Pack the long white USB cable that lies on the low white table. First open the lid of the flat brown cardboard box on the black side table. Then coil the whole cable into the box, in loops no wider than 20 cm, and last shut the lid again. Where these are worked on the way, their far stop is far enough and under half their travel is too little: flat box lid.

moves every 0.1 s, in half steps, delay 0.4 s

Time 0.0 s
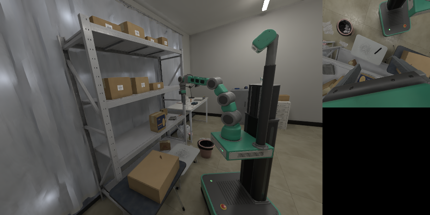C514 R559574572500600500498500400110e613519497

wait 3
Re500492500
hold
R500500500500500500460
R489514494501502502460
R474528488502504504460
R465540481500506504460
R462542480501506506460
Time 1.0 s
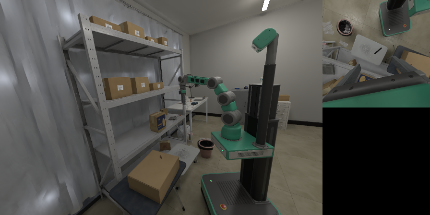C514 R559574572500600500498500400106e613518497

R453554475500506509460
R438570467502508510460
R427584461502510510460
R422588461503512512460
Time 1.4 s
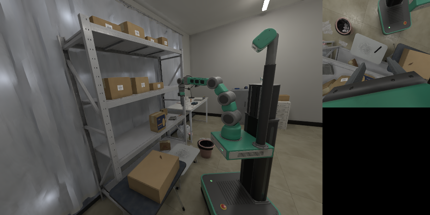C514 R554579569498600501495501400070e612518496

R423586463503512512460
R423584463503512512463
R422584461503512512500
R422586461501512513500
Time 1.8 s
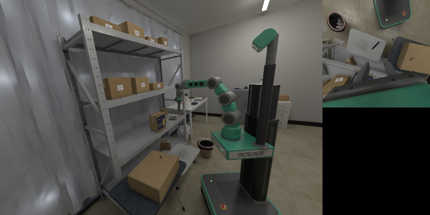C514 R541593563493600503489502401042e611518494

R423584463503512512500
R423586463503512512500
R423586463504510514500
R425586462504510514500
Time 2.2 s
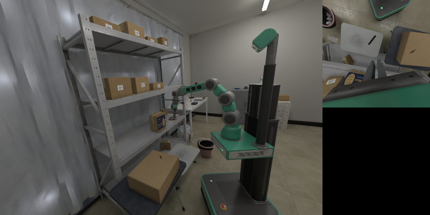C514 R526610555486599505480503402006e606520493

R423586463503512512500
R423584463503512512500
R423584463503512512500
R423584463503512512500
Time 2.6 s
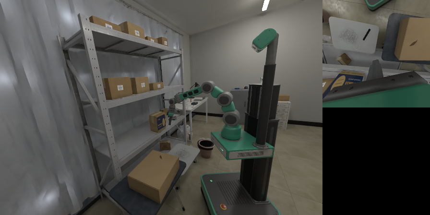C514 R511627548479597509472503404000e598525494

R421584464504512514500
R421586464504512514500
R426586464503510512500
R431586466503510512500
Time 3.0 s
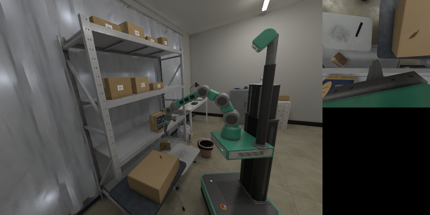C514 R496644540473596512465502407000e588533493

R443588471502508510500
R456588476503506507500
R470588483
R483588488502502504500
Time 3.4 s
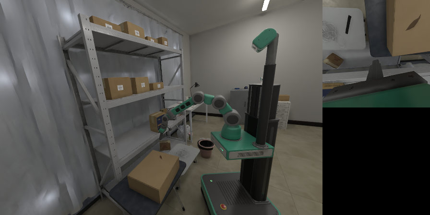C514 R481661533468593516457501410000e577545492

R482574484502496504500
R470554474503490505500
R456528463505486506500
R449512457505482506500
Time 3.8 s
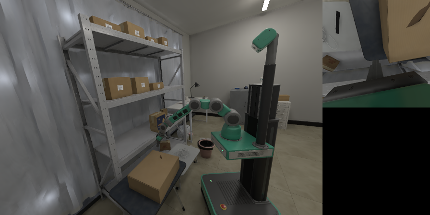C514 R474678528465592519454500411000e568558490

R447500456507480506500
R445500453506478508500
R443500454506478508500
R444500455507476510500
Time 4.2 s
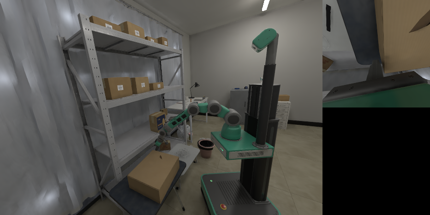C514 R467688522461590518460501408000e564568489

R442498456509474509500
R444498455508472512500
R445498453507472510500
R447498452508472512500
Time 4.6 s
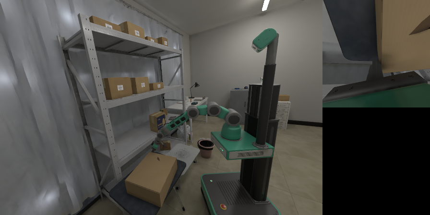C514 R457688514454588516473503404000e562573485

R447496447508472512500
R451496446508472512500
R452496445508472512500
R455500446506472513500e484520494
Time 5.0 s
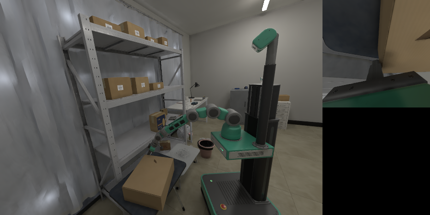C514 R446687505446584511491508401000e560580482

R458496447505474511500
R462494451505476511500
R478474471
R496454502501498502500
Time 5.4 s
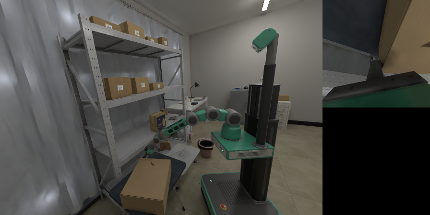C514 R436687494438579505510513401000e558586480

R508424518497506499500
R516418521497510495500
R512434512
R507466506498504496500
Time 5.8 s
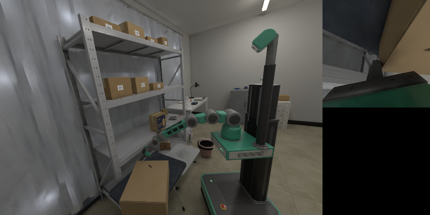C514 R430684486434575498522517404000e556590478

hold
hold
hold
R509498467492512497540
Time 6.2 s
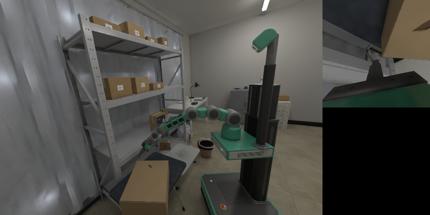C514 R432670489435576501517516403000e557575479

R521498435482526495540
R528494412478534495540
R528496417477536493540
R528496417479536492540
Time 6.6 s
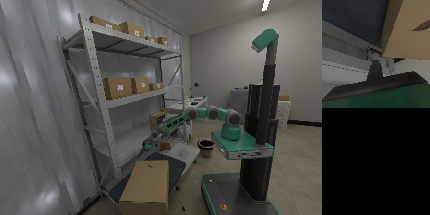C514 R432670489436577501516515402000e558574479

R528496417479534492540
R529496414477534493540
R528498417477534493539
R527496415477534493500
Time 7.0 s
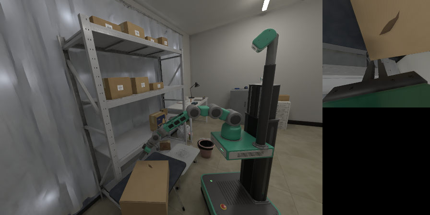C514 R437669473439579503494499400017e558568470

R529498416477534493500
R528496417477534493500
R528496417477534493500
R526496413477534493500
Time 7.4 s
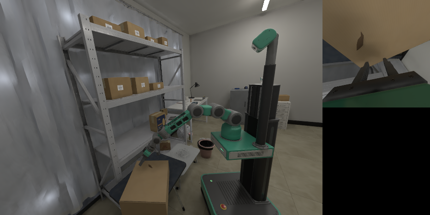C514 R443668457444583504471485406053e560564461

R527496415477534493500
R527496415477534493500
R527496415477534493500
R527498415477534493500
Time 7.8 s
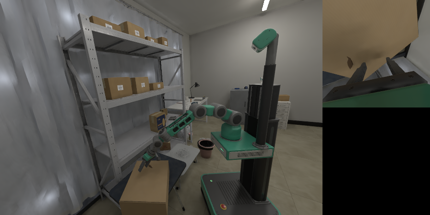C514 R448668440448586504449473419070e562562453

R527496415477534493500
R527496415477534493500
R526494413478534495500
R527496415478534495500
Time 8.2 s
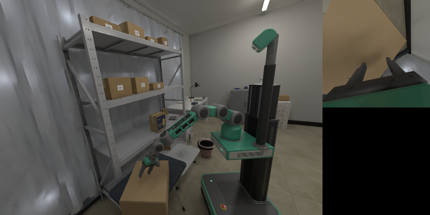C514 R454667423453588502430464438070e564562445

R529496414477534493500
R527494415477534493500
R526496413477534493500
R527502415477534493500
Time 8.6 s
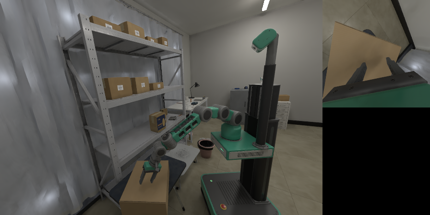C514 R459666406457590499417460462070e566563438

R526510418478532495500
R521540435482526495500
R516568458488518497500
R508588483492510497500
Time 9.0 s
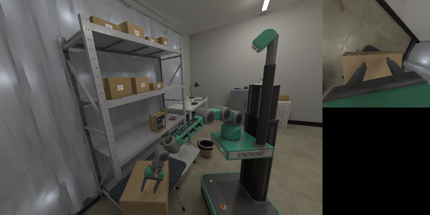C514 R465666389460592494409460489070e568566432

R505586497
R509576514499498498500
R520564524501494497500
R535538537502490495500
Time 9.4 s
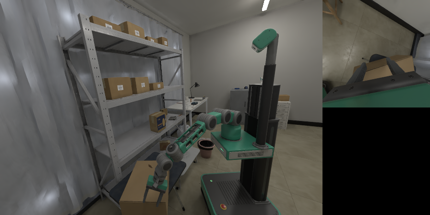C514 R469675377462592491408463509070e568574427

R549516548505488491500
R553500553506486489500
R556500555505484487500
R556500554505484487500
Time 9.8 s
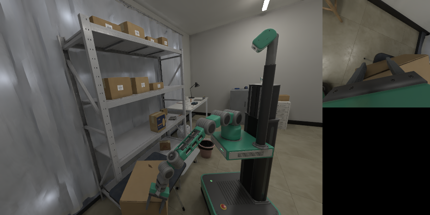C514 R471689380464593490407465508070e567582427

R556500554507484486500
R556500554507482486500
R556500555509482485500
R555500556509482485500
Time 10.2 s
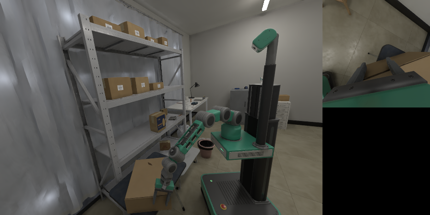C514 R482690390471595490404471498070e568571431

R553500557509482487500
R549500559509482487500
R550500561509482487500
R546498560509482487500
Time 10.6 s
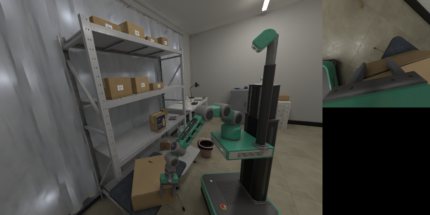C514 R493690401481598492403480485070e568563436

R545500563508480490500
R541500565509480491500
R539500566509482491500
R536500567507482492500
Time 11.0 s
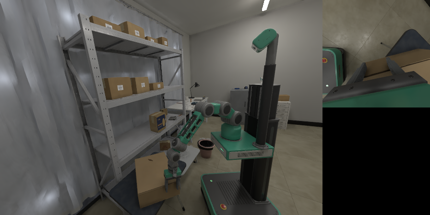C514 R503690413490599496405489472070e570557440

R534500568506480493500
R532500569505480496500
R529498568504482498500
R527500569502482499500
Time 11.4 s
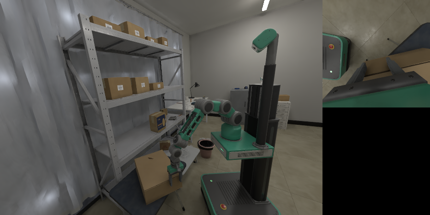C514 R511690425496600501409497459070e571552444

R524500571502480499500
R521500570501480497500
R519500570500482500500
R516500572500482500500
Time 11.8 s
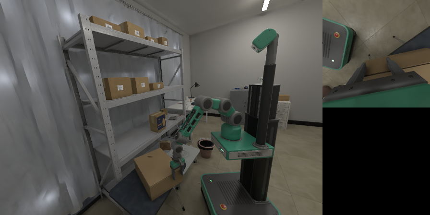C514 R517690439498600503415499448070e572548450

R515500575500482500500
R512500574502482499500
R509500573502482499500
R506498570500482500500
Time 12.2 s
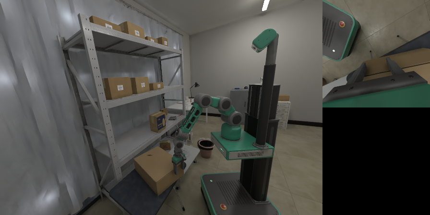C514 R521690453498600502423500437070e573545457

R503498569500482500500
R503500563500484500500
R501500555502486499500
R500500548502488499500
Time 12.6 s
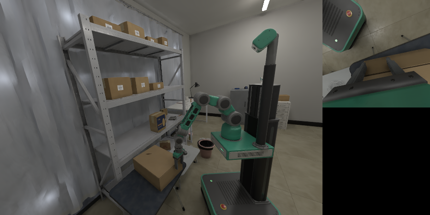C514 R523690467498600502431500427070e574543465

R500496544500488500500
R505476524
R510450507
R509424496
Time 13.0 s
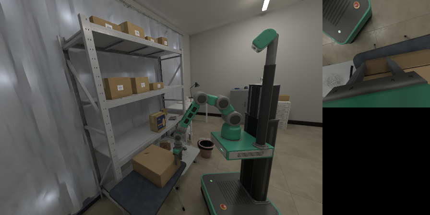C514 R524690479498600502440500420070e574543472

R505416496
R503442497
R502476499
R502498499
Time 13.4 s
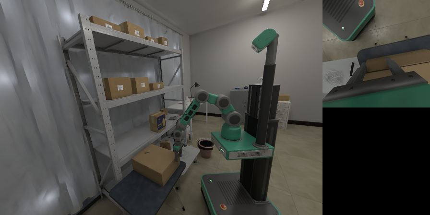C514 R525684483497600501443500418070e577540475

hold
hold
R466490474500514500534
R431480446500530500500
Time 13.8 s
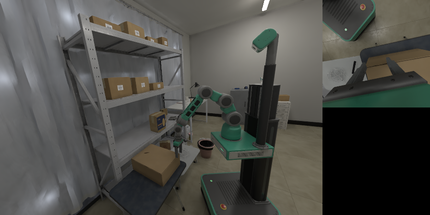C514 R525674483497600502443500418070e583532474

R407472428499540498500
R409474427499542498500
R411472431497542499500
R412474428497540499500
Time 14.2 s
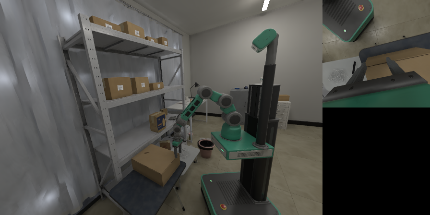C514 R521673480497600502438500421070e583533474

R413474430497540499500
R413478430498540501500
R418494437498538501500
R431516446498532501500
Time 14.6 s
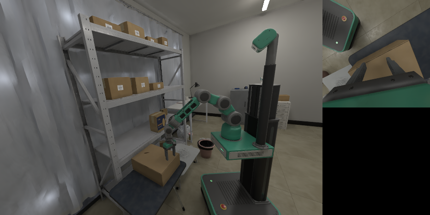C514 R504667466499600502419500442076e576538467

R457546465498518501500
R482560484498508501500
R497548499
hold
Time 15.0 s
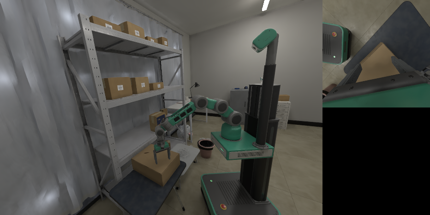C514 R487664453501600501406501466104e568548461

hold
hold
hold
R492512493
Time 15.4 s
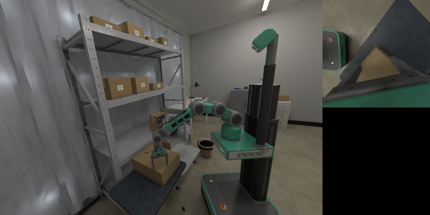C514 R483674449501600500404501471104e562559459

R486522484500502500500
R489530485
R495524494
R500522500
R500520500
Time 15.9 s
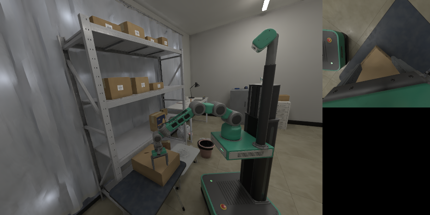C514 R483674449500600500404500471104e562559459

R500514500
hold
hold
R492504506
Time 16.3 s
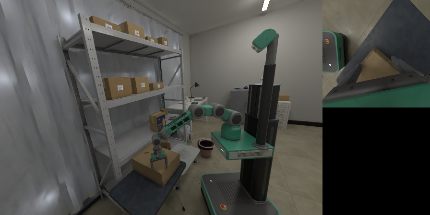C514 R481679447501600500404501472104e561564458

R485498511
R492482506
R506470495
R510470489
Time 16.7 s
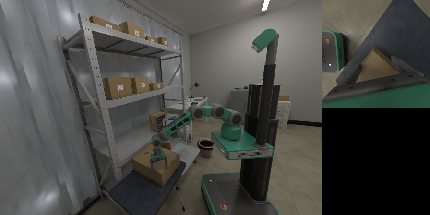C514 R481680447501600500404501472104e560565458

hold
hold
hold
R502512499
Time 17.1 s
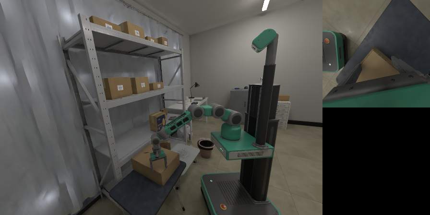C514 R480677448501600500404501472104e561564458

R507522497
R515522493500502500500
R516510492
R511506495
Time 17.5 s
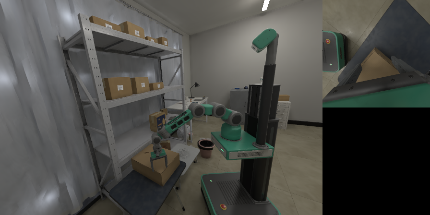C514 R481676447500600500404500472104e561562458

R504508500
R502508510
R505504515
R502500514
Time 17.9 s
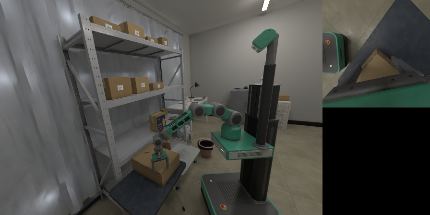C514 R484679446500600500404500473104e561562457

R500498509
R496500506
hold
R499506503501500502500
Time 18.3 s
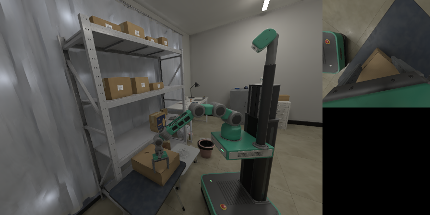C514 R484680448500600500404500473104e562562458

R499512503500500504490
R499518503
R499524503500498504489
R499526503
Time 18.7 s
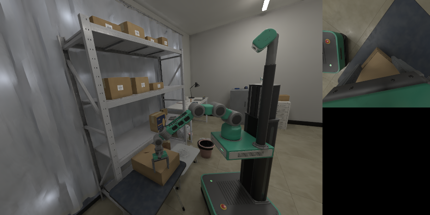C514 R484680448501600500404501473104e561562458

R499528503
hold
hold
R499528503505500511500
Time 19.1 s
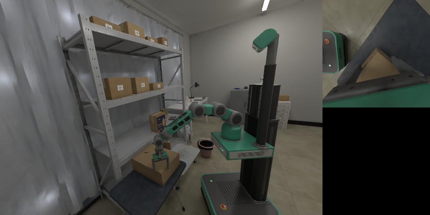C514 R484681448500600500404500473103e561562458

R502530504514500516500
R503530503518502520500
R504530505515502524500
R504528505514506531500
R503524505513508538500
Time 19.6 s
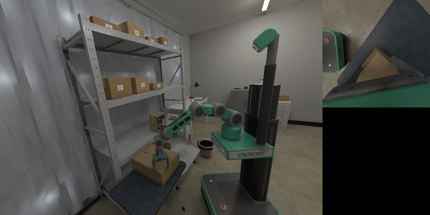C514 R484681448499600502404500473103e562562457

R501522506511510537500
R499518507505512535500
R497514508500512533500
R493508510497512532500
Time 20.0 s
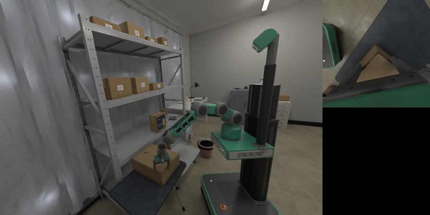C514 R484681448488598516404493472102e565559450

R492500510498508525500
R490492511503506521500
R487488510510506522476
R483484506515508524500
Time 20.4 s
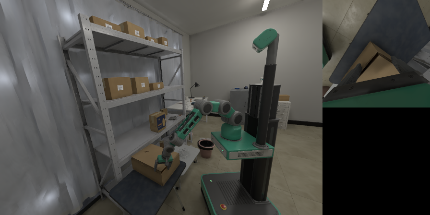C514 R484679448470592525407477473103e570554446

R480482500519510527500
R479480497521510526500
R476480496520512524500
R471478498519512522500
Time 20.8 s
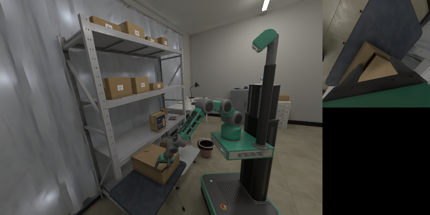C514 R484677449461587530409468475095e572552444

R469484504515506517500
R474488505509500514500
R474490510
R474492510502496510505
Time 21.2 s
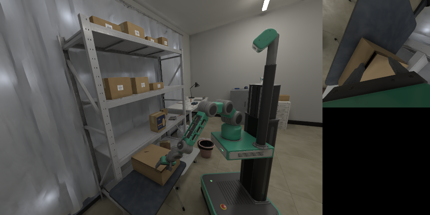C514 R484675448454578543411460478080e573556436

hold
hold
R474492510505494511500
hold
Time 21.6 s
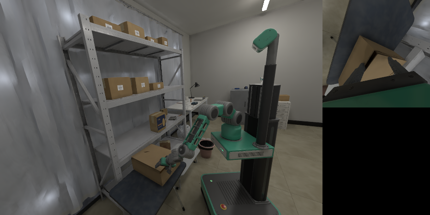C514 R483674447454574549412457480080e573560432

R475490507
hold
R473492508
hold
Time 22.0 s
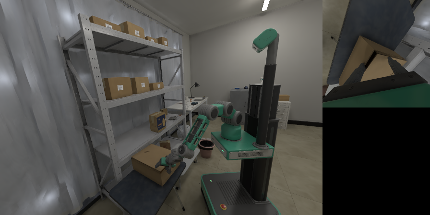C514 R483674447454574549411458481080e573560432

R474492510
hold
hold
hold
R473488513491496519500
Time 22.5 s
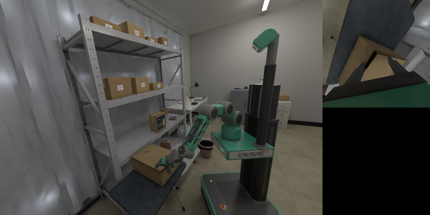C514 R484674447454574549412458480080e573560432

R474482516479496530500
R476480520468496537500
R476482520468494537500
R478482519471492538500
R480480518474492543500
R481480516474492545500
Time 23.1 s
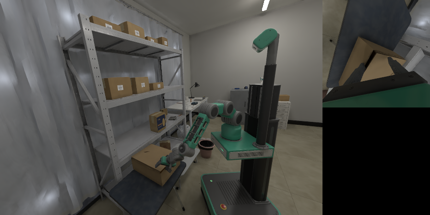C514 R484673448450574545414451485080e574556435

R481480516477494546500
R483482515480496547500
R485482516482498548500
R490484516485498549500
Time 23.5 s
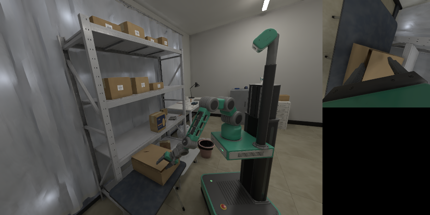C514 R485671450436571528425434497080e578548442

R493486514486498546500
R495492509490498531500
R495494503496498515510
R496496500
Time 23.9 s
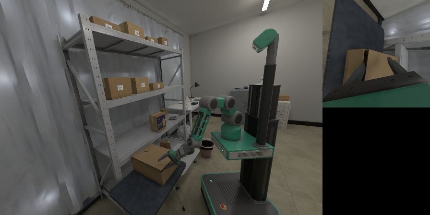C514 R486669452419556517444417509077e579549445

hold
hold
R496496500501500502500
R498498501501500502494
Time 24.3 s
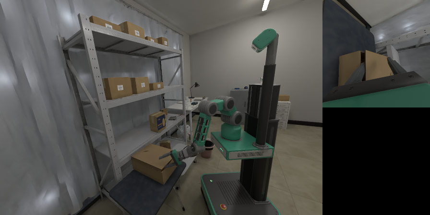C514 R486668454409540513462409515076e577556444

hold
hold
hold
hold
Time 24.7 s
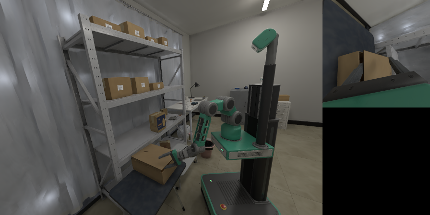C514 R485667454409539513463408514087e577557443

hold
R487502500514496496500
R477504498525490493500
R472504497534490489500
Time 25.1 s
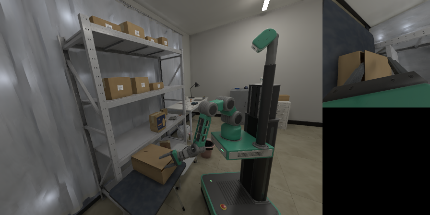C514 R486668453409539513463408514077e577557443

R475504494535492486500
R479504492537492485500
R482504491537492485500
R485504491537492485500
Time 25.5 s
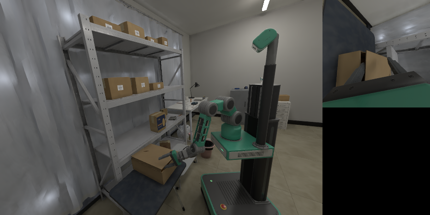C514 R485668453410541514460409506077e577557443

R489506490534492484500
R490506489534492484500
R491508491534490482500
R491510491535490480500
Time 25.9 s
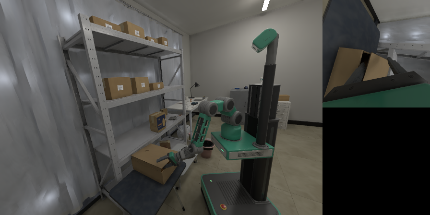C514 R482669451414546520450415483077e576556441

R491508491530490479500
R493496494522494485500
R496482500
R496484502504500498500
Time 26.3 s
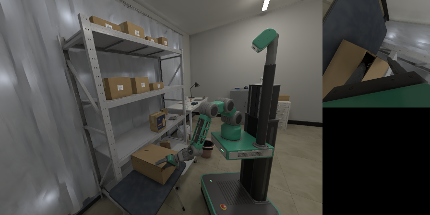C514 R480671450418550527443428461077e576558437

hold
hold
R498498501
hold
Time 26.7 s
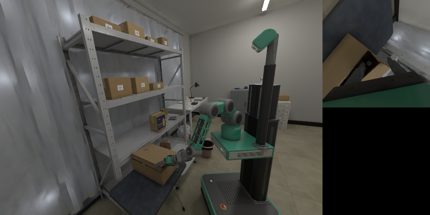C514 R479671448422554532438440449076e576557436

R502488504495502503500
R510468507485508509500
R515450509475512514500
R519444509474512514500
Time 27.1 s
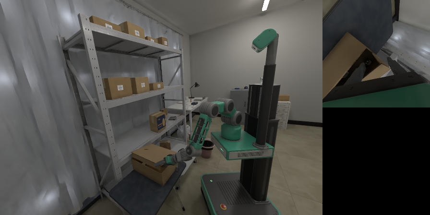C514 R479670449422554532438441449076e576557436

R518442511472512515500
R519440513472514515500
R520438519470516516500
R521436526468516517500
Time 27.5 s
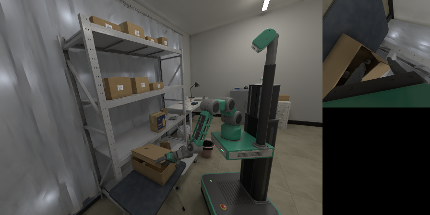C514 R481663450420552530439431460076e578552437

R522434534466516518500
R522434538466516518500
R525436544466518518500
R526440547466518516500
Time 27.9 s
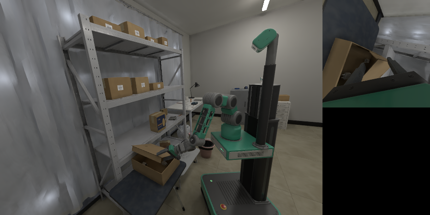C514 R485651453418549528445419481076e585542441

R528442555465518514500
R530444561466518513500
R531448563466518511500
R530452561466518511500
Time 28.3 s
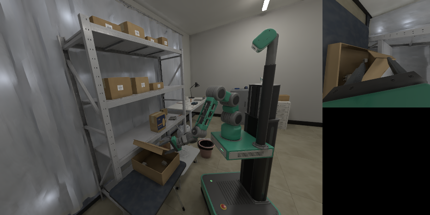C514 R490638460415546526454411507076e593532449

R533458562464518512500
R536466563463516511500
R538472564463516511500
R538476564464516508500
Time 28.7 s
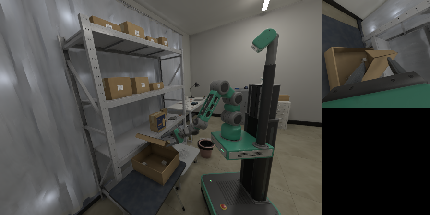C514 R496628472414545525465413534076e604523458

R538482564463514506500
R542484567461512507500
R543492568461512507500
R545494569460510505500
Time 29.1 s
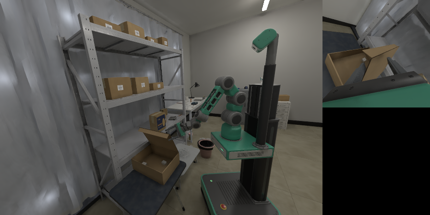C514 R504621484413544523476422558076e616518465

R547500573460510505500
R552504575461510507500
R553512577463510506500
R556516578466510507500
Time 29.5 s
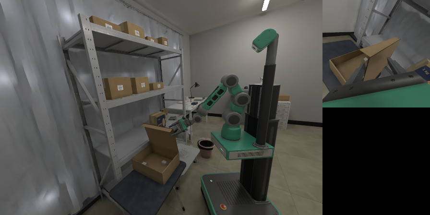C514 R512618497413546518485440579076e627515469

R555522576466510507500
R557530575468510506500
R555538571469510505500
R552544571472508506500
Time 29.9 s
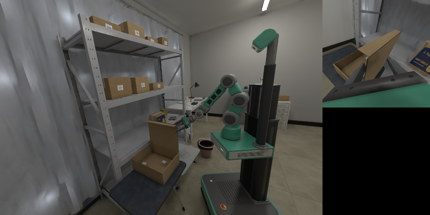C514 R522619511413547512492463592076e628515472

R546550567474506505500
R544556566478504504500
R546562556481502502500
R553562544486502498500
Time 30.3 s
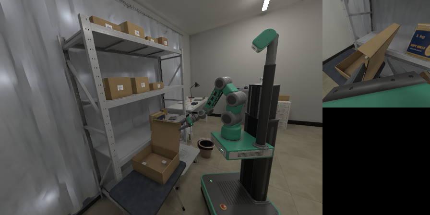C514 R534625526411546507500484599076e625519486

R560562525491500491500
R565558512497500484500
R562560505500500480500
R554560508499500478500
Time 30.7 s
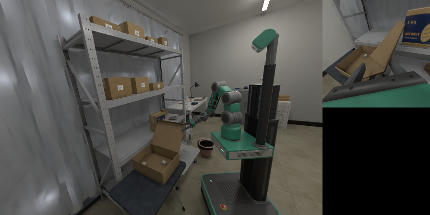C514 R543637538410544502502499600076e626529505

R552556502499496474500
R556544492501492469500
R562526476504484465500
R562512467503480463500
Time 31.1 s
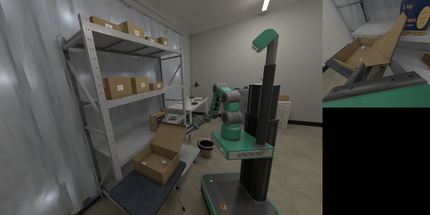C514 R555648541415553501502501600076e631533511

R547502469502482471500
R525498482501490482500
R506498493
hold
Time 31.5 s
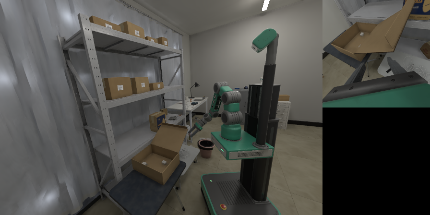C514 R566656538428569496495500600076e632531508

hold
R483500464500488491500
R468500427503476483500
R453502403505468478500
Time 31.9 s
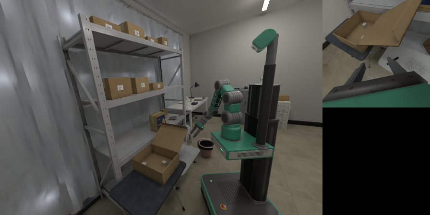C514 R571656535436576492489501599076e631525502

R448502407505468478500
R443506414505468478500
R437510417508468479500
R433512423510470480500
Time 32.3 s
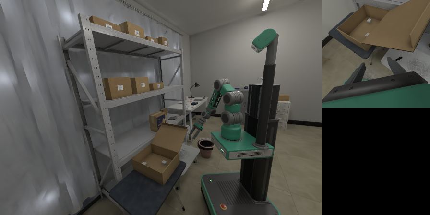C514 R567656526443581487479501598076e628523498

R431514426510470480500
R427516432511468482500
R427518437511468482500e431510488
R426520444512468483500
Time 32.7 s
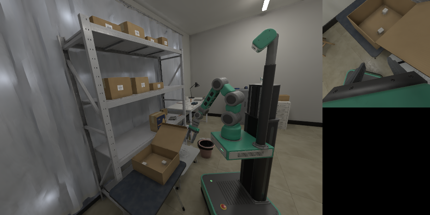C514 R555658509459589481459501591076e620520489

R427520452514470483500
R428524458515468484500
R430522464517468485500
R436524470518468487500
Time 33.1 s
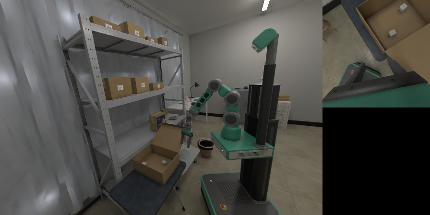C514 R541661496476595481441501580076e609522485

R439524478518470487500
R445524486518470487500
R453524493517464490500
R471514498512434497500
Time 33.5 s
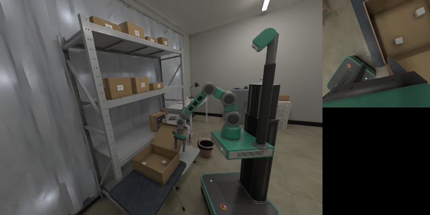C514 R527666488491599488425501566076e594527481

R489506501504404500500
R500500500500386500500
R500500500500382500500
R500500500500380500500
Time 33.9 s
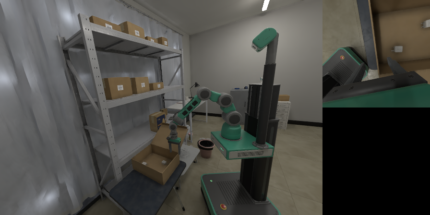C514 R517670485500600499411501546076e582535476

R501500502500378500500
R500500500500380500500
R500500500500380500500
R500500500498382501500
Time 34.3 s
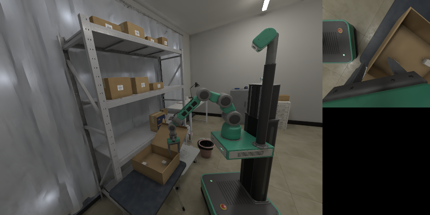C514 R516671485500600500404500471076e580536475

R500504500500386500500
R500528500500414500500
R500556500500448500500
R503572501500478500500
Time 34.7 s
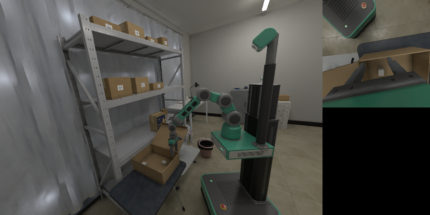C514 R516671485500600500457500410076e580536475

R500568500500494500500
R500560500500512500500
R500550500500524500500
R500530500501522502500
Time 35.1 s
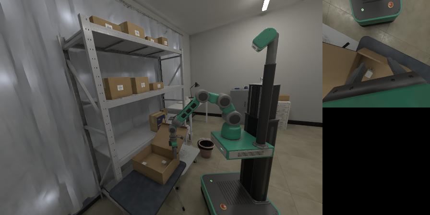C514 R516678485500600500507500400076e578539476

R500510500
hold
hold
R500500500
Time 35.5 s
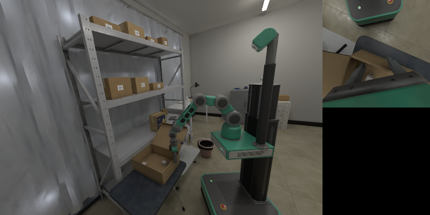C514 R516689485501600500499500400076e573547477

R500500500500508500500
R500500500500524500500
R503500488500536500500
R508500465500538500500
R512500446500536500500
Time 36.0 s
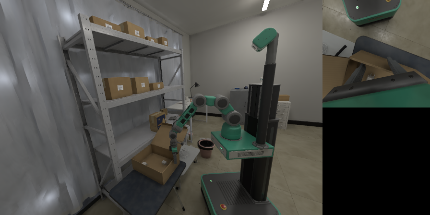C514 R516690485500600500496500400076e573548477

R512500435500532500500
R508500432500530500500
R506500431499528498500
R500500429500528500500
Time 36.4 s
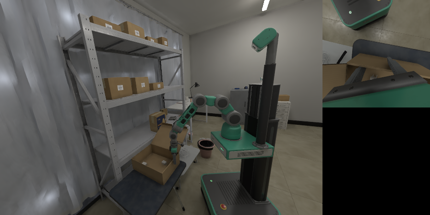C514 R517690482500600500476500403076e573548475

R492500431498530501500
R488500431498530501500
R481500434498530501500
R476500434500530500500
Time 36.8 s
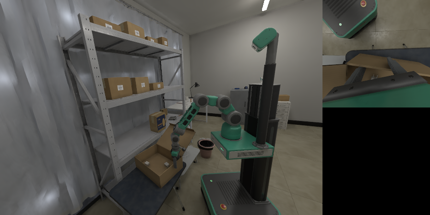C514 R519690469500600501456501410076e573547468

R470500435500532500500
R465500439500532500500
R462500442498530501500
R457500445498530501500
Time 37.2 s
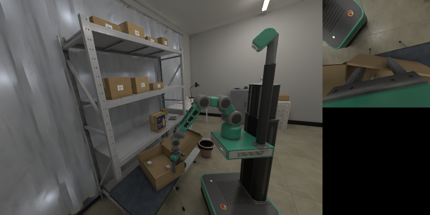C514 R517690456500600500439500421076e573548461

R453500447499530503500
R449500451498530505500
R445500453496530511500
R442500456497530512500
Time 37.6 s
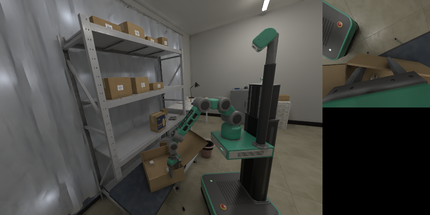C514 R510690443500600501423501436076e570552455

R439500458496528515500
R438500461497528517500
R436500466497528517500
R434500467498528519500
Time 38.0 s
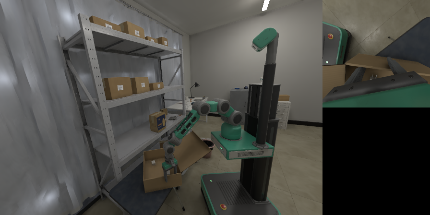C514 R500690433497600499412498453076e567558450

R431500470499528518500
R435498475501526517500
R439498478500526515500
R441500481500524515500
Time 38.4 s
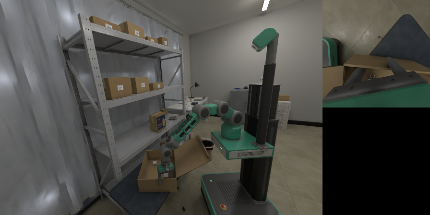C514 R488690425488599499405488471076e566563446

R441500483501524517500
R444500484503522516500
R443500487502522514500
R454500491503518512500
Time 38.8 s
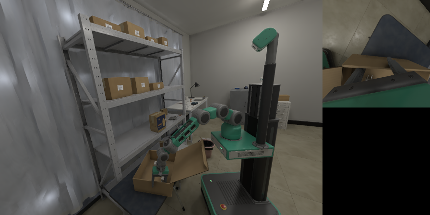C514 R476690420478598503403479488076e564571442

hold
hold
R497500499499502503500
hold
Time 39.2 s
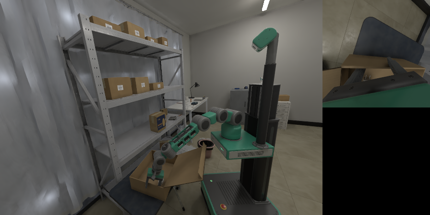C514 R464689417470595508405470503076e563582438

hold
R502494499504486500500
R505484497509472500500
R515456495511470499500
R525430493509480500500
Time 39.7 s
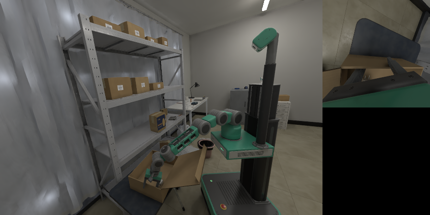C514 R462689417468594510406468506076e563587437

R532408494507486501500
R538410507507488501500
R540426543507490497500
R541446578507492492500
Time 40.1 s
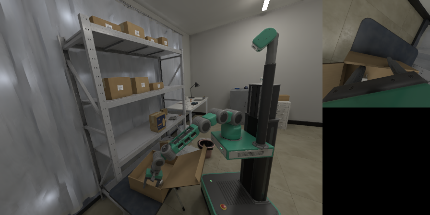C514 R463686416467594510406468492076e563581437

R539466608510494489500
R536478616509494487500
R535484623509496487500
R533484624509496487500
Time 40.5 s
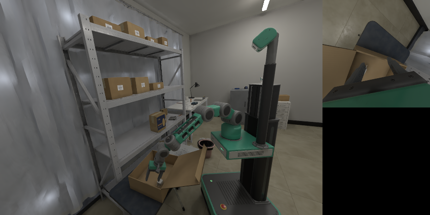C514 R470669418465593511407467481076e569561438

R535486623509496487500
R533486619509496487500
R533486619509496487500
R533484619509494487500
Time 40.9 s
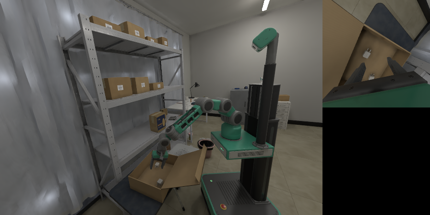C514 R477664439471594515406475476076e572549447

R534484621510494489500
R535486618508496490500
R538488617507496490500
R541488618507496490534
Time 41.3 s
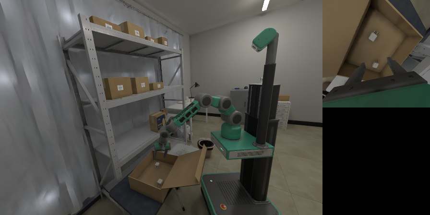C514 R483661463478595520405484471076e574543457

R545488616505496491500
R548490614503496492500
R554494612502496495500
R557496608502496495500
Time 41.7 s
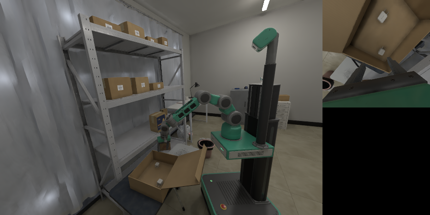C514 R490658487484596524406493467076e576539466

R558496606500498496500
R560496607498498496500
R563498603497498497500
R564500600497496497500
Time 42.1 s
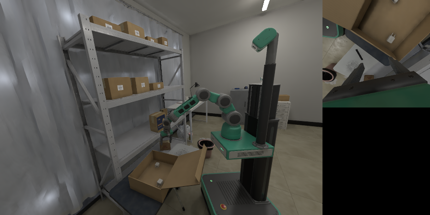C514 R499656510488596526407498464090e580536476

R563500603497498497500
R566500604497498497500
R565500602497498497500
R566500604497496497500
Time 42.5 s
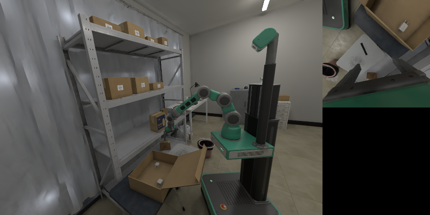C514 R511656530490596524408500462110e585533485

R565500602497496497500
R565500602497498497500
R565498602497498497500
R566500604497498497500
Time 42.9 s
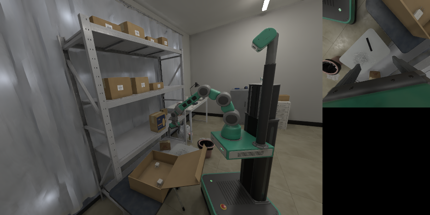C514 R524656551491597521408500460110e591532495

R565500602496498500500
R564500600497498499500
R565500602497498497500
R565500602497496497500
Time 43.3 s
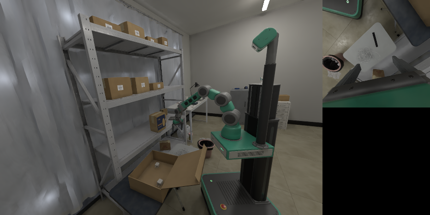C514 R537656571492598518409501458110e595535505

R565500602497496497500
R560500596497498499500
R540500563
R517500527500500500500
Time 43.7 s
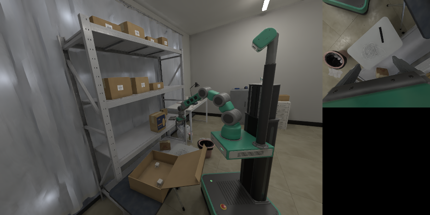C514 R550656592493599515410500456110e600540516

hold
hold
R500500500
R500502500
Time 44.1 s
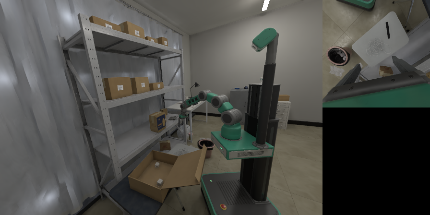C514 R561656610494599512411500455110e604548526

R500508500e500508500
R500518500e500518500
R499528498e499530498
R500536500e499538498
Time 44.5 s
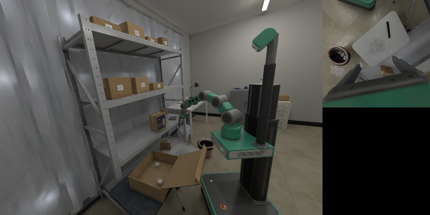C514 R562656610494599512411500455110e604548527

R500546500e498546501
R500554500e499550503
R500558500e497552503
R500554500e498550501
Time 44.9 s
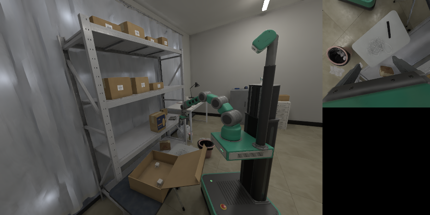C514 R561659610494599513411500455110e604552527

R500546500e500546500
R500544500e499544498
R500540500e500542500
R500544500e500544500
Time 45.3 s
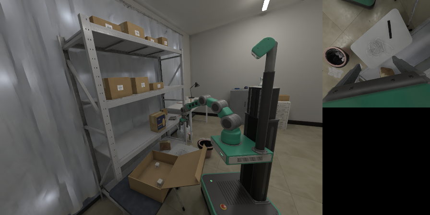C514 R562669610494599512411500455110e604561527

R500542500e500544500
R500542500e499544498
R500542500e500544500
R500544500e500544500
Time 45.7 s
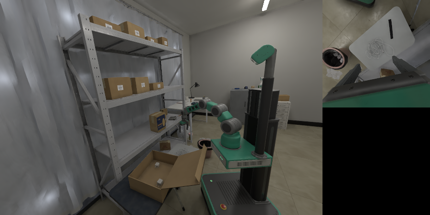C514 R562678610494599513411500455110e604570527

R500542500e500542500
R500542500e500542500
R500544500e500542500
R500540500e500540500
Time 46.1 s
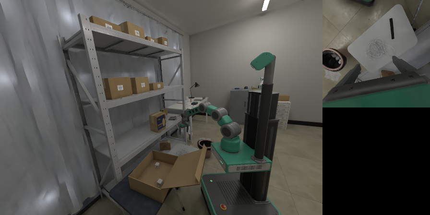C514 R562687610494599513411500455110e604579527

R500538500e499538498
R500538500e500540500
R499542498e500542500
R500542500e500542500
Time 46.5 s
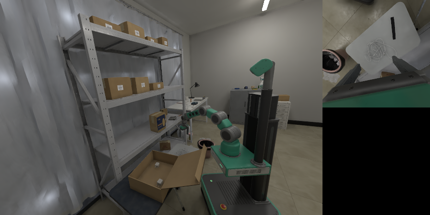C514 R562696610494599513411500455110e604587527

R500538500e500540500
R500542500e500542500
R500540500e500542500
R500542500e500542500
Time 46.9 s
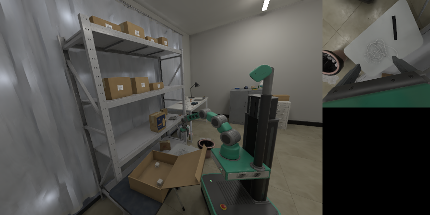C514 R562704610494599513411500455110e604595527

R500540500e500540500
R500538500e500540500
R500534500e499538498
R500524500e501530497
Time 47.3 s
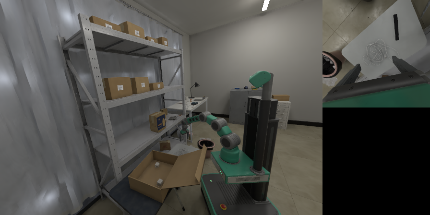C514 R561712610494599513411500455110e604604527

R500512500
hold
hold
hold
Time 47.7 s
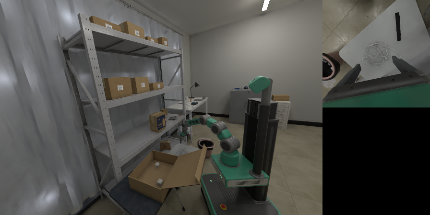C514 R561719610494599513411500455110e604612527

hold
hold
R503538516503486503500
R504576533508470507500
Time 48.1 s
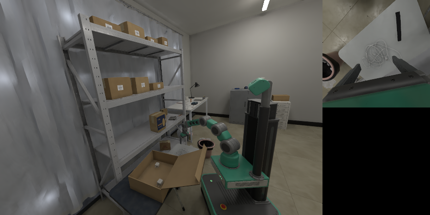C514 R561721610494599513411500455110e604613526

R508604541509462509500
R507598543511460510500
R507600543511460510500
R505600544511462510500
R506600541511464510500
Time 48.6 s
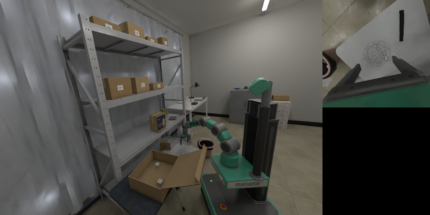C514 R562728613491599514415500447110e604618529

R503596536511466510500
R503586525508476507500
R502576514506488504500
R501566506503496503500
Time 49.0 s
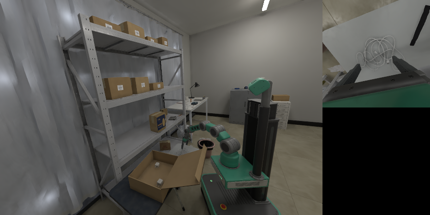C514 R563747621481597516433499426110e608634537

R501558502
R501536502
R500514500
hold
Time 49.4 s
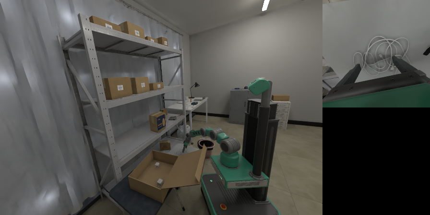C514 R564764627474595517446500416110e611653541

R500502500500500500460
R500500500500500500490
R498500501500500500460
R498500501502500499490
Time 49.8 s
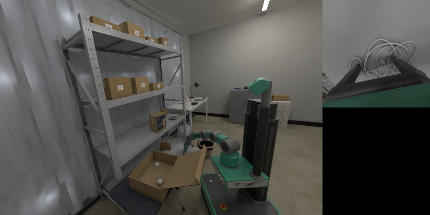C514 R564772627473595517446500416110e611660541

R501502502502500499490
R501500502500500500490
R500502500500500500490
R500502500500500500490
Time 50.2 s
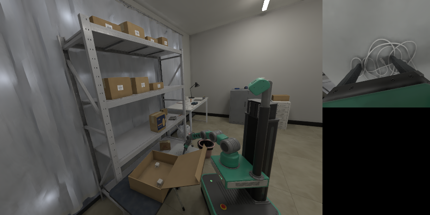C514 R564772627473595517446500416100e611660541

R500502500500500500490
R500502500500500500490
R500502500500500500490
R499502498500500500490
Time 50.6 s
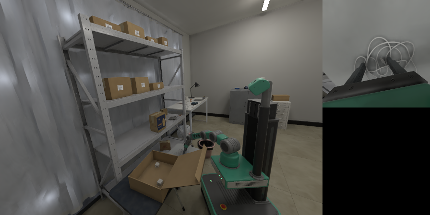C514 R564772627473595518447500415072e611661541

R500502500500500500490
R499502498500500500490
R502502499500500500490
R502502499500500500490
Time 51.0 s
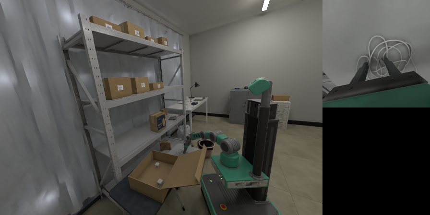C514 R564772627473595517447500415053e611661541

R500502500500500500490
R500502500500500500490
R500502500500500500490
R500502500500500500490
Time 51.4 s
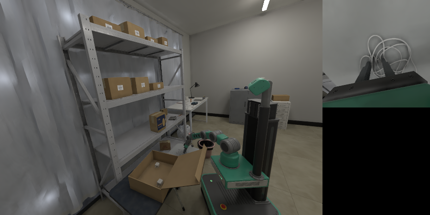C514 R564772627472595518446500416034e611660541

R499502498500500500490
R499502498499500498492
R499502498499500498493
R499504498500500500493
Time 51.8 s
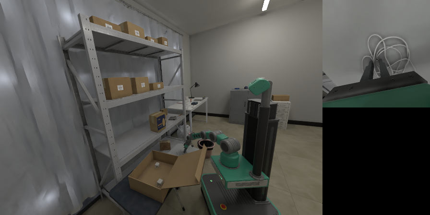C514 R564772627472594518446500416017e611660541

R499506498500500500488
hold
hold
hold
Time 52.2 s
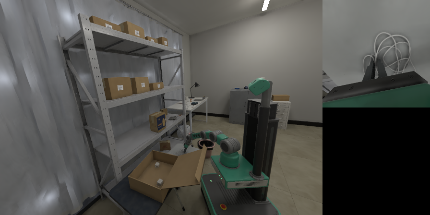C514 R564771627473595518446500416011e611660541

hold
hold
hold
hold
hold
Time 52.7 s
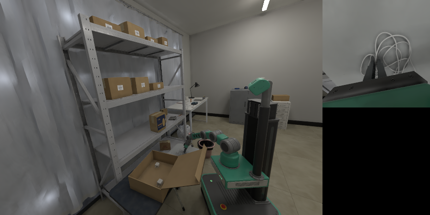C514 R563772627473595518447500415010e611660541

hold
hold
R502506499
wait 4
R502484499
R502462499
R500444500
R500440500
R499432498
R497422499500504500500
R497410497501506502500
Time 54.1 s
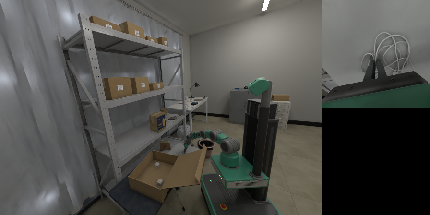C514 R564769627473595518446501416010e611656541

R495404494501508502500
R495398494500510500500
R493396494500510500500
R493398494498510501500
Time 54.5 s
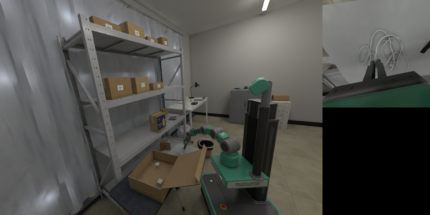C514 R563755627473594518446501416010e611644540

R492398493499510503500
R492398493501510502500
R495398494501510502500
R493398494500510500500
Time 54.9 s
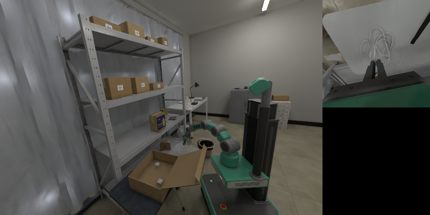C514 R562736626473594521440501420010e611627536

R493398494500510500500
R492398493500510500500
R495398494501510502500
R495398494501510502500
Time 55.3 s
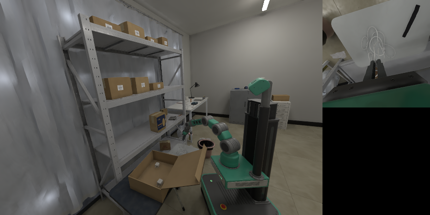C514 R561716624473593524435501424010e612614530

R495398494501510502500
R493396494500510500500
R493404494500510500500
R496438495
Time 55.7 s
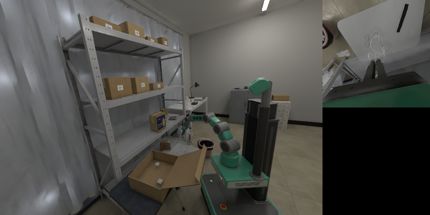C514 R560695623475593526430501429010e612604524

R499474498
hold
hold
hold
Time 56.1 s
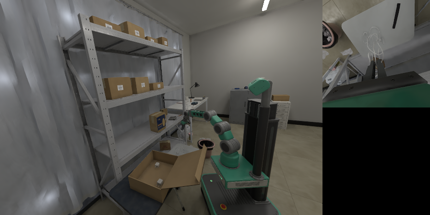C514 R559675622476593528425501434010e613598519

hold
hold
R500498500
R500492500
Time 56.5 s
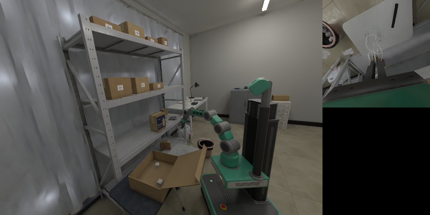C514 R559672621476593528424500435010e613597519

R500482500e502486499
R500472500e502472499
R500464500e500462500
R500460500e500456500
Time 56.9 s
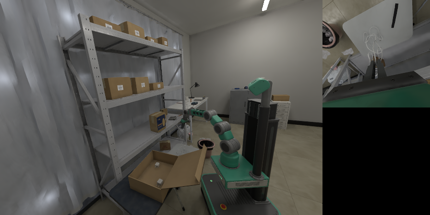C514 R559672621476593528424500435010e613597519

R500452500e500452500
R500442500e502448499
R500438500e501448497
R500440500e502448499
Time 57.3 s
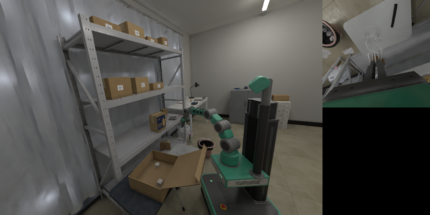C514 R559667621476593528424500435010e613592518

R500450500e500450500
R500452500e500452500
R500454500e500452500
R500452500e502452499
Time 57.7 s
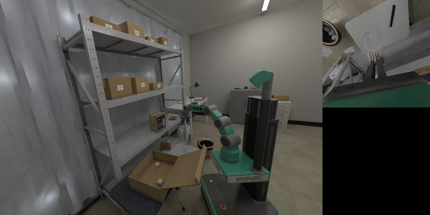C514 R559656621476593528424501435010e613583518

R500452500e502452499
R500450500e502452499
R500452500e500452500
R500452500e500452500
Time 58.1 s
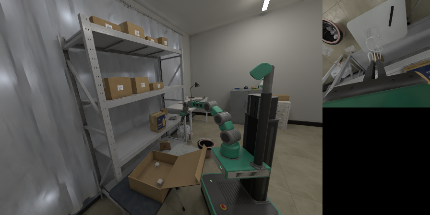C514 R559646621476593528424500435010e613573518

R499456498e500454500
R497452499e502454499
R500456500e500454500
R500454500e500454500
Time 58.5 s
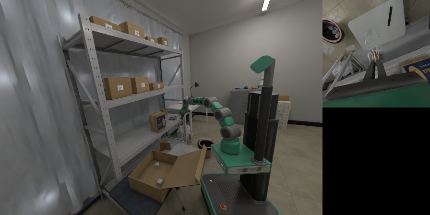C514 R559637621476593528424500435010e613563518

R500454500e502454499
R500450500e502454499
R500454500e502454499
R500458500e500454500
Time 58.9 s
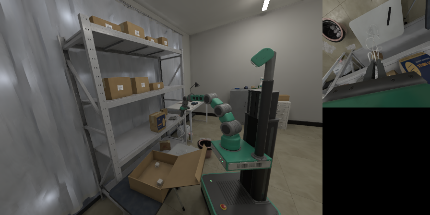C514 R558628621476593528424501435010e613554518

R500456500e500454500
R500454500e502454499
R500454500e502454499
R500452500e502454499
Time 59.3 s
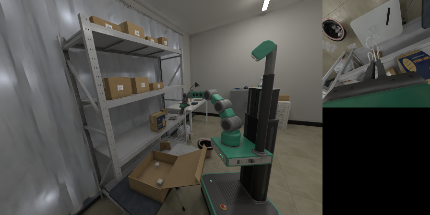C514 R559618621476593528424500435010e613545518

R500454500e502454499
R500456500e502454499
R500460500e500454500
R500468500e500458500
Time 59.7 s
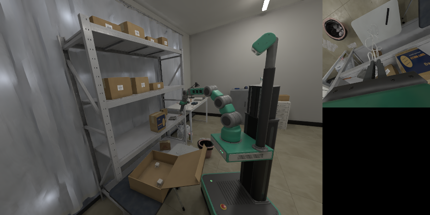C514 R559610621476593528424500435010e613536518

R500478500e500470500
R500486500e502482499
Re502494499
hold
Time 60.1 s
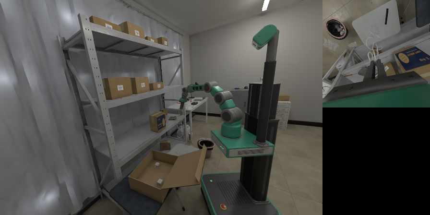C514 R559601621476593528424500435010e613527518

hold
hold
hold
hold
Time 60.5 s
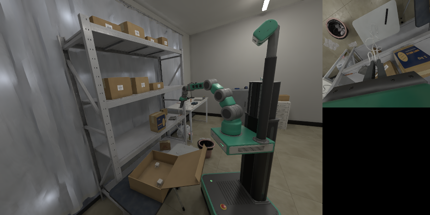C514 R559598621476593528424500435010e613523519

hold
hold
hold
hold
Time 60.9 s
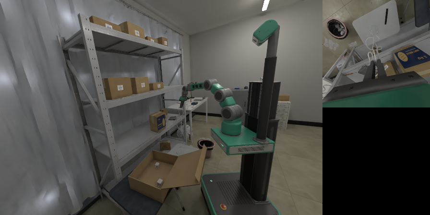C514 R559598621476593528424500435010e613523519

hold
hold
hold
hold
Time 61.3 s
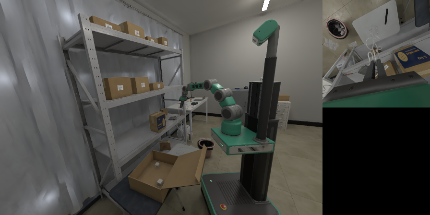C514 R559598621476593528424500435010e613523519

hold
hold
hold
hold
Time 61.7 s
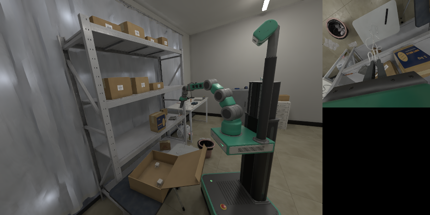C514 R559598621476593528424500435010e613523519

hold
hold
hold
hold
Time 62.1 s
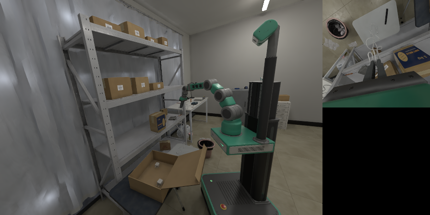C514 R559598621476593528424500435010e613523519

R497454499508500507500
R497408497515502513500
R496372495521502517500
R496376495520502515500
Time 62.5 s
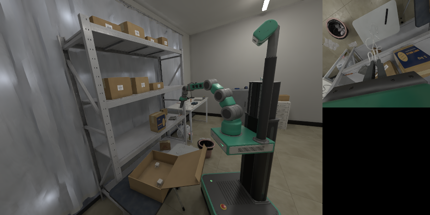C514 R559598621476593528424500435010e613523519

R495380498518502516500
R497378497518504516500
R497376497521504517500
R497376497521502517500
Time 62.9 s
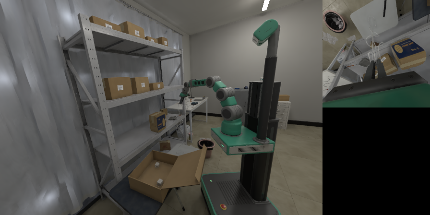C514 R558580621469587538424501436010e616516512

R497378497521502517500
R497378497518502516500
R496378495518502516500
R496376491520502515500
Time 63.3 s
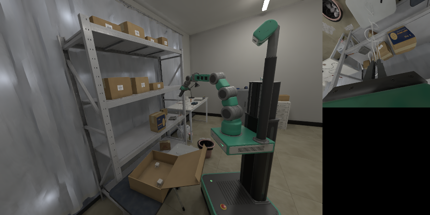C514 R557556620461577550422501438010e621509503

R494378487521502517500
R492378482521502517500
R490380478520500515500
R489380472520500515500
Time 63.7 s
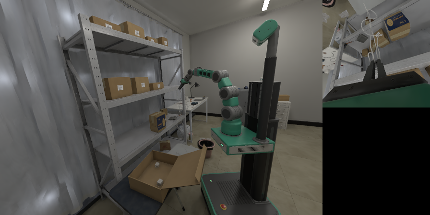C514 R556532620454566560421501439010e624505497

R489384466518500516500
R487386462518500516500
R484386457520498515500
R483386455520498515500
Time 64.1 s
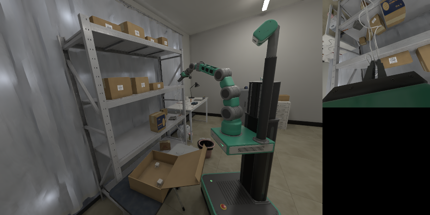C514 R555508616448552568420501439010e626503490

R484388450518498516500
R484388450517498514500
R484390452517498514500
R484392452519498513500
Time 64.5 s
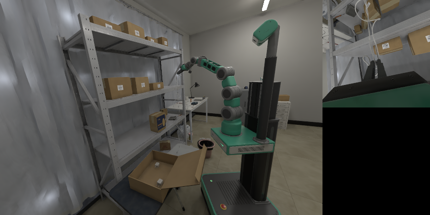C514 R552486608444537574421500439010e628500484

R487396453519498513500
R487398453517498514500
R486402456517498514500
R487404458517498514500
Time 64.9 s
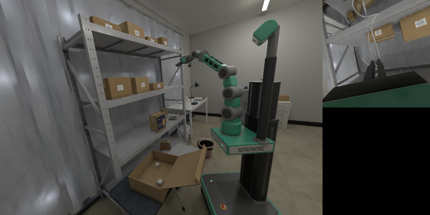C514 R549464598440522577421500438010e629499479

R489408457517498514500
R491410456516496515500
R491414458515496513500
R492416459517498512500
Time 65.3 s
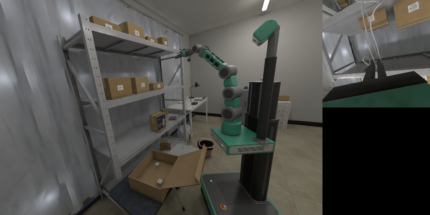C514 R547444589437507578422500437010e628499477

R490416459517498512500
R492422459515498513500
R495448476510498508500
hold
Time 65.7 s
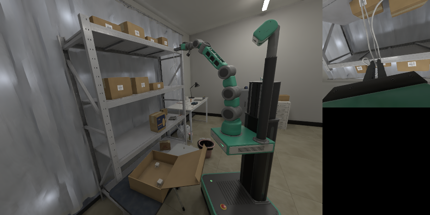C514 R545426581436494576423500436010e627499478

hold
R500500500
hold
hold
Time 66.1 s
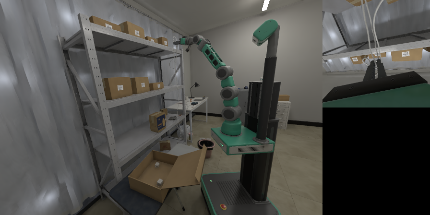C514 R543414574436483575424501435010e624499480

hold
R500496500
R500486500e498488501
R500470500e500470500
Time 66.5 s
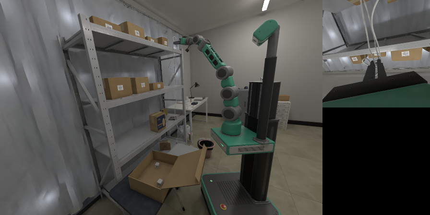C514 R543414574436483575424501435010e624499480

R500456500e498456501
R502444499e489458514
R498446501e488460517
R500448500e493458508
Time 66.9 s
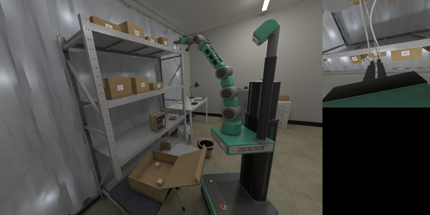C514 R543412574436483575424501435010e623499481

R500454500e500454500
R502452499e500454500
R500456500e501454497
R498456501e501454497
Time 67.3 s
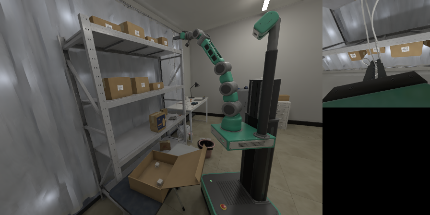C514 R543402574436483575424501435010e622491483

R500456500e503454497
R500454500e500454500
R500462500e508452490
R500474500e517454479
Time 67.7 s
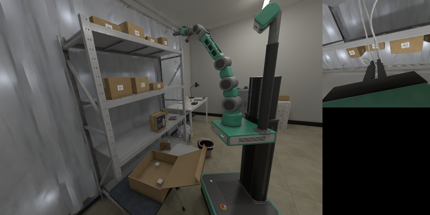C514 R543393574436483575424501435010e621482483

Re514472483
R502496499
hold
hold
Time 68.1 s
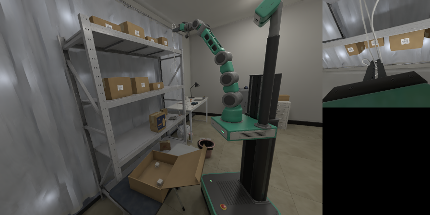C514 R543385574436483575424501435010e622473482

hold
hold
hold
hold
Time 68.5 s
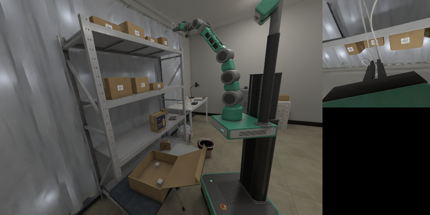C514 R543384574436483575424501435010e624469480

hold
hold
hold
hold
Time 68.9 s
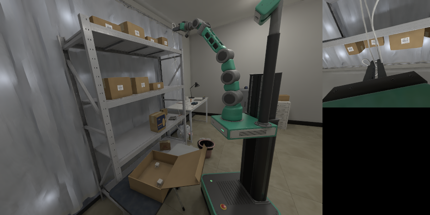C514 R543384574436483575424501435010e624469480

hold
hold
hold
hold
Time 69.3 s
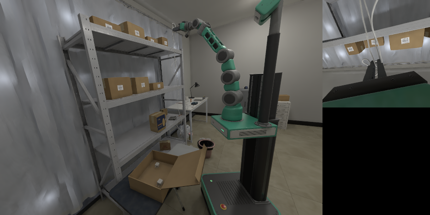C514 R544384574436483575424501435010e624469480

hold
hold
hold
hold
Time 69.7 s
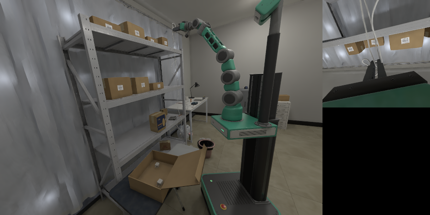C514 R544384574436483575424501435010e624469480

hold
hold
R496496495501500502500
R492490493503500503500
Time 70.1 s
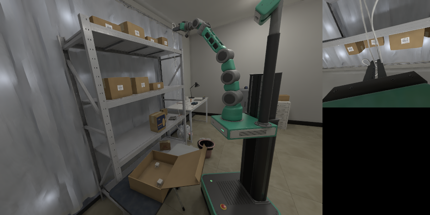C514 R544384574436483575424501435010e624469480

R488488488504498505500
R484488485504496505500
R482490480505494506500
R477488475507492506500
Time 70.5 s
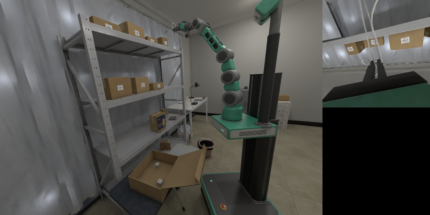C514 R543383574436482575424500435010e624469480

R473488471506492504500
R470488468504490505500
R464490461504488505500
R462490456504488505500
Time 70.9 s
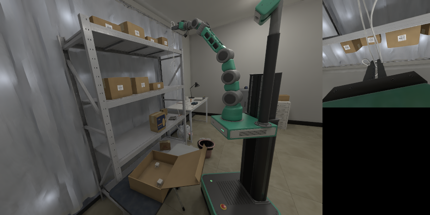C514 R540381570434477572426500433010e624469479

R461488450504486505500
R460488446504486505500
R457488441504484505500
R456488432504482505500
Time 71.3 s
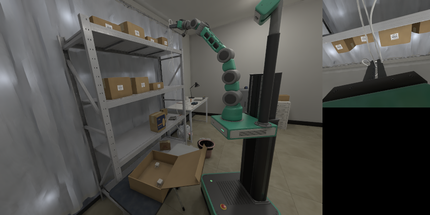C514 R534379564430473567431500428010e624469477

R450494426503480503500
R451498422502480504500
R452500414501480502500
R453498407501478502500
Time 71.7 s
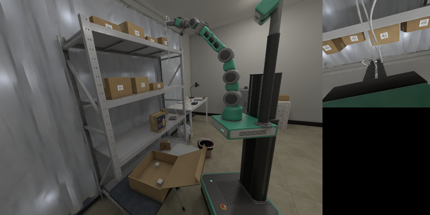C514 R526376553425469559438500421010e624469476

R454498405503476501500
R454500405501476502500
R457500403500476500500
R463500400501478502500
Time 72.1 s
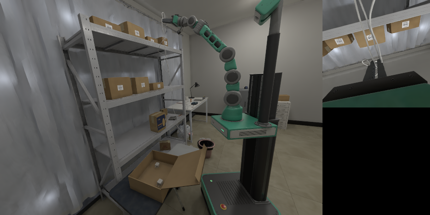C514 R516376537419467548449500414010e624469473

R466500403503478501500
R469500409501478502500
R471500414500480500500
R475500421501482502500
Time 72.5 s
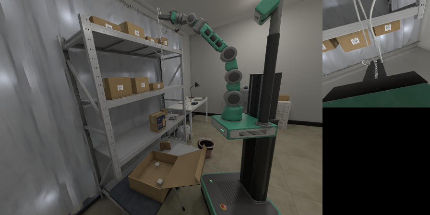C514 R507376518413466535463500407010e625469471

R481500425501482502500
R482502429500484500500
R486510436500486496500
R486522441500486491500
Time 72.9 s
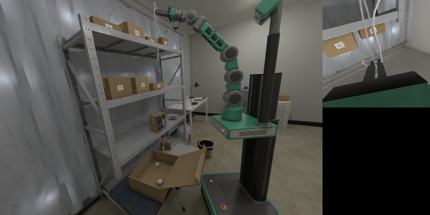C514 R501376500409465523476500403010e625469470

R489538448499488487500
R492552453497490484500
R493564457498490481500
R496570462499492478500
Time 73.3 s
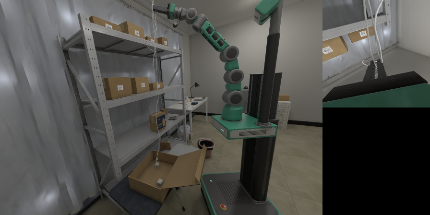C514 R498377486407466513486500401010e624469469

R497570470499494478500
R495572476499494478500
R495570480499496478500
R499572487499496478500
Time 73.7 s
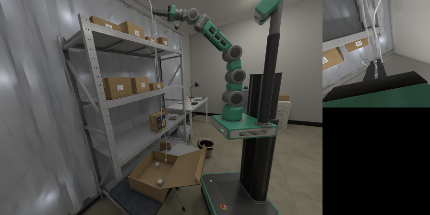C514 R496388477403476507493500400010e629468468

R501570493499498478500
R499572498499498478500
R497570499501500478500
R500564500500500480500
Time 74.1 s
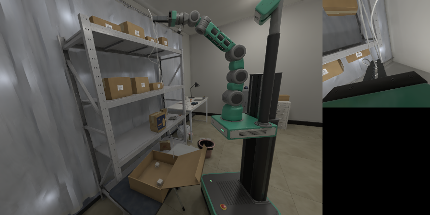C514 R496402472401490504496500400010e634468467

R502542499500500487500
hold
hold
hold
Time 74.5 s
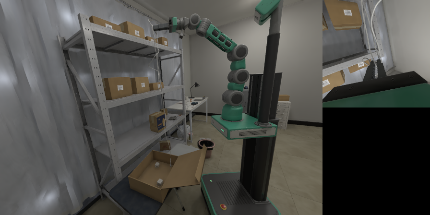C514 R496416472400505503497501400010e638468467

hold
hold
hold
hold
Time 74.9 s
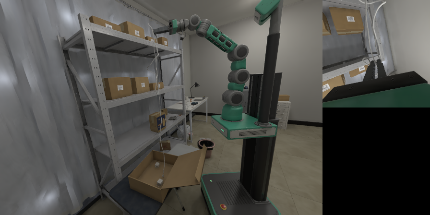C514 R496420472400509503497501400010e639469467

hold
hold
hold
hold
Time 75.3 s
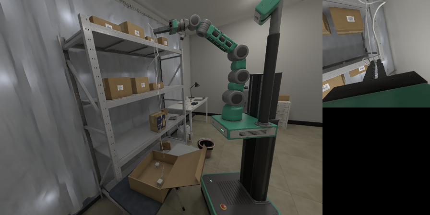C514 R496420472400509503497501400010e639469467

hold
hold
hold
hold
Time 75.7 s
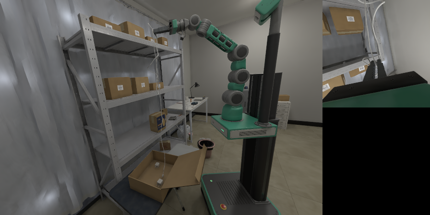C514 R496420472400509503497501400010e639469467

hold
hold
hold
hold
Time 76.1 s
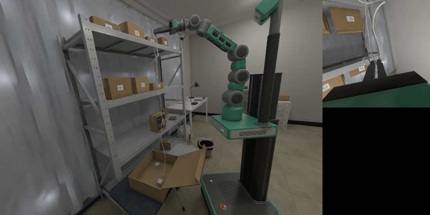C514 R496420472400509503497501400010e639469467

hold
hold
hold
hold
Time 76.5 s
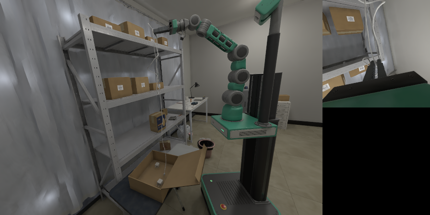C514 R496420472400509503497501400010e639469467

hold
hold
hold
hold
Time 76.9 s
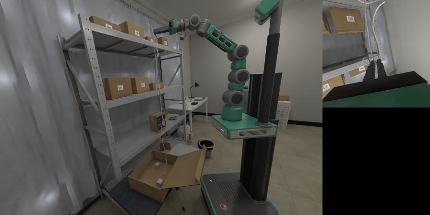C514 R496420472400509503497501400010e639469467

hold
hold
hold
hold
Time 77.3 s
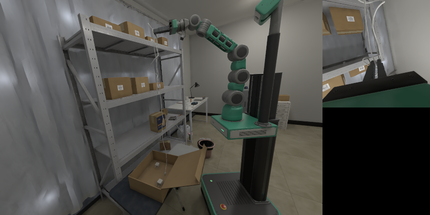C514 R496420472400509503497501400010e639469467

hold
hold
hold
R496530520499500494500
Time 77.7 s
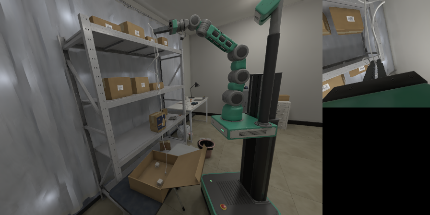C514 R496420472400509503497501400010e639469467

R491560537498500486500
R482580546498498481500
R475578540500498480500
R467578533500500480500
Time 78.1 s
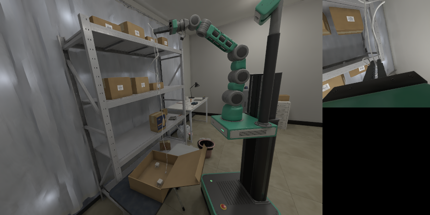C514 R496420472400509503497501400010e639469467

R459578526500500480500
R454580515500500480500
R453578502501500482500
R454576491501500482500
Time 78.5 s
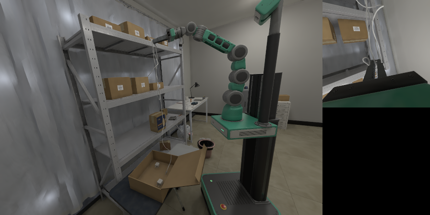C514 R492435480402521502498500400010e637469467

R456576481501500482500
R461578472500500480500
R468578464498500481500
R480576456499500483500
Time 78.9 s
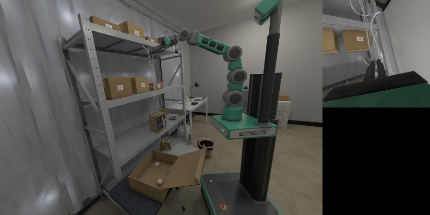C514 R483451482406534502498500400010e630469468

R489578452501500482500
R502576451501500482500
R511576453501500482500
R524578456499500483500
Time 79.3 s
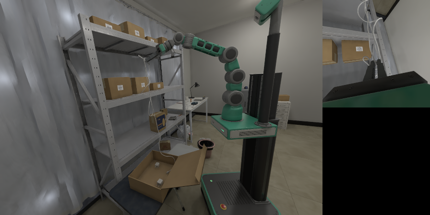C514 R476466476411546502498500400010e623470469

R531578462499500483500
R539576471499500483500
R545578479499500483500
R549578491499500483500
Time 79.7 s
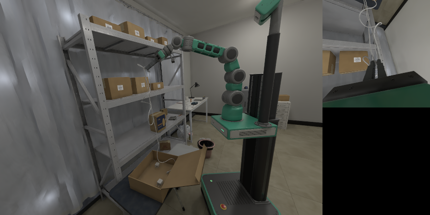C514 R476481467417556502498501400010e621470467

R549576502500500485500
R548578513501500482500
R546578523501500482500
R537578533499500483500
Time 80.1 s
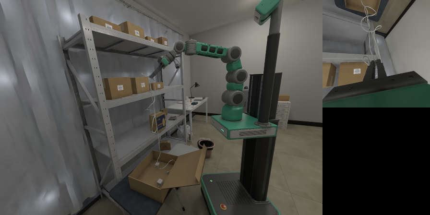C514 R484497461423564502498500400010e626470467

R528576542500500485500
R519578546500500485500
R509578549500500485500
R497578550500500487500
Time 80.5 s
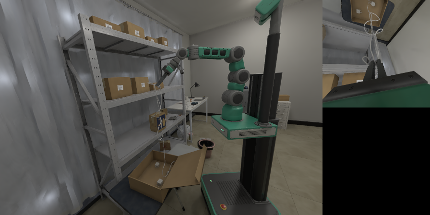C514 R493512464431572502498500400010e632470467

R485576549501500488500
R474578543499500489500
R466578536499502489500
R457578526500500491500
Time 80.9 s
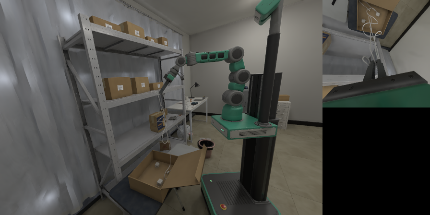C514 R496528473439579501498500400010e632471468

R454578519500500491500
R451576507500500491500
R453570498501500493500
R468546493500500496500
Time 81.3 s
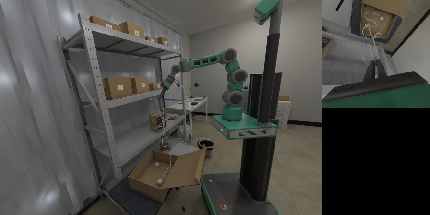C514 R491543481445584501498500400010e621472469

hold
hold
hold
hold
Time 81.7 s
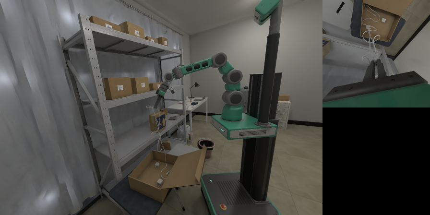C514 R481558483451587501498500400010e606477471

hold
hold
R500500500
hold
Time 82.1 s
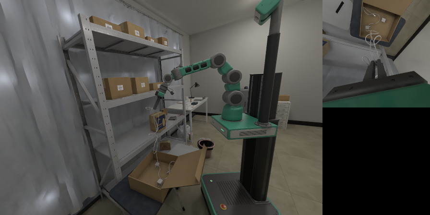C514 R481559482451587501498500400010e604477471

hold
hold
hold
hold
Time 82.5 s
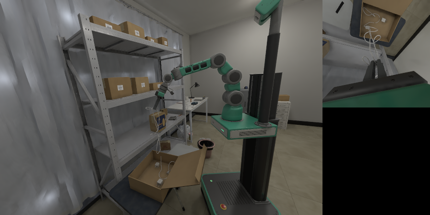C514 R481559482451587501498500400010e604477471

hold
hold
hold
hold
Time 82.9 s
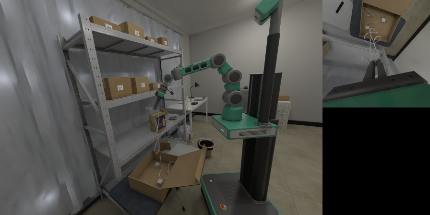C514 R481559482451587501498500400010e604477471

hold
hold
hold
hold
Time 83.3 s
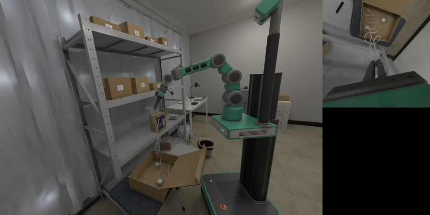C514 R481559482451587501498500400010e604477471

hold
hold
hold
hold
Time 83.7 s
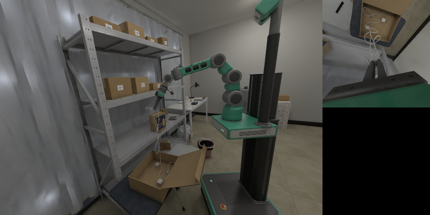C514 R481559482451587501498500400010e604477471

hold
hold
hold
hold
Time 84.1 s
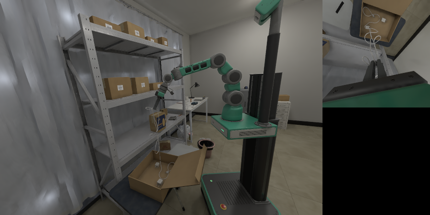C514 R481559482451587501498500400010e604477471

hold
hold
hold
R522526505501500497500
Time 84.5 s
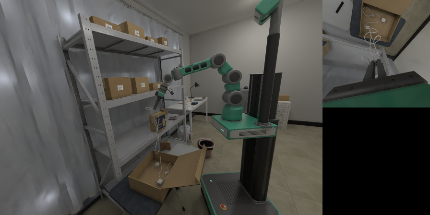C514 R481559482451587501498500400010e604477471

R544554508499500494500
R553572504500500491500
R547572496499500489500
R541574483499500489500
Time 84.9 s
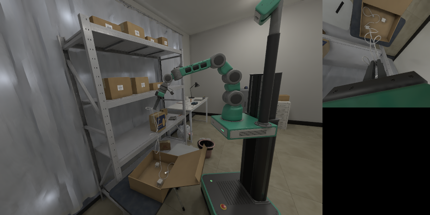C514 R481559482451587501498500400010e604477471

R536574477499500489500
R528570470500500491500
R521572464500500491500
R513572461500500491500
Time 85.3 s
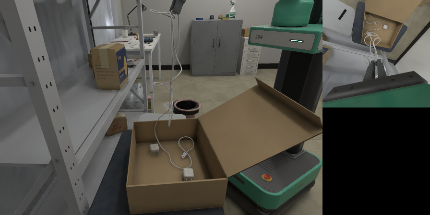C526 R511499429462590478551500414010e615403481

R526574471503500494500
R516572468503500494500
R511572465503500494500
R503570464503500494500
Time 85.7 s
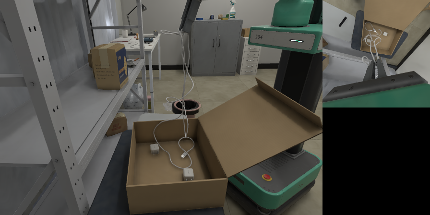C526 R518513426467593481551500414010e613405478

R496572465502500496500
R488572468502500496500
R482574469502500496500
R477572475502500496500
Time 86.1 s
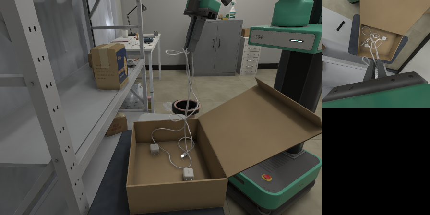C526 R521527420471594483551500414010e607410472

R474572483502500496500
R471570488501500496500
R469570494501500496500
R469570502502500496500
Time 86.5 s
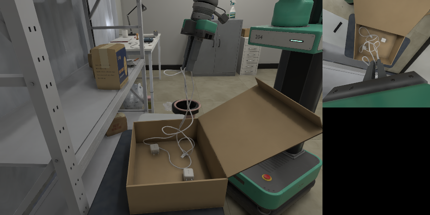C526 R519542413474596485551501414010e599419465

R471570508502500496500
R474572513502500496500
R478572517502500496500
R481572522502500496500
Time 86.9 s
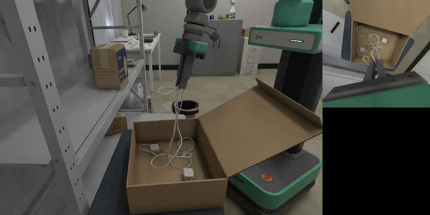C526 R513556411478597487551500414010e590430459

R485570522502500496500
R493570523503500494500
R499572526503500494500
R503572527502500496500
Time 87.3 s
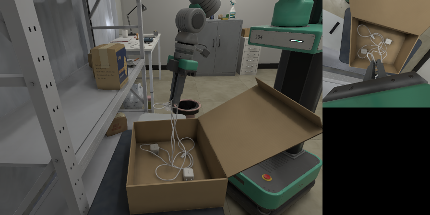C526 R508571414481598489551500414010e583442457

R507568523502500496500
R506542513
R503518504
hold
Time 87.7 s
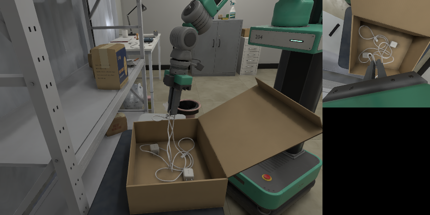C526 R507585419485598491551500414010e577453458

hold
hold
hold
hold
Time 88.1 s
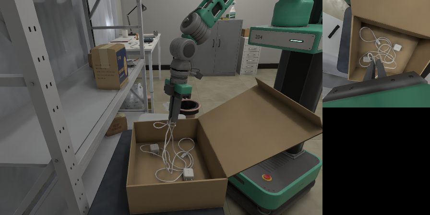C526 R508592421486599492551500414010e576460458

R515504508502500496500
R530508516503500494500
R542512521505500493500
R542512521505500493500
R542512519505500493500
R538512519505500493500
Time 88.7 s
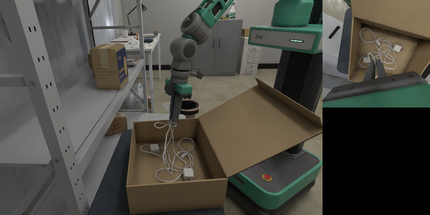C526 R509593422488599493551500414010e576460458

R527510513
hold
R502500500500500498500
hold
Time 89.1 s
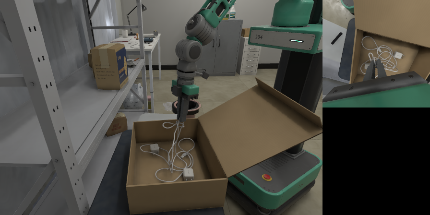C526 R517595426492600496551500414010e577457458

hold
hold
R498502500
R500512500e500512500
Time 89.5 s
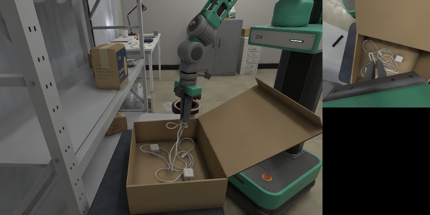C526 R520596427494600497551500414010e577457458

R500526500e500526500
R500542500e500540500
R498552500e498548498
R500548500e498544498
R502542500e500538500
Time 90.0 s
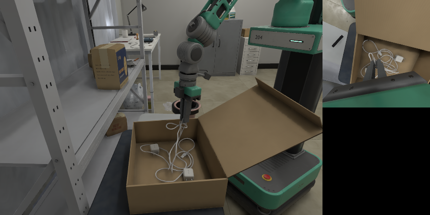C526 R520597427494600497551500414010e577458458

R500534500e502534500
R502536500e502536502
R500538500e500538500
R500536500e500536500
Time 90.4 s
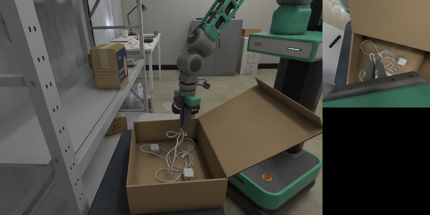C526 R520607427494600497551500414010e576467458

R500536500e500536500
R498534500e502534500
R500536500e500536500
R500534500e500534500
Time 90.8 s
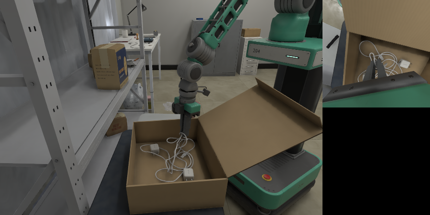C526 R520614427494600497551500414010e577474458

R500532500e502532500
R500534500e502534500
R500536500e500536500
R500532500e500530500
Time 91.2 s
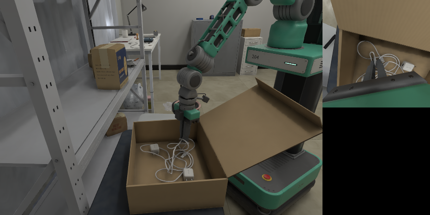C526 R520621427494600497551500414010e577481458

R500518500e502520502
Re504508502
hold
hold
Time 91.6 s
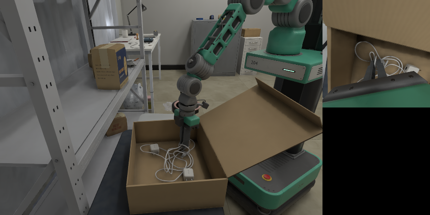C526 R520628427494600497551500414010e577488458

R500502500
hold
R500500500500500500540
R500500500
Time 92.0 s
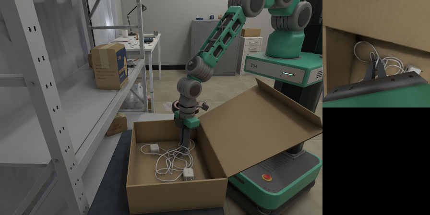C526 R520629427494600497551500414010e577491458

hold
hold
hold
hold
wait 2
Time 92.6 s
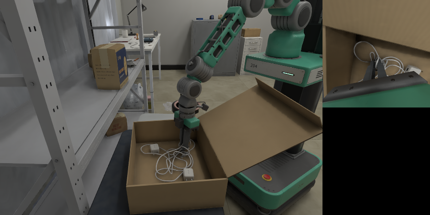C526 R520629427494600497551500414015e577491458

hold
hold
hold
R500496500
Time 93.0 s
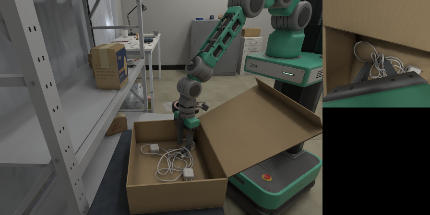C526 R520629427494600497551500414050e577491458

R500494500
R500488500
R500480500
R498460500
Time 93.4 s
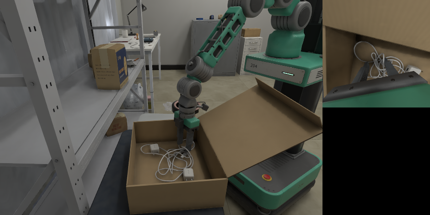C526 R520629427494600497551500414050e577491458

R500442500
R501426496500500502500
R499418492500500502540
R498408484498500504540
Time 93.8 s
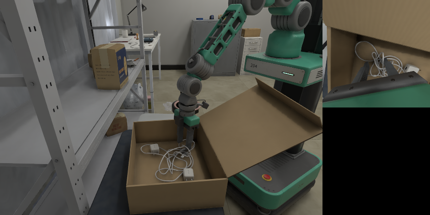C526 R520626427494600497551500414050e577489458

R497402475498500504540
R498394469495500505540
R496400467495500507540
R499436480497500506540
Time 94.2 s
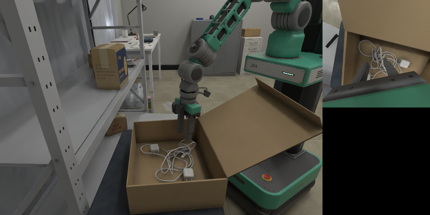C526 R520612426493600496551501414050e581478459

R501478492500500500538
hold
hold
hold
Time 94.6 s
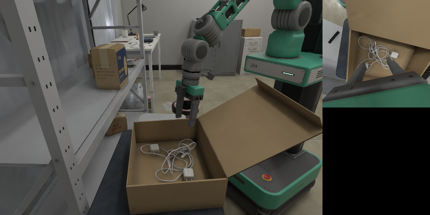C526 R519592420488599493551500414076e587465461

hold
R498502502500502500496
R492512503500516502500
R483522506501532504500
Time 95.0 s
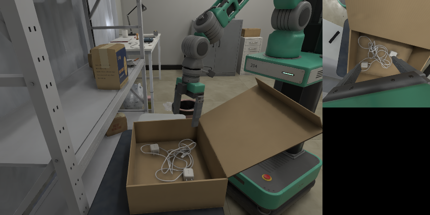C526 R519591420488599493551500414110e588464461

R481530508501542504500
R479530509501542504496
R480530512499542504500
R479528509501542504496
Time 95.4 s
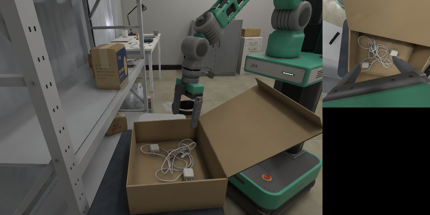C526 R518592420487599494545500411110e588464461

R479528509501542506500
R479530509501542506496
R479530509499542506500
R479530509499542504496
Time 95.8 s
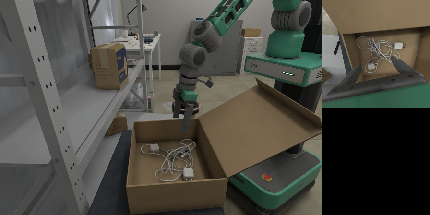C526 R514598422484599499518502402099e586469458

R481530510501542504500
R481530510501542504496
R481528510501542504500
R479528509501542504496
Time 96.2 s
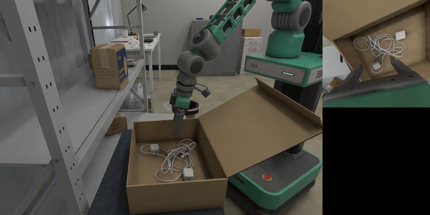C526 R510604424481598504489502401091e584475456

R481530510501542504500
R483532510501542506496
R481528510501542506500
R481530510501542504496
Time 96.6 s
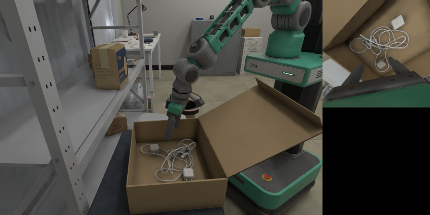C526 R506610426481598511460502408083e581483454

R481536510499542504500
R485546510499538504496
R489554507499526504500
R494562501500510502496
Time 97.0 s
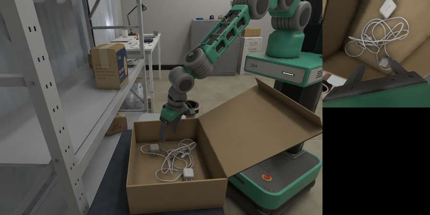C526 R502616428482597517435502424075e579492451

R498566502
R500562500500500500496
R500542500
R513540508502500496496
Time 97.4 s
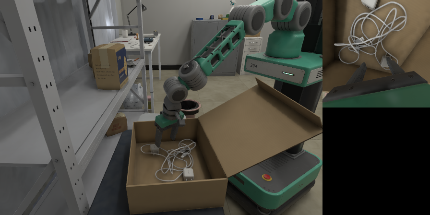C526 R499625429485597521420500440067e577505450

hold
R521538513503498490496
R521538513
R524538515504498488496
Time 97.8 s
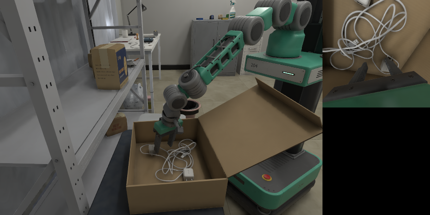C526 R497631428481596519420496441059e577514450

hold
R526538517506500487496
hold
R526538517506500487496
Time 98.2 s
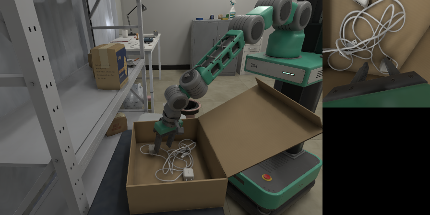C526 R496631427479596519420494440053e577513450

hold
R526538519506500487496
hold
R526538519506500487496
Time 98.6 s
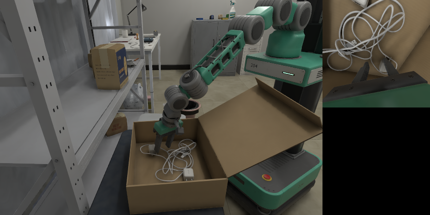C526 R496631427479596519420494440048e577514450

hold
R527540522506500487496
hold
R525540523506502487496
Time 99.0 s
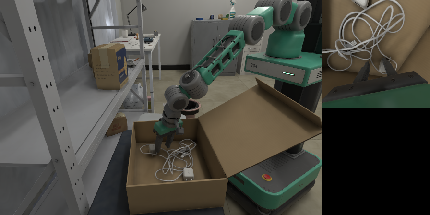C526 R496630427479596519420494440044e577514450

hold
R524538521505502489496
hold
R526540521504500488496
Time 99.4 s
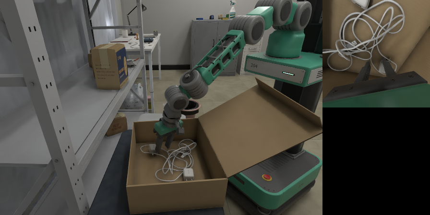C526 R496631426479596519421495439039e577514450

hold
R526540521506500487496
hold
R524538519505502489496
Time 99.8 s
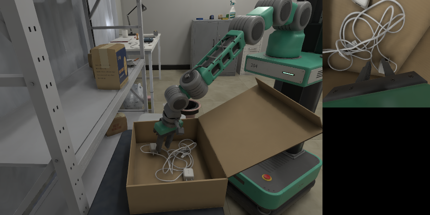C526 R496630427479596519420494440035e577514450

hold
R524538519504500488496
hold
R524538521504500488496
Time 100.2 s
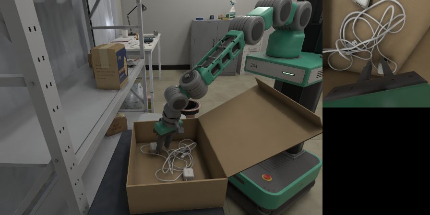C526 R496631427479596519420495440030e577514450

hold
R524538521505502489496
hold
R524540519504502488496
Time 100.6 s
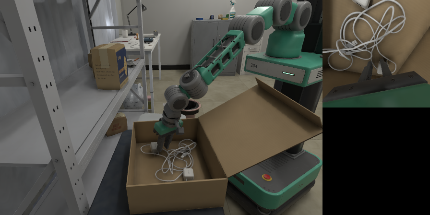C526 R496631427479596519421495439026e577514450

hold
R524540519504500488496
hold
R498502500500500500500
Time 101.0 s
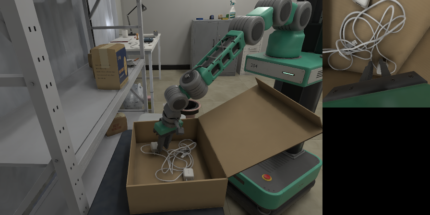C526 R496630427480596520420495440022e577514450

hold
hold
hold
hold
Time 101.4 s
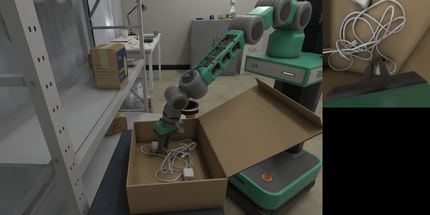C526 R496630427479596519420495440019e577514450

hold
R502498500500500498503
R502492500501500496500
R506486503501504492500
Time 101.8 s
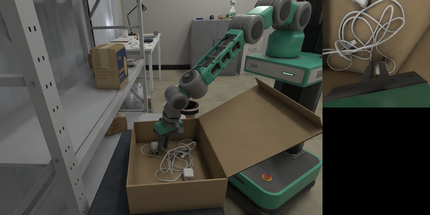C526 R496630427479596519420494440018e577513450

R511486505504506488500
R517496510504506488500
R519504510
hold
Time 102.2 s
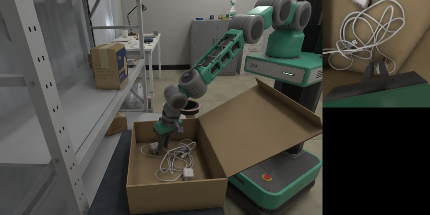C526 R496630427480596519420496440018e577513450

R506502503
hold
hold
R502516500
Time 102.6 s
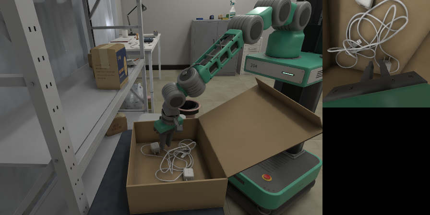C526 R500629429487597521418501443021e576513450

R502530500
R502536500
R498528500
R500518500
hold
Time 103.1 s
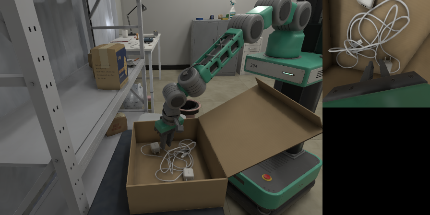C526 R500630429487597521418501443021e577513450

hold
R500504500500500500495
hold
hold
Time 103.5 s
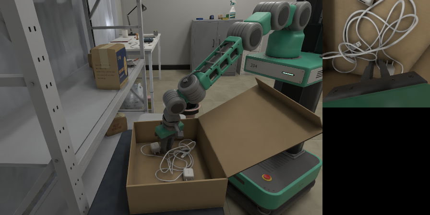C526 R500635429487597521418502443020e577519450

R502504502500500500495
hold
R502504502500500500497
hold
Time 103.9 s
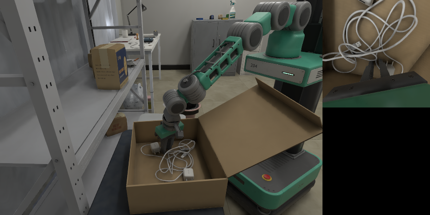C526 R500635429487597521418501443017e577519450

R504504502500500498497
hold
R504504502502500500497
R504504502502500500500
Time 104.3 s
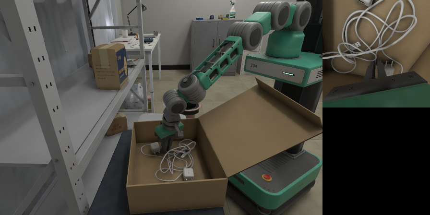C526 R500635429486597521418501443009e577519450

hold
hold
hold
R504504502500500498505
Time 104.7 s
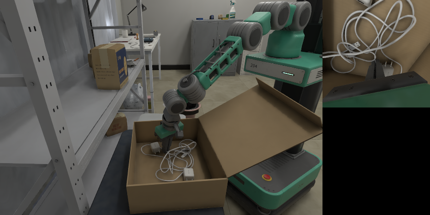C526 R500635429486597521418501443003e577519450

hold
hold
hold
hold
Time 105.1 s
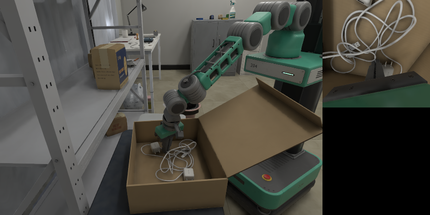C526 R500635429486597521418500443003e577519450

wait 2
R504480502
R502456502502500500500
R492434499503498504500
R492436501507494505500
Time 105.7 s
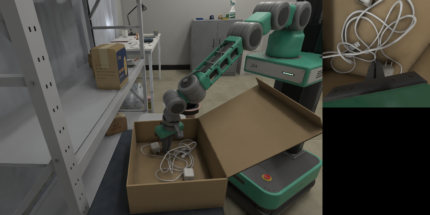C526 R500635429486597521418501443003e577519450

R486436500513492508500
R482434500517490510500
R480434499519488512500
R482436500517488512500
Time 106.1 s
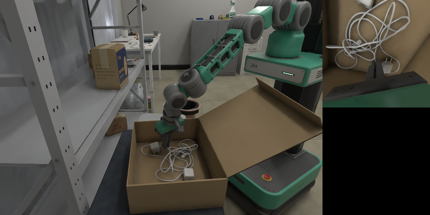C526 R500628429485596522418500442003e577511450

R490458501511492509500
R494482501505498505500
R500500502
hold
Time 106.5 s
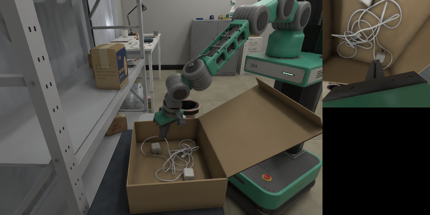C526 R496615429477593529422501437003e579504446

hold
hold
hold
R509490475495492493500
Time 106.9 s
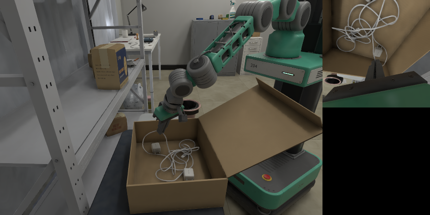C526 R495610429473590533424501435003e580502444

R521480448489484489500
R529472431484480486500
R537478432484480484500
R543486435484480482500
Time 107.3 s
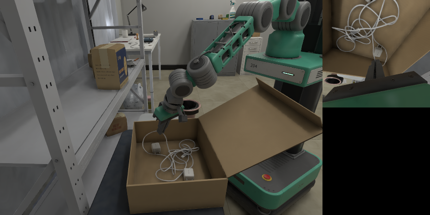C526 R495610429472590533424501435003e580503444

R550498440484478480500
R557510449484480480500
R560522457486482482500
R559534467486484482500
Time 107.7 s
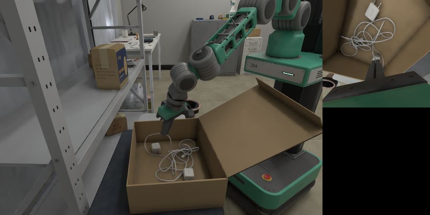C526 R500606418477595523432501426003e582495444

R551544478488484482500
R539552491490486485500
R530558500491488489500
R519558506493490491500
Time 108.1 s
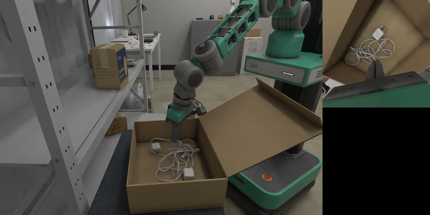C526 R510607407486598511443501418003e583490445

R515558510495490491500
R513558512495490491500
R511554509495490493500
R507536507
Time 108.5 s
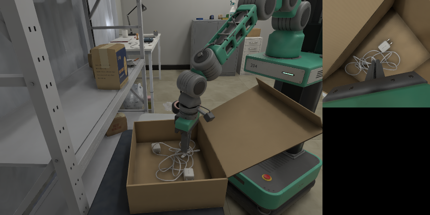C526 R519617404495600504452501412003e582493446

R502516502
hold
hold
hold
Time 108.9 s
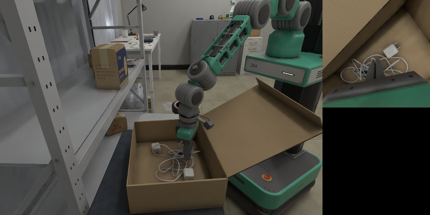C526 R522628406501600500458501409003e579501448

hold
hold
hold
hold
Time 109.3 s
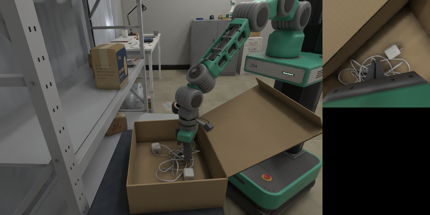C526 R522630407501600500459500409003e579503448

R502476486500496500500
R502452472500494500500
R501438458500492500500
R506444456500490498500
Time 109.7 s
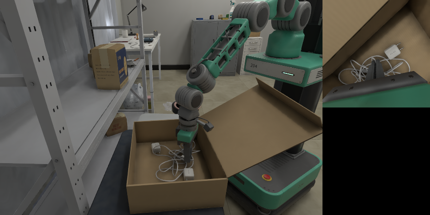C526 R522630407501600500459500409003e579502448

R507456448500488498500
R510464439500488500500
R513476433500488500500
R510482439500486500500
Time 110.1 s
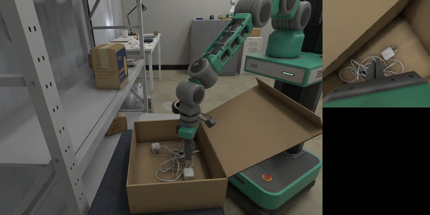C526 R522623402501600500462500407003e580498447

R500492468498480500500
R488502502498476500500
R479512538498474500500
R477518554500474500500
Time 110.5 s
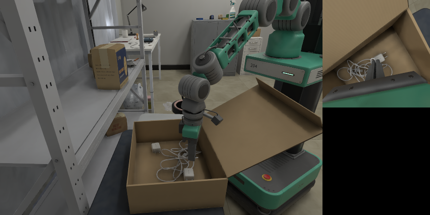C526 R524615391501600500470501405003e583498442

R478526560500476500500
R483532556500480500500
R488540547500484500500
R497546540500484500500
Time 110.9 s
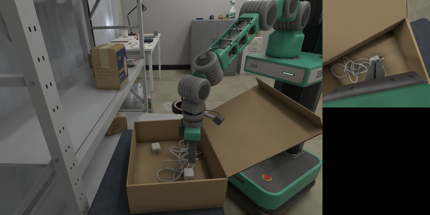C526 R522615389501600500484500401003e582501442

R500550532500486500500
R502548529500490502500
R502532516500494502500
hold
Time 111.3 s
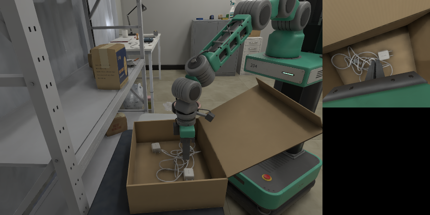C526 R519621400502600500499500400003e579501447

hold
hold
R500500502500500500527
hold
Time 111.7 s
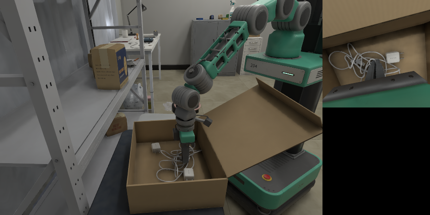C526 R519630405501600500506500400003e578505448

hold
hold
hold
hold
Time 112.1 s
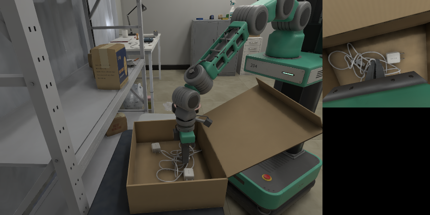C526 R519630405501600500507500400003e578505448

hold
hold
hold
R500496500
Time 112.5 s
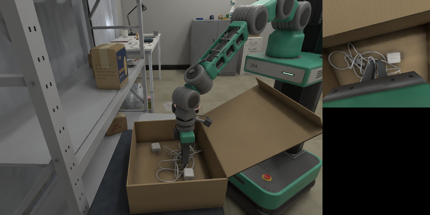C526 R519630406501600500507500400017e578505448

R500494500
R500488500
R500482500
R498462498
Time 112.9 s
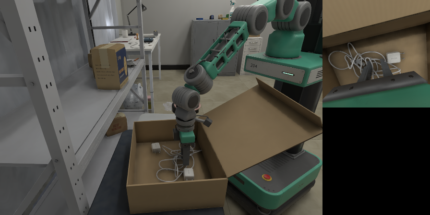C526 R519630406501600500507500400030e578505448

R500446500
R501430504
R506426513500498502540
R515422524499492508540
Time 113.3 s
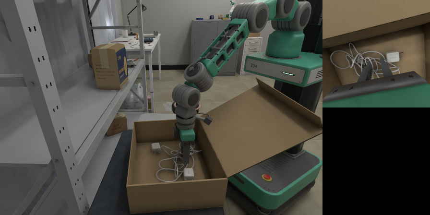C526 R519627406501600500507500400030e578503448

R525420538500488512540
R536420551500484516540
R537428555498484518540
R527452540498490512533
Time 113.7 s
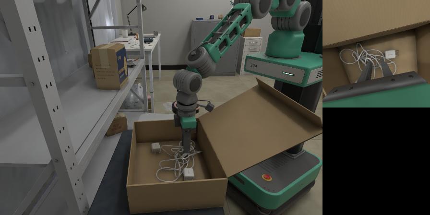C526 R520614407499600499508499400030e580491450

R512480518501496504500
hold
hold
hold
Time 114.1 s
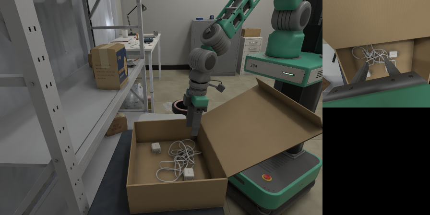C526 R526599417488599497518499402060e588469456

hold
hold
hold
R502534512502496484500
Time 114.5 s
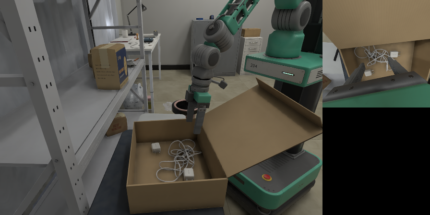C526 R527598418487599497519500402080e591466457

R505568525506492470500
R506592535509490461500
R506588533509490463500
R508586529506492469500
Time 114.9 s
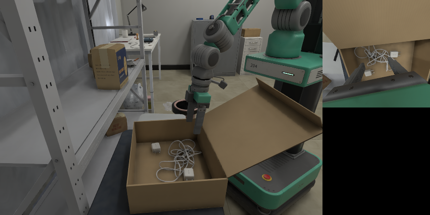C526 R527598417488599498519500402080e591466457

R509584523505494476500
R510572513504496486500
R512562504
R510558499
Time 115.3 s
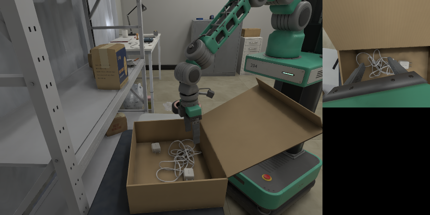C526 R528615424513599504525500403080e580482456

R510554499
R506536501
hold
hold
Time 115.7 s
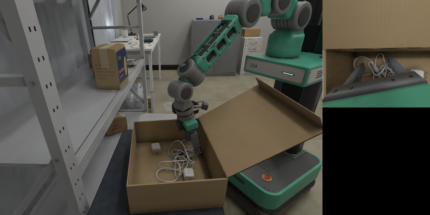C526 R530629426522597506528500404080e575499456

R500500500498500500460
R500500500500500500460
R500500500500500500460
hold
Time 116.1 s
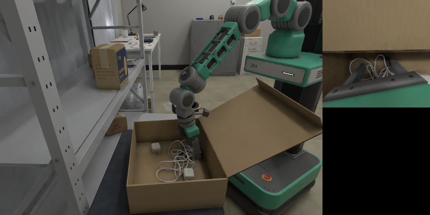C526 R531635426522597506528500404080e575505456

R500500500500500500460
R500500500500500500490
R500500500500500500490
R500500500500500500490
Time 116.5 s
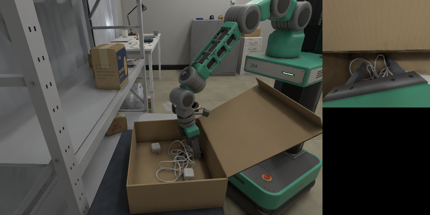C526 R531635426522597506528500404068e574505456

R500500500500500500490
R500500500500500500490
R500500500500500500490
R500500500500500500490
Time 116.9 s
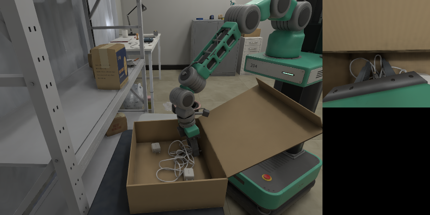C526 R531635426522597506528500404038e574505456

R500500500500500500490
R500500500500500500490
R500500500500500500490
R500500500500500500490
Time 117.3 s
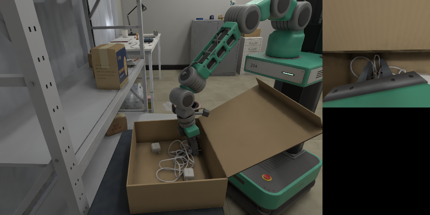C526 R531635426522597506528500404030e574505456

R500500500500500500490
R500500500500500500490
R500500500500500500495
R500500500500500500495
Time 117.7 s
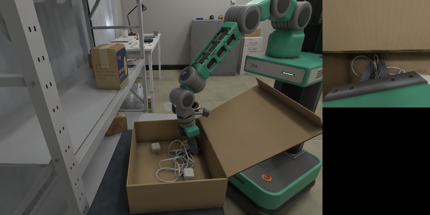C526 R531635426522597506528500404020e574505456

hold
hold
hold
hold
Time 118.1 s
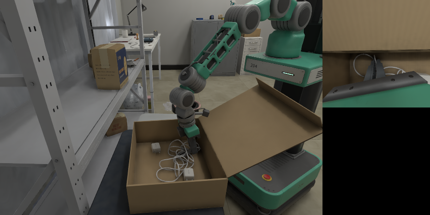C526 R531635426522597506528500404006e574505456

hold
hold
hold
hold
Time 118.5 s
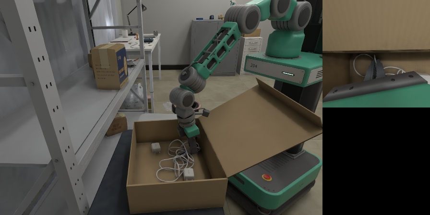C526 R531635426522597506528500404006e574505456

hold
R500502500
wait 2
R495474495500500502500
R487446490498500504500
R480426483497500506500
R480428481499500504500
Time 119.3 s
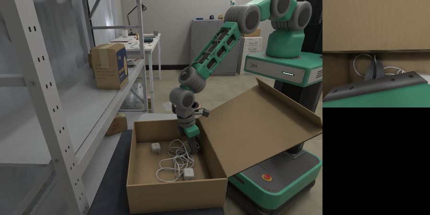C526 R531635426522597506528500404006e574505456

R470434470499498504500
R461442461497496506500
R450454449497494508500
R445464441497492508500
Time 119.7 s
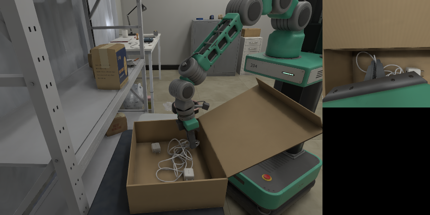C526 R529625424519598505528499404006e575498456

R445474439497492508500
R445486439497492510500
R456512448494492513500
R469540458494492513500
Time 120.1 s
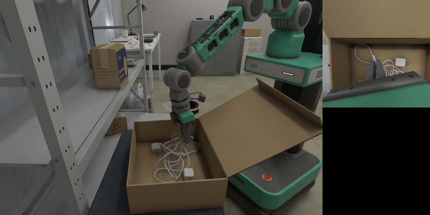C526 R520614416515599504530499405006e576494454

R483558474494496513500
R490564483495496511500
R496564487495496511500
R497560490496496512500
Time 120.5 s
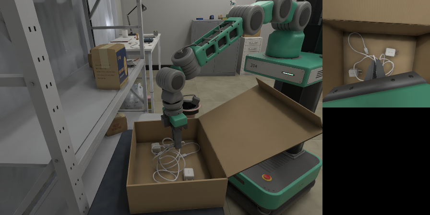C526 R511614405508600503536499407006e575505450

R499542494
hold
hold
hold
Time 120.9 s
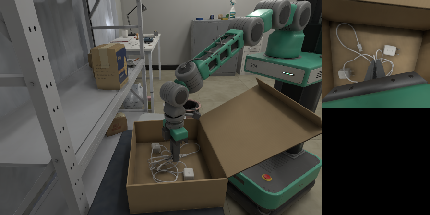C526 R509626401501600499539499408006e577515449

hold
hold
R500500500500500500524
hold
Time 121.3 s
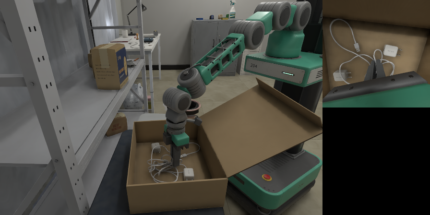C526 R509629400498600499539500408006e578518448

R500498500
hold
hold
hold
hold
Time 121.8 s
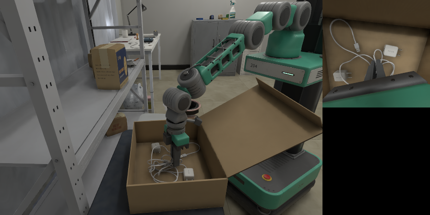C526 R509629400498600499539500408006e578518448

hold
hold
R500496500
R500492500
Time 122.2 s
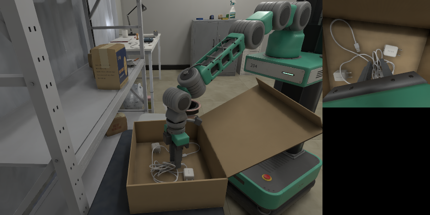C526 R509629400498600499539500408030e578517448

R500486500
R500472500
R500450500
R497428506498500502540
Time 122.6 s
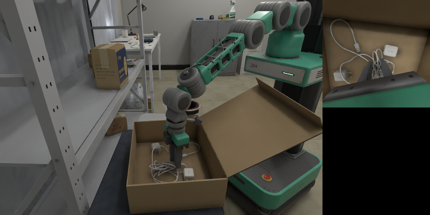C526 R509629400498600499539500408030e578517448

R498420518498498504540
R497418536495496509540
R497418558494492515540
R496418578492492519540
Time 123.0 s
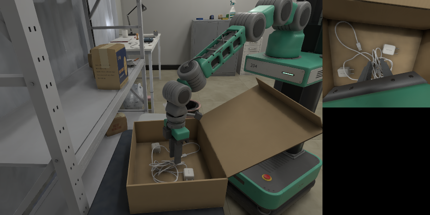C526 R509622400498600499539500408030e577511448

R495420588489490523540
R497438572492492519540
R499466540497494510540
R499490510500498502535
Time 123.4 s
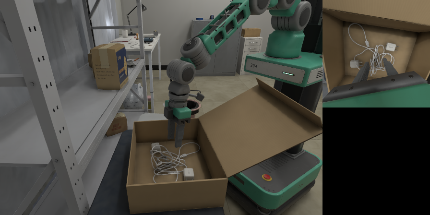C526 R508606409490599495542499409053e579488452

hold
hold
R500500500
hold
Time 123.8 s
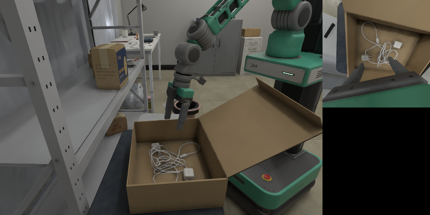C526 R508596421480597489547499412089e584470462

R504508501500500498460
R510524499502500496460
R516536498505500493460
R518540498505500493500
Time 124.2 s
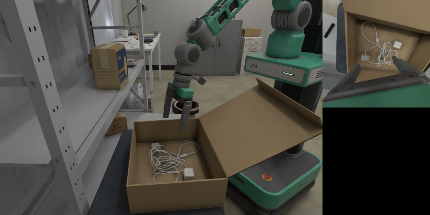C526 R508596420480597489547499412110e584470462

R518538498503500492500
R520540501503500492460
R518538498503500492460
R520540501505500491460
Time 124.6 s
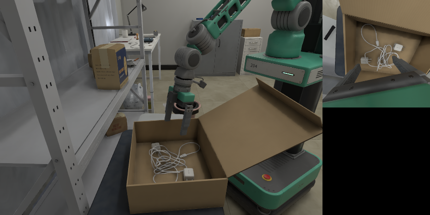C526 R510601420483598491547500412107e583472461

R518540500505500491460
R516538500505500493465
R518538498503500492500
R518538498503500492500
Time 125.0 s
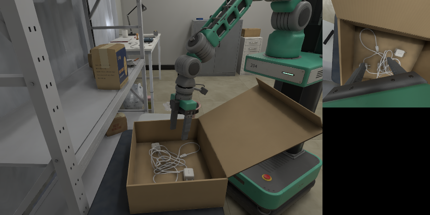C526 R514608420489599493547499412071e582478459

R520540501505500493500
R518540500505500493500
R516540498503500492500
R512540498503500494500
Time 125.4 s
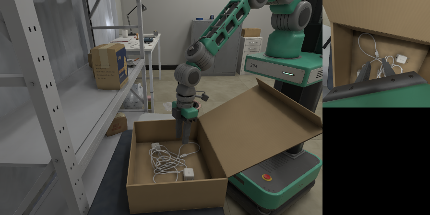C526 R517616420494600496547499412035e580484457

R510540499502500496500
R508542501
R504542501
R502542500
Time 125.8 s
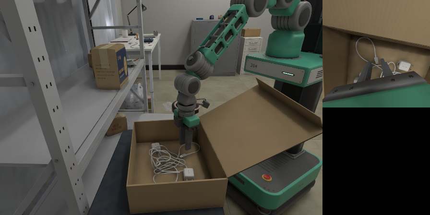C526 R521624420500600499547499412031e578491455

R500532500
R500518500
R498504500
hold
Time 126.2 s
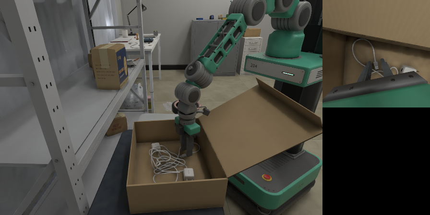C526 R522632420501600500547500412031e577498454

R500500502500500498469
R500500500
hold
hold
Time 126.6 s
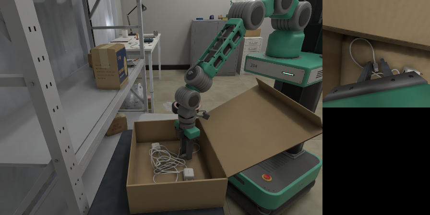C526 R522636420501600500547500412031e577501454

hold
hold
hold
hold
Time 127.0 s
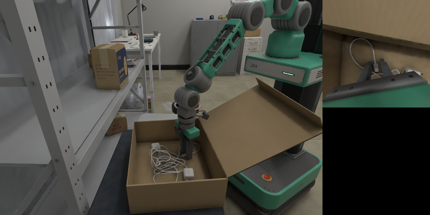C526 R522636420502600500547499411026e577502454

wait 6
R497470494
R493442489500502500500
R490420483500504502500
R492424483500506500500
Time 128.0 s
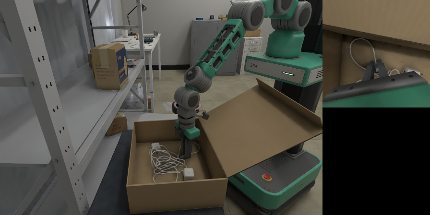C526 R522636420502600500547499412014e577502454

R485424472498512502500
R477428461496518503500
R467436443491526507500
R462444433487532508500
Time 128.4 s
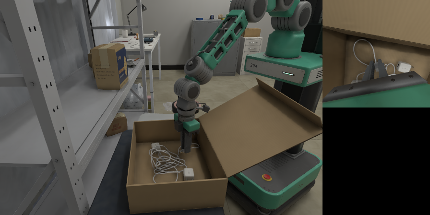C526 R521625418501600500545500411014e578495454

R457450428487536510500
R455450428487538510500
R455452426487538510500
R455452430485538510500
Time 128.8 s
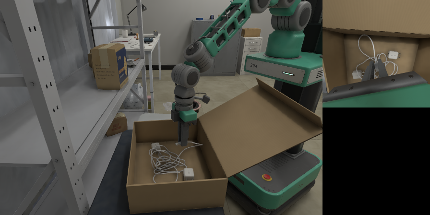C526 R516611409497600496532497405014e580487453

R456464446485538510500
R462478467487540508500
R469496494487540504500
R470510512488540500500
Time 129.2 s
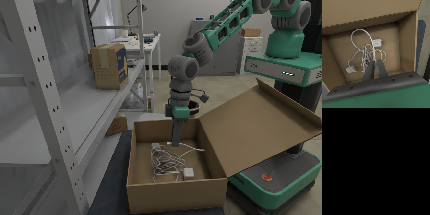C526 R507601394488599489507490401014e580488450

R473518525488540498500
R474520527490540499500
R474518529490540501500
R474518529490540501500
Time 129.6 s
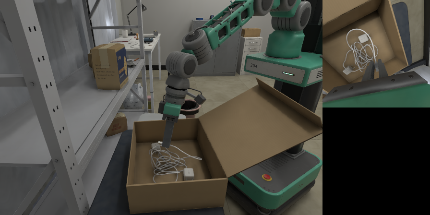C526 R500598389481597484481481404014e580489448

R472518527488540498500
R472520527488538498500
R476522527488538498500
R480524528490540499500
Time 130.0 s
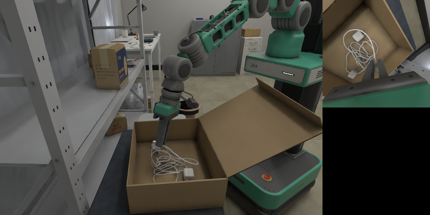C526 R495602394477596483455474414014e578491451

R490534529493540495500
R500546530493540493500
R508552529493540493500
R510554530493538491500
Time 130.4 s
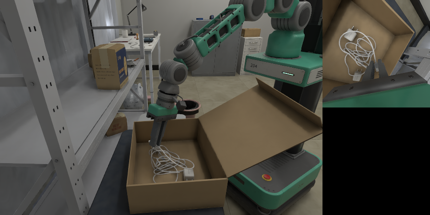C526 R489606400473595482434468432014e576494453

R512556532493538491500
R510556532493538491500
R514556530493538491500
R513552528493536491500
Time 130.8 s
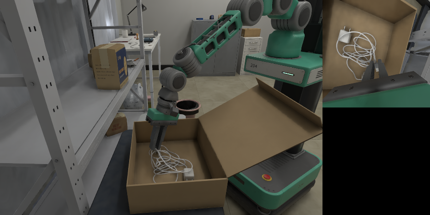C526 R490614406473595485417469454014e575498455

R508534519495524493500
R503514508
hold
hold
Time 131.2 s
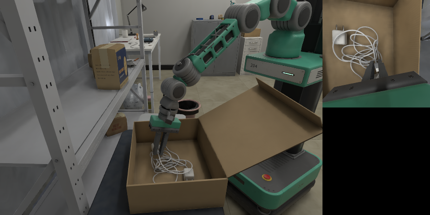C526 R492626412476596487406474479014e574504456

hold
hold
hold
hold
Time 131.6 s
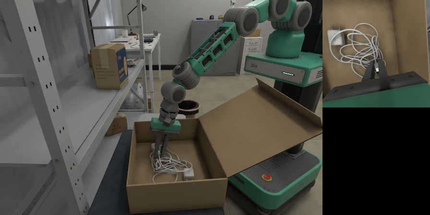C526 R493629413477596487404475486014e574506457

hold
hold
R505488511499514496500
R509476521499528490500
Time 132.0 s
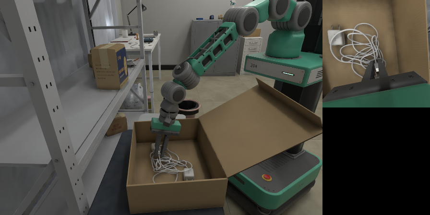C526 R493629413477596487404475486014e574506457

R513470528500536488500
R515478526500536486500
R518496520500536488500
R520514517499536490500
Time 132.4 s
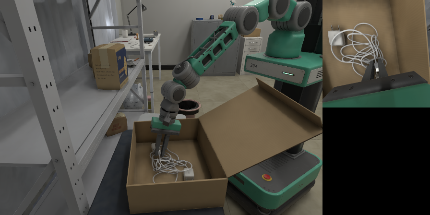C526 R493628414478597488403477492014e574506457

R525530513499536490500
R525534511497536490500
R525536509497536490500
R525534509499534490500
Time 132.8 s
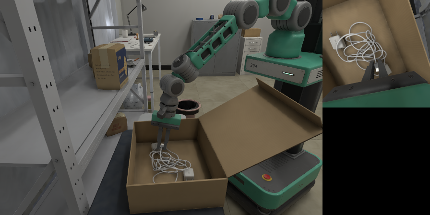C526 R496624419484598492402485516015e573501458

R515520506501522494500
R506508503500508498500
hold
hold
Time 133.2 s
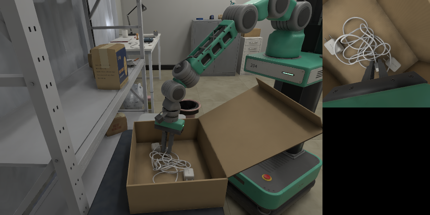C526 R501631421489599494409492540015e573504458

R500500500500500500516
hold
hold
hold
hold
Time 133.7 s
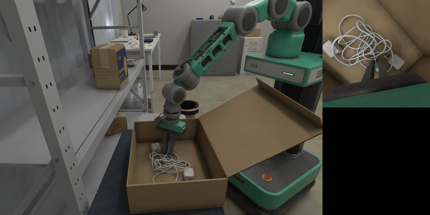C526 R503633422490599495411494546015e573506458

hold
R500498500
R500496500
R500492500
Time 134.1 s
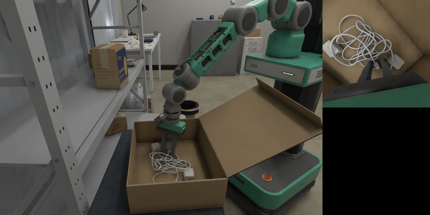C526 R503633422490599495411494546031e573506458

R500486500
R500472500
R500456500
R498440500
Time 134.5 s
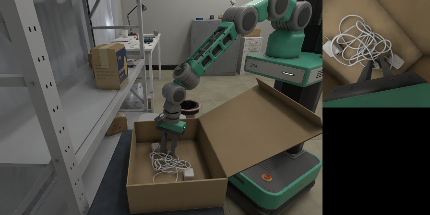C526 R503633422490599495411494546031e573506458

R500432502500496498500
R501430506503490494500
R504428513505480491500
R506434515508474487500
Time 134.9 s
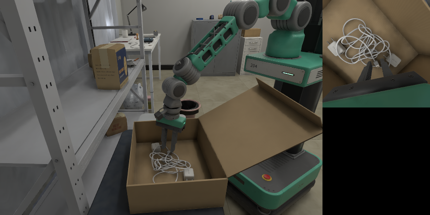C526 R502626422490599495411494546031e573501458

R508444517510470485500
R506460515508476487500
R503480508505486493500
hold
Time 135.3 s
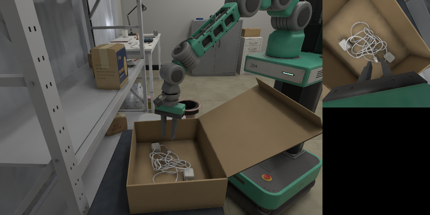C526 R503612423494600496407496537031e574491459

hold
hold
R499516510511492507470
R497534520522484515500
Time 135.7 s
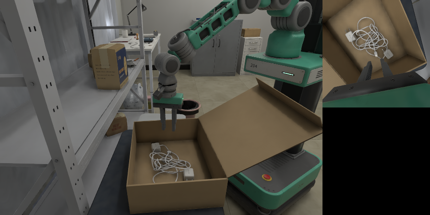C526 R504605426501600500403501524031e574488460

R501544524530480518500
R499542526530480518500
R497542526530480520500
R497542526530480520500
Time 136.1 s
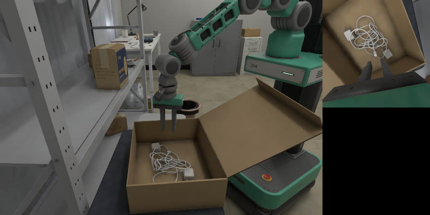C526 R504607427498600504402498521031e574488459

R497544524530480518500
R495542524526484515500
R491544521517490512500
R489544521507494507500
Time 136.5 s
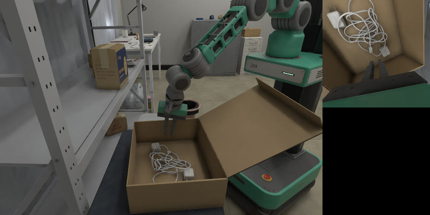C526 R503616432485596522402483506012e578494452

R488544519
R488542517
R489536507
R492530497496500501500
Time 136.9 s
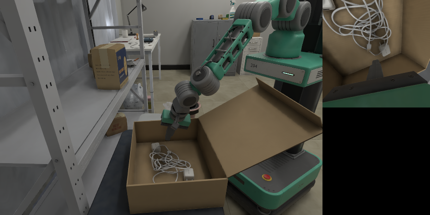C526 R502624436474591534404474494000e580503446

R494518481492498501500
R496508467490496503500
R499502460490496503500
R501502458490496501500
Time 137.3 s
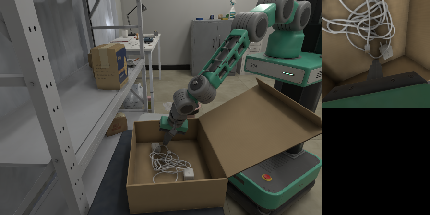C526 R500632438473590534404474493000e579511447

R499500462490498501500
R497500463490498501500
R497500463490498503500
R496500467492498503500
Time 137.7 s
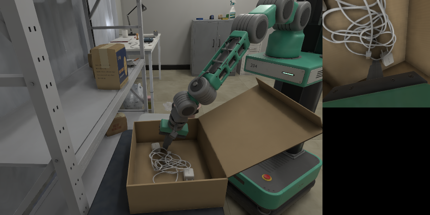C526 R499634432471592527404472493000e579512447

R500498488494498501500
R503492510
R507478525
R507464523496498499500
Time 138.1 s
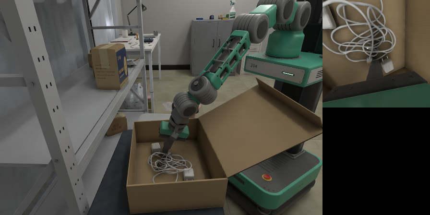C526 R499634425470593521405471493000e580512447

R508442513494498499500
R509426505492498499500
R510416499492498499500
R510420499494498499500
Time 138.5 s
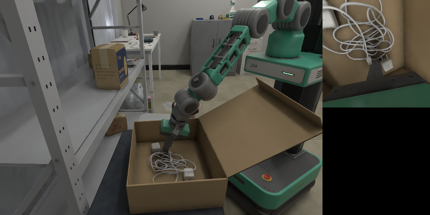C526 R499631427470593519405470493000e580508448

R506448499
R504480499498500498500
hold
R498498500
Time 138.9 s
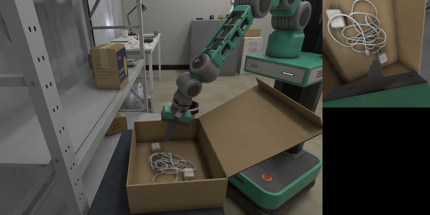C526 R501617428469594513405470493000e580491451

hold
hold
R500504452496486501500
R500508403489472505500
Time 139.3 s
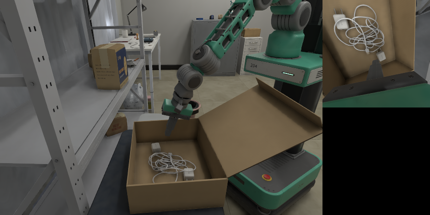C526 R502612427470595511405470493000e582485452

R502510373485462506500
R502510375485462506500
R502508375483462504500
R502508373483462504500
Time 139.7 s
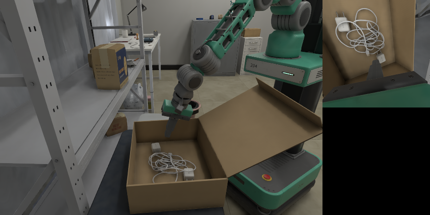C526 R502613422469595508405470489000e582486452

R504510375483464506500
R503514379485464506500
R502530402487472504500
R499546427489480505500
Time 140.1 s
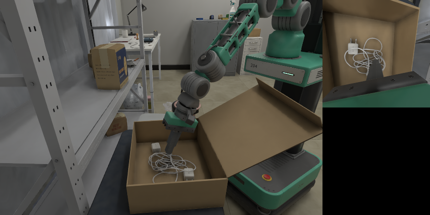C526 R502614397466594490412465468000e583491447

R499560460492488503500
R497564477494494503500
R495564489496498503500
R497562496498500504500
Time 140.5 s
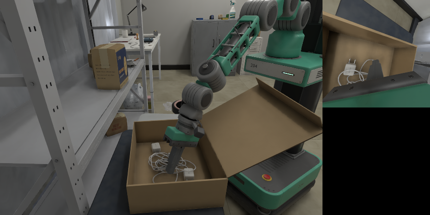C526 R503618376466591476421459454000e583501443

R495542511
R492522529500500498500
R491504541503500494500
R494504548505500493500
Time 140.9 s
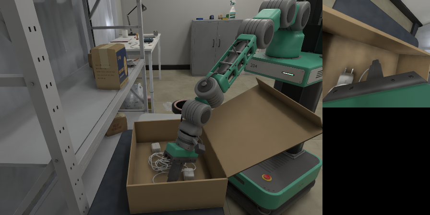C526 R502631371466590471424456452000e583516442

R494502548505500495500
R494502548505500495500
R494502548505500495500
R494502546505500495500
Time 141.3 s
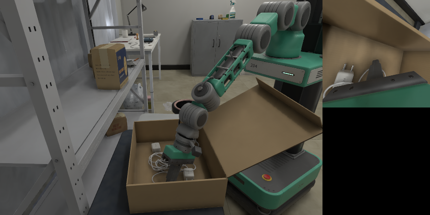C526 R501635377467590472423457452000e582521444

R492502547505502495500e490496517
R495502542505500495500
R500498516
R506490487502500498500
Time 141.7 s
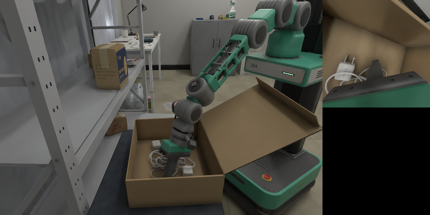C526 R499635386470592475422461451000e580517447

R512470471504498499500
R513446475506494497500
R514426486506490497500
R519420494509486495500
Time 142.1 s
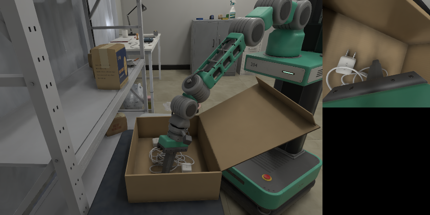C526 R499635392473594477421465450000e578515450

R528428504509478491500
R535442509509472489500
R542470515510466485500
R546490518508462485500
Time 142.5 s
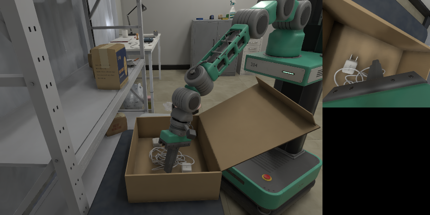C526 R502624387476595479423468445000e579508447

R548504522508460483500
R548504522508462483500
R546504522508462483500
R546504522506462485500
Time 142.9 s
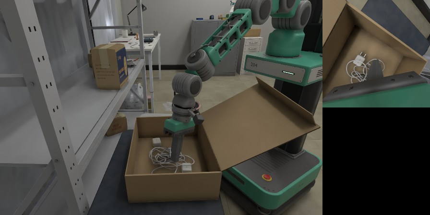C526 R509614389486597482433477429000e580496448

R548504522506460485500
R548504522508462485500
R546502522508462483500
R545506524508462483500
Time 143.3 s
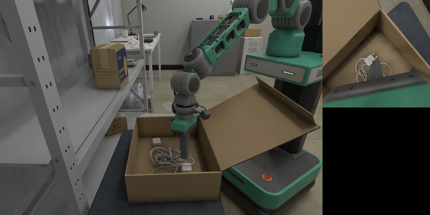C526 R518615394501599485452488413000e579496450

R542520521506466485500
R538538519505472489500
R527556513503482492500
R511562507
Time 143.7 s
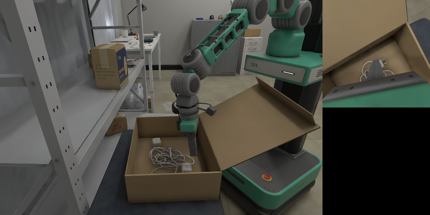C526 R527616398515599492476496403000e578496450

R499564504500498502500
R490554503499500506500
R475534505501500510500
R461514507500498514500
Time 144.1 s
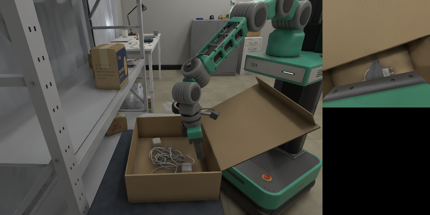C526 R533624401522597498493500400000e578502449

R451502506500498516500
R451502506502498516500
R451502508502498516500
R455502506502496516500
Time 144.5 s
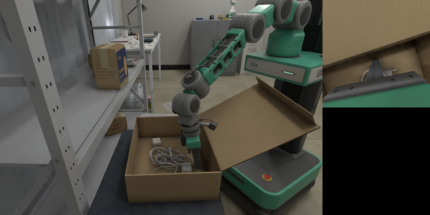C526 R530633402518598499494500400000e578512449

R469498504500498514500
R490494501500498512500
R512482500
R524468499501496504500
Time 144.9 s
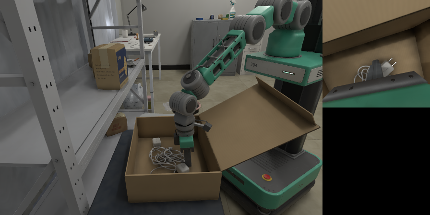C526 R521634404508600500495500400000e578513449

R520444499499492504500
R508422499499486506540
R495408509499480508540
R490408519499472510540e522416521
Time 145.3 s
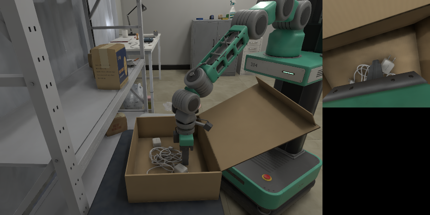C526 R520632404501600500497500400000e579509448

R485414526496466512540
R484424532496462514540
R480430532496462516540
R482432534496462516540
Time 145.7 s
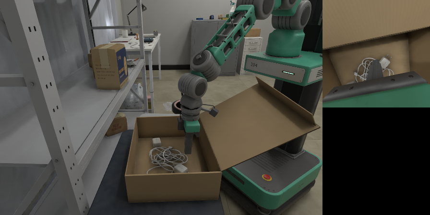C526 R521616405496600499508499400000e582492448

R482432534496462516540
R484436532496464514540
R489458521497476510540
R495482507499490504540
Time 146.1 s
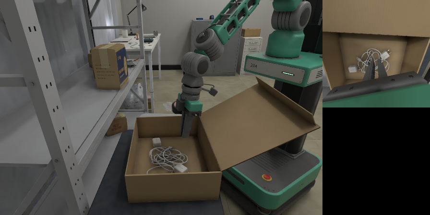C526 R517601411487599493533498406016e586477455

R498498500500500500537
R498500498
hold
hold
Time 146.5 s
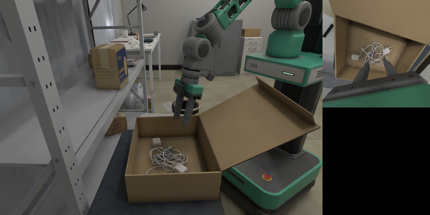C526 R515591416480597487552499414052e590466462

R501510492502484500472
R502518486504470499500
R502524482506460499500
R500522484506460499500
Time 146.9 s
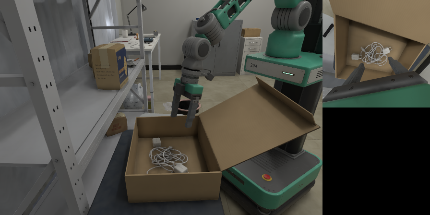C526 R515591416480597487551499414085e590466462

R500524484506460501500
R500524484506460501500
R502522482504460501500
R500522482504462499500
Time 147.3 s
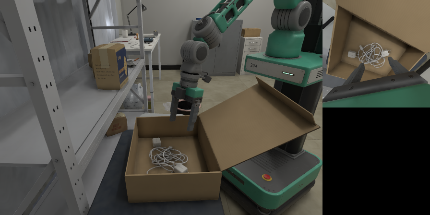C526 R515594413484598487567501426078e588468461

R502524484506462499500
R500524484506460499500
R500522484506460501500
R500522484504460501500
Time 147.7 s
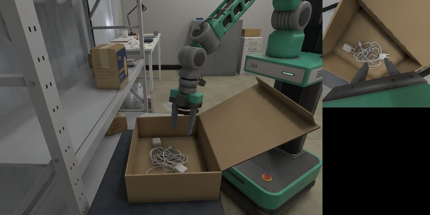C526 R515599410487598486585504447056e586473458

R502524482504462501500
R500522484504462499500
R502524484506462499500
R500522484506460501500
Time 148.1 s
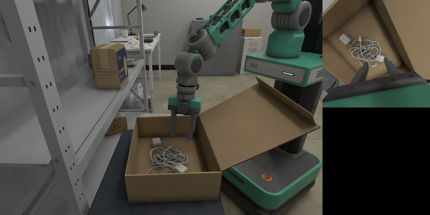C526 R515603407491599488596505472056e583479456

R500522484506460501500
R500522484506460501500
R500524484504462499500
R502524484504460499500
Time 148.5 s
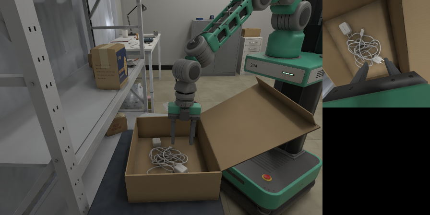C526 R515608403495599490600505499056e581485454

R500522484506462501500
R500522484506460501500
R500522484506462501500
R500524486504460499500
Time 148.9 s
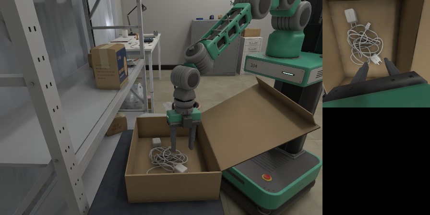C526 R515612400498600492596504526056e580492451

R500522484504460501500
R500522486504462501500
R499514490504476501500
hold
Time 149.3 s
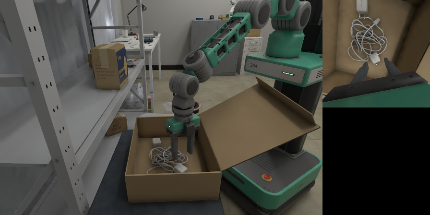C526 R515617397499600496586502551056e580500448

hold
hold
hold
R502518500
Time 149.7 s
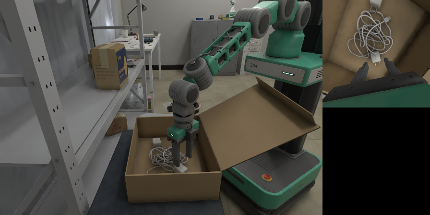C526 R515620395500600499573500568056e580508446

R502536500
R502550500
R500546498500500500474
R502546498
R500542498
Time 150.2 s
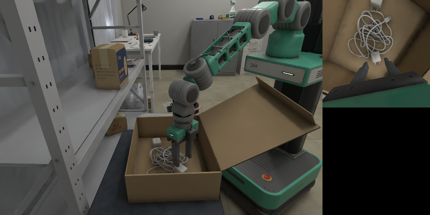C526 R515621395500600499573501568056e580509446

R500528500
hold
R500502500
hold
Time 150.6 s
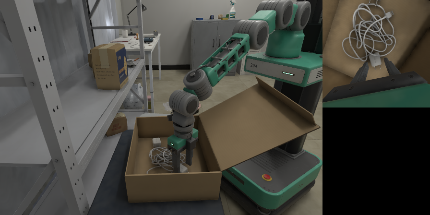C526 R516630395501600499573500568052e580519446

R500502500500500500493
R500502500500500500504
hold
hold
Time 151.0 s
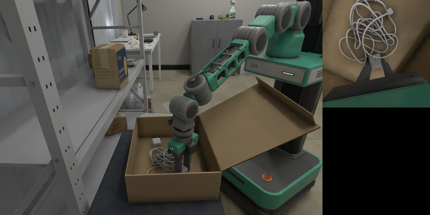C526 R516634395500600499573500568036e581523446

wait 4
R502498496500508502500
R505494495500516502500
R507494493500526500500
R505494495500532500500
R504498497500536500500
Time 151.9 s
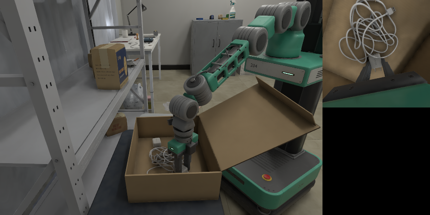C526 R516634395500600499573500568036e581523446

R504498499500538500500
R506500499500538498500
R506500499500536500500
R506498497502536500500
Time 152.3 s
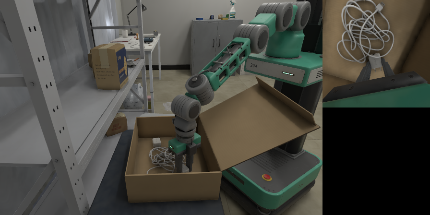C526 R517633393500600499585501553036e581521445

R504498497502536500500
R504498497500538500500
R504500497500536500500
R504504499500530500500
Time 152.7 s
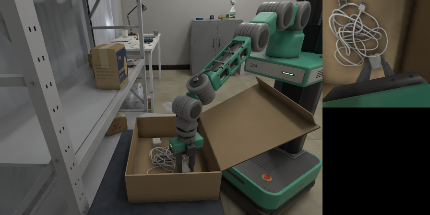C526 R518633393500600499595501530036e581519445

R502508498500522500516
R502508498500512500500
hold
hold
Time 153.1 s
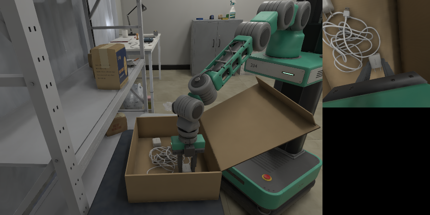C526 R519633392500600500600500506036e582519444

hold
hold
hold
hold
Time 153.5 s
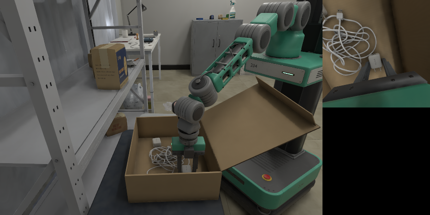C526 R519634392500600500600500498047e582520444

hold
hold
hold
hold
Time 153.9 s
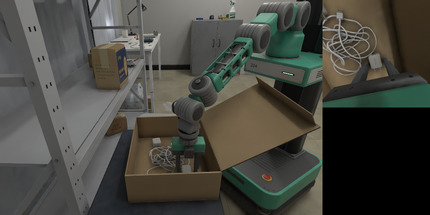C526 R519634392500600500600500498052e582520444

R500484502
R500466500
R498442500
R496434499498502500473
R481436494492510501500
R465450489483518504500
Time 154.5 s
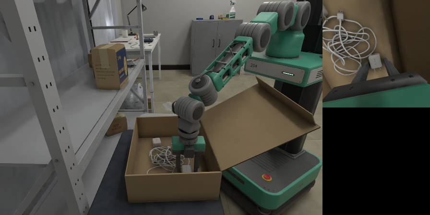C526 R519632392500600500600500498052e582519444

R451474486477524505500
R446490483473528507500
R444502481471528506500
R442502481469528506500
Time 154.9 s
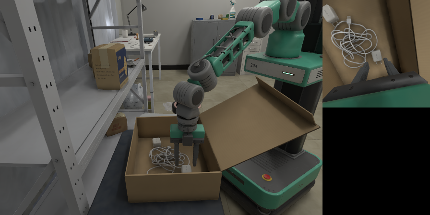C526 R517620391499600496600501494052e581507444

R438500482469530506500
R438502482471530508500
R440502482471530508500
R444502483471526508500
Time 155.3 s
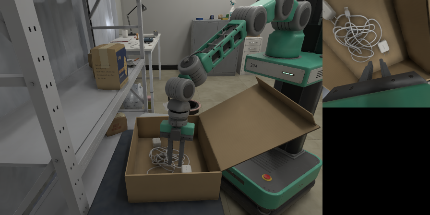C526 R507618388492598480597503475025e578506449

R463500489481518506500
R482500496492508503500
hold
R500500500
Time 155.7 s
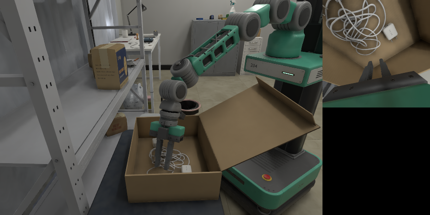C526 R495619384482591464590500456025e575511454

hold
R492512497494504503500
R476534495485514508500
R470552496482518512500
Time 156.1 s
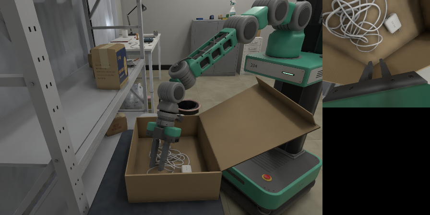C526 R491619383478589459587499451025e574513455

R476554495485514510500
R486550496491508507500
R494546499496504503500
R498532500
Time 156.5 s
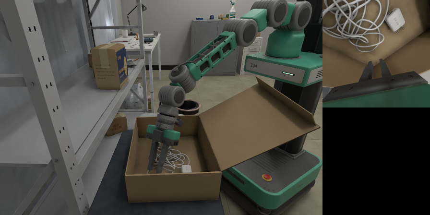C526 R489623383473585455584498446025e574516456

R500518500
hold
hold
hold
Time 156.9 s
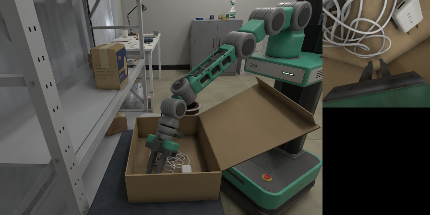C526 R486632382468582452582499442025e575528457

R505502511504500497500
R511504524511498493500
R514502532515496490500
R516500534518496488500
R518502535518496488500
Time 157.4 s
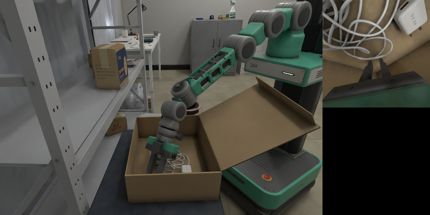C526 R486633382468582452582499442025e576531457

R518500535518496488500
R520502535515496490500
R518500535513496492500
R518500535511498491500
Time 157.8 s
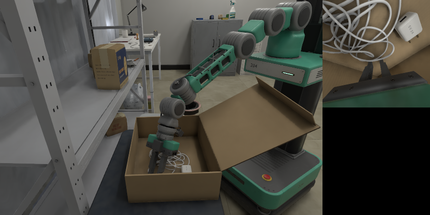C526 R489634387473587459583499444025e575528457

R516500532511498491500
R511500522
hold
hold
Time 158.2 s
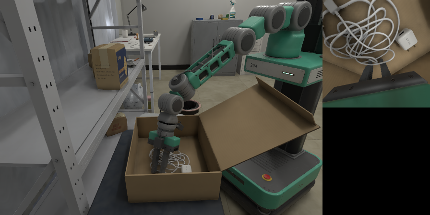C526 R492634394480593468584499446025e574524457

hold
R495494489
R490488481
R489470478
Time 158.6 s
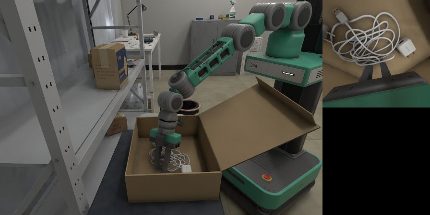C526 R494635399484595472585499447025e573521457

R490452485
R491432491
R498424500502500500540
R504418515504498499540
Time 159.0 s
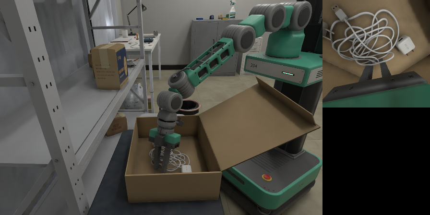C526 R494633397484595472585499447025e574523457

R512414532506494497540
R519420555509492493540
R525422570513490492540e511412526
R528426578515488490540
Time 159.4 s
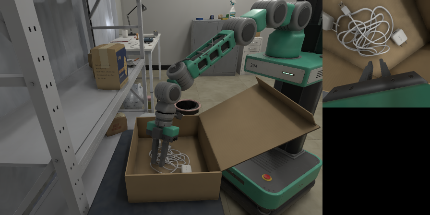C526 R492622395484595472585499447025e573513456

R530426580515488490540
R528428582515488490532
R527432576513488492500
R520454551511492493500
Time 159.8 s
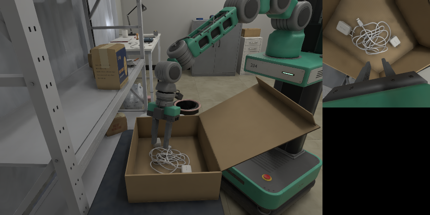C526 R495606404487596477587500450044e574494459

hold
hold
hold
hold
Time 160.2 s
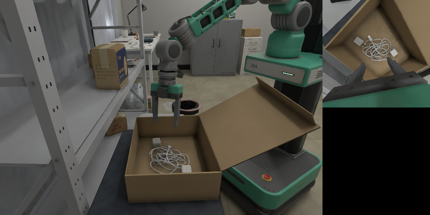C526 R501592419494599485591499458080e577478465

R530492520489488505500
R559482540481476510500
R579474556474470513500
R582474553474470513500
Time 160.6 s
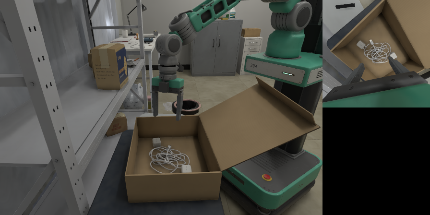C526 R502589422496599488591499459085e578476465

R580478551474470513500
R580474553474470513500
R580476553476468513500
R582476553476468511500
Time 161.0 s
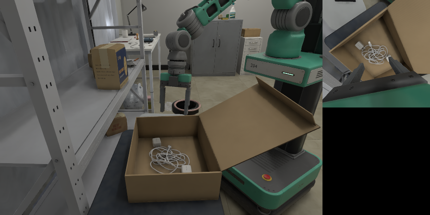C526 R511586428492597477596501471085e584465473

R582476553474470511500
R580476553474470511500
R582476553474468511500
R584476553474468511500
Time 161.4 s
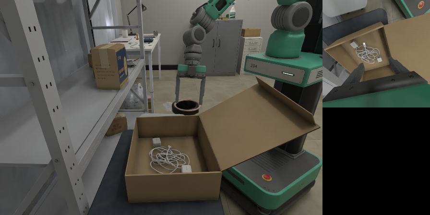C526 R527582439490591459599507491085e595454485

R584476553474468513500
R586478555474468513500
R588492552476470511500
R587514547479472509500
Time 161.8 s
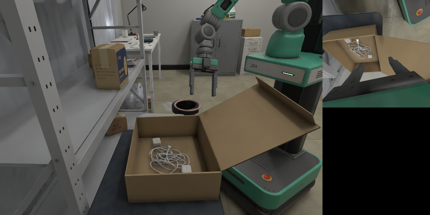C526 R543577449493581442598516510085e602450496

R577548530485480506500
R561572510
R541570479498496498500
R526550455500498498500
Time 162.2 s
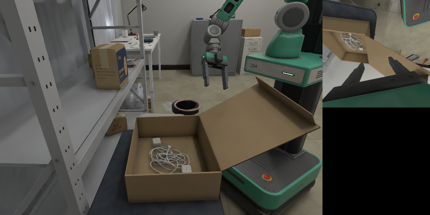C526 R560573460499570429593528526085e606451506

R514526439
R506510438
R501502460
R500500484
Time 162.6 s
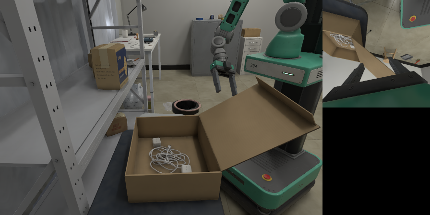C526 R572584462503565424589533532085e603459513

hold
hold
R478464501492508503500
R457432505485518506487
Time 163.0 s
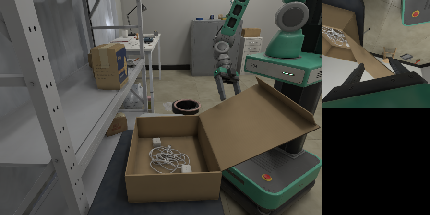C526 R574587451504565424589532532085e600461508

R440414509481524506500
R439416506484524500472
R431420507487526492500
R429426505490526487500
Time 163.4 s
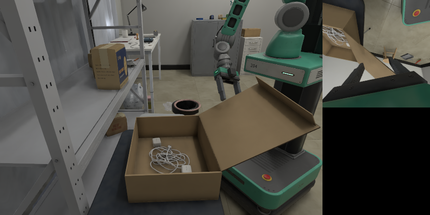C526 R573585451502564423589533530085e600460508

R425430501492528483500
R422436496494526483500
R418444494494526485473
R412454493496526485500
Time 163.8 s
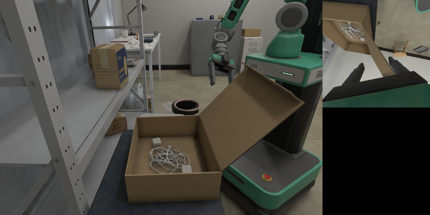C526 R561569452489556418593536511085e605454509

R406468492496524485500
R402482492494522483500
R402500494493520477500
R406516494492516471510
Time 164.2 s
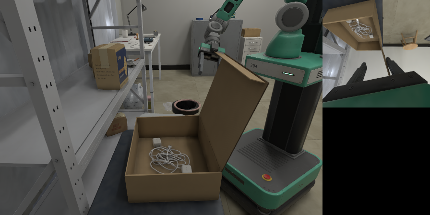C526 R545556452480554418597525493064e606450507

R418542494490514468500
R434564496488514468500
R452582496490516470500
R460590497489516472523
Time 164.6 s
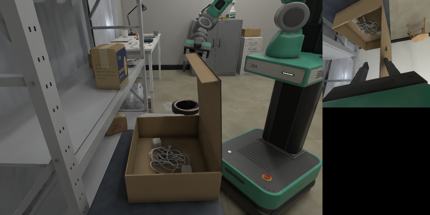C526 R526552450475554420597512477055e599451505

R458592497491516475500
R452588498491516475511
R450586498493516477500
R454586500495514479500
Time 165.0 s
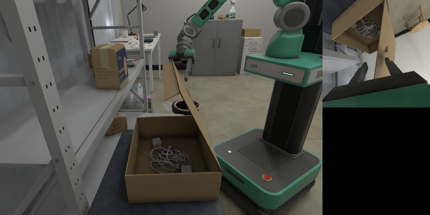C526 R513562449479553418594489469065e584464507

R461582505496512483500
R470574510496510487500
R482556518497508492500
R492540527
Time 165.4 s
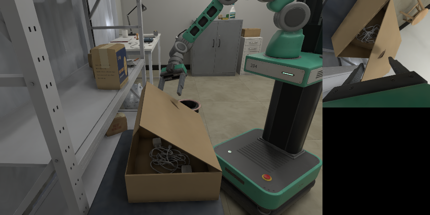C526 R503579448480552417587471461085e574482509

R495520552
R499508570
R497500556
R501500524
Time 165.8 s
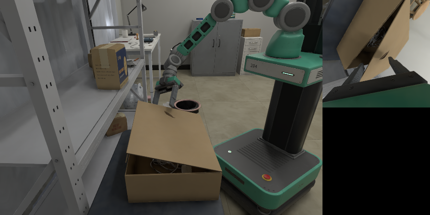C526 R497594450480551417581461456085e569498510

hold
hold
R506516501505488507500
R510532501510476515500
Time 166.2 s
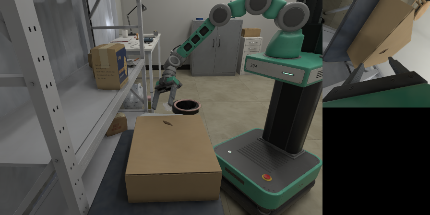C526 R496596461479551417581461455085e570503516

R514542502512470520500
R514540504514470520500
R514540504514470520500
R512542504514470520500
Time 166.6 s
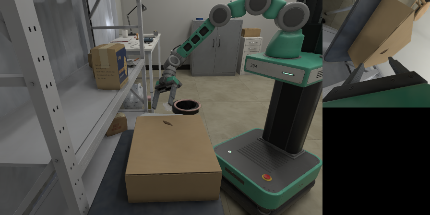C526 R497597461480552417582462457085e570503516

R512542504512468520500
R512542504514468520500
R514542504514470520500
R512538502512472520500
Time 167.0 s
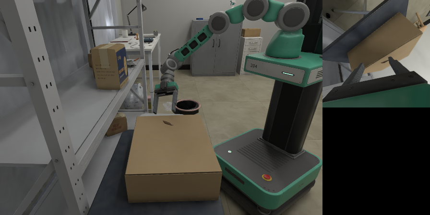C526 R499605462490557419594478473085e569512515

R507528489508478515500
R504518472505486509500
R501508464504494502500
R498502466502498500500
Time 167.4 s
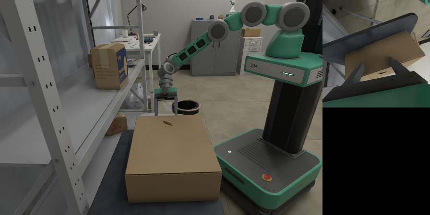C526 R502613462499563423599492493085e569520514

R498500467
R500500468
R500500468500498500500
R500498468
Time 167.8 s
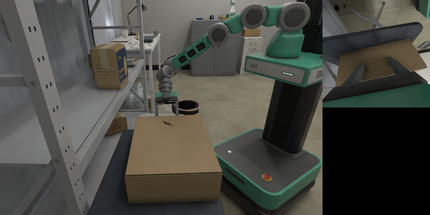C526 R503617458503567425600500504085e568523510

R499500480
hold
hold
hold
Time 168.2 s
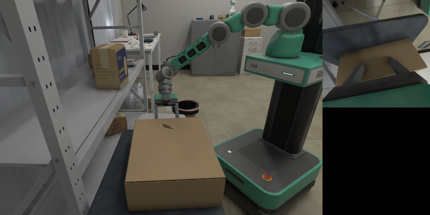C526 R503617452503567426600500504085e567522507

R501488522
R498472544502502500525
R495446556506506501500
R495426552514508500500
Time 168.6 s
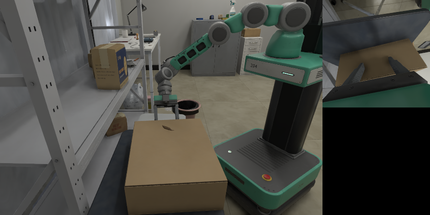C526 R502617449504567426600500505085e567522505

R498410546520512499500
R499402542522514499500
R499400540524516499500
R497406538524514499500
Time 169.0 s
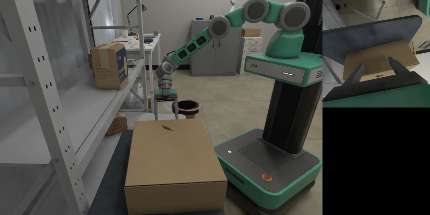C526 R502610457501569427600500502085e568515509

R499436526516508498500
Re503458494
hold
hold
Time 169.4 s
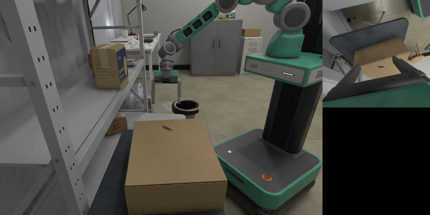C526 R501592466495579439600500492110e573488508

R500498500500500500500
hold
hold
hold
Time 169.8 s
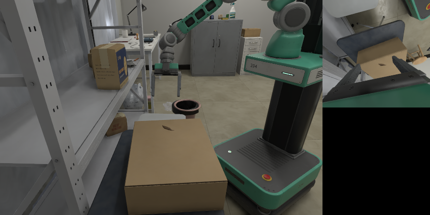C526 R501586468494582443599500489110e576478506

hold
hold
hold
hold
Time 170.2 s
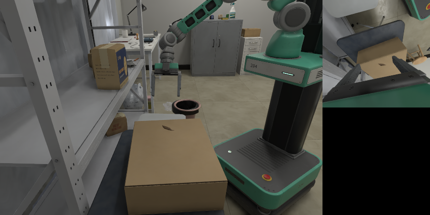C526 R501586468494582443599500489110e576478506

hold
hold
hold
hold
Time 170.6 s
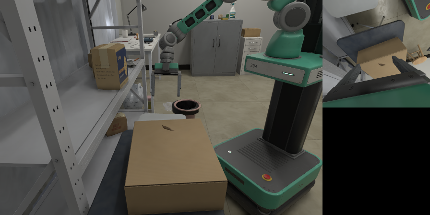C526 R501586468494582443599500489110e576478506

done
